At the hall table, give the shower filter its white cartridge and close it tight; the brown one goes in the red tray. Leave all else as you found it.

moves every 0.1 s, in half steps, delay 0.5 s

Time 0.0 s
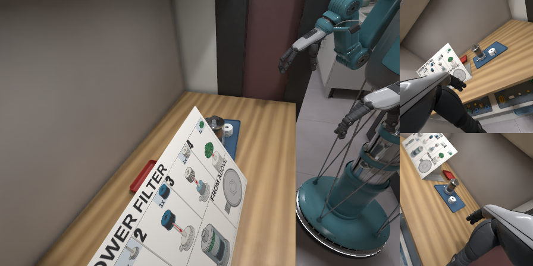C540 R589578424500600500400500501096t515488623i521606624m504606625e657580450 L593580335500600500600500499096t515512623i521394624m504394625e664580309

hold
R498498484500498500500e492498502 L492484516500506500500
R496498462500494500500e478494502 L482460540500514500500e430486497
R494498440500490500500e464490504 L472440558500520500500e398476501
R491496426500488500500e452486502 L467432566500522500500e380460489
R493496428500490500500e450482500 L467430570502524500500e368432459
R496496438498492498500e456484498 L469430566500524500500e370412451
R498498458498494498500e472488498 L470432564500522498500e386412479
L471430568502522498500e406422511
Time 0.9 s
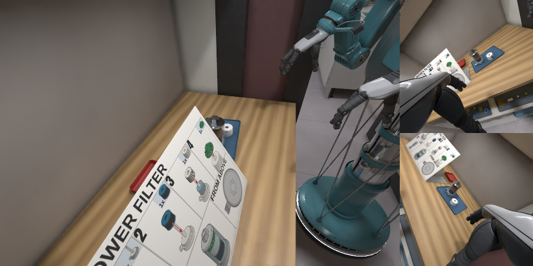C540 R588577417500600500400500497096t515488623i521606624m504606625e653579450 L590573342500600500600500490096t515512623i521394624m504394625e652578310

R500500498 L469430570502524500500e418424523
L469428570502524500500e426416519
L469430568502524500500e432404513
L469430568504524500500e440398512
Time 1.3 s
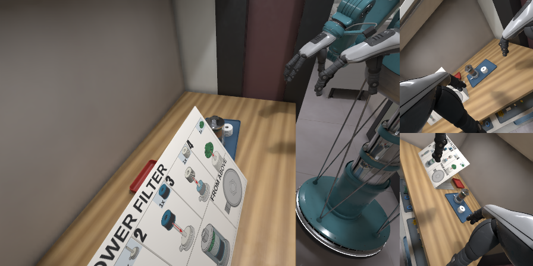C540 R587577404501600501400501491096t515488623i521606624m504606625e644575450 L583559357500600499596500474096t515512623i521394624m504394625e625562304

L471432566502522500500e450400514
L470436562502520500500e462408518
L478454544502516500500e478436514
L490478522e492474506
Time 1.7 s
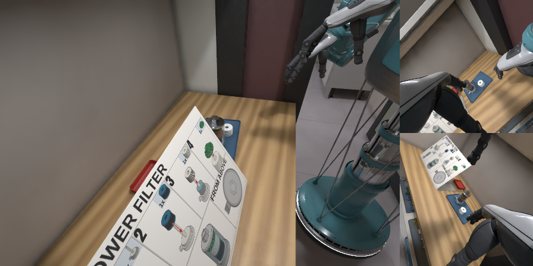C540 R587576404501600500400501491096t515488623i521606624m504606625e644575450 L576544371500600499591499458096t515512623i521394624m504394625e609543308

hold
hold
hold
B501503498
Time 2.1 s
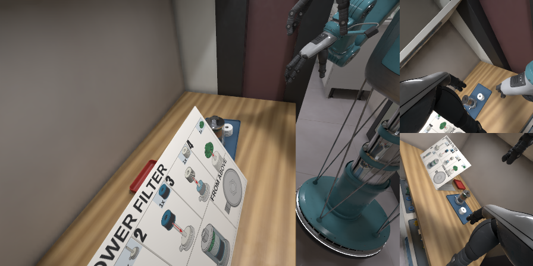C540 R587576404501600500400501491096t515488623i521606624m504606625e644575450 L571531384500600499584499445096t515512623i521394624m504394625e601524312

B502510492
B504520483
B506530474
B508539467
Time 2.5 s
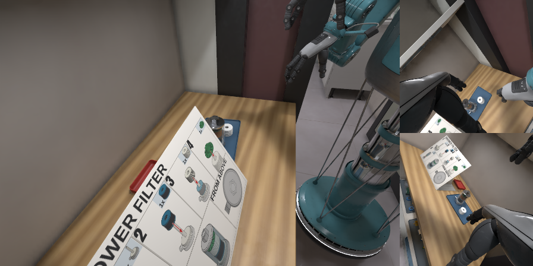C540 R587577404501600500400501491096t515488623i521606624m504606625e644575450 L570530384500600500583500444096t515512623i521394624m504394625e600524312

B510547461
B512553455
B514558450
B515562447
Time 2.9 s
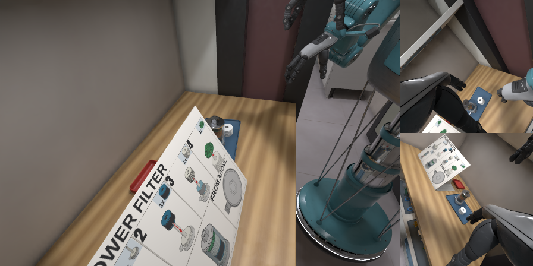C540 R586576401501600500400501496096t515488623i521606624m504606625e646575444 L569530382500600499580500440096t515512623i521394624m504394625e595524308

B516565445
B516566444
B516565445
B515563447
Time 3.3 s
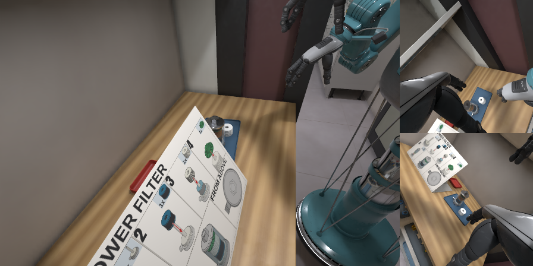C540 R583576391501600500400501509096t515488623i521606624m504606625e648575426 L564530375500600500572500430096t515512623i521394624m504394625e580524298

B514559450
B513554453
B511548459
B509541466
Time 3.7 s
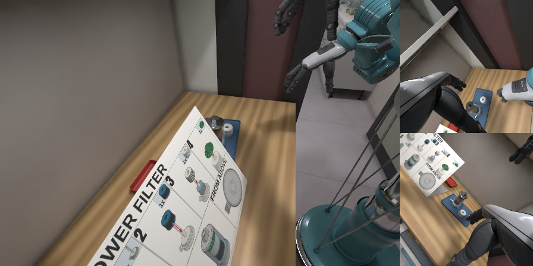C540 R578576379501600500403501526096t515488623i521606624m504606625e647575403 L555530366500600500559500419096t515512623i521394624m504394625e559524288

B507532473
B505523480
B502513489
hold
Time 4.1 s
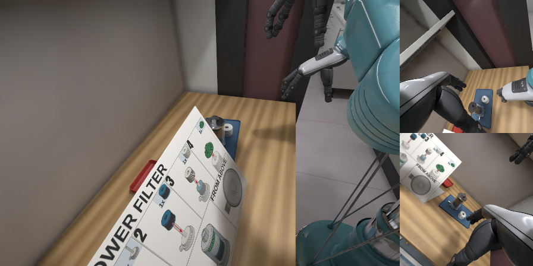C540 R571577370501600500408501539096t515488623i521606624m504606625e644575384 L547530361500600500547500412096t515512623i521394624m504394625e540524283

hold
hold
hold
hold
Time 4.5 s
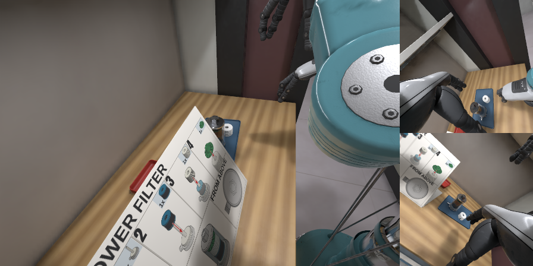C540 R568577367501600500411501545096t515488623i521606624m504606625e641575376 L543531359500600500541500409096t515512623i521394624m504394625e531524282

hold
hold
hold
hold
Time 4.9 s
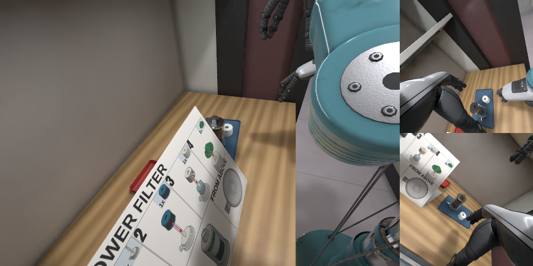C540 R568577367501600500411501545096t515488623i521606624m504606625e641575376 L544530359500600500541500409096t515512623i521394624m504394625e531524282

hold
R500508500e500510493 L500508500e501512502
R500524500e500528481 L500524500e502532506
R500540500e501546476 L498540501e501550509
R498550501e504554476 L498550501e500560507
R498554501e505554478 L500554500e500560507
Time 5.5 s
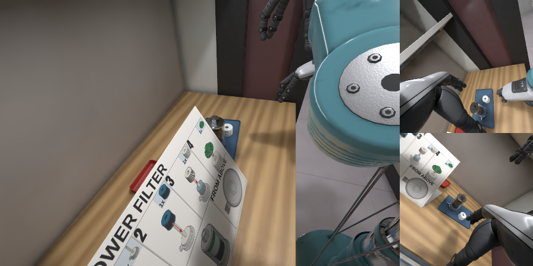C540 R568577367501600500411501545096t515488623i521606624m504606625e641575376 L544530359500600500541500409096t515512623i521394624m504394625e531524282

R500550500e502550480 L500550500e498556508
R500542500e498548482 L501542502e498552508
R500536500e494546480 L501536502e498546511
R502524499e486542478 L502524499e497538514
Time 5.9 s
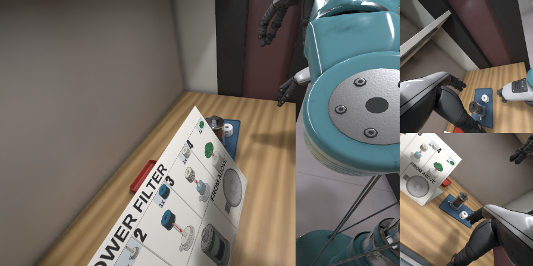C540 R568583367501600499411501545096t515488623i521606624m504606625e642584371 L544537359500600500541500409096t515512623i521394624m504394625e531533283

R502508499e488524481 Le498520511
hold
hold
hold
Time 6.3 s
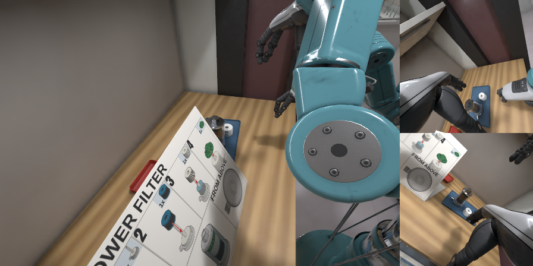C540 R568593367501600499411501545096t515488623i521606624m504606625e642594367 L544547359500600500541500409096t515512623i521394624m504394625e531545285

hold
Le494492494
L500500500e481466477
Le470442464
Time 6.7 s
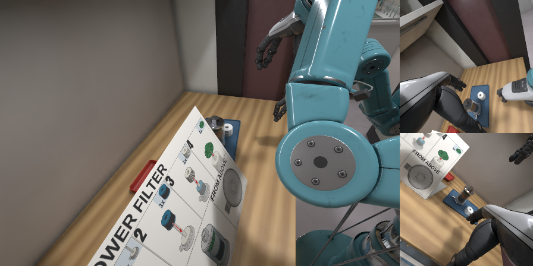C540 R568594367501600500411501545096t515488623i521606624m504606625e640597365 L544549359500600500541500409096t515512623i521394624m504394625e531547286

Le470430460
Le475428461
Le481426462
Le488424470
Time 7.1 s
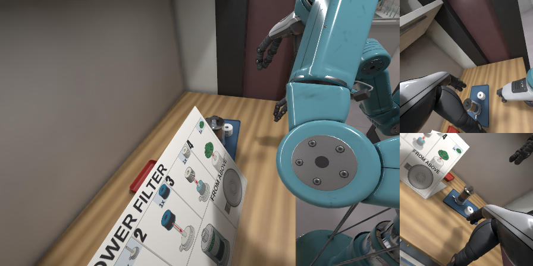C540 R568595367501600500411501545096t515488623i521606624m504606625e640597365 L544549359500600500541500409096t515512623i521394624m504394625e529544284

Le492422469
Le497440476
hold
hold
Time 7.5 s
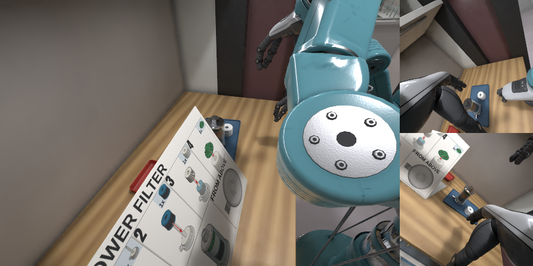C540 R568595367501600500411501545096t515488623i521606624m504606625e640597365 L544549359500600499541500409096t515512623i521394624m504394625e524529276

hold
R483486473495508508500e486494500 L479518511
R465474444488514515500e468488501 L456538523500498500500
R453466426486518519500e456482505 L438552532500496500500
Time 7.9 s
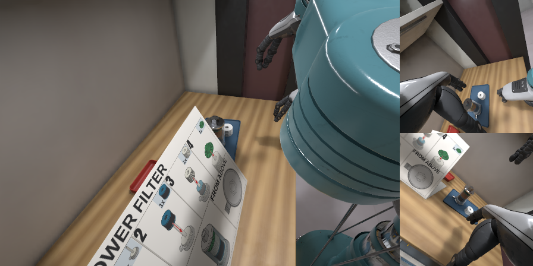C540 R568595367501600500411501545096t515488623i521606624m504606625e640597365 L544549359500600499541500409096t515512623i521394624m504394625e523517272

R451464420484522520500e448478504 L429558538
R452462417483522522500e443474500 L428560539500496500500
R449462416482522523500e442472499 L429564538
R449464419479524527500e446472497 L429564538503496501500
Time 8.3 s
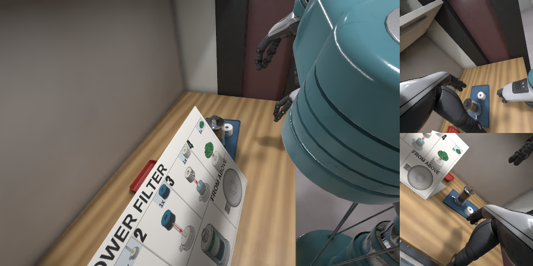C540 R566593363497600497412499548096t515488623i521606624m504606625e637596365 L541551361500600499541499409096t515512623i521394624m504394625e523519273

R452474431474524530500e461478501 L429566538503496501500
R470498472470524535500e505498530 L432568538501494502500
R492522517470520538500e551518562 L435566539501494502500
R513542558472514534500e594530580 L444556535
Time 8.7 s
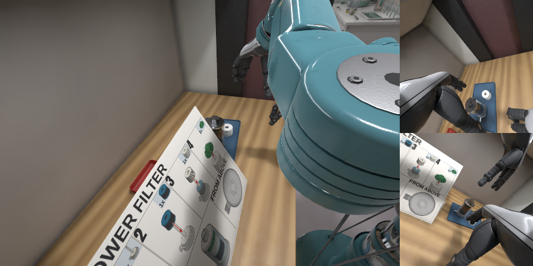C540 R555585346481597488422492562096t515488623i521606624m504606625e625590365 L527563368501600499544498410096t515512623i521394624m504394625e524526276

R527554580478508528500e624532580 L457546525502496503500
R533558590482504523500e639524570 L475526513
R536558591485502521500e639506566 L492510505
R536556591485502521500e631490564
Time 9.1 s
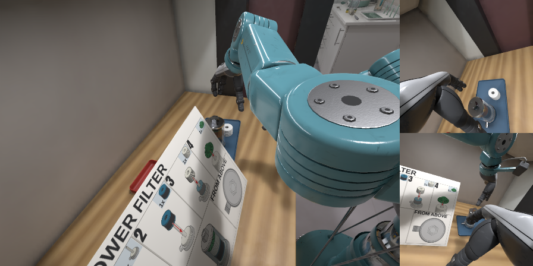C540 R545582335456587477436488576096t515488623i521606624m504606625e624589371 L512577376501600499547499412096t515512623i521394624m504394625e527533284

R535554589485502521500e620478554 L500500500500500500500
R531552582487502520500e601474540
R527544568489502516500e577476525
R516526540494502509500
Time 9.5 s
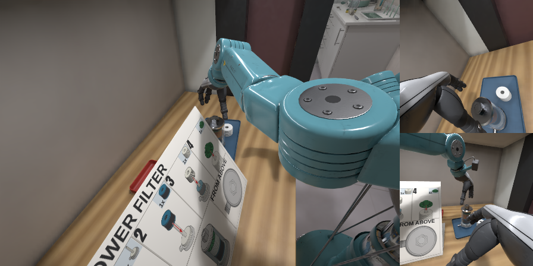C540 R550592351439572467443488581096t515488623i521606624m504606625e651594386 L504585381500600500549500413096t515512623i521394624m504394625e529536288

hold
hold
hold
hold
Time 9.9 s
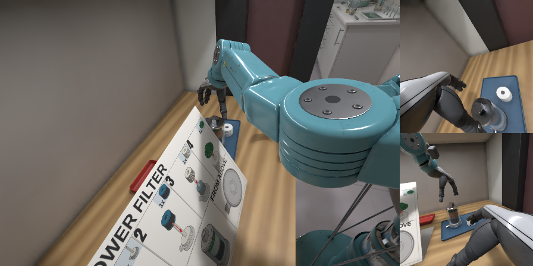C540 R557603369429559462446488583096t515488623i521606624m504606625e673589395 L504585381500600500549500413096t515512623i521394624m504394625e529536288

R500500500
Le498488501
Le497478499
Le497476499
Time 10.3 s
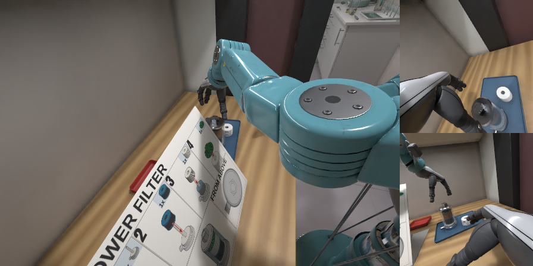C540 R558605372427556461447489584096t515488623i521606624m504606625e675588396 L504585381500600500549500413096t515512623i521394624m504394625e529536288

L500500500
hold
hold
L500518500500504500500t500497501i500503501m500504500
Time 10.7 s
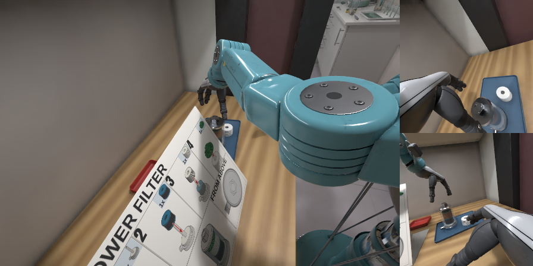C540 R558605372427556461447489584096t515488623i521606624m504606625e675588395 L504585381500600500549500413096t515512623i521394624m504394625e529534288

L502536499500506500500t500491501i500509501m500509500
L502548499500506500500t500490501i500510501m500506500
L502546499500508500500t500491502i500505501m500504500
L502544499500508500500t500499500i500500499m500502500
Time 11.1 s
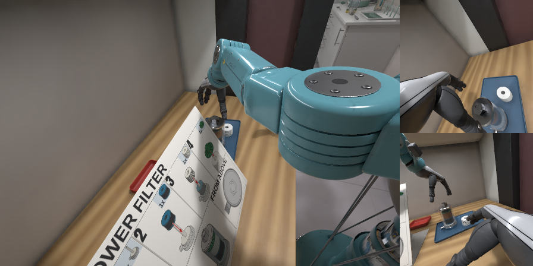C540 R558605372427556461447489584096t515488623i521606624m504606625e675588395 L504585381500600500549500413096t515512623i521394624m504394625e528532288

L500538500500508500500t500498500i500502500m500505500
L500532500500508500500t500489501i500507501
L502526499500506500500t500501499i500502500m500502500
L502516499t500498500i500503500m500502500
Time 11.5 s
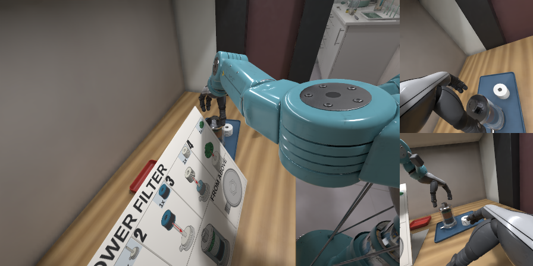C540 R558605372427556461447489584096t515488623i521606624m504606625e675588395 L504594381500600500544500410084t515502625i521404626m504401625e529537288

Lt500488500i500509500m500506500
Lt500498500i500501500m500502500
Lt500505499i500496499m500499500
Lt500509499i500493499
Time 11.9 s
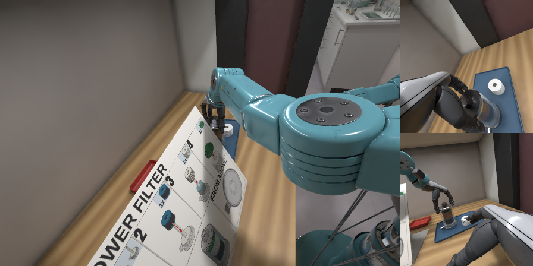C540 R558605372427556461447489584096t515488623i521606624m504606625e675588395 L504601381500600500539500408074t515496626i521408626m504405625e530541289

hold
Rt500502501i500498501m500497500 Lt500498500i500503500m500503500
Rt500504501m500499500 Lt500491500i500510500m500509500
Rt500514504i500491503m500495501 Lt500489500i500513500m500512500
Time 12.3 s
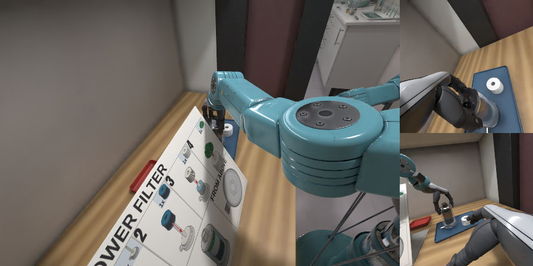C540 R558605372427556461447489584096t515488623i521606624m504606625e675588395 L505602380500600500539500408071t515495625i521410626m504408625e531542289

Rt500503501i500498501m500499500 Lt500489500i500511500m500511500
Rt500498500m500498500 Lt500501500i500499500m500505500
Lt500490500i500507500m500502500
Lt501476498i499515499m500506499
Lt502465494i499523497m500510498
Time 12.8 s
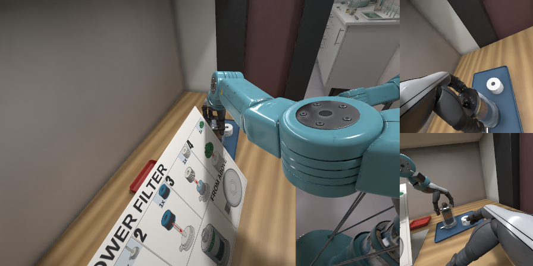C540 R558605372427556461447489584096t515491624i521604625m504605625e675588395 L504602380500600500539500408067t515495625i521413625m504412625e531541289

hold
Lt503466493i499524496m500513497
hold
hold
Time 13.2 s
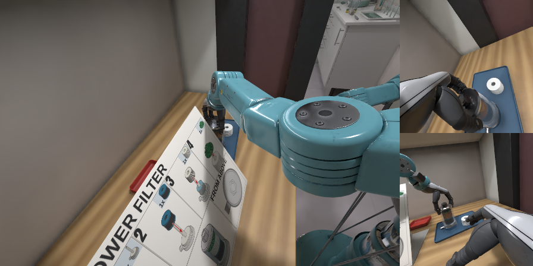C540 R558605372427556461447489584095t515492624i521601626m504602625e675588395 L504602381500600500539500408062t515493625i521415625m504416626e531541289

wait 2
L500496500500502500500
L502474499500508500500
L506452498500516500500e490474488
L522450491500534500500e485476481
L542464480500550500500e485490472
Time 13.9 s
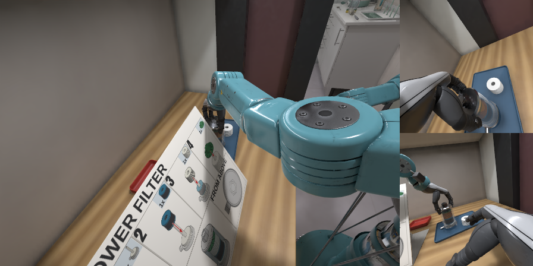C540 R558605372427556461447489584095t515491624i521601626m504602625e675588395 L504602380500600500539500408059t515491624i521416625m503417625e531542289

L558480473502562499500e486504466
L568492469502572499500e492512472
L573498466500578500500
R499504498 L577498465499578498500t501466494m501512498
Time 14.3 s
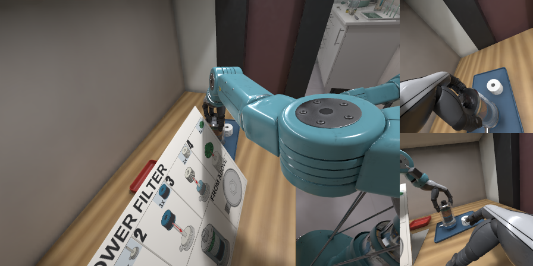C540 R558605372427556461447489584095t515491624i521601626m504602625e674588395 L506596380500600500531500405059t515491624i521416625m503417625e529538287

R484522489 L577498465499578498500
R468540480499500503500 L576500466499578498500
R455554474 L568504469499572498500
R450560470e456528457 L557514474499562498500
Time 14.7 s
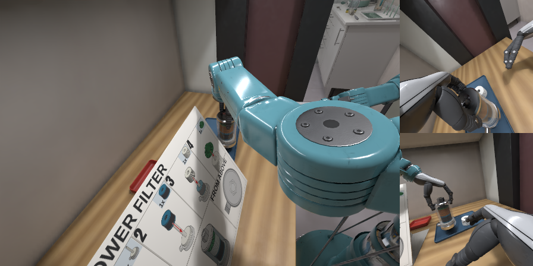C540 R558605372427556461447489584095t515491624i521601626m504602625e675588395 L518593374500600500484500401059t516491624i520416625m503417625e527540281

R454554472 L537530484499544498500
R460544478 L517544494499526498500e512516519
R467536481 L505540497500514500500e510512512
R473530484 L502528499e507510507
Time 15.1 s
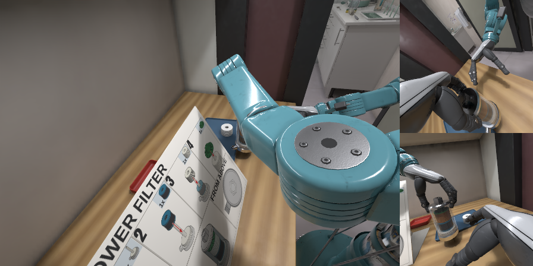C540 R553611370427556461447488584095t515491624i521601626m504602625e670592389 L533593367500600500434500425059t515491625i521416625m504417625e528543281

R485518491 L500516500
L501510502
Ri500502499
hold
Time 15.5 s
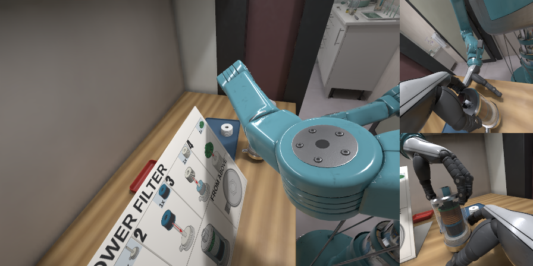C540 R544621364426555461447488584095t515491624i521601626m504602625e662596381 L540600364500600500416500446059t515491625i521416625m504417625e530547285

L500506500
hold
R499502498i501503499
hold
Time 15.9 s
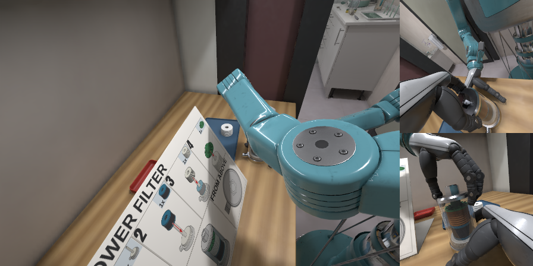C540 R541625363426555461447488584096t515491624i521601626m504602625e660597379 L540603364500600500415500447059t515492625i521417625m504417625e531548285

Rt500507501m500492500
Rt499515501m500483500
Rt499515501i500503499m500483500
Rt500515500m500485500
Rt500511499m500485499
Rt501509499m500484498
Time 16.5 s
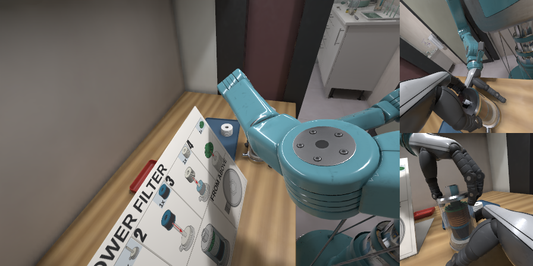C540 R541625363426555461447488584093t515493624i521601626m504601626e660597379 L540603364500600500415500447059t516492625i521417625m504417625e531548285

Rt501513498
Rt500515498
Rt499516498
Rt498515498m500484497
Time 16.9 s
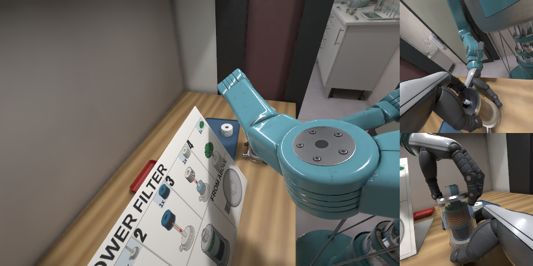C540 R541625363426555461447488584072t515508625i521602625m504588626e660597379 L540603364500600500415500447059t516492625i521416625m504417625e531548285

Lt500466494i500523497
Rt498514498
hold
L500506500500496500500
L500506500500470500500
R500500500499498498500 L497506499500442500500
L497506499500422500500
L496506500500412500500e479490440
L494506499500410500500t508466494
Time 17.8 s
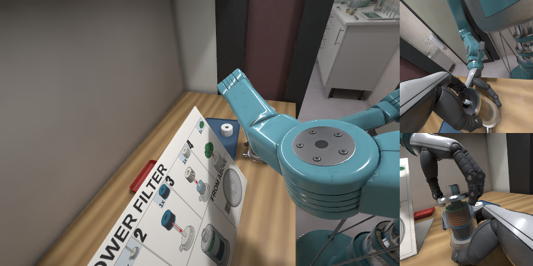C540 R541625363426555461447488584071t514510624i521603625m503589626e660597379 L540603364500600500416500446059t516491625i521416625m504417625e531548285

L496506498500412500500e492502465
L499506498500412500500
L497506499500406500500
L497506499500402500500
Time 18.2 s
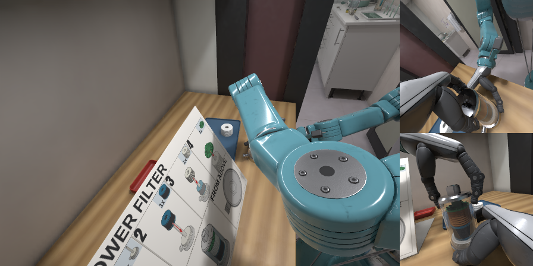C540 R541625363427556460446488583072t512510623i521603625m503589626e659597380 L541603364500600499451499413059t510491624i523417625m505416625e526547274

L497506499501398502500
L497506499501392502500t505465494m500511498
L498506501501390502500e539534570
L498506501500390500500
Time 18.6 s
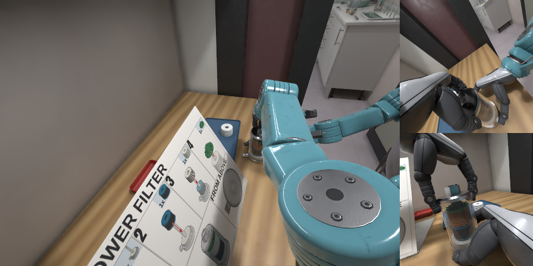C540 R541625362427556461446488583072t512510623i521603625m503589626e659597380 L540603364500600499513499401059t514492624i522417625m504417625e526549269

L498506501498392501500
L500506500498392501500e559520586
L500506500499392503500e549486585
L501508502498394501500e531440587
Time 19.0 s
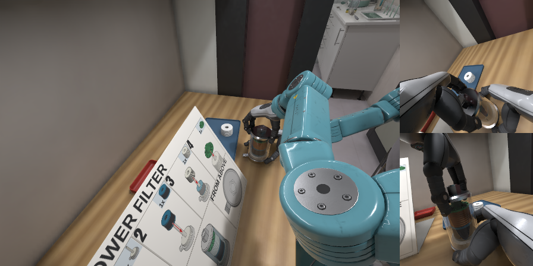C540 R541625362427556461446488583072t512510623i521603625m503589626e659597380 L540603364501600500578499437059t514492625i522417625m504417625e532557279

L500506500498404501500t506465494e525422577
L498506501499418503500e527438561
L498506501501448502500
L498506501500478500500
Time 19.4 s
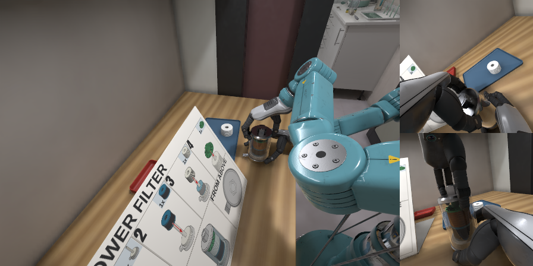C540 R541625363427556461446488583072t512510623i521603625m503589626e659597380 L540603364501600500600499509059t514492624i522417625m504417625e543559296

hold
Lt507465494i498523497
L500508500t506472496i498518498m500509499
Lt502489500i500507500m500504500
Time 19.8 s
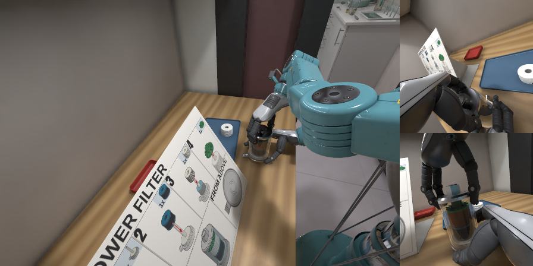C540 R541625363427556460446488583072t512510623i521603625m503589626e659597380 L540603364500600500579500561059t514492625i522417625m504417625e547547309

L498508501t499500500i501500500m501500500
Lt499501500i501499500m501499500
L498508501500504500500t499501500i501498500m500498500
L500506500500528500500t500502500i500498500m500498500e483494485
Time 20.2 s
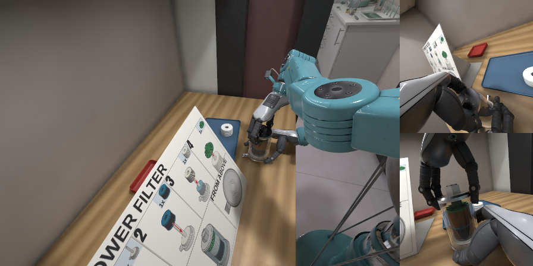C540 R541625363427556460446488583072t512510623i521603625m503589626e659597380 L540603364500600500578500563060t515492625i520417625m504417625e548547309

L500502500501556502500t500505500i500496500m500495500
L500500500503582501500t501508500i500491500m500489500
L500500500502598499500t501506500i500493500m500492500e441474440
L499500498499604498500t501502500m500496500
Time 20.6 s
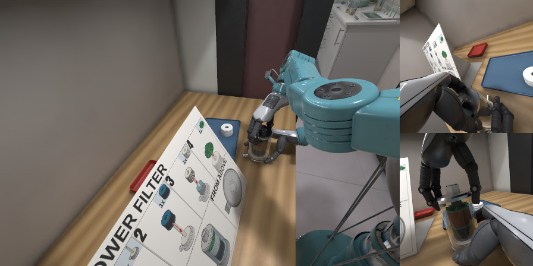C540 R541625363427556461446488583072t512509623i521603625m503589626e659597380 L540603364501600499579500562064t514494624i521414625m504415625e548547309

L499500498499604498500e444464431
L500500500500604500500
L500500500502606499500
L500500500501606497500e464472424
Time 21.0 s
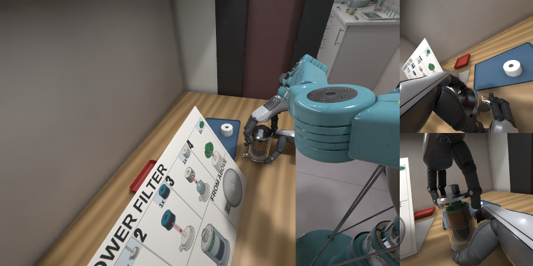C540 R541625363427556461446488583072t512509623i521603625m503589626e659597380 L540604364500600500599500512080t514501625i522406626m504406626e538543300

L497498499501604497500
L498498501502598499500e481464451
L500500500502590499500e489452476
L498500501501580497500
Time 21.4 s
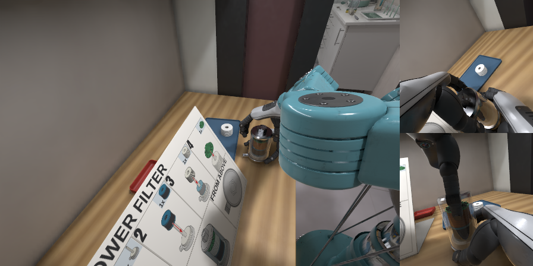C540 R541625363427556461446488583072t512509623i521603625m503589626e659597380 L540604364500600499579500439080t515501625i521406625m504406626e528537285

L495498503501566497500
L495498503502554499500
L498498504500552500500
L499500503500558500500e501564494
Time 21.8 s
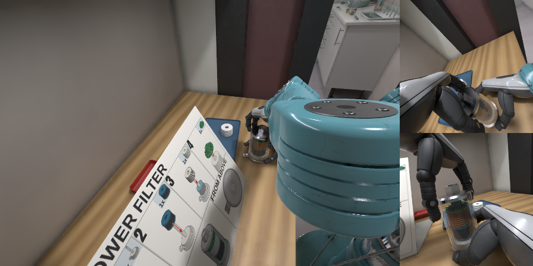C540 R541625363427556461446488583072t512509623i521603625m503589626e659597380 L541604363499600499518499402080t515501625i521406625m504406626e523529275

L498500501500568500500e508594497
L499502498500576500500e519590514
L500500500502578499500
L500500500502576499500
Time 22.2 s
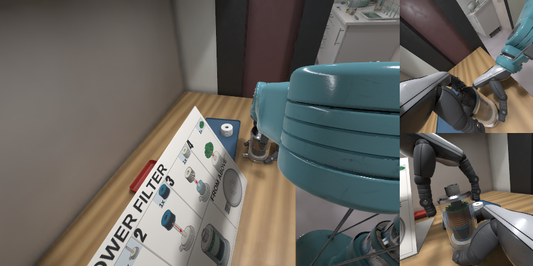C540 R541625363427556461446488583072t512509623i521603625m503589626e659597380 L540604364500600499475499403080t515501625i521406625m504406626e524526276

L500500500500554500500
L500500500500524500500
L500500500
L500500500
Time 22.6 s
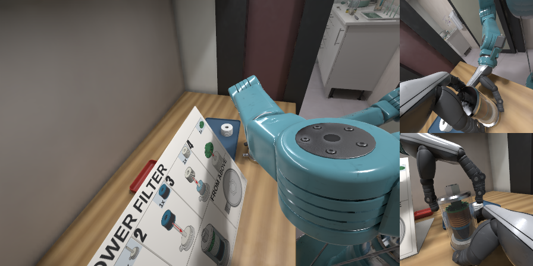C540 R541625363427556461446488583072t512509623i521603625m503589626e659597380 L540604364500600500430500429080t515501625i521406625m504406626e527542280

Li500501500m500501500
L502500499t500494500i500506500m500506500
L502500496499500503500t500489500i500512500m500512500
Lt500489500i500512500m500512500
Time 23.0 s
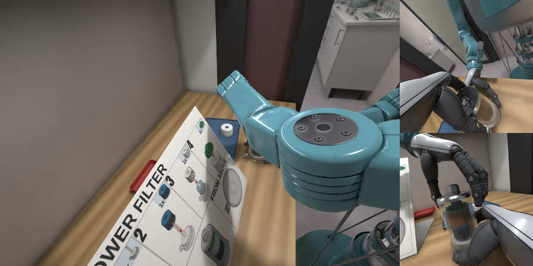C540 R541625362427556461446488583072t512509623i521603625m503589625e659597380 L540604364501600500415501448080t515501625i521406625m504406626e530544286

Lt500490500i500505500m500506500
Lt500499500i500501500m500500499
Lt501487500i499509500m500504499
Lt502474497i499518498m500509498
Lt502467494i499523497m501512498
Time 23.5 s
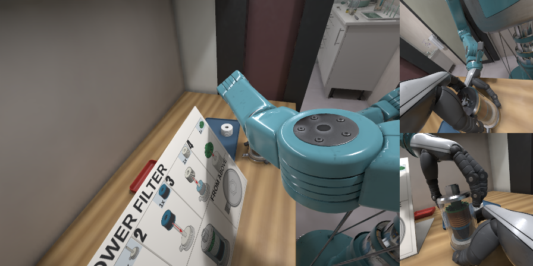C540 R541625363427556461446488583072t512509623i521603625m503589625e659597380 L540604363500600500415500448064t515494625i521414626m504414626e529543285

hold
L500500500t502467494i499524497m501513498
L500500500500478500500
L500500500500450500500
L499500498500430500500e475482442
L497502499500424500500e476460451
L497502499500424500500
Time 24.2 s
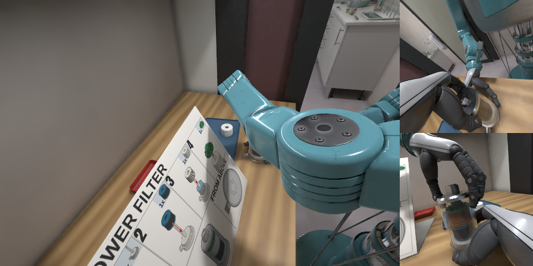C540 R541625362427556461446488583072t512509623i521603625m503589625e659597380 L540604363500600500415500447060t515491625i521415625m504416625e529543285

L499502498500428500500
L501502497500432500500e493480481
L502502499500434500500
L502502499500426500500
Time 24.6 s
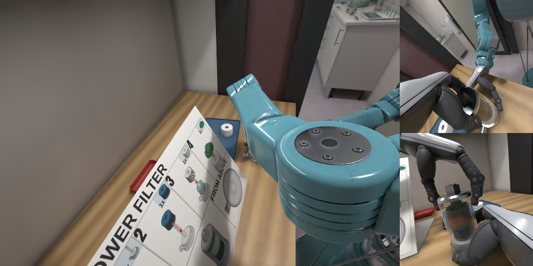C540 R541625362427556461446488583072t512509623i521603625m503589625e659597380 L540604363500600499446499416059t514491625i521416626m504417625e525539276

L500502500500416500500
L498502501500408500500
L498502501500400500500
L500502500500396500500
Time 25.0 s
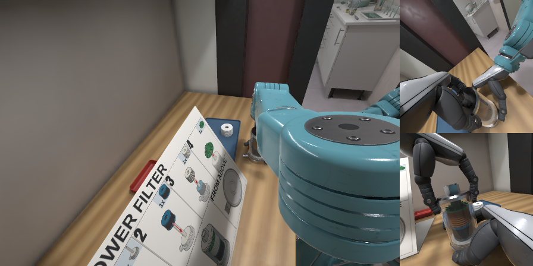C540 R541625362427556461446488583072t512509623i521603625m503589625e659597380 L540604363500600499493499400059t514491625i521416626m504416625e523534272

L500502500500394500500e535532575
L500502500498392501500t504466494m500512498
L500502500498392501500
L500502500498392501500e559524581
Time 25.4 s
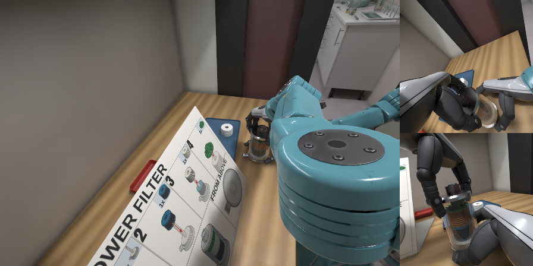C540 R541625362427556461446488583072t512509623i521603625m503589625e659597380 L540603363501600500555499416059t514491625i521416626m504417625e525541276

L502502499497392499500e557498582
L502504499496398500500e554486577
L502502499496410500500e550484563
L502502499498430501500
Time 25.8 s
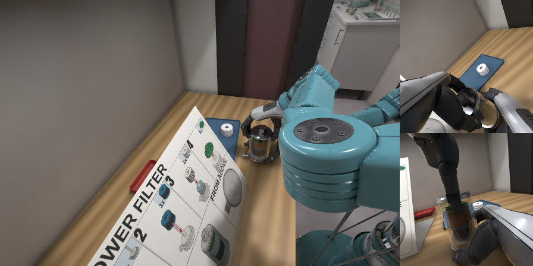C540 R541625362427556461446488583072t512509623i521603625m503589625e659597380 L540603363501600501598499479059t514491625i521416626m504417625e534548291

L502502499500462500500e522494524
hold
hold
Lt504471495i499519497m500510498
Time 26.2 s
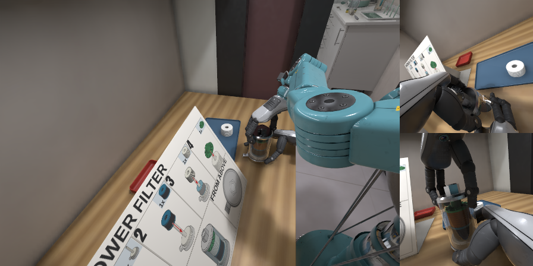C540 R541625363427556461446488583072t512509623i521603625m503589625e659597380 L540603363500600500587500549059t514491625i521416626m504417625e545547306

Lt501488499i500508499m500504499
Lt500501500i500499500m500499500
L500502500500506500500
L501502502500530500500t500501500i500498500m500498500
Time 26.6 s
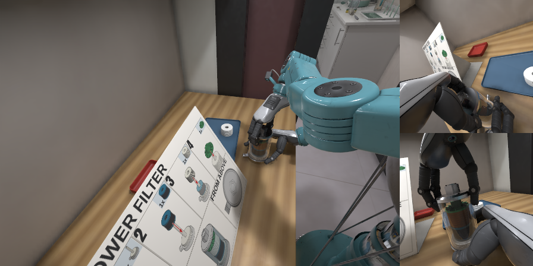C540 R541625362427556461446488583072t512509623i521603625m503589625e659597380 L540603363500600500578500563059t514491625i521416626m504417625e547546309

L501502502500560500500t500501500i500498500m500498500
L500500500500584500500t500504500i500496500m500495500
L497500499500598500500t500508500i500492500m501490500e442470442
L499500498500604500500t500506500i500494500m501492500
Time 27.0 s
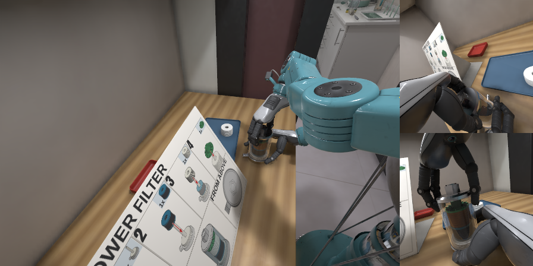C540 R541625363427556461446488583072t512509623i521603625m503589625e659597380 L540603363500600500579500562063t515494625i521414625m503416625e547546309

L500500500499606498500m501496500
L500498500499606498500e450468425
L500498500500606500500
L500500500502606499500e465468425
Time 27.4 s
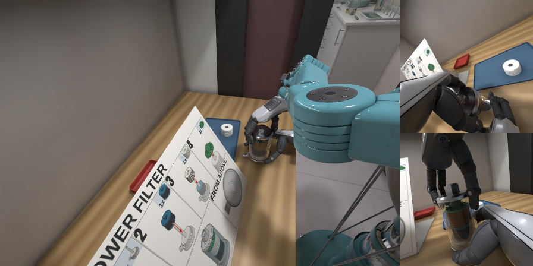C540 R541625363427556461446488583072t512509623i521603625m503589625e659597380 L540604363500600500599500510072t515497625i521409625m503410625e538543300

L499500498501604497500t500499500
L497498499501596497500
L498500501501590497500e491450482
L498500501501578497500
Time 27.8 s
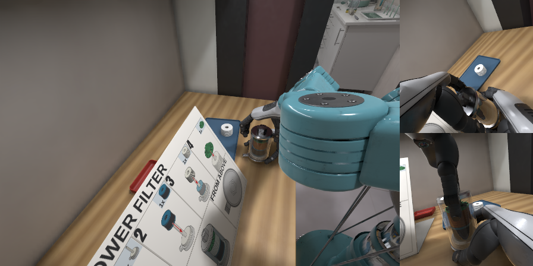C540 R541625363427556461446488583072t512509623i521603625m503589625e659597380 L540604363499600499578500437080t515501625i521406625m504406625e527536285

L495496503502562499500
L495496503502552499500
L498498504500550500500
L499500503500556500500e500566493
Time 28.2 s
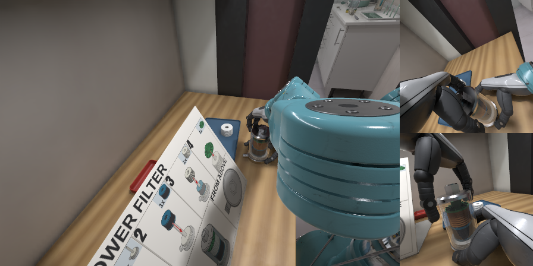C540 R541625362427556461446488583072t512509623i521603625m503589625e659597380 L541604363500600499517499401079t515500625i521406625m504406625e523528275

L501500502500568500500e507600496
L499502498502578499500e517592515
L499502498502578499500
L500500500500576500500
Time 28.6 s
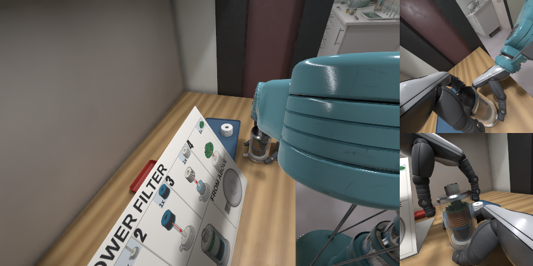C540 R541625362427556461446488583072t512509623i521603625m503589625e659597380 L540604363500600499475499403079t515500625i521406625m504406625e524524276

L501498502500554500500
L503500501500524500500
hold
hold
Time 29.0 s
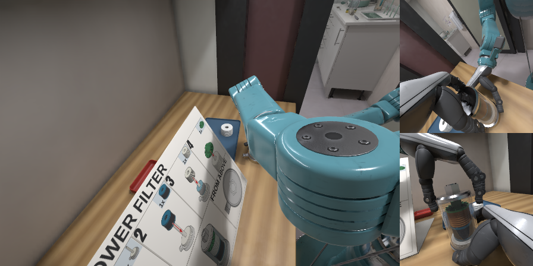C540 R541625362427556461446488583072t512509623i521603625m503589625e659597380 L540604363501600500430500429079t515500625i521406625m504406625e526541279

hold
hold
Lt500497500i500504500m500504500
Lt500491500i500509500m500510500
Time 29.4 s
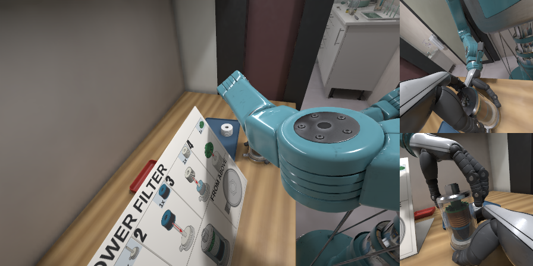C540 R541625362427556461446488583072t512509623i521603625m503589625e659597380 L541604363501600500415501448079t515500625i521406625m504406625e529543285

Lt500489500i500512500m500512500
Lt500489500i500511500m500511500
Lt500497500i500502500m499500500
Lt501484499i500509499m500502499
Lt502471496i499517498m500507498
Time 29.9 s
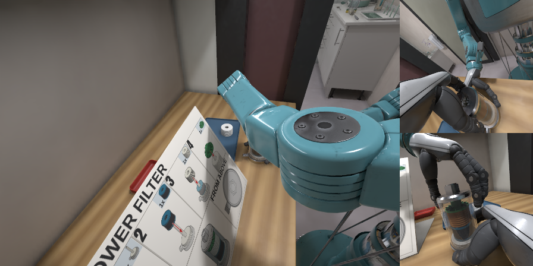C540 R541625362427556461446488583072t512509623i521603625m503589625e659597380 L541604363501600500415500447071t515497625i521410625m504410625e529543285

Lt502468495i499520498m500510498
L500500500500492500500t502466494i499524497m500513498
L498500501500464500500
L498500501500438500500t503466493m501513498
L497500499501426502500e475470445
L499502498501424502500
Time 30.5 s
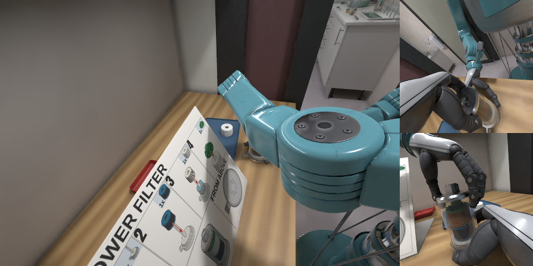C540 R541625363427556461446488583072t512509623i521603625m503589625e659597380 L540604363500600500415500447060t515491624i521415625m504415625e529543285

L499502498500426500500e484448475
L499502498499430498500e491460486
L499502498499432498500e496490486
L502502499500430500500
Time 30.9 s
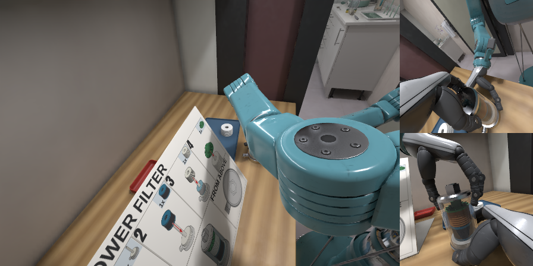C540 R541625362427556461446488583072t512509623i521603625m503589625e659597380 L540604363500600500440500420059t515491624i522416625m504416625e525540277

L500502500500422500500
L500502500500414500500
L498502501498404501500
L498502501498396501500e523536554
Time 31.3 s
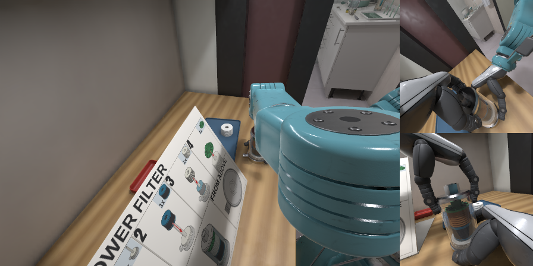C540 R541625362427556461446488583072t512509623i521603625m503589625e659597380 L540604363500600500488500401059t515491624i522416625m504416625e523533272

L498502501500394500500
L500502500498392501500e540530579
L500502500498392501500
L500502500498392501500
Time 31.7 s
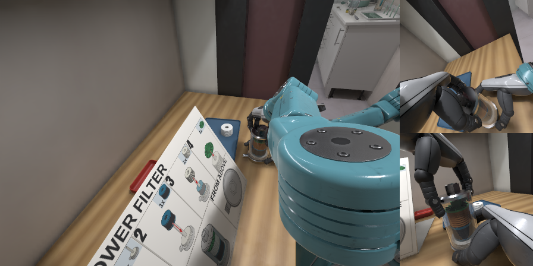C540 R541625362427556461446488583072t512509623i521603625m503589625e659597380 L540603363500600500547500412059t515491624i522416625m504416625e525540275

L502502499497392499500e557520580
L502504499497394499500e557496580
L502502499497404499500e551484569
L502502499497416499500e545484557
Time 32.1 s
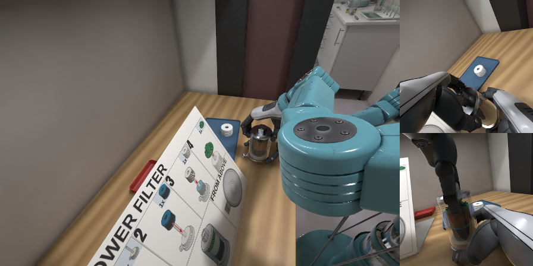C540 R541625362427556461446488583072t512509623i521603625m503589625e659597380 L540603363500600501595500469060t515491624i522416625m504416625e532546289

L502502499497446499500
hold
hold
Lt503470495i498520497m501510498
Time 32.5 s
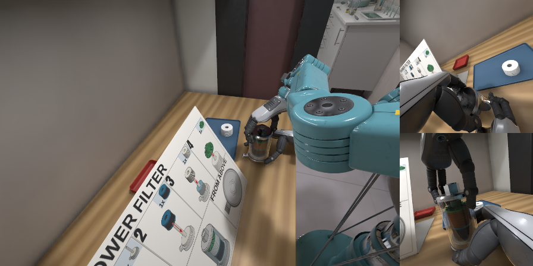C540 R541625362427556461446488583072t512509623i521603625m503589625e659597380 L540603363500600501591500542060t514491624i522416625m504416625e544547305

Lt501487499i499508499m500504499
Lt500501500i500499500m500499500
L500502500500506500500t500501500m500499500
L500502500500530500500t500501500i500499500m500498500
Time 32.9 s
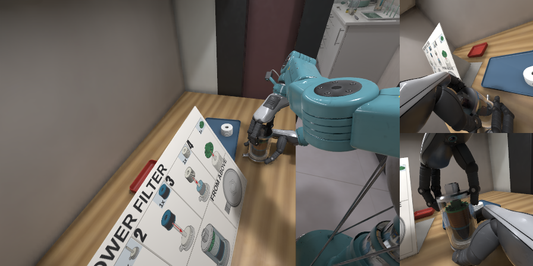C540 R541625362427556461446488583072t512509623i521603625m503589625e659597380 L540603363500600500578500562060t514491624i522416625m504416625e547546309

L500502500502558499500t500501500i500498500m500498500
L500500500502584499500t500504500i500496500m500496500e448478452
L500498500500598500500t500510500i500491500m500491500
L500500500500604500500t500507500i500493500m500493500
L500500500499606498500t500503500i499497500e446466430
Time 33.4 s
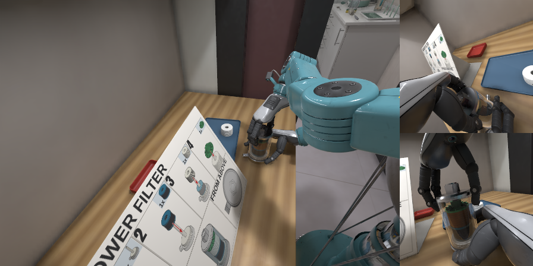C540 R541625362427556461446488583072t512509623i521603625m503589625e659597380 L540604363500600500583500555064t515494624i522414625m504414625e546546308

L499500498499606498500
L499500498502604499500e457470421
L500500500502604499500
L500498500502604499500t501499500e474466436
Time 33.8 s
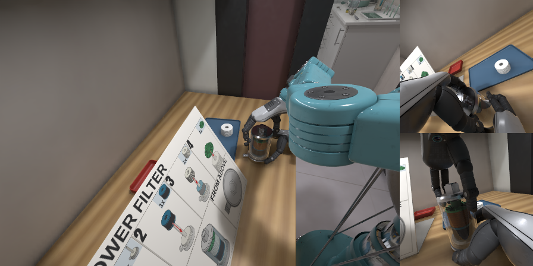C540 R541625362427556461446488583072t512509623i521603625m503589625e659597380 L540604363500600500600500491080t515502624i522406625m504407625e535541296

L498498501501598497500
L498498501501590497500e491450482
L497500502501578497500
L495498503502562499500
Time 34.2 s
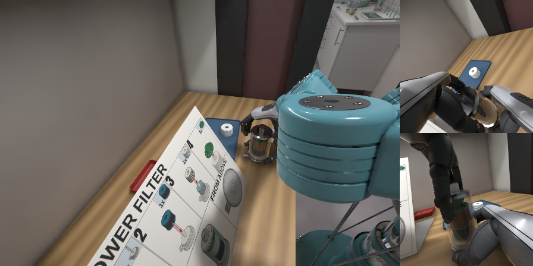C540 R541625362427556461446488583072t512509623i521603625m503589625e659597380 L541604363500600499565500424080t514501624i521406625m504406625e526535281

L495496503502554499500
L498498504500552500500
L498500504500556500500e500566493
L500500500500566500500e506598494
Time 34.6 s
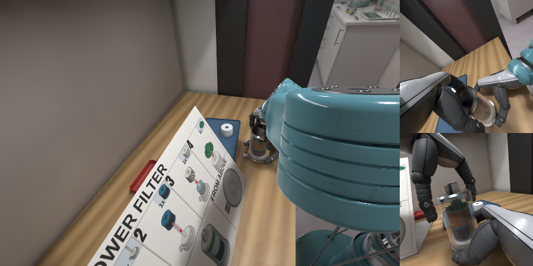C540 R541625362427556461446488583072t512509623i521603625m503589625e659597380 L541604363500600499503499400079t515500624i521406625m504406625e523525276

L499500498500576500500e517592513
L500500500502578499500
L501502502502576499500
L502500499500554500500
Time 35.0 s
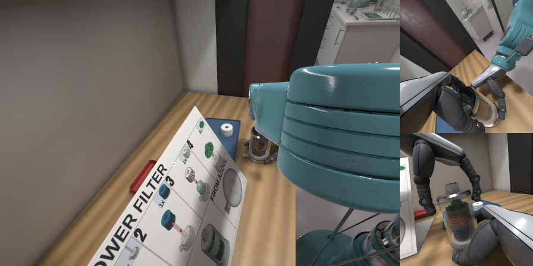C540 R541625363427556461446488583072t512509623i521603625m503589625e659597380 L540604364500600499465499407079t515500624i521406625m504406625e524529276

L502500499500524500500
hold
hold
hold
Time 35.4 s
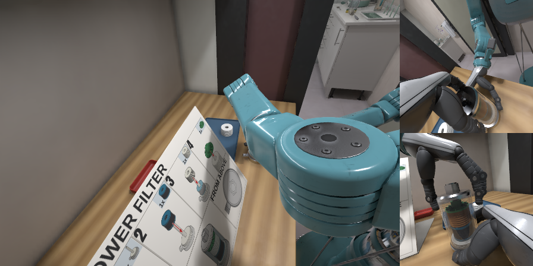C540 R541625362427556461446488583072t512509623i521603625m503589625e659597380 L540604363501600500421501439079t515500624i521406625m504406625e528543282

hold
Lt500496500i500504500m500504500
Lt500490500i500509500m500510500
Lt500488500i500512500m500512500
Lt500496500i500501500m500504500
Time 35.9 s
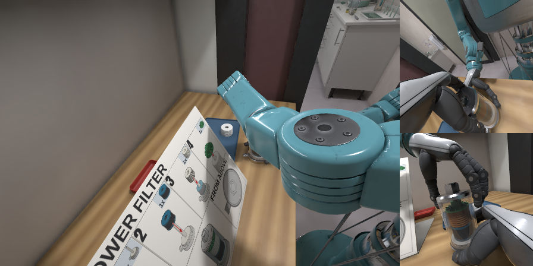C540 R541625362427556461446488583072t512509623i521603625m503589625e659597380 L541604363501600500415501447079t515500624i521406625m504406625e529543285

Lt500489500i500506500m500502500
Lt501476498i500514499m500505499
Lt502466495i500522498m501510499
hold
L501500502500492500500t502467493i499523497m501513498
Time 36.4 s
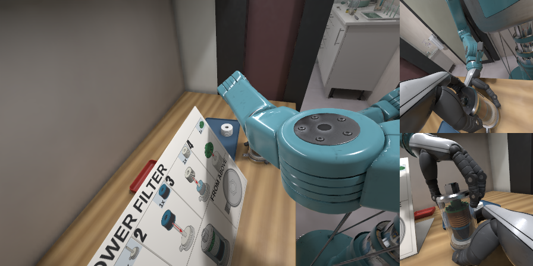C540 R541625362427556461446488583072t512509623i521603625m503589625e659597380 L540604363501600500415501447062t515492624i521414625m504414625e529543285

L498500501501466502500
L498500501501438502500e475482449
L499502498500426500500
L499502498500424500500e479456459
L498502501500426500500
L500502500499430498500
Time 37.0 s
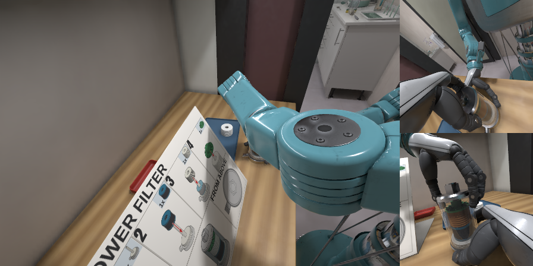C540 R541625363427556461446488583072t512509623i521603625m503589625e659597380 L540604363500600500421500439060t515490625i522415626m504415625e528543282

L501502497499434498500e496490490
L499502498499434498500
L500502500500424500500
L498502501498414501500
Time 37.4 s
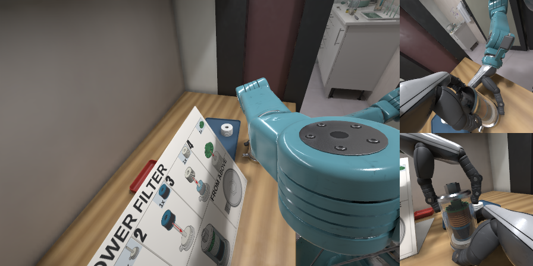C540 R541625363427556461446488583072t512509623i521603625m503589625e659597380 L540604363499600500464500407060t515490624i522415625m504415625e523534274

L498502501498404501500
L498502501500398500500
L498502501500394500500t503467494e531534568
L498502501498392501500
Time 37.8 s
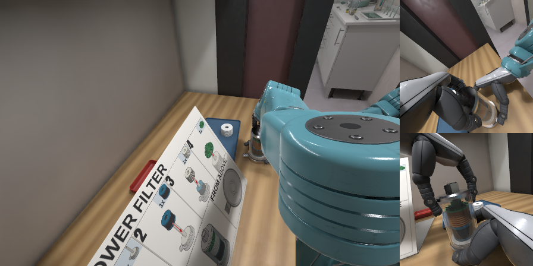C540 R541625362427556461446488583072t512509623i521603625m503589625e659597380 L541604363500600500513500401060t515490624i522415625m504415625e523535272

L498502501498390501500e546528584
L500502500498392501500
L500502500497392499500t504466493e559524579
L502504499497392499500e559504579
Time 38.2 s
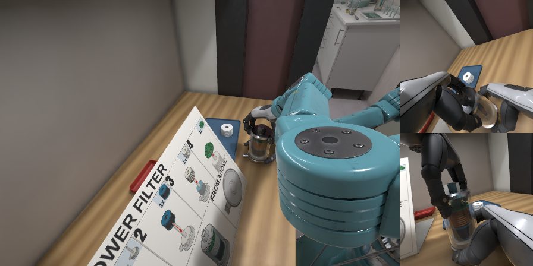C540 R541625362427556461446488583072t512509623i521603625m503589625e659597380 L540603363501600501575500434060t515490624i522415625m504415625e527543281

L502502499497402499500e554492570
L502502499497416499500e548488557
L500500500497444499500
L502496499500474500500e513488518
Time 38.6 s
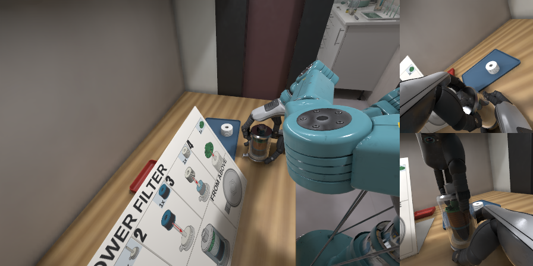C540 R541625362427556461446488583072t512509623i521603625m503589625e659597380 L540603363500600501600499506060t515491624i522416625m504416625e538548297

L502490499500494500500
L500484500e494480502
L500486500
L500492500
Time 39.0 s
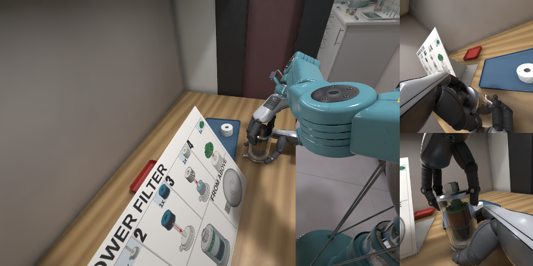C540 R541625362427556461446488583072t512509623i521603625m503589625e659597380 L540603363500600500580500561060t516491624i522416625m504416625e547546309

hold
hold
Rt502509500m500489499 L500484500e496484500
Rt500502500i500501500m500497500 L500468500e492468503
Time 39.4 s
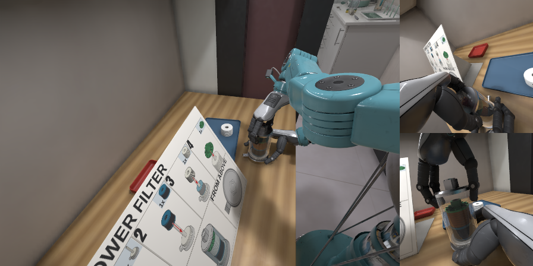C540 R541625362427556461446488583072t512509623i521603625m503589625e659597380 L540601363500600500578500563060t517490624i522416625m504416625e547543309

Rt500499500m500501500 L500460500e490460504
R504498502t499499500i500502499m500502500 L500456500e492458503
R518482510t500499500m500502500 L500448500e492452503
R532464517t500498500m500502500 L500442500e494446502
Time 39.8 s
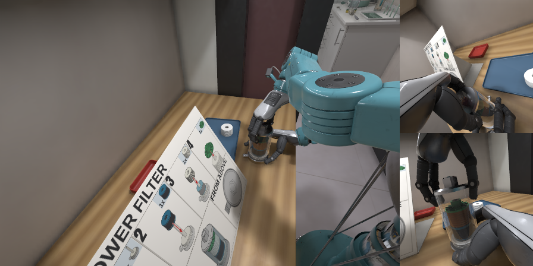C540 R541625362427556461446488583072t512509623i521603625m503589625e659597380 L540600363500600500578500563060t517490624i522416625m504416625e546542309

R540452522502500499500t501492500m500507500 L500440500e496444500
R540442522506498494500t501486501i500501500m501509500 L499438498e497444499
R526426514515494479500t502488501 L491442494e494450494
R510414508525490465500t502494500 L480444487e489452486
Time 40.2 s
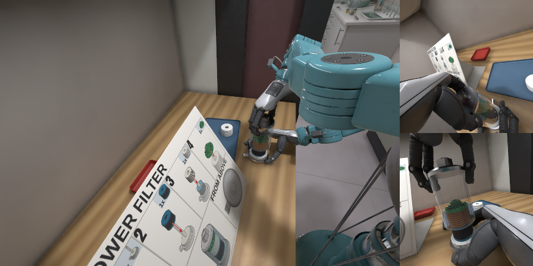C540 R542623363427556461446488584076t512506623i521604625m503591625e661596381 L540590363500600500578500563060t517490624i522416625m504416625e544533310

R496418498530486457500 L463448479499502498500e479458475
R487428491532486454500 L452446469t501466493e473454461
R477444486534486453500 L446446463500502500500e473448458
R469456484534486453500 L443444463500504500500
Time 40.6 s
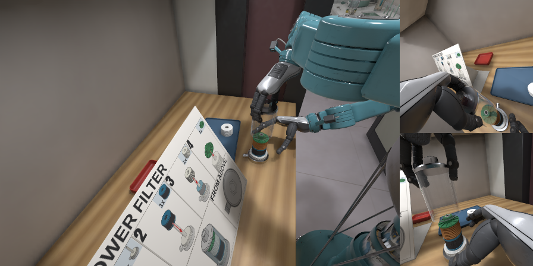C540 R550611368431562463444488582094t513493624i521606624m504599626e665591392 L540577363500600500578500563060t517490624i522416625m504416625e543522309

R463470483532486454500i500499500 L444446464e488432455
R459480481533486455500i500498501 L444446464500502500500e498422459
R461488480529486460500i500497501 L449448468500502500500e503432463
R467494481524490466500i500496501e419448473 L458458472e501454468
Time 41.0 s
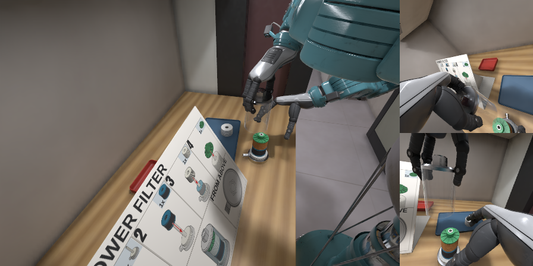C540 R549597367458587475434490574095t515493624i521606624m504600625e643584400 L530566357500600500579500562060t516490624i522416625m504416625e538511302

R479498490513494480500 L475474483
hold
hold
L501500502
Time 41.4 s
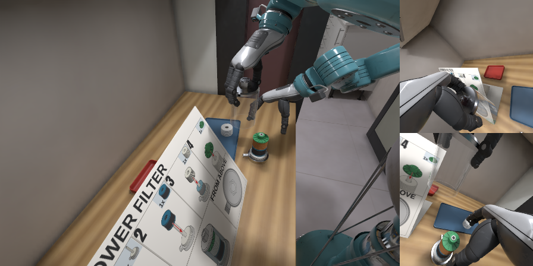C540 R542593364491599494424497565094t515493624i521604625m504600625e618574395 L519555350500600500580500560060t516490624i522416625m504416625e537498293

hold
hold
hold
hold
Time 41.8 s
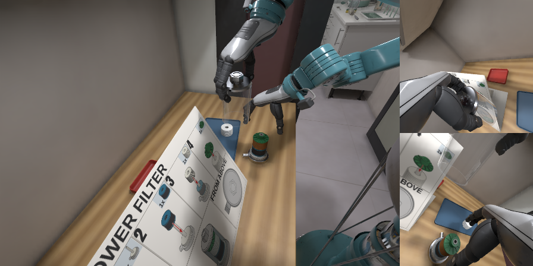C540 R540593363500600499422500563093t515493624i521600626m504600625e612569393 L516552347501600500580500560060t516490624i522416625m504416625e536495291

R500520500t500507500i500495500m500495500
R502542499502500499500t500512500i500489500m500489500
R502552499t500512500i500489500m500488500
R501550497t500512500i500490500m500488500
R501550497t500513500i500489500m500488500
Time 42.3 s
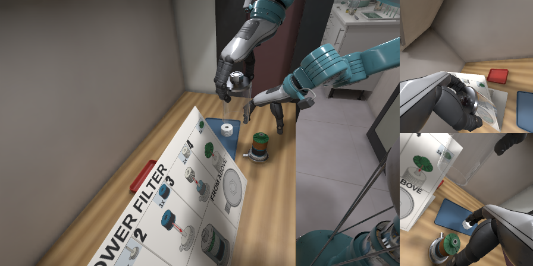C540 R540593363500600499422500563093t515493624i521600626m504600625e612569393 L516552348500600500580500560060t516490624i522416625m504416625e537495291

R502544499t500513500i500490500m500488500
R500528500t500511500i500490500m500488500
Rt500508500i500495500m500495500
Rt500497500i500494500m500499500
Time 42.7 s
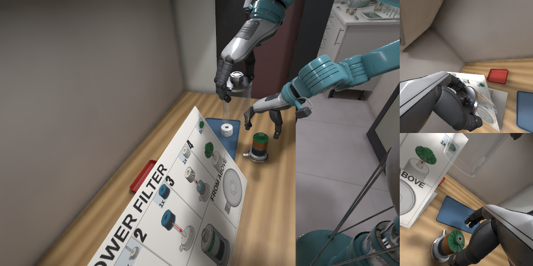C540 R540601363500600500422500563070t515505624i521589626m504589625e615573392 L516552348500600500580500560060t516490624i522416625m504416625e536495291

Rt500501499i500497499m500498499
Rt501507499i500494499m500495499
Rt501515497i500492498m500494498
Rt501516498i500492499
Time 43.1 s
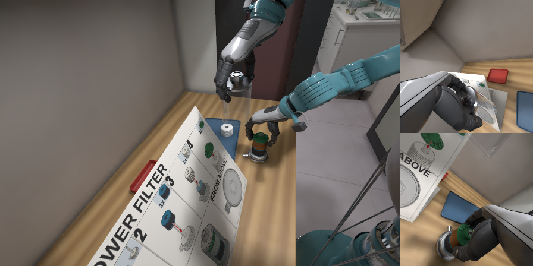C540 R540608363500600500422500563043t515518625i521577626m504575626e617575391 L516552348500600500580500560060t516490624i522416625m504416625e537495291

Rt501516497i500490498m500493498
Rm500493499
Ri499490498
hold
hold
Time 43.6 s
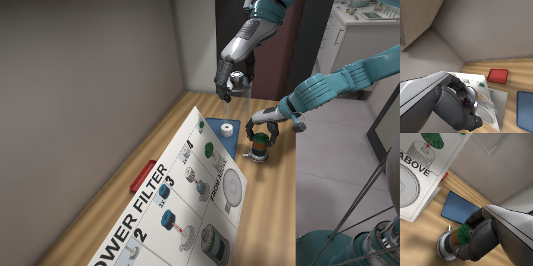C540 R540608363500600500422500563041t515518624i521574625m504574625e617575391 L516552348500600500580500560060t516490624i522416625m504416625e536495291

R500490500
R502478499e492488505
R502464499
R500452500
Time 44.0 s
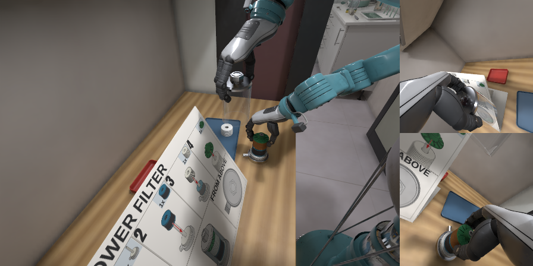C540 R540608363500600500422500563040t515518624i521574625m504574625e617575391 L516552348500600500580500560060t516490624i522416625m504416625e536495291

R500446500
R499448503500502500500
R501460521500504500500e491474523
R505478544500506500500e502468541
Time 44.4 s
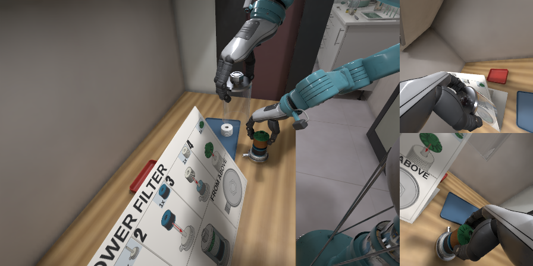C540 R541604363500600500422500563040t515519624i521574625m504574626e616573392 L516552348500600500580500560060t516490624i522416625m504416625e537495291

R506498572500510500500e523480547
R507516590500514500500e537494543
R509526596500516500500e542502540
R508534592500514500500e540504534
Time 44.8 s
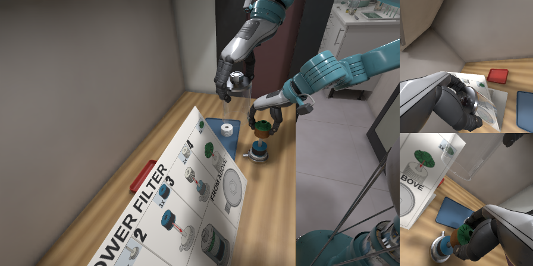C540 R541594364500600500423500564040t515518624i521574625m504574626e613569394 L516552347500600500580500560060t516490624i522416625m504416625e536495291

R507548574500510500500
R504558552500508500500
R502566529t499516497m501493498
R500568512
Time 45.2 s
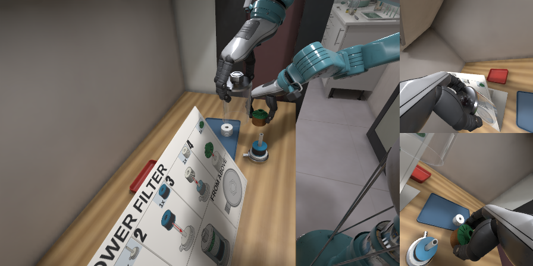C540 R542596381499600500429500571040t515518624i521574625m504574626e619567403 L516552348500600500580500560060t516490624i522416625m504416625e536495291

R500570504
R500566500
R500550500t501514498i500492499m500494498
R502534499t501512498i500493499
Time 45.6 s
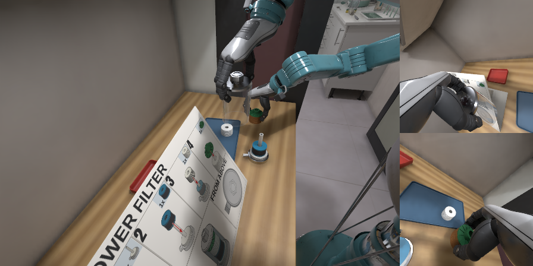C540 R543608393500600500434500575040t515519624i521574625m504574626e626570406 L516552348500600500580500560060t516490624i522416625m504416625e536495291

R500516500t501511498i500494499 Lt500466493
R499506498500502500500m500495499
R500500500
Rt501512498
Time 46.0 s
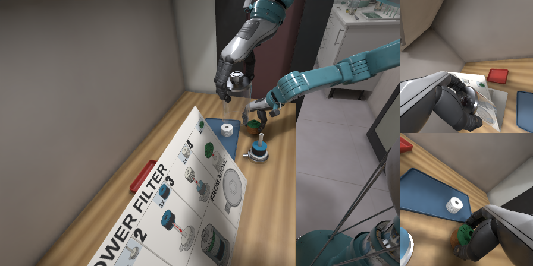C540 R543621394500600500434500575040t514518624i521573625m504574626e628574403 L516552348500600500580500560060t516490624i522416625m504416625e536495291

Rt501514498i499493499m501494499
Rt501515497i499492498m501493498
Rt501508499i500496499m500497499
Rt500499500i501500500m499500500 Lt503466493i498523497m501512498
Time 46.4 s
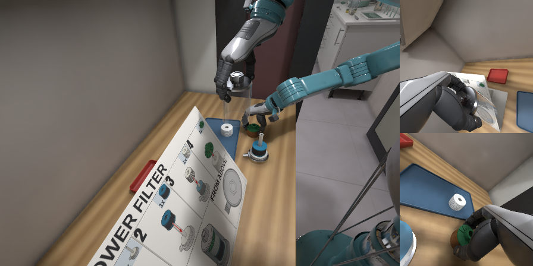C540 R543623394500600500434500575041t514518624i521573625m504574625e628575402 L516552347500600500580500560060t515490624i522416625m504415625e537495291

Ri500501500m500501500
Rt500498500i500502500m500502500
Rt500498500i500502500m500503500
Rt500497500i500503500m500503500
R500496500t500492500i500509500m500508500
R500488500t500489500i500513500m500512500
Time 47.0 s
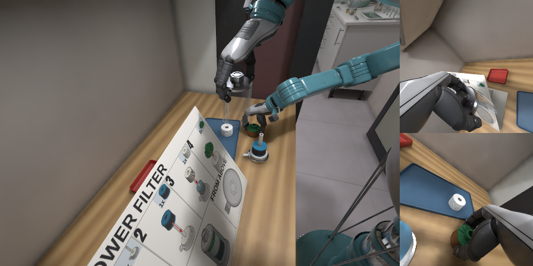C540 R543623394500600500434500575043t514516624i522574625m504575626e628575402 L516552348500600500580500560060t515490624i521416625m504415625e536495291

R500478500t501491500
R499468498
R500462500
R500460500
R496454500500496500500
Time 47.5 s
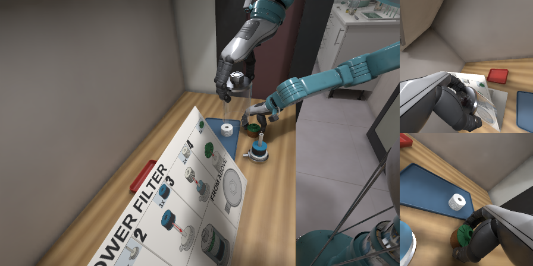C540 R543623394500600500434500575055t514511624i522581625m504581626e628575403 L516552348500600500580500560060t515490624i521415625m504415625e536495291

R487446501500488500500
R470452505500476500500
R450472508500462500500
R439488508500454500500
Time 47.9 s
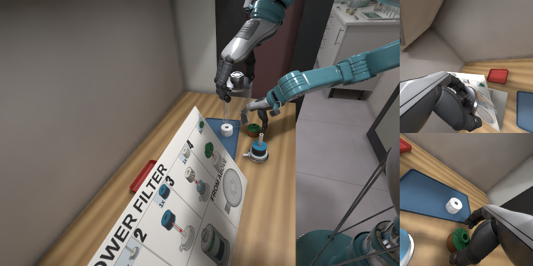C540 R543616394500600500434500575070t515504624i522589625m504589626e627573404 L516552347500600500580500560060t515490624i521415625m504415625e536495291

R434494508500450500500 Lt504466493
R434498508500448500500
R435500510501448502500
R443508508499456503500
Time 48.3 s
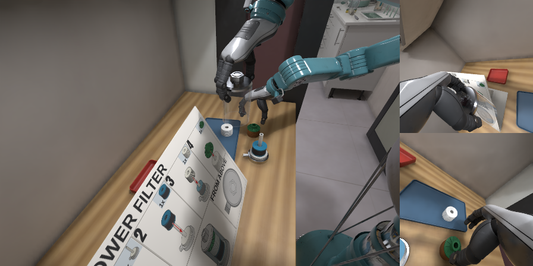C540 R539606394500600500425500566070t515504624i522589625m504589626e624568406 L516552347500600500580500560060t515490624i521415625m504415625e537495291

R457518506499468503500
R474518504499480503500
R489510502501490502500
hold
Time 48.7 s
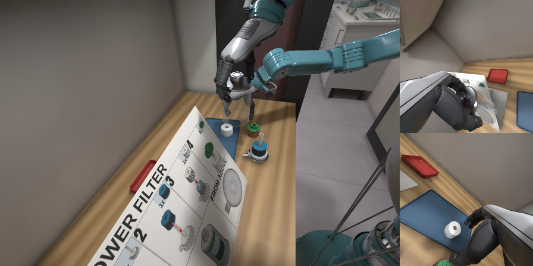C540 R525605396501600500406501535070t515504624i522589625m504589626e618562406 L516552347500600500580500560060t517490624i521415625m504416625e537495291

R500502500
Lt501466493i499523497
hold
hold
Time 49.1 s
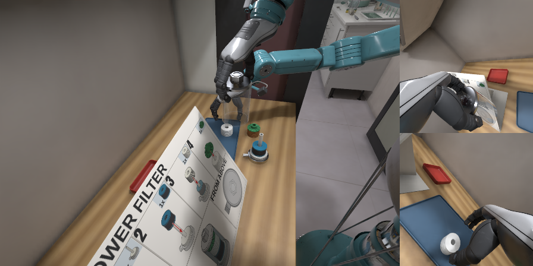C540 R517608398500600500401500515070t515504624i522589625m504589626e613560403 L516552347500600500580500560060t517490624i521415625m504416625e536495291

R504518500499500498500t500507500i499494500m500494500
R507538500t500513500i499488500m500489500
R504548500t500513500i500487500m500488500
R502546499t500512500i500488500m500488500
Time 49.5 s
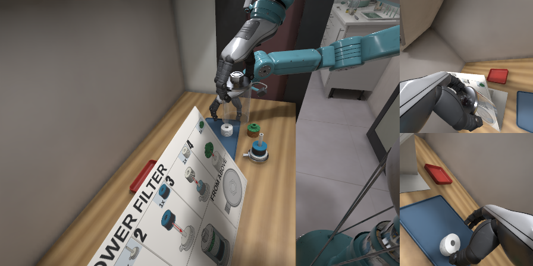C540 R517608398499600500401499514070t515504624i522589625m504589626e613560403 L516552348500600500580500560060t517490624i521415625m504416625e536495291

R502544499t500501500i500499500m500499500e499510491
R500538500t500507499i500495499m500497499
R503528501t500499500i500499500
Rt500506499i500493499m500495499
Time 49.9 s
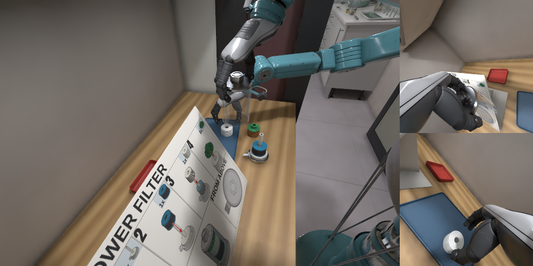C540 R518615398500600500401500514050t515514624i521579625m504580626e614563402 L516552348500600500580500560060t516490624i521415625m504416625e536495291

Rt500507499i500493499
Rt500509499i500493499
Rt500510498i499492499m500496499
Rt501511498 Lt500466493
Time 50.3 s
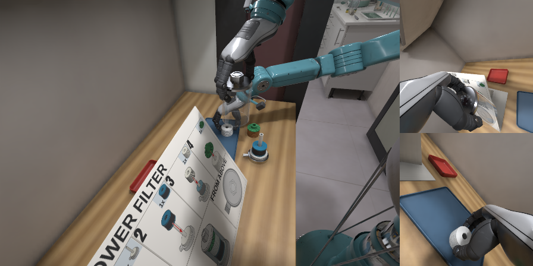C540 R518622398500600500401500514043t515518624i521576625m504576625e614564400 L516552347500600500580500560060t516490624i521415625m504416625e536495291

Rt501512498i499491499m501495499
R501494502t501513498
R501482502t501514498i500490498
R500466500
R500454500t501516497i500489498m500494499
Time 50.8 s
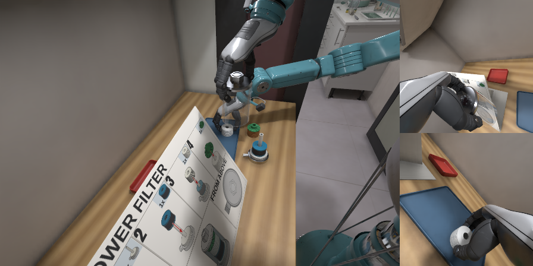C540 R518622397500600500401500514041t515518624i521574625m504575625e614564400 L516552347500600500580500560060t516490624i521415625m504416625e536495291

R500442500500504500500t501518497i499489498
R500432500500510500500
R502418496500516500500t502519496i499488497
R507412489500518500500
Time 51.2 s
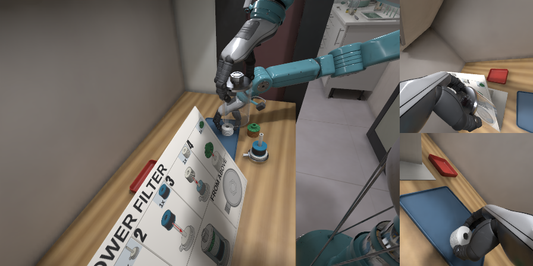C540 R518620398500600500401500514041t515518624i521574625m504574625e614563401 L516552348500600500580500560060t515490624i521415625m504415625e536495291

R518424469500522500500e499478513
R531444452499526498500
R540470439499526498500
R543490433500524500500
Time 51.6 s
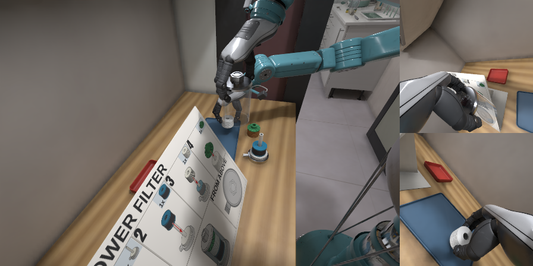C540 R518607398500600500402500519040t515519624i521574625m504574625e614559404 L516552348500600500580500560060t515490624i521415625m504415625e536495291

R545500429500524500500
R545504429499522498500
R545504429499522498500
R543504430501522497500
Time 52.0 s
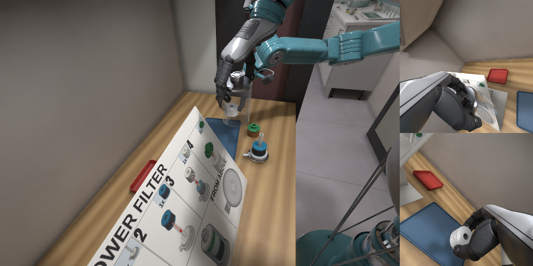C540 R523592390500600500407500535040t515519624i521573625m504574625e614557406 L516552348500600500580500560060t515490624i521415625m504415625e537495291

R541502434501522497500e482514469 Lt503466493
R536502444499518498500e483504477
R522502467500510500500e488498489
hold
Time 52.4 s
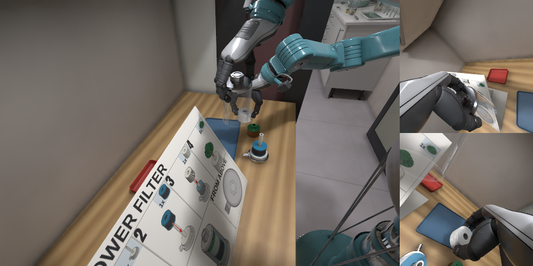C540 R532592376499600500414500551040t515519624i521573625m504574625e614563401 L516552348500600500580500560060t515490624i521415625m504415625e536495291

hold
hold
R500500500499500498500
hold
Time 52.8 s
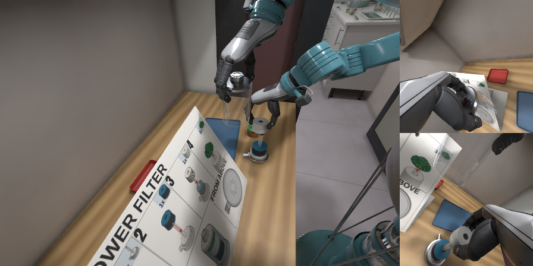C540 R540592363499600500422500563040t515519624i521573625m504574625e611565396 L516552347500600500580500560060t516490624i521415625m504415625e536495291

hold
R500504500
R498508501
R499510503
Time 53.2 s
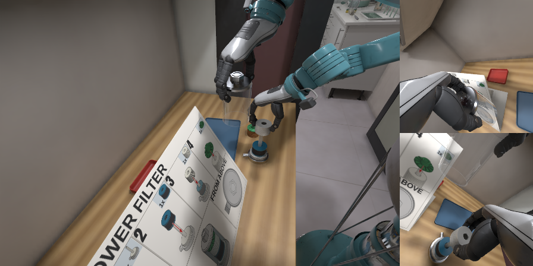C540 R541592362500600500422500563040t515519624i521573625m504574625e610564396 L516552348500600500580500560060t516490624i521415625m504415625e536495291

R501508502
R500508500
R500510500
R500510500
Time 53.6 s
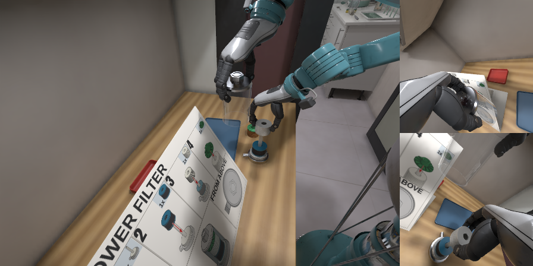C540 R541593362500600499423500563040t515519624i521573625m504574625e611565396 L516552348500600500580500560060t516490624i521415625m504415625e536495291

R500510500
R500510500
R500514500
R500520500
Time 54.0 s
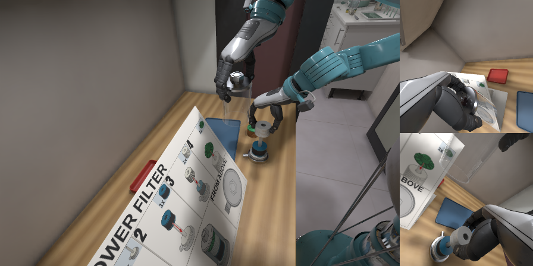C540 R540595363500600499423500563040t515519624i521573625m504574625e611566396 L516552348500600500580500560060t516490624i521415625m504415625e536495291

R500526500
R500532500
R500534500
R502532499
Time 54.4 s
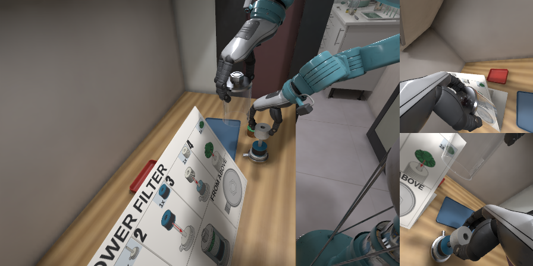C540 R540597363500600500423500563040t515519624i521573625m504574625e612567396 L516552348500600500580500560060t516490624i521415625m504415625e536495291

R500524500
R500518500
R500512500
R500506500
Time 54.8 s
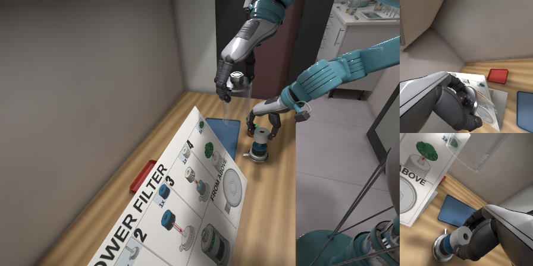C540 R540603363500600500422500563040t515519624i521573625m504574625e614569395 L516552348500600500580500560060t516490624i521415625m504415625e536495291

hold
hold
Rt501510498i500494499m500497499
Rt501500500i500499500m500499500
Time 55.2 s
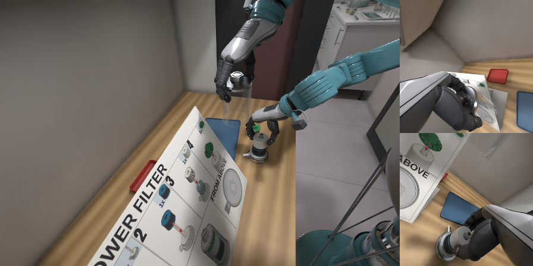C540 R540608363500600500423500563040t516519624i521573625m504574625e615571395 L516552348500600500580500560060t516490624i521415625m504415625e536495291

Rt500499500i500501500m500501500
R500500500t500499500i500502500m500502500
R502490499t500499500i500502500m500503500
R500478500t500498500i500503500m500503500
R500460500t500492500i500509500m500508500e488480507
R500448500i500508500
R499442510500502500500t500495500
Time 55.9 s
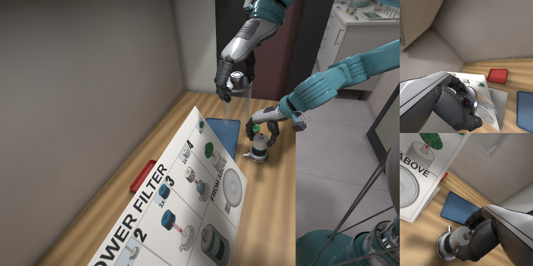C540 R540608363500600500423500563044t516516624i521575625m504575625e615571395 L516552348500600500580500560060t516490624i521415625m504415625e536495291

R502448522500504500500
R504470552502508499500
R508494580502512499500
R508504595500514500500
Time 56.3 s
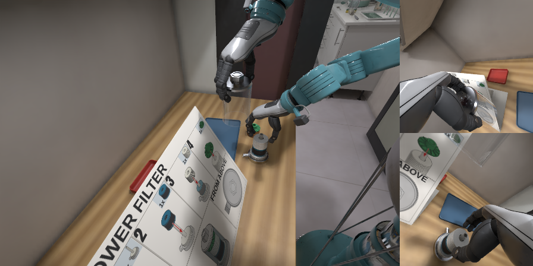C540 R541600363500600500423500563057t516511624i521583625m504582625e613568396 L516552348500600500580500560060t516490624i521415625m504415625e537495291

R508512595500514500500e538492542
R507528586500514500500e539496535
R506542572500512500500
R506552546500508500500
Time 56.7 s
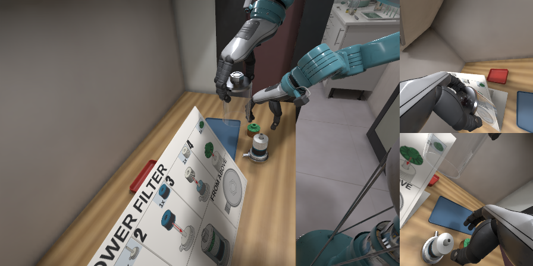C540 R541594373500600500426500567060t516509624i521584625m504584625e615565401 L516552347500600500580500560060t516490624i521415625m504415625e536495291

R502552522
R500534504
R500512500
hold
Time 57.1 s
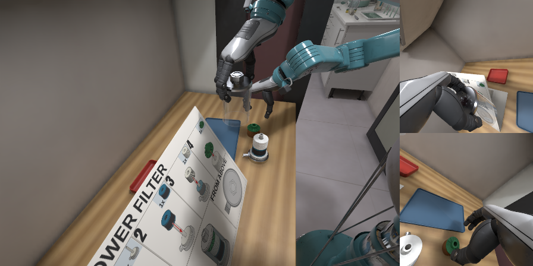C540 R543599391500600500433501574060t516509624i521584625m504584625e623564408 L516552348500600500580500560060t516490624i521415625m504415625e536495291

hold
hold
R499512498t500507500i500494500m500494500
R501526497t500513500i500488500m500489500
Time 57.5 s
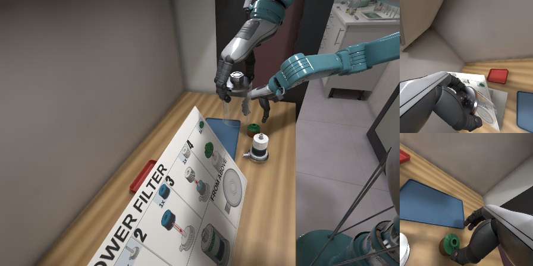C540 R543606394500600500434500575060t516509624i521584625m504584625e625567408 L516552347500600500580500560060t516490624i521415625m504415625e536495291

R502536499t499513500i500488500m500488500
R502536499t499511500i500488500m500488500
R502532499t500510500i500488500m500488500
R501526497t500510500i500489500m500488500
R500516500t500510500i500495500m500495500
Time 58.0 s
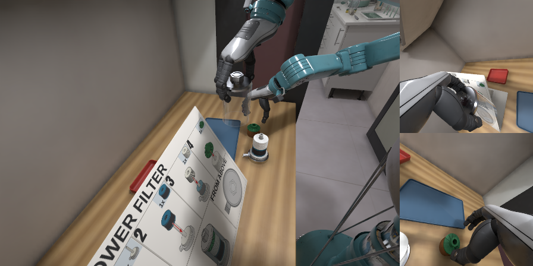C540 R543608393500600500434500575054t516512624i521581625m504581625e626568407 L516552348500600500580500560060t516490624i521415625m504415625e537495291

Rt500504500i500495500m500495500
Rt500500499i500499499m500499499
Rt500503499i499496499m501497499
Rt501508497i499495498m501497498
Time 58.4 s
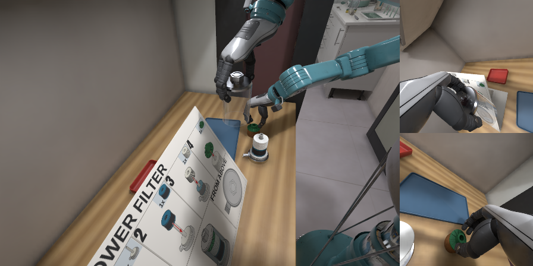C540 R544615393500600500434501575024t515526625i521566625m504566625e627571406 L516552348500600500580500560060t516490624i521415625m504415625e537495291

Rt501510497i499495498
Rt501510497i500494498m500496499
hold
Rt500506499i500496500
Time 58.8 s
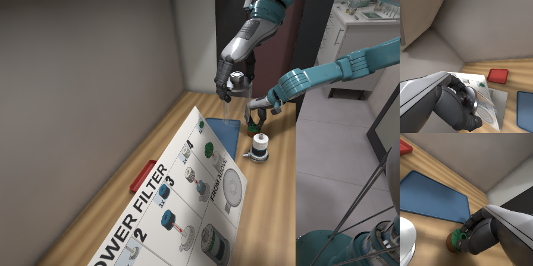C540 R544616393500600500434500575017t515530625i521561625m504561625e627571405 L516552347500600500580500560060t516490624i521415625m504415625e537495291

hold
Rm500497499
hold
R500500500
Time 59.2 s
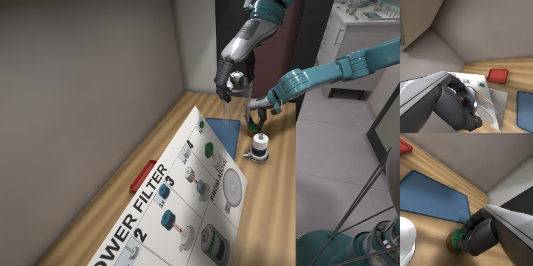C540 R544617393500600500434500575014t515531624i521560625m504561625e627571405 L516552348500600500580500560060t516490624i521415625m504415625e537495291

R500494500
R500488500
R500478500
R500468500e493484511
R500448500500498500500
R498430497500496500500
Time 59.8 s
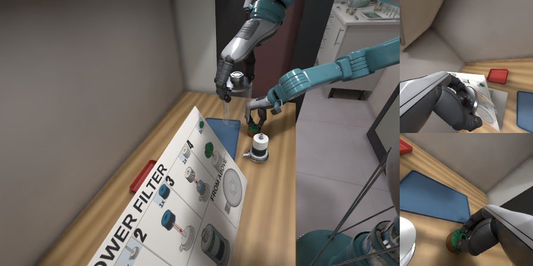C540 R544616393500600500434500575015t515531624i521560626m504561625e627571406 L516552348500600500580500560060t516490624i521415625m504415625e536495291

R497418483500494500500
R496418464500492500500
R495442439500490500500
R495474421502488499500t501508498i500496498
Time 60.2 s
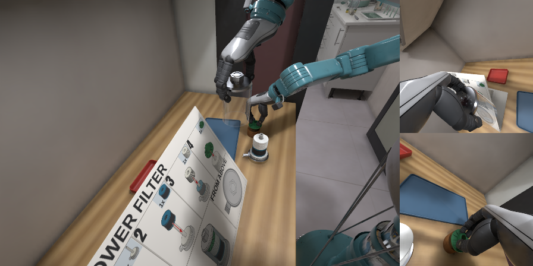C540 R544609393500600500434500575015t515531624i521560626m504561625e626568408 L516552348500600500580500560060t516490624i521415625m504415625e536495291

R493494410502488499500t501507498e460500464
R491500411500490500500i500497499e461500461
R493502417499490498500
R494504430499490498500
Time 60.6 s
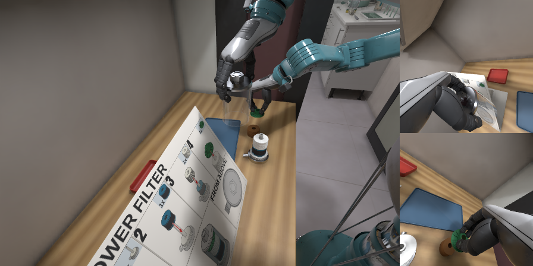C540 R543594386500600500430500571015t515531624i521560626m504561625e621564407 L516552348500600500580500560060t516490624i521415625m504415625e537495291

R497502457
hold
hold
hold
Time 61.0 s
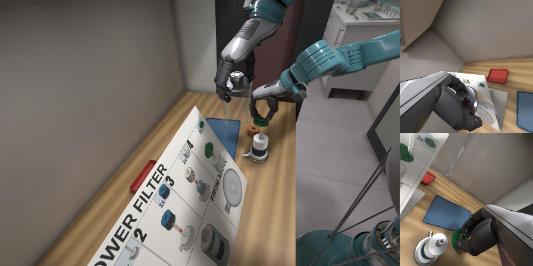C540 R541593368500600500424500565015t515531624i522560625m504561625e613564399 L516552347500600500580500560060t516490624i521415625m504415625e537495291

hold
hold
R498504501 Li500522497m500512498
R495508503
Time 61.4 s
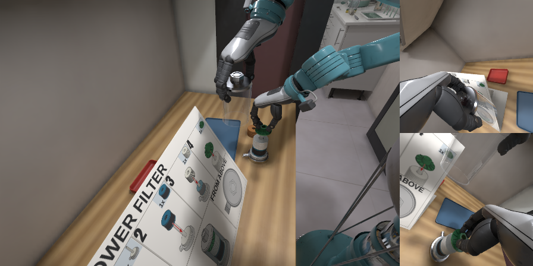C540 R541593362500600500423500563015t516531624i522560625m504561625e611565396 L516552348500600500580500560060t516490624i521415625m504415625e536495291

R497510502
R498510501
R500510500
R500512500
R500512500
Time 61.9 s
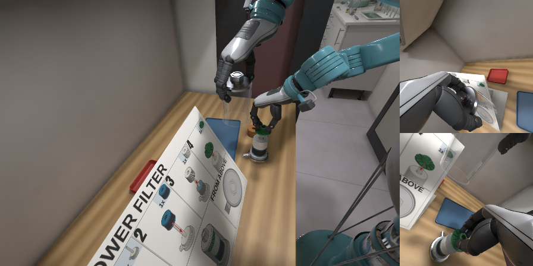C540 R540594363501600500423500563015t516531624i522560625m504561625e611565396 L516552348500600500580500560060t516490624i522415626m504415625e536495291

R501510502
R500510500
R500512500
R500514500
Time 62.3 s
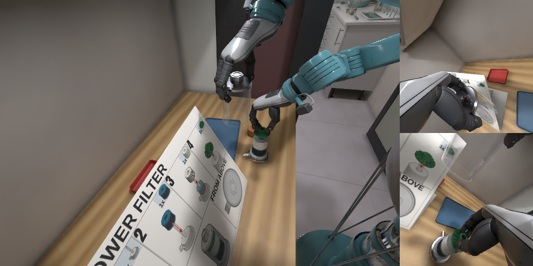C540 R540596363500600500423500563015t516531624i522560625m504561625e611566396 L516552348500600500580500560060t516490624i522415626m504415625e536495291

R500516500
R500514500
R500510500
hold
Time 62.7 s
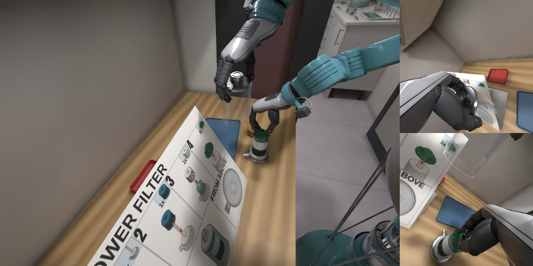C540 R540599363500600500422500563015t516531624i522560625m504561625e612567396 L516552348500600500580500560060t516490624i522415626m504415625e536495291

hold
hold
Rt500503499i500498499m500498499
Rt500499500i500499500m500499500
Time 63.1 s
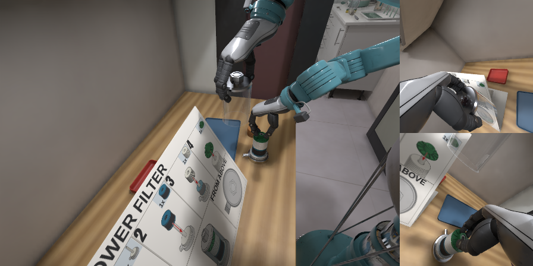C540 R540601363500600500423500563015t516531624i522560625m504561625e613568395 L516552347500600500580500560060t516490624i522415626m504415625e537495291

Ri500501500m500501500
Rt500499500i500502500m500502500
R502494499t500498500i500503500m500503500
R500488500t500497500i500503500m500503500
R500480500t500492500i500509500m500509500
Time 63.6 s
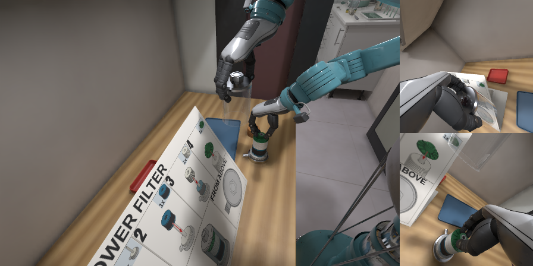C540 R540602363500600500423500563016t515530624i522560625m504561625e613568395 L516552348500600500580500560060t516490624i522415626m504415625e536495291

R503474501499500503500t500488500i500514500m500514500
R510470505495502510500t500484500i500518500m500516500
R519470512486506519500t500482500i499518500m500517500
R531480516478510528500t500481500i499518500m500518500e560520542
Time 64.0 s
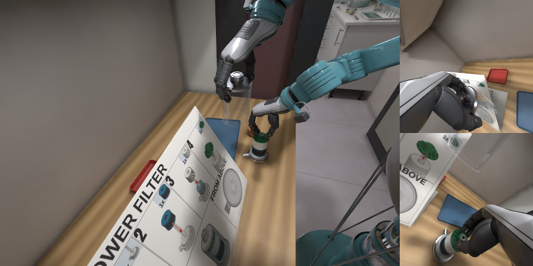C540 R540600363500600500423500563021t515527624i522563625m504564625e613568395 L516552348500600500580500560060t516490624i522415626m504415625e536495291

R539494520473512536500t500482500i499515500m500519500 L505502504
R540506522471512540500t500487500i500512501m500516500 L523522514
R536514520470512543500t500492499 L544544529
R528532515470512543500i500505499 L557558537500498500500
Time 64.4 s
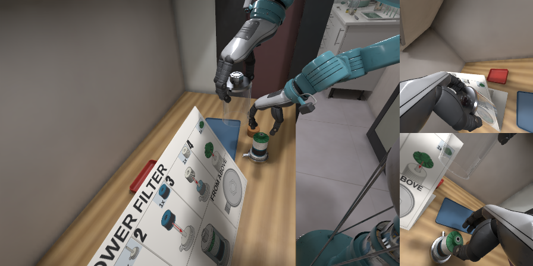C540 R542595364493600495424498565056t515511625i522582626m504581626e616568399 L516552347500600500580500560060t516490624i522415626m504415625e536495291

R521550510469512541500 L561560540500496500500
R513566506471512540500e602538485 L563562540500496500500e519554552
R507576503472512542500i500501500e591538471 L563562540e517572549
R506574501474512538500 L557560537500498500500e519576545
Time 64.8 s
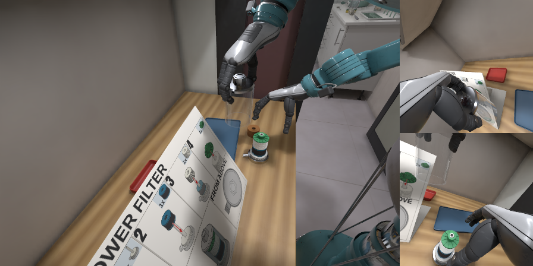C540 R549594367464591478431491572093t515493624i521600626m504602626e636575406 L520557350500600500580500560060t516490624i522415626m504415625e537497294

R504562500479508530500 L549552533e521568537
R503536498487504517500 L531530518500498500500e515544524
R502514499
L500500500
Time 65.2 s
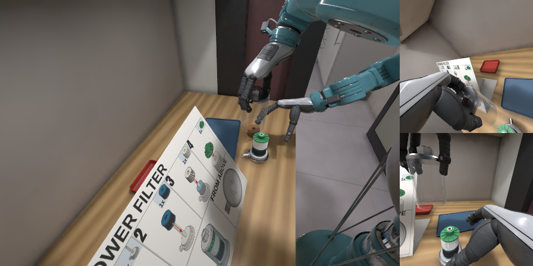C540 R551606368437569465441488580096t515491624i521602625m504603626e657584404 L534570359500600500579500562060t516490624i522415626m504415625e542508305

hold
hold
R492510495 L502508499
R482520490 L502518499
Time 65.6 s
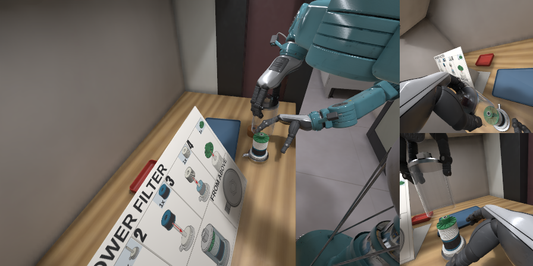C540 R551614368427556461446488583096t515491624i521602625m504603626e665588398 L540577363500600499578500563060t516490624i522415626m504415625e545518310

R477524486 L500534500e498530501
R477524486 L498548501e498546501
R477526486 L500566500e501556502
R477526486 L500574500e504562500
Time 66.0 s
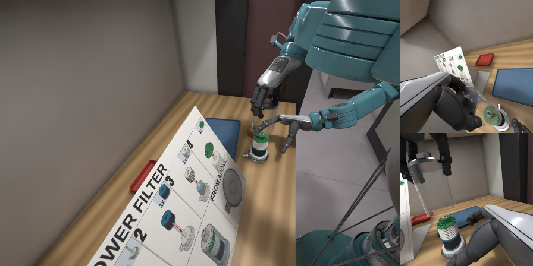C540 R551615368427556461446488584096t515491624i521602625m504603626e664589397 L541577363500600500578500563060t516490624i522415626m504415625e545518310

R477524486 L502570499e507556500
R481522488 L503560501t504466493i498523497e508548497
R489512493 L501542502e506536498
L500526500e503526498
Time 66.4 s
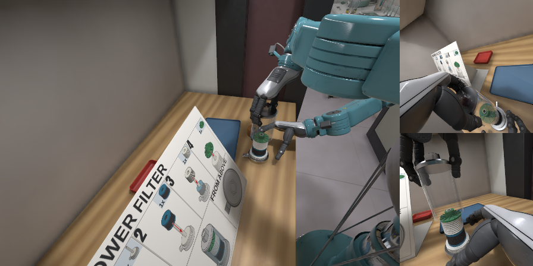C540 R546620365427556461446488584096t515491624i521602625m504603626e660592392 L540587363500600499578500563060t516490624i522415626m504415625e545527310

L498516501
R500500500 L499514498
L500512500t501466493
L500510500
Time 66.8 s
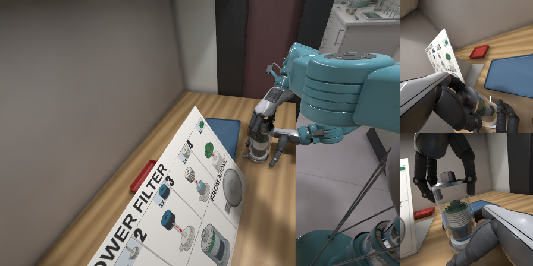C540 R542625362427556461446488583096t515491624i521602625m504603626e656593389 L541600363501600499578500563060t517490624i521415625m504416625e546537311

L501506502
hold
hold
Rt499514501m500486500 Lt500466493
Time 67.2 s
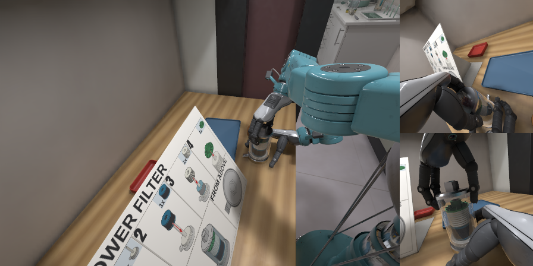C540 R542625362427556461446488583096t515491624i521602625m504603626e656593389 L541603363500600499578500563060t518490625i521415625m504416625e547540310

Rt499517501m500483500
Rt500517500m500483499
Rt501513499m500485499
Rm501484498
Rt501512499m501484497
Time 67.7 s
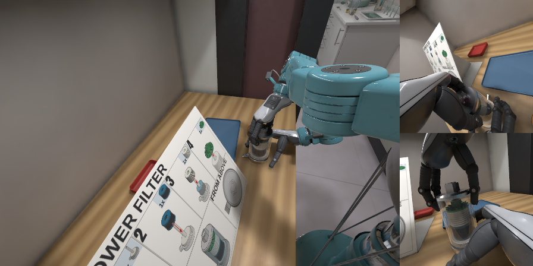C540 R542625362427556461446488584092t515494624i521602625m504600626e656593388 L541603363500600499578500563060t517490624i521415625m503416625e547540311

R502500499498500501500t500517498
Rt500523497
Rt500528496 L502506499
Rt500529496
Rt500529496m500483498
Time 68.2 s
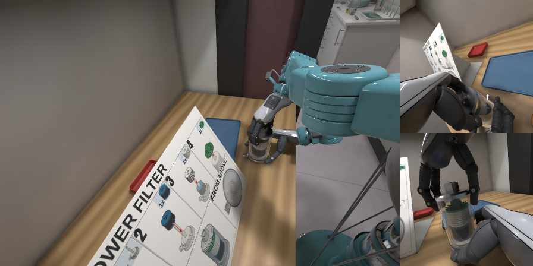C540 R541625363427556461446488584072t515508624i521602625m504588626e656593389 L541603363500600499578500563060t516490624i521415625m503416625e547540311

hold
L502506499502506499500
L502506499502530499500e482510483
R498500504 L500506500499560498500t500466493m502512498
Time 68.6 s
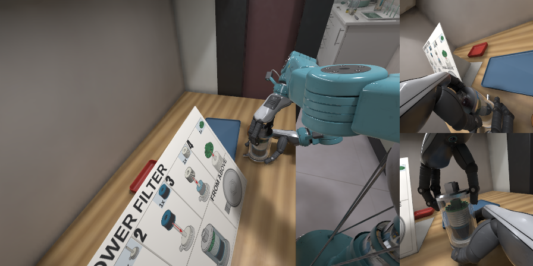C540 R542625362427556461446488584070t515512624i521602625m504591625e657593388 L541603363500600500578500563060t516490624i521415625m503416625e547540311

L500506500499586498500e455500451
L500506500500600500500
L502506499501606497500
L502506499499608498500
L502506499499608498500
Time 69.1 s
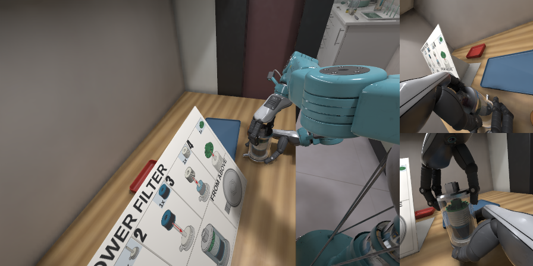C540 R542625362427555460446488583069t515513625i521602625m503592626e657593388 L541603363500600500586500551060t516490624i521415625m504416625e543541307

L501506497499608498500
L501504497499608498500e464472424
L501506497499606498500
L501506497499600498500e482464457
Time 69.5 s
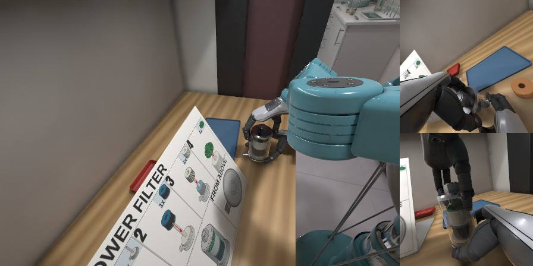C540 R542625362427556461446488584069t515513625i521602625m503592626e657593388 L541604364500600500598500482060t515490624i521415625m505415625e532537294

L502506496501596497500
L502506496501582497500
L501504497499564498500
L499504498499552498500
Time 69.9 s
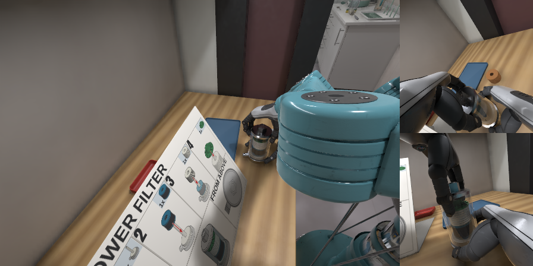C540 R542625362427556461446488584069t515514625i521602625m503592626e657593388 L541604364499600500558500418060t515490624i521415625m505415625e525531279

L500504500499550498500e500524500
L500504500500554500500e498568489
L500504500498564501500e505594492
L501504497497572499500t503466494m500512498
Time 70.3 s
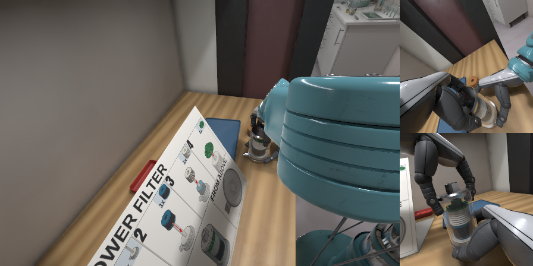C540 R542625362427556461446488584069t515514625i521602625m503592626e657593388 L541604363500600500498500400060t514490624i521415625m505415625e524523277

L501504497499576498500
L502504499499578498500
L503504498500560500500
L503502498500530500500
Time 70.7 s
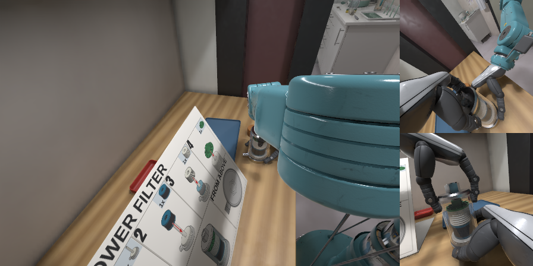C540 R542625362427556461447488584069t515514625i521602625m503593626e657593388 L541604364499600500460500408060t514490624i521415625m505415625e524533276

Lt504466493i499522497
hold
hold
L502504499t502482498i500511499m501506499
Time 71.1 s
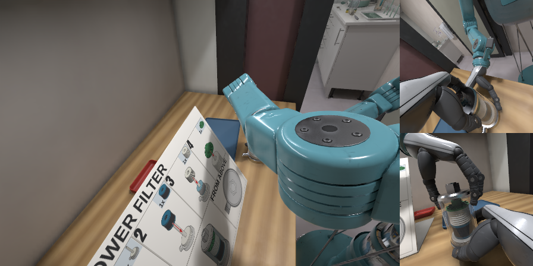C540 R542625362427556461447488584069t515514625i521602625m503593626e657593388 L540604364500600500419500441060t514491624i521416625m504415625e528541284

L502504499497502499500t499500500i501500500m500501500
Lt500501500i500499500m500499500
L502504499500496500500t500501500i500498500m500498500
L500502500500470500500t500501500i500498500m500497500
L500500500500442500500t501502500i500497500m500497500
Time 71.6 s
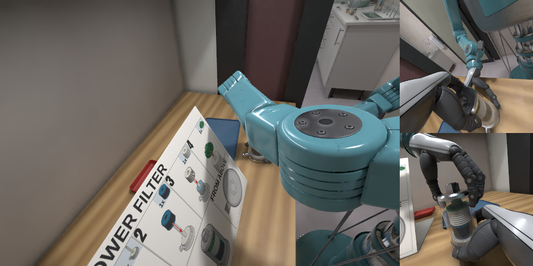C540 R542625362427556461446488584069t515514625i521602625m503593626e657593388 L541604363500600501415500447060t515491624i520416625m504415625e529542285

L500500500500428500500t501509500i500492500m500492500e476472447
L500500500500424500500t501508500i500492500
L500498500500426500500t501505500i500495500m500496500e484442475
L500498500502434499500i500499500
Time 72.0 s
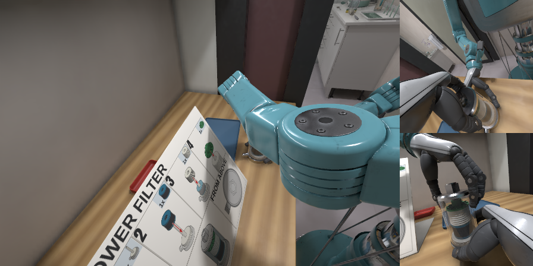C540 R542625363427556461446488584069t515514625i521602625m503593626e657593388 L541604363500600500417500445065t514494624i521414625m504414625e528542283

L500500500502442499500t500499500i500501500e498442504
L502500499499444498500
L503500501499440498500
L503502501500428500500
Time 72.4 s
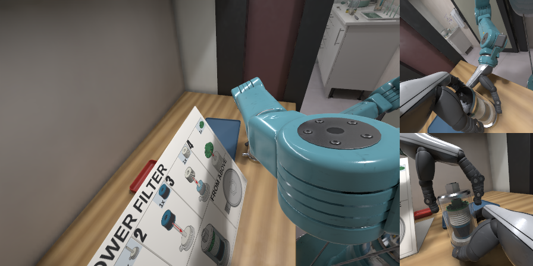C540 R542625363427556461446488584069t515514625i521602625m503593626e657593388 L541604363499600499455499411080t515501624i521406625m504406625e524533275

L498500501501416502500
L497498502501406502500e511538529
L499498503500398500500
L499498503500394500500e528532563
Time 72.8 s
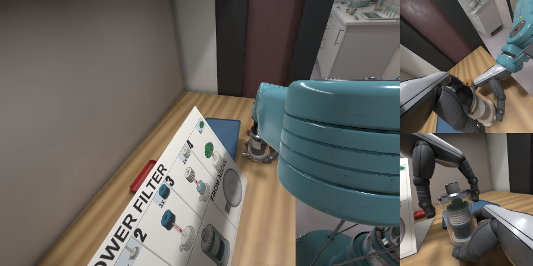C540 R542625363427556461446488584069t515514625i521602625m503593626e657593388 L541604363500600499497499400079t515501624i521406625m504406625e523526275

L498500501501394502500
L500500500499394503500e545528578
L502502499498394501500
L500500500498394501500
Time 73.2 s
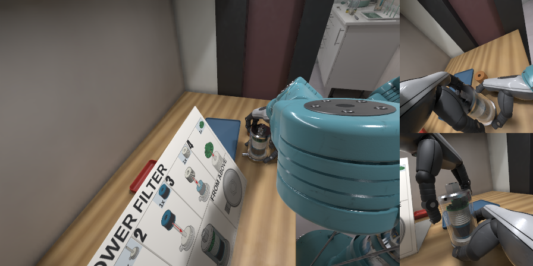C540 R542625363427556461446488584068t515515625i521603625m503593626e657593388 L541604363500600499556499417079t515501624i521406625m504406625e526535281

L502500499497394499500e560528569
L502502499497406499500
L503502501498422501500
L502502499498452501500
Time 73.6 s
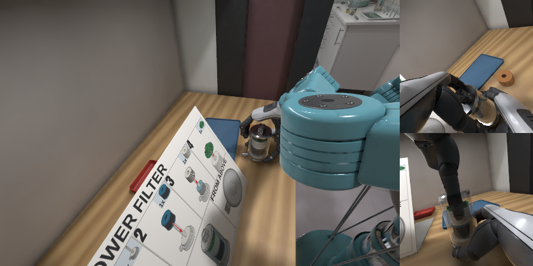C540 R542625363427556461446488584068t515515625i521603625m503593626e657593388 L541604363500600501598500479079t515501624i521406625m504406625e534541295

L502500499
L502500499500498500500
hold
L500500500t500498500i500502500m500502500
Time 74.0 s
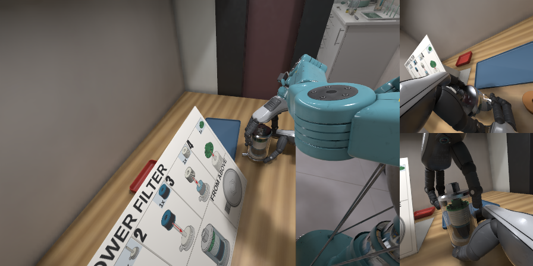C540 R542625363427556461446488584068t515515625i521603625m503593626e657593388 L541604363500600500587500548079t515501624i521406625m504406625e546546307

L497500502t500492500i500507500m500508500
L496500505t500488500i500512500m500512500
L498500504t500488500i500511500m500512500
Lt500497500i500501500m500501500
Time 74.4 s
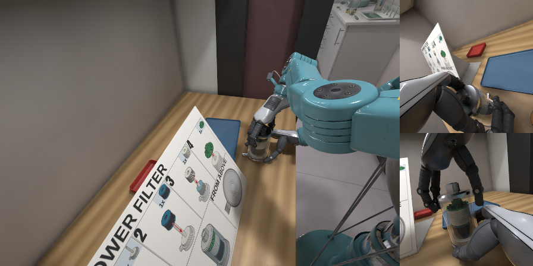C540 R542625363427556461446488584068t515515625i521603625m503593626e657593388 L541604363500600500579500561079t515501624i521406625m504406625e547547309

Lt501487500i500507500m501501500
Rt500500499 Lt502474497i500516499m501505499
Lt502467495i500521498m500509499
Rt500500498 Lm500510498
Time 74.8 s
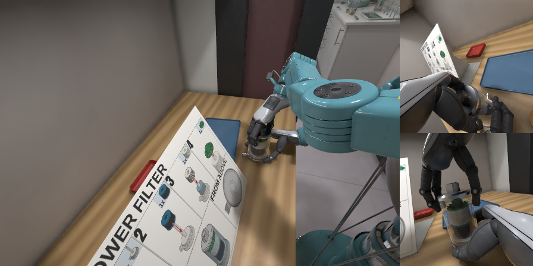C540 R542625363427556461446488584068t515515625i521603625m503593626e657593388 L540604364500600500580500560062t515492624i521414625m504416625e548547309

Rt499506498 Lt503467493i499525496m500513497
Rt499512498 L498500501500502500500
Rt498517499 L498500501500526500500m501512498
L497500499500556500500i500523497e464486469
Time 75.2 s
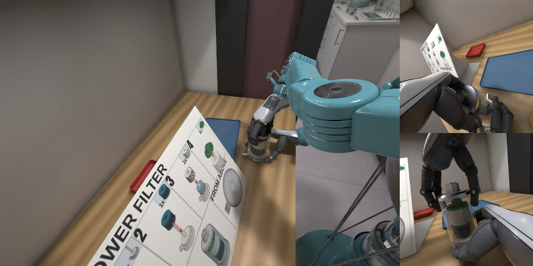C540 R541625363427556461447488584071t516511624i521602625m503590626e656593388 L540604364500600500580500560060t515490625i521414626m504415625e548547309

Rt499507502 L499502498500582500500
Rt498510502 L500502500500598500500
Rt497514501 L500500500500606500500e441468433
Rt496519499 L498500501502606499500
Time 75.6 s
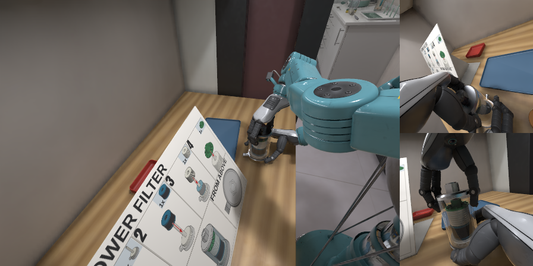C540 R541625363426555461447488584071t516510623i521602625m503589626e656593388 L540604364500600500584500555059t514490624i521415625m504417625e547546308

Rt495520498 L498500501502606499500e450466425
Rt494520498 L500500500500606500500
L501500502500606500500e464470428
L499500503502606499500t505466493m500511498
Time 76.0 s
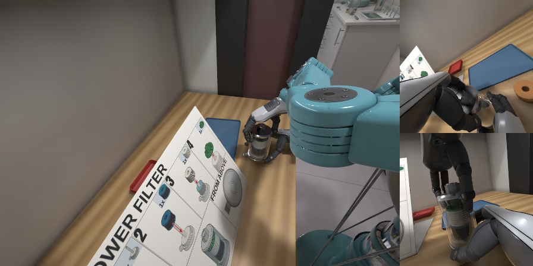C540 R541625363427556461447488584071t516510626i521602625m503589626e656593388 L540604364500600500600500491059t514490624i522415625m504417625e535541297

L501500502501600497500e482464457
L501500502501590497500e491448482
L503500501502580499500
L501500502502566499500
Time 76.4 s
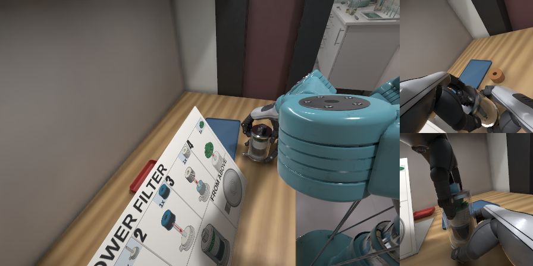C540 R542625363427555461447489584070t514512626i521602625m503591626e657593388 L540604364500600499565500424059t514490624i522415625m504417625e526535281

L499500503500556500500
L499498503500550500500
L501498502500554500500e500564488
L501498502500566500500e506596491
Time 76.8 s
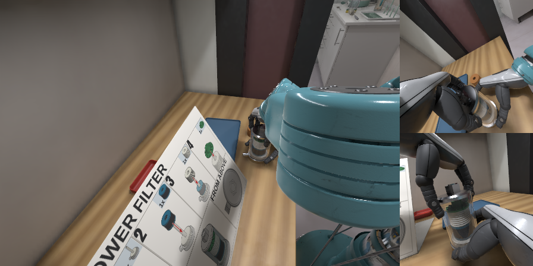C540 R542624363427555461446489584070t514512626i521602625m503591626e657593388 L540604364500600499504499400059t516490624i521415625m504417625e523526276

L500498500502576499500e517592513
L500498500502578499500
L502498499502576499500t501466494
L503498501500558500500
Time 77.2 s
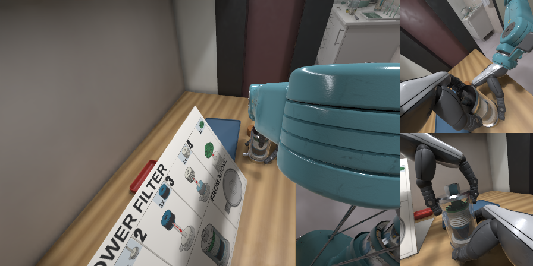C540 R542624363427555461447489584070t513512626i521602625m503591626e657593388 L540604364500600499466499406059t517491624i521415625m504417625e524529276

L503498501500528500500
Lt501467494i499522497m500509499
hold
Lt501469495i499520498
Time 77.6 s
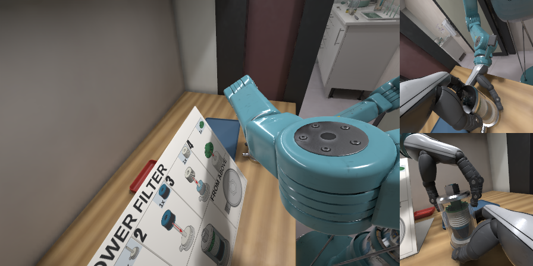C540 R542625363427555461446489584070t513512626i521602625m503591626e657593388 L540604364500600500422500438059t517491624i521415625m504417625e528543282

Lt500485499i500510500m500504500
Lt501500500i501500500m500500499
L500498500500502500500t500501500i500499500m500499500
Lt500501500i500498500m500498500
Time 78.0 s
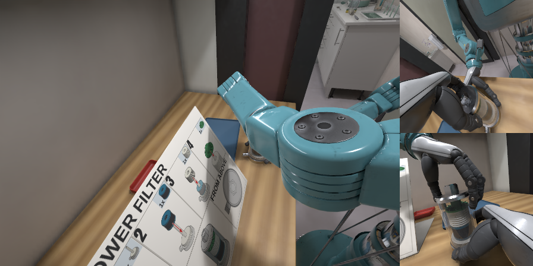C540 R542625363427555461447489584070t513512626i521602625m503591626e657593388 L540604364500600500415500447059t516491625i521416625m504417625e530543286

L500498500499482498500t500501500i500498500m500498500
L499500498499452498500t500502500i500497500m500497500
L498502497498430501500t500508500i500492500m500492500
L499500498499424503500t500510499i500492500m501492500e473462451
L500500500500424500500t499505500i500496500
L500500500502428499500t499500500
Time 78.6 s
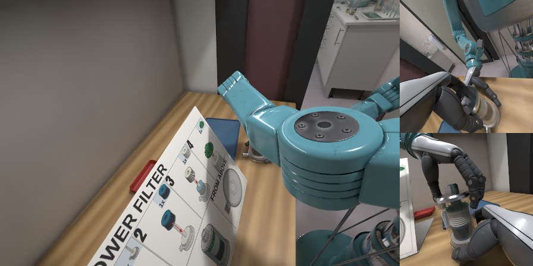C540 R542625363427555461446489584070t513512626i521602625m503591626e657593388 L540604364500600500415500447064t516494625i521413626m504416625e529543285

L502500499502432499500m500499500e492472484
L502498499501434497500
L501500502499430498500t500499500e501516494
L498500501500422500500
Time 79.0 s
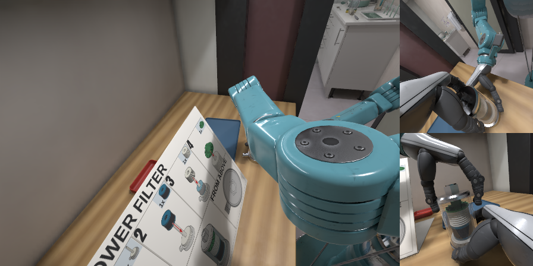C540 R542625362427555460446489584070t513512626i521602625m503591626e657593388 L540604364499600499450499413080t516502624i521405626m504408625e524537275

L498500501501414502500
L499498503501404502500e516534537
L499500503501398502500
L499500503501394502500
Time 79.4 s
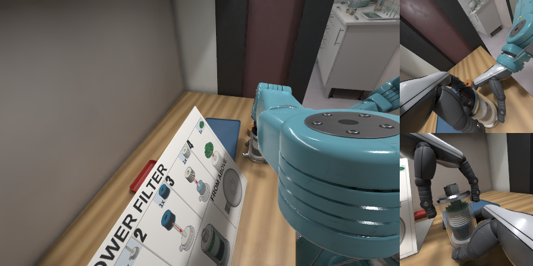C540 R542625362427555460446489584070t513512626i521602625m503591626e657593388 L540604364500600499498499400080t515501624i521406626m504406625e523534273

L498500501500392500500e542530578
L500500500498392501500
L500502500498394501500
L502502499497394499500e559516579
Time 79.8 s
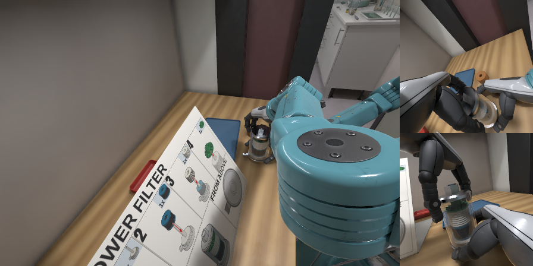C540 R542625362427555460446489584070t513512626i521602625m503591626e657593388 L540604364500600500558500419079t515500624i521406626m504406625e527542279

L503502498497396499500e555496576
L502500499497408499500e551486565
L502500499497428499500e541482550
L502500499498458501500
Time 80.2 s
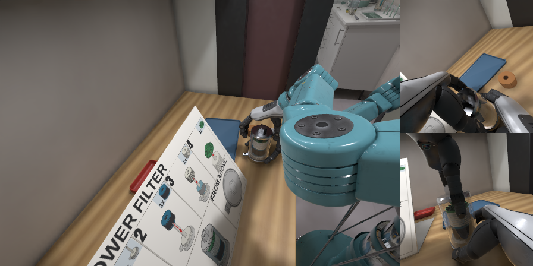C540 R542625362427555460446489584070t513512626i521602625m503591626e657593388 L540604364500600501599500483079t515500624i521406626m504406625e536549295

L500500500
hold
hold
Lt500497500i500502500m500503500
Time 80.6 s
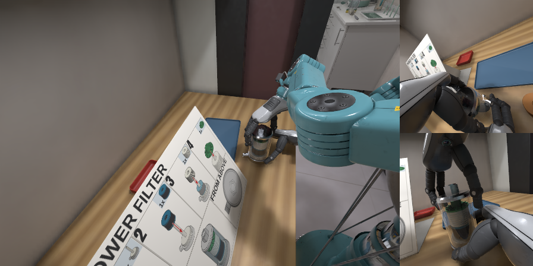C540 R542625363427555460446489584070t513512626i521602625m503591626e657593388 L540604364501600500586499551079t515500624i521406626m504406625e547547308

Lt500491500i500508500m500509500
Lt500488500i500511500m500512500
Lt500489500i500511500m500511500
Lt500501500i500499500m500500499
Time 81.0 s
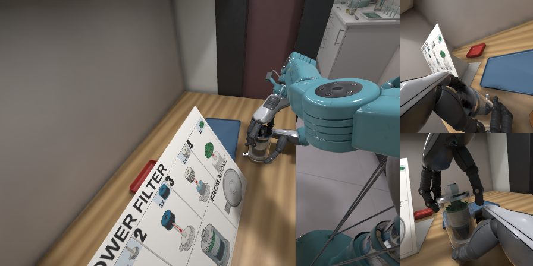C540 R542625362427555460446489584070t513512626i521602625m503591626e657593388 L540604364500600500580500561079t515500624i521406626m504406625e548547309

Lt500488500i499505500m500503499
Lt501475497i499513499m500507498
Lt502466494i499520497m500511498
L500500500500506500500t502469495i499520498m500512499
L500500500500532500500t502467493i499523497m500515498
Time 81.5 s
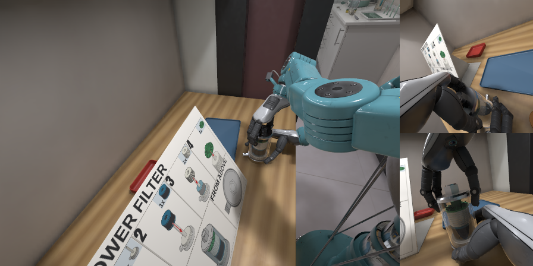C540 R542625363427555460446489584070t513512626i521602625m503591626e657593388 L540604364500600500580500560062t515492625i521414626m504414625e548547309

L497500499500562500500e459484465
L497500499500586500500
L499500498500598500500i500522497m501513498
L500500500500604500500e441470433
L498500501500606500500
L498500501499606498500e450468421
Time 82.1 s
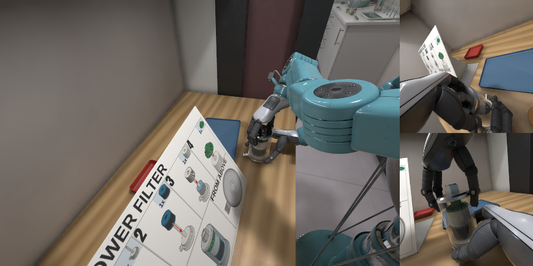C540 R542625363427555460446489584070t513512626i521602625m503591626e657593388 L540604364500600500588500547060t515490625i521415625m503415625e544545306

L497500499501606497500
L497500499502606499500e465468425
L497500499502604499500
L498500501499596498500
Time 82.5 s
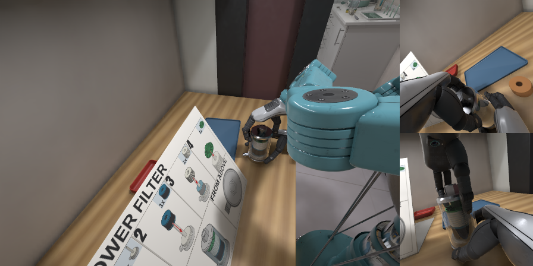C540 R542625363427555461446489584070t514512626i521602625m503591626e657593388 L541604364500600500597500478060t515491624i521416625m503416625e532540292

L498500501499590498500e493446488
L498500501501578497500
L497500502502562499500
L497498502502552499500
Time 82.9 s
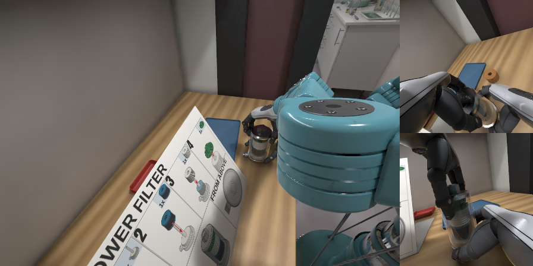C540 R542625362427555461446489584070t514512626i521602625m503591626e657593388 L541604364500600500554500416060t516491624i521416625m504416625e524533278

L495498503500550500500
L496498505500556500500e501570494
L498498504500568500500e509598499
L498498501499576498500t499465493m501512498e520590520
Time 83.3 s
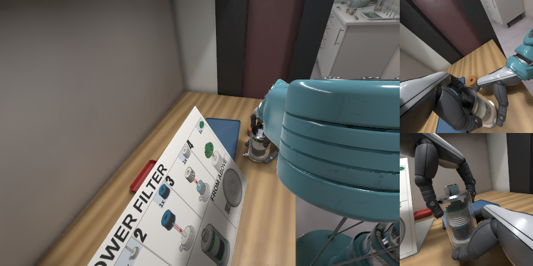C540 R542625363427555461446489584070t514512626i521602625m503591626e657593388 L541604364500600499496499400060t516491624i521416625m504416625e524524277

L498498501501576497500
L499498503501574497500
L499498503500550500500
L501498502500522500500
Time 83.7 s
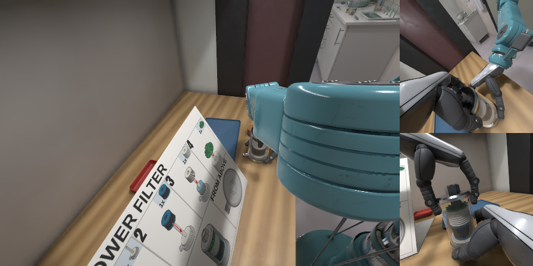C540 R542625363427555461447489584070t514512626i521602625m503591626e657593388 L540604364499600500457499410060t516491624i521416625m504416625e524536276

hold
hold
L499498503t500470495i499518498m500511498
Lt500487499i500507499m500505499
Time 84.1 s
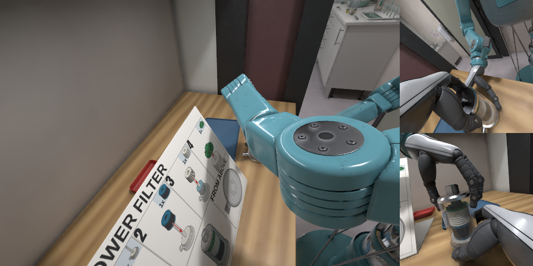C540 R542625363427556461447489584070t514512626i521602625m503591626e657593388 L540604364500600500417500444060t516491624i521416625m504416625e529544285

Lt500501500i500499500m500499500
L499498503500496500500t500501500i500499500m500499500
L499498503500470500500t500501500i500498500m500498500
L498500501500442500500t499501500i500498500m500498500e477486448
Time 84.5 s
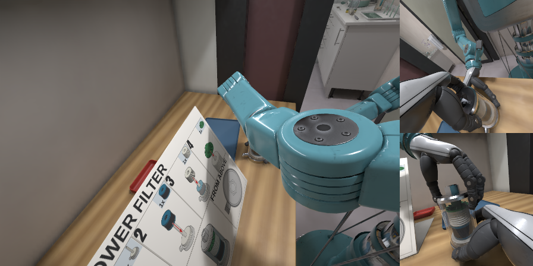C540 R542625363427556461447489584070t514512626i521602625m503591626e657593388 L540604364500600500415500448060t515491624i521416625m504416625e530544286

L499500498500426500500t500504500i500496500m500495500
L499500498500424500500t500510499i500491500m500491500e477458456
L502500499500426500500t500507500m500493500
L502500499499430498500t500503500i499497500
L502500499501432497500e495486484
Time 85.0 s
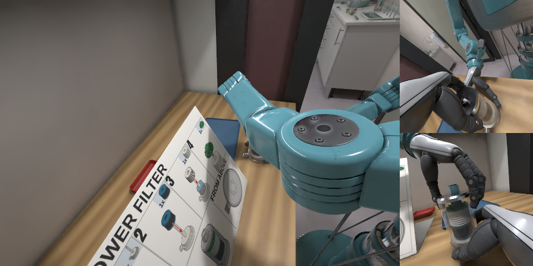C540 R542625363427555461446489584070t514512626i521602625m503591626e657593388 L540604364500600500423500436065t515494624i522414625m504414625e527543281

L502500499501432497500
L500500500500426500500t500499500
L498500501501420502500
L499498503501410502500
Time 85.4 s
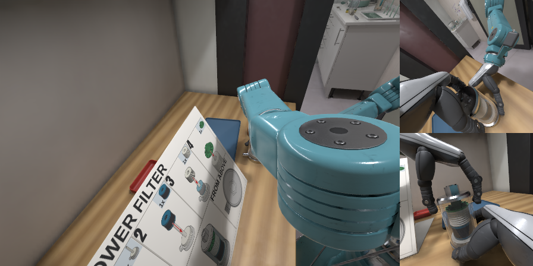C540 R542625363427555461446489584070t514512626i521602625m503591626e657593388 L540604364499600499467499406081t515502624i522405625m504406625e523533274

L499498503500402500500
L499500503500396500500
L498502501501394502500e535530575
L500500500499392503500
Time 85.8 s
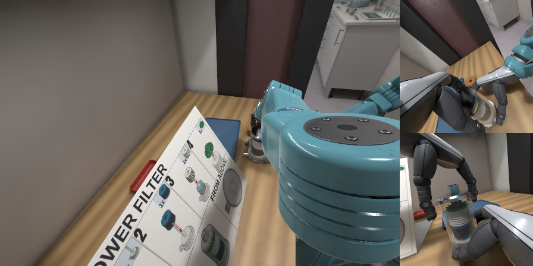C540 R542625363427556461446489584070t514512626i521602625m503591626e657593388 L540604364500600499518499402080t515501624i521406625m504406625e524537273

L500500500498392501500
L502502499497394499500e559524579
L501502497497394499500e560508580
L502500499498400501500e555492572
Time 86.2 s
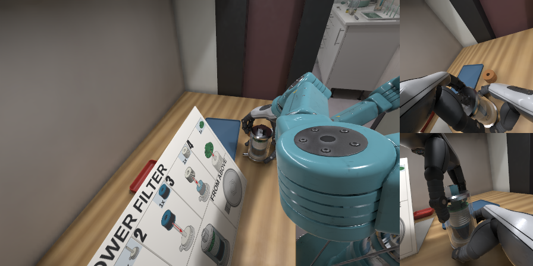C540 R542625363427556461446489584070t514512626i521602625m503591626e657593388 L540604364501600500578499437079t515501624i521406625m504406625e529545284

L502502499497414499500e548484562
L500500500498440501500e534482542
L500498500498472501500
L500500500500492500500
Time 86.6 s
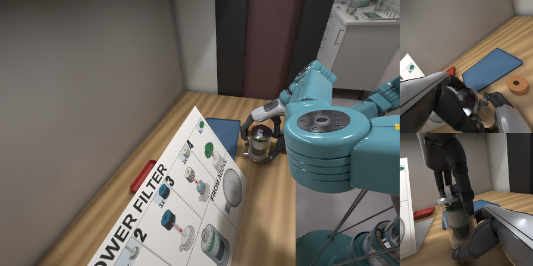C540 R542625363427556461446489584070t514512626i521602625m503591626e657593388 L540604364501600501600499510079t515501624i521406625m504406625e541549300

hold
hold
Lt500494500i500505500m500506500
Lt500488500i500511500m500511500
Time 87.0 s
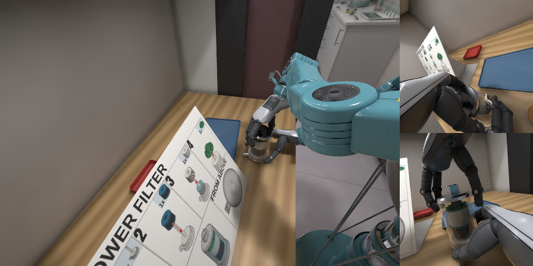C540 R542625363427555461446489584070t514512626i521602625m503591626e657593388 L540604364500600500580500560079t515501624i521406625m504406625e548546309

Lt500487500i500511500m500512500
Lt500498500i500501500m500503500
Lt500491500i500504500m500501500
Lt501478498i500513499m500505499
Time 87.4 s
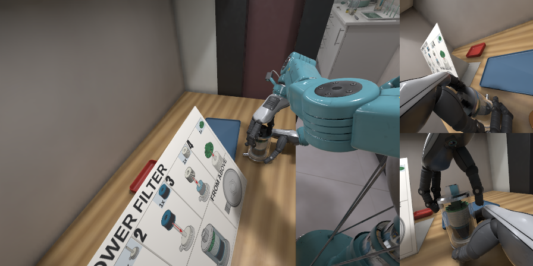C540 R542625363427556461446489584070t514512626i521602625m503591626e657593388 L540604364500600500579500561077t515500624i521407625m504407625e548546309

Lt502466495i500521498m500510498
Lm500511498
L499502498t502466493i499523497m500513498
L499508498i499523497
L500510500500516500500
L500508500500546500500
L499508498500574500500
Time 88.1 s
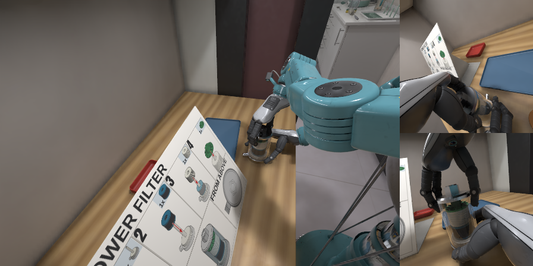C540 R542625363427555461446489584070t514512626i521602625m503591626e657593388 L540604364500600500579500561060t515490625i521415625m504415625e548546309

L499508498500592500500e445478447
L497508499500602500500e442470438
L497508499499606498500e444468434
L497508499499608498500e448472426
L497508499500608500500e454474423
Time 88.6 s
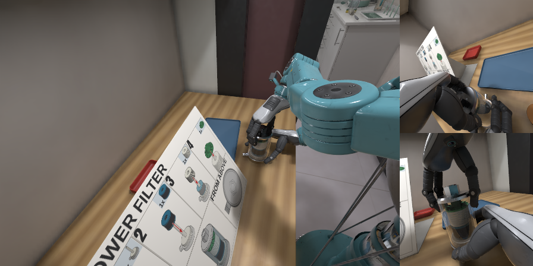C540 R542625363427555461446489584070t514512626i521602625m503591626e657593388 L540604364500600501591500542060t515490624i521415625m503415625e543546304

L499508498500608500500e462474425
L499508498500606500500e469472432
L497508499500602500500e478468447
L499508498499594498500e487462468
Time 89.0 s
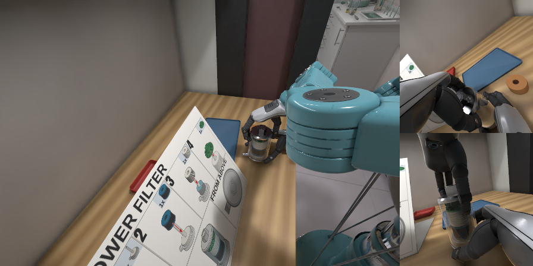C540 R542625363427555461446489584070t514512626i521602625m503592626e657593388 L540605364500600500596500471060t515491624i521416625m503416625e531539291

L499508498499586498500e496446498
L499508498501572497500e502446511
L497508499502558499500e504470514
L497508502500552500500e500516500
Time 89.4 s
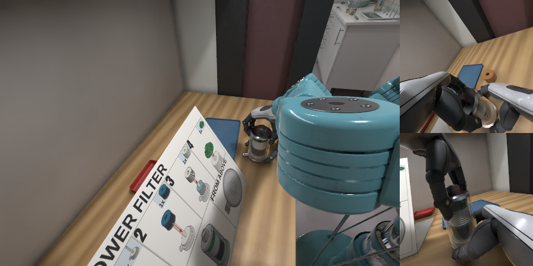C540 R542625363427555461446489584070t514512626i521602625m503592626e657593388 L541605364500600500548500413060t515491624i521416625m503416625e524532278

L497508502500552500500e497560488
L497506502500560500500e501592487
L498506501500572500500e514598503
L500508500502578499500t497465493m502510498
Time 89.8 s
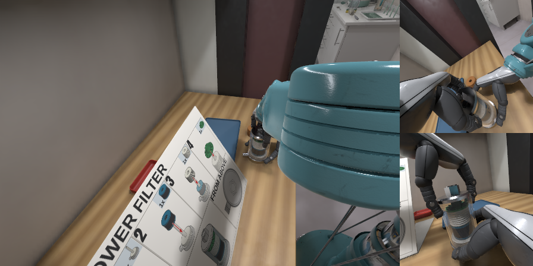C540 R542625363427555461446489584070t514512626i521602625m503592626e657593388 L541605364500600500493500400060t515491624i521416625m503416625e524522278

L500508500501578497500
L502506499500570500500
L503506501500546500500t492465493
hold
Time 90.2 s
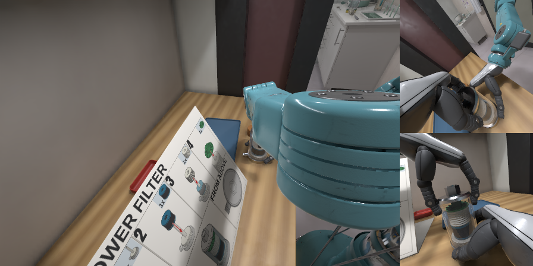C540 R542625363427556461447489584070t514513626i521602625m503592626e657593388 L540605364499600499454499411060t519491624i521416625m503417625e525537277

Lt485466493
Lt483466493
Rt499513499m502488499
R500500500499496498500t500504500m501496500 Lt482466493i502522497m502508499
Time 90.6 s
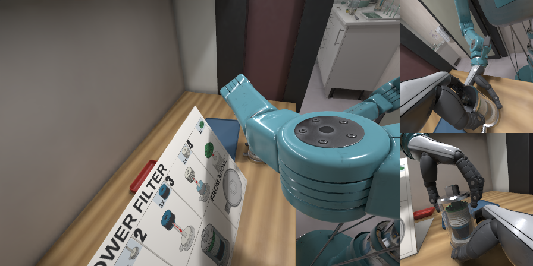C540 R542625363426556462447488584070t516511626i521602625m502590625e657593387 L540605364500600500418500443058t525490624i519415625m503418625e529543285

Rt499499500i500501500m500501500 L502506499500508500500t482466492
Rt498498500
R501496497t499497500i500502499m500500501 Lt494465492m502511498
R514482503t500496500i500502499m501499500 L504506500t502465494
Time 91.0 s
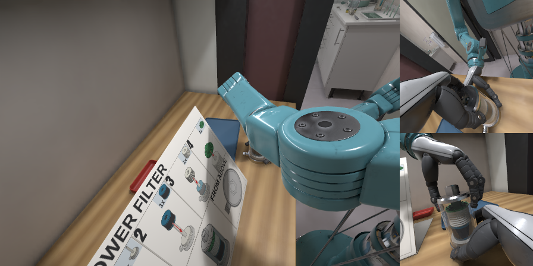C540 R542625363426556463448488585070t516511626i521602625m502590625e657594387 L540605364500600500417500445058t525490624i519415625m503418625e529543286

R530464510t500491500i500503499m501504500 Lt505465494i499519498
R541452517t499488499i501503499m502508500 Lt508465494
R543448523t499488499i501503499m502508501 L502500499t510465495m499513498
R542438525t499491499i501501500m502504501e533470548 L502480499500496500500t511466495
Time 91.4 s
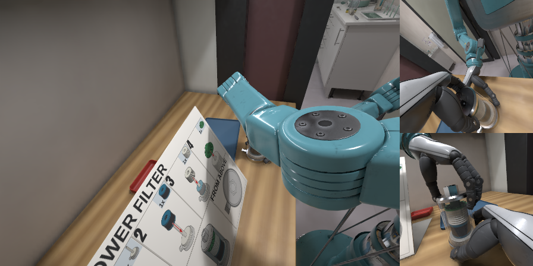C540 R542625364426556462448489585075t516510626i521604625m501595624e657593388 L540605364500600500416500446059t506491623i522417625m505416625e530543286

R538428523t500494499i500499500m501500500e529466550 L497458502500486500500
R532430517i500498501e521468541 L485446510500472500500t509466494i498520497
R525442513i500498501e514476529 L471452514500458500500
R513468506i500499500e508486516 L455472519500446500500t507465494
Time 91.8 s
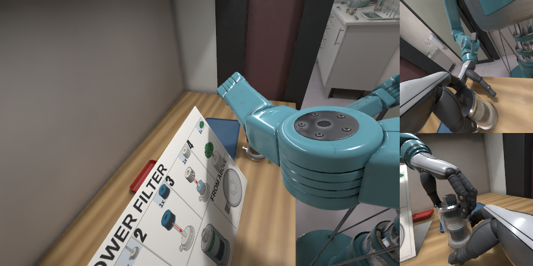C540 R549617366427556461447489584089t515500626i521606624m502601625e664590395 L540605364500600500415500447059t504491623i523418625m506415625e530543286

Rt500499500 L447490524500436500500
L440498529500430500500e494478490
L436498529503428501500e493472497
L434498530501426502500
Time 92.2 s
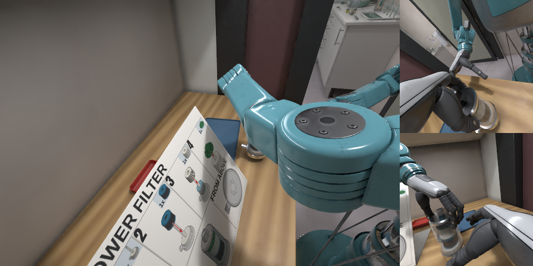C540 R556603370427556461447489584096t515492624i521603625m504602625e669583404 L538597365500600500423500436060t511491624i522417626m505415625e527538282

L436498529501424502500
L437496531501424502500t505464493i498521497m500512498
L437498531501426502500
L442502527501432502500
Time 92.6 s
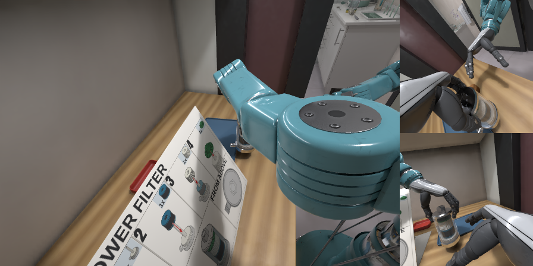C540 R557601371427556461447489584094t515491624i521598626m504602625e669583404 L527595370501600499461500408060t514491624i522416626m505416625e525533280

L452510521501442502500e518488540
R500500500 L469526515501458502500e518500536
L485540507499472503500
L497538502498484501500
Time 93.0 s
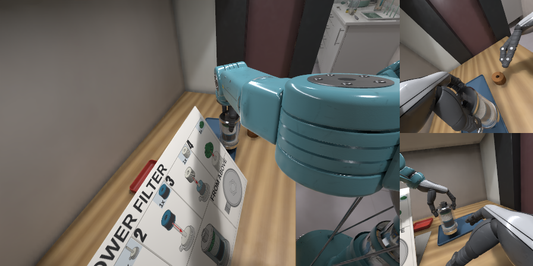C540 R557600371427556461447489584094t515491624i521598627m504602625e669583404 L513595376501600500515499401060t514491624i521416626m505416625e527527285

L498524501
L500512500
L500504500501500502500
hold
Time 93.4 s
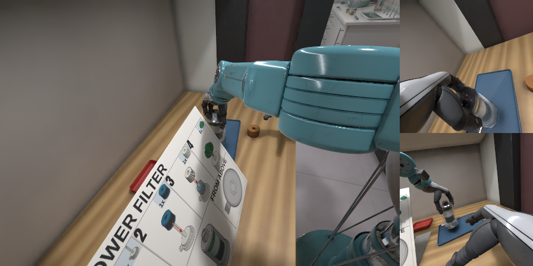C540 R557601371427556461447489584094t515491624i521598627m504602625e669583404 L505599380501600500550500414060t516491624i521416626m504416625e530528292

L500500500
hold
L500502500t502474497i499515499m500508499
Lt500493500i500504500m500502500
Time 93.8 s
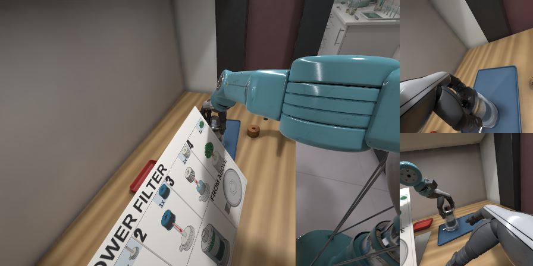C540 R557600371427556461447489584094t515491624i521598627m504602625e669583404 L504604381500600500554500416060t516491624i521416626m504416625e531530293

Lt500501500i500499500m500499500
Lt500501500i500499500m500499500
Lt500501500i500498500m500498500
Lt500502500i500498500m500498500
L500500500t500506500i500494500m500494500
L500490500t500510500i500489500m500489500
L500478500t500513500i500486500m500485500
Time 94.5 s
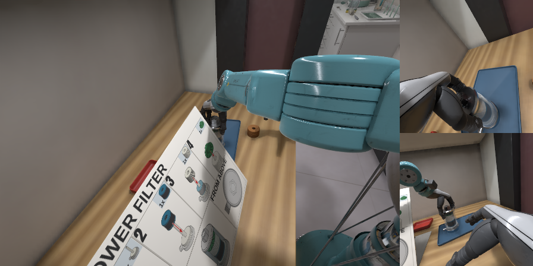C540 R557601371427556461447489584094t515491624i521598627m504602625e669583404 L504604381500600500554500416065t515494624i521413626m504414626e531530293

L500464500t500513498i500489499m500485499
L500456500i500492498
L499450498i500497499m500495500
L500448500499502498500
L500440500500512500500e495466489
L500434500500520500500
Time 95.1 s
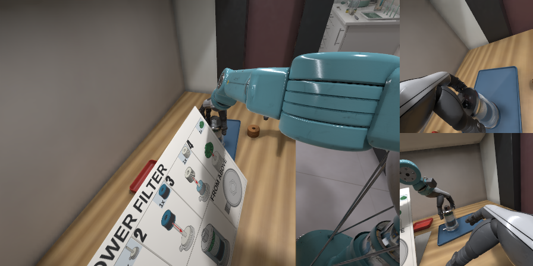C540 R557601371427556461447489584094t515491624i521598627m504602625e669583404 L504601381500600500554500416091t515506624i521399626m504401626e530527292

L500432500500524500500
L500440500499520498500
L500466500500512500500
L500488500500504500500
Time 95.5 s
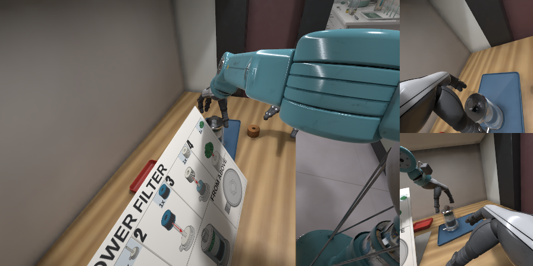C540 R557601371427556461447489584094t515491624i521598627m504602625e669583404 L504590381500600500553500415096t515512623i521395625m504393625e529521290

hold
hold
hold
hold
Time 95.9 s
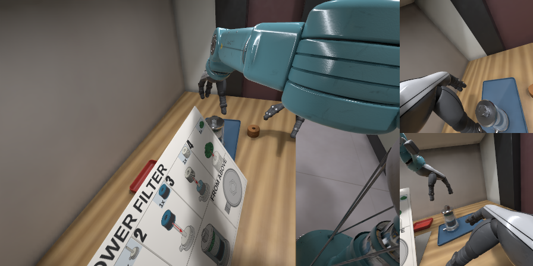C540 R557600371427556461447489584094t515491624i521598627m504602625e669583404 L504577381500600500540500408096t515512623i521395624m504393626e528517288

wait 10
R498502504502500499500i500506498m500499500
R481514522511498484500t500506500i500500499m500494500
R462530541520496468500t500512500i500494499m500488500
R449538554527494457500t500511500m500489500
R448540559528494451500t500504500i500496498m500495500e408464530
R457526551530494450500t500501500i500505499e405460522
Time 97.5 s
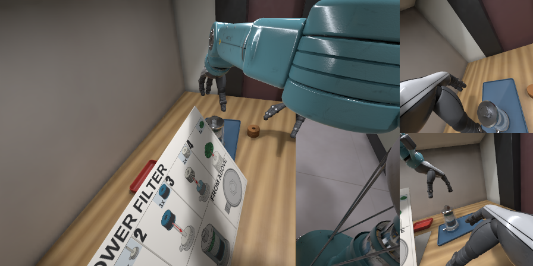C540 R557601371427556461447489584094t515491624i521598627m504602625e669583404 L504577381500600500539500408096t515512623i521395624m504393626e528517288

R467510542532494449500t500510500i500499500m500496500
R476498534532494449500t500502500m500498500
R483492530530494450500t500505500i500495500m500497500
R487488525529494456500t500496500m500501500
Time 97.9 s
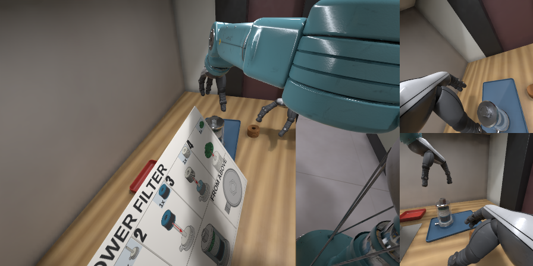C540 R550608380444577469442490581074t515503625i521592626m504591625e653577410 L504577381500600500539500408096t515512623i521395624m504393626e528517288

R490486518524494463500
R495490510514498477500 L500500500
hold
R500500500
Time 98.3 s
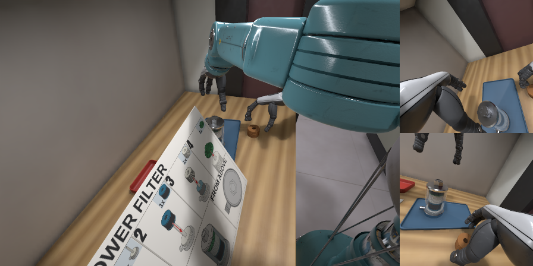C540 R544611390478597487435495576068t515507625i521591626m504589625e635570411 L504576381500600500539500408096t515512623i521395624m504393626e528517288

L500500500
hold
hold
hold
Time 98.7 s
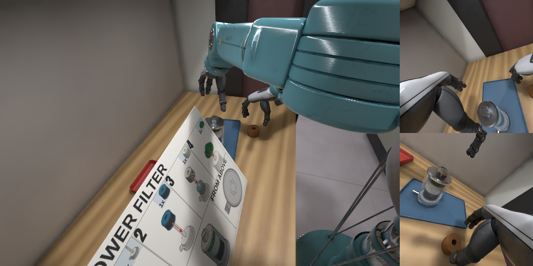C540 R544609393500600500433500574070t515504625i521590626m504589625e626566409 L504577380500600500539500408096t515512623i521395624m504393626e528517288

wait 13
R500520500t500501500i500498500m500497500
R500538500t500507500i500493500m500492500
R500548500t500510500i500489500m500488500e506512494
R500546500t500510500i500489500m500488500e504510495
R500544500t500510500i500489500m500489500
R500540500t500509500i500495500m500495500
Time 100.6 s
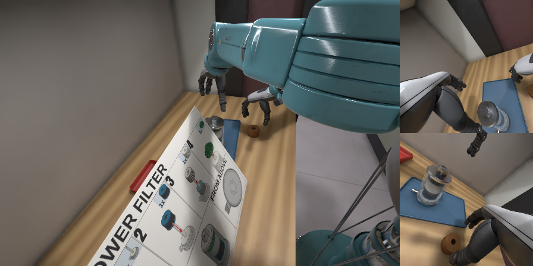C540 R544609393500600500433500574070t515504625i521590626m504589625e626566409 L504577380500600500539500408096t515512623i521395624m504393626e528517288

R500524500t500502500i500495500m500501500
Rt500504499i500496499m500498499
Rt500511497i500491498m500494498
Rt501519496i500488497m500493498
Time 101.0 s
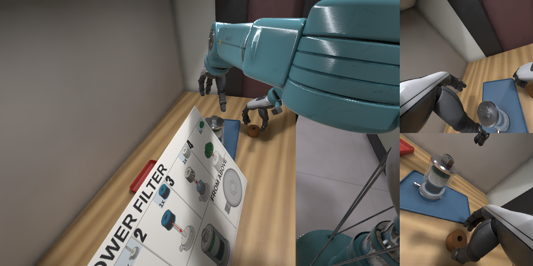C540 R544619393500600500433500574049t515514625i521578626m504576625e627569407 L504577380500600500539500408096t515512623i521395624m504393626e528517288

hold
Rt501520497i500487498m501492499
hold
Rt501519496
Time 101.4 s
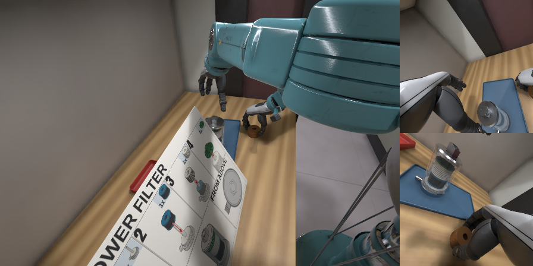C540 R544623393500600500433500574042t515517625i521574625m504574625e627570407 L504577380500600500539500408096t515512623i521395624m504393626e528517288

hold
hold
hold
hold
hold
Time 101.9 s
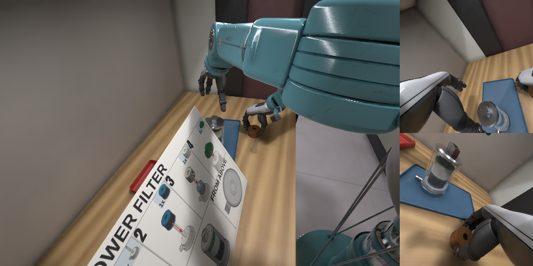C540 R544623394500600500433500574040t515517624i522572626m504573625e627570407 L504577380500600500539500408096t515512623i521395624m504393626e528517288

hold
hold
Rt502519496i499489497m500493498
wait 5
R500500500 L504498500
R500492500 L528488492500492500500
R500480500 L554478480500484500500e497450476
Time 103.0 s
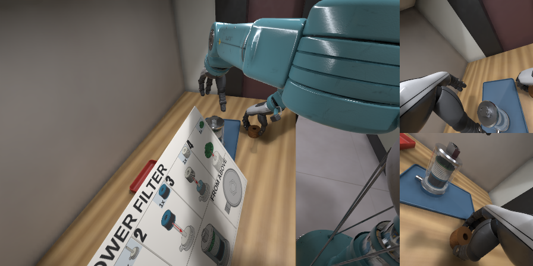C540 R544623393500600500433500574040t516517624i521572625m504573625e627570407 L504577380500600500539500408096t515512623i521395624m504393626e528517288

R500462500 L574470475500478500500e504436476
R501452502 L582468472499476498500e507440481
R499440506 L586466471499476498500e512442490
R498440515 L583470471499476498500
R488446545 L574468475500478500500
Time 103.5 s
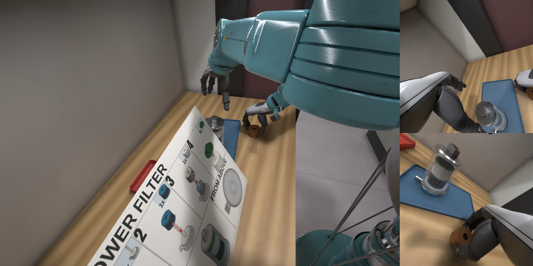C540 R544621393500600500433500574040t516517624i521572625m504573625e627570407 L510574379500600500544500410096t515512623i521395624m504393626e528512285

R481464574 L564478478499482498500
R476474593 L537486488499490498500
R476480596
R477480598500502500500e499468517 L500500500
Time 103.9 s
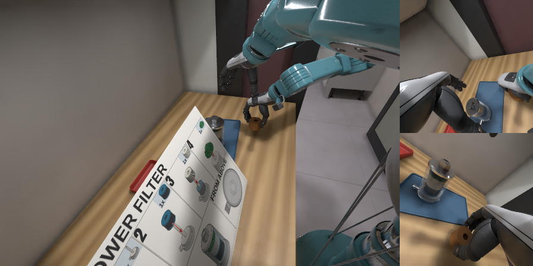C540 R543609395500600500433500574040t516517624i521572625m504573625e626565410 L527567372500600500559500419096t515512623i521395624m504393626e530500282

R476480596e494468513
R476480596501502502500e489470509
R476482596
R476480596
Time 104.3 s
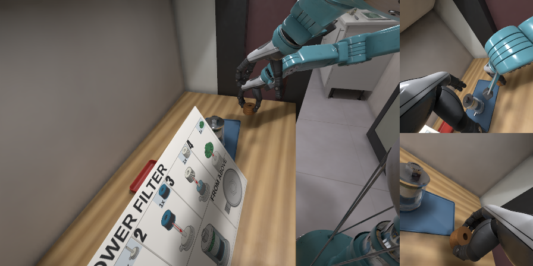C540 R539603413500600500433500574040t516517624i521572625m504573625e627560414 L536564369500600500566500425096t515512623i521395624m504393626e532496282

R477482595
R478484589501502502500
R480486577
R488490545
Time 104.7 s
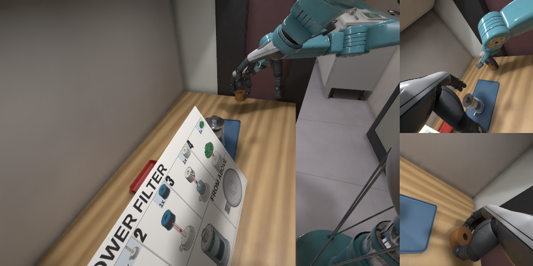C540 R534599433500600500434500575040t516517624i521572625m504573625e624553416 L536564369500600500566500424096t515512623i521395624m504393626e532496282

hold
hold
hold
hold
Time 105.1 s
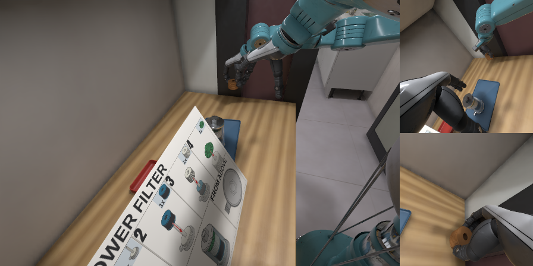C540 R530596452500600499434501575040t516517624i521572625m504573625e616546413 L536564369500600500566500424096t515512623i521395624m504393626e532496282

hold
hold
hold
hold
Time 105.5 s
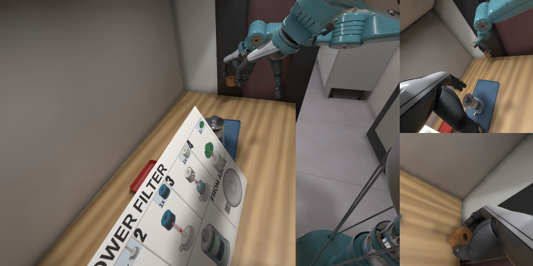C540 R529595454500600500434500575040t516517624i521572625m504573625e615546413 L536564369500600500566500424096t515512623i521395624m504393626e532496282

B500499505
B501497513
B502494524
B504492534
B505490544
B505488552
B505486559
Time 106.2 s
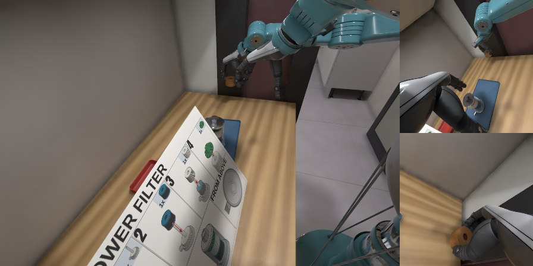C540 R527595452500600500433500574040t516517624i521572625m504573625e614546413 L535564368500600500567500426096t515512623i521395624m504393626e532496281

B506485566
B508484571
B508483575
B508483578
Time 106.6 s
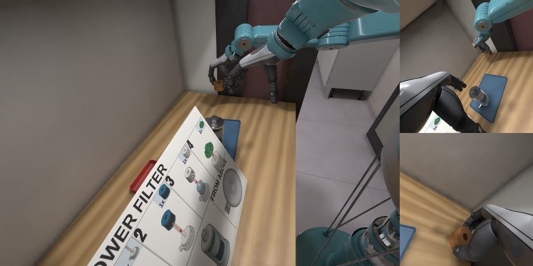C540 R509595441500600500424500565040t516517624i521572625m504573625e600546413 L527564359500600500576500435096t515512623i521395624m504393626e536496272

B508482579
Rt502520496i499488497m500492497 B508482579
B508483578
B508483575
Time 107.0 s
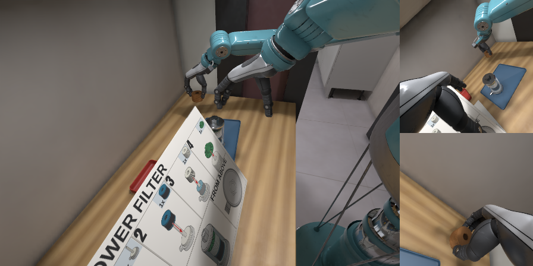C540 R482595418500600500412500548040t516517624i521572625m504573625e577546410 L518564341500600500588500452096t515512623i521395624m504393626e545496259

B508484571
B507485565
B506487558
B505489551
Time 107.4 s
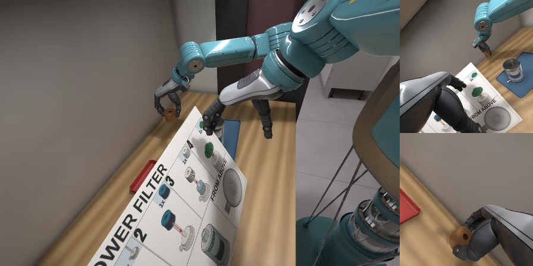C540 R459595386500600500403500525040t516517624i521572625m504572625e553546400 L512564320500600500597500475096t515512623i521395624m504393626e558496246

B504491542
B503492533
B502494523
B501497513
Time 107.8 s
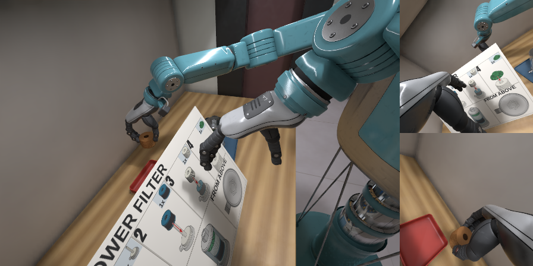C540 R446595355500600500400500505040t517517624i521572625m504572625e535546388 L511564301500600500600500495096t515512623i521395624m504393626e571496238

Rt500520496m501493498
hold
hold
hold
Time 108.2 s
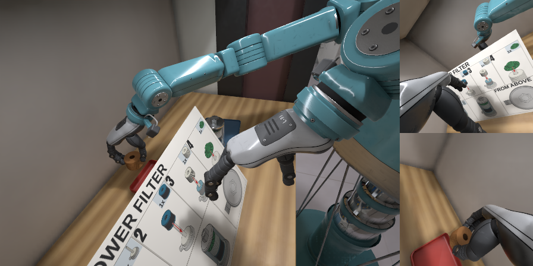C540 R442595338500600500400500495040t517517624i521572625m504572625e527546381 L512564291500600500600500505096t515512623i521395624m504393626e579496235

hold
hold
hold
hold
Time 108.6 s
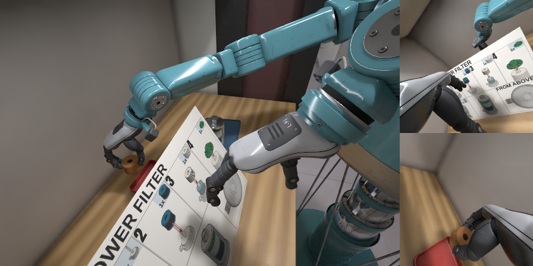C540 R442595337500600500400500494040t516517624i521572625m504572625e527546380 L513564290500600500600500506096t515512623i521395624m504393626e579496234

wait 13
Rt499520496
hold
hold
hold
hold
hold
hold
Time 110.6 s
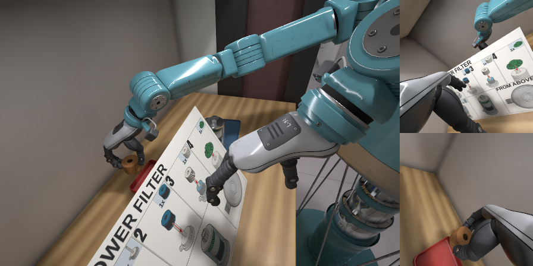C540 R442595337500600500400500494040t515517624i521572625m504572625e527546380 L513564290500600500600500506096t515512623i521395624m504393626e579496234

Rt502519497m500492498
hold
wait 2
Rt502520496
hold
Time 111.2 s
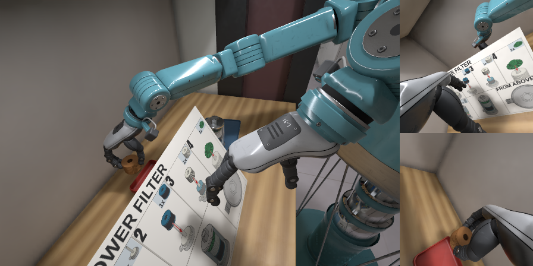C540 R442595337500600500400500494040t514517624i521572625m504573625e527546380 L513564290500600500600500506096t515512623i521395624m504393626e579496234

hold
hold
hold
hold
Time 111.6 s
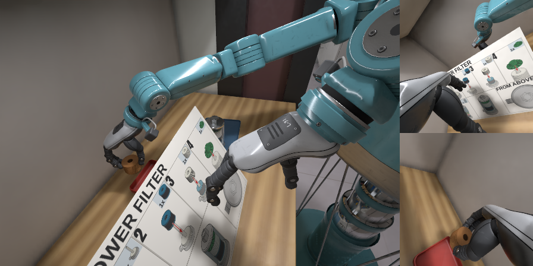C540 R442595337500600500400500494040t515517625i521572625m504572625e527546380 L513564291500600500600500506096t515512623i521395624m504393626e579496234

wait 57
R505508508500486500500
R512514515500472500500
R515520523500466500500
R516520521500464500500
R514520520500464500500
R514520520500464500500
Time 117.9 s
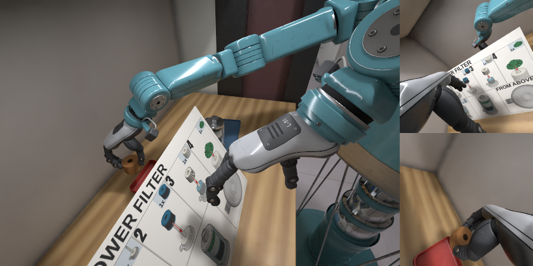C540 R442595337500600500400500493040t515517625i521572625m504572625e527546382 L513564290500600500600500506096t515512623i521395624m504393626e579496234

R515528523500464500500
R514534520500466500500
R513548517501472498500
R510560512501478498500
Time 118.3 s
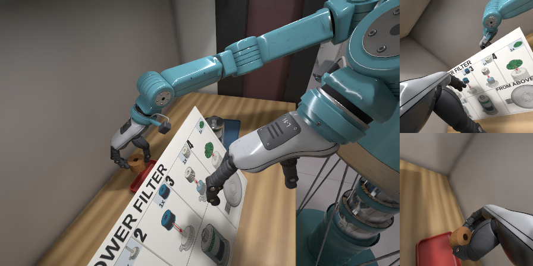C540 R445599341500600500405500468040t515517625i521572625m504572625e528550391 L513564291500600500600500506096t515512623i521395624m504393626e579496234

R506568507500486500500
R501564503
R500550500500500500500
R500532500
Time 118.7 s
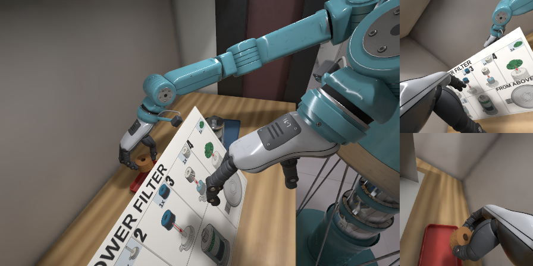C540 R448606345499600500416500445040t515517625i521572625m504572625e530553395 L513564291500600500600500506096t515512623i521395624m504393626e579496234

R500516500i499489498
hold
hold
R500502500
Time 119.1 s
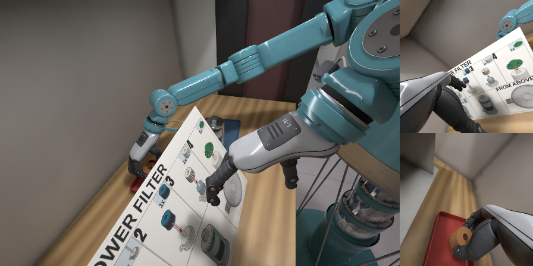C540 R449619346500600500421500438040t515517625i521572625m504572625e531557390 L513564291500600500600500506096t515512623i521395624m504393626e579496234

hold
hold
hold
Rt500514498i500492499m501494499
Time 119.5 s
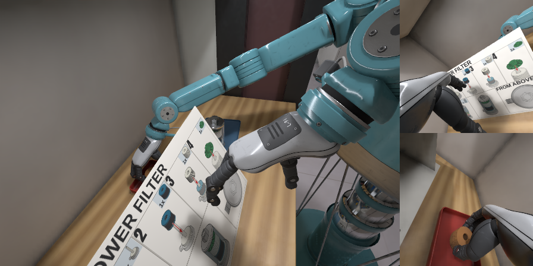C540 R449622346500600500421500439040t516517624i520572625m504572625e532558389 L513564291500600500600500506096t515512623i521395624m504393626e579496234

Rt500504500i500498500m500498500
Rt500499500i500501500m500501500
R500500500t500499500i500501500m500501500
R500490500t500499500i500502500m500502500
R500476500t500498500i500502500m500502500
R500454500t500494500i500507500m500507500
R500440500t500492500i500510500m500510500
R500436500t500495500i500509500m500509500
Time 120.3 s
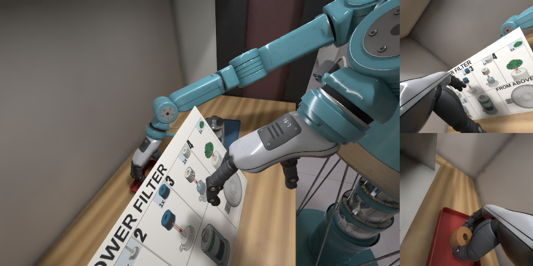C540 R449622346500600500421500439043t515515625i521573626m504573625e532558389 L513564290500600500600500506096t515512623i521395624m504393626e579496234

R500438500e492472523
R500440500
R500448500
R500468500
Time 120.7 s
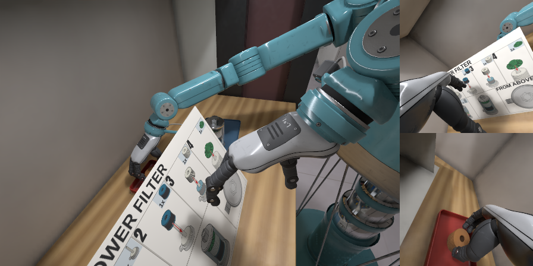C540 R449615346500600500421500439052t515512625i521578626m504578625e531556393 L513564291500600500600500506096t515512623i521395624m504393626e579496234

hold
hold
hold
hold
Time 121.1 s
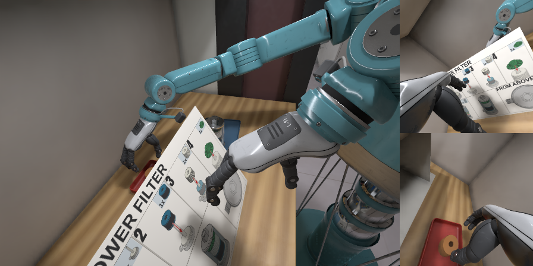C540 R449602346500600500421500439062t515508625i521585626m504585625e530551397 L513564290500600500600500506096t515512623i521395624m504393626e579496234

hold
hold
hold
hold
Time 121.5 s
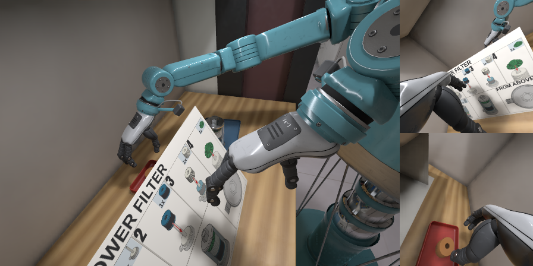C540 R449600346500600500421500439062t515508625i521585626m504585625e530550397 L513564290500600500600500506096t515512623i521395624m504393626e579496234

hold
hold
hold
hold
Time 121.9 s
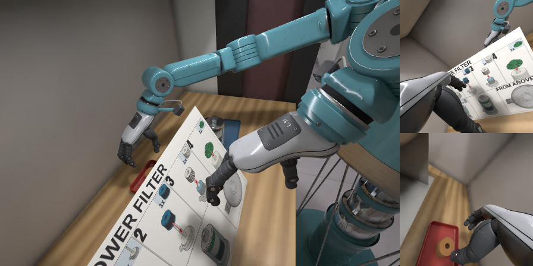C540 R449600346500600500421500439062t515508625i521585626m504585625e530550397 L513564291500600500600500506096t515512623i521395624m504393626e579496234

hold
hold
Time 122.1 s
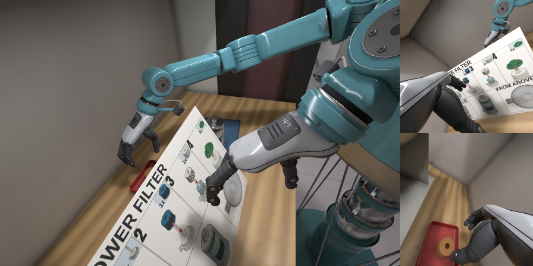C540 R449600346500600500421500439062t515508625i521585626m504585625e530550397 L513564291500600500600500506096t515512623i521395624m504393626e579496234

hold
hold
hold
hold
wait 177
done
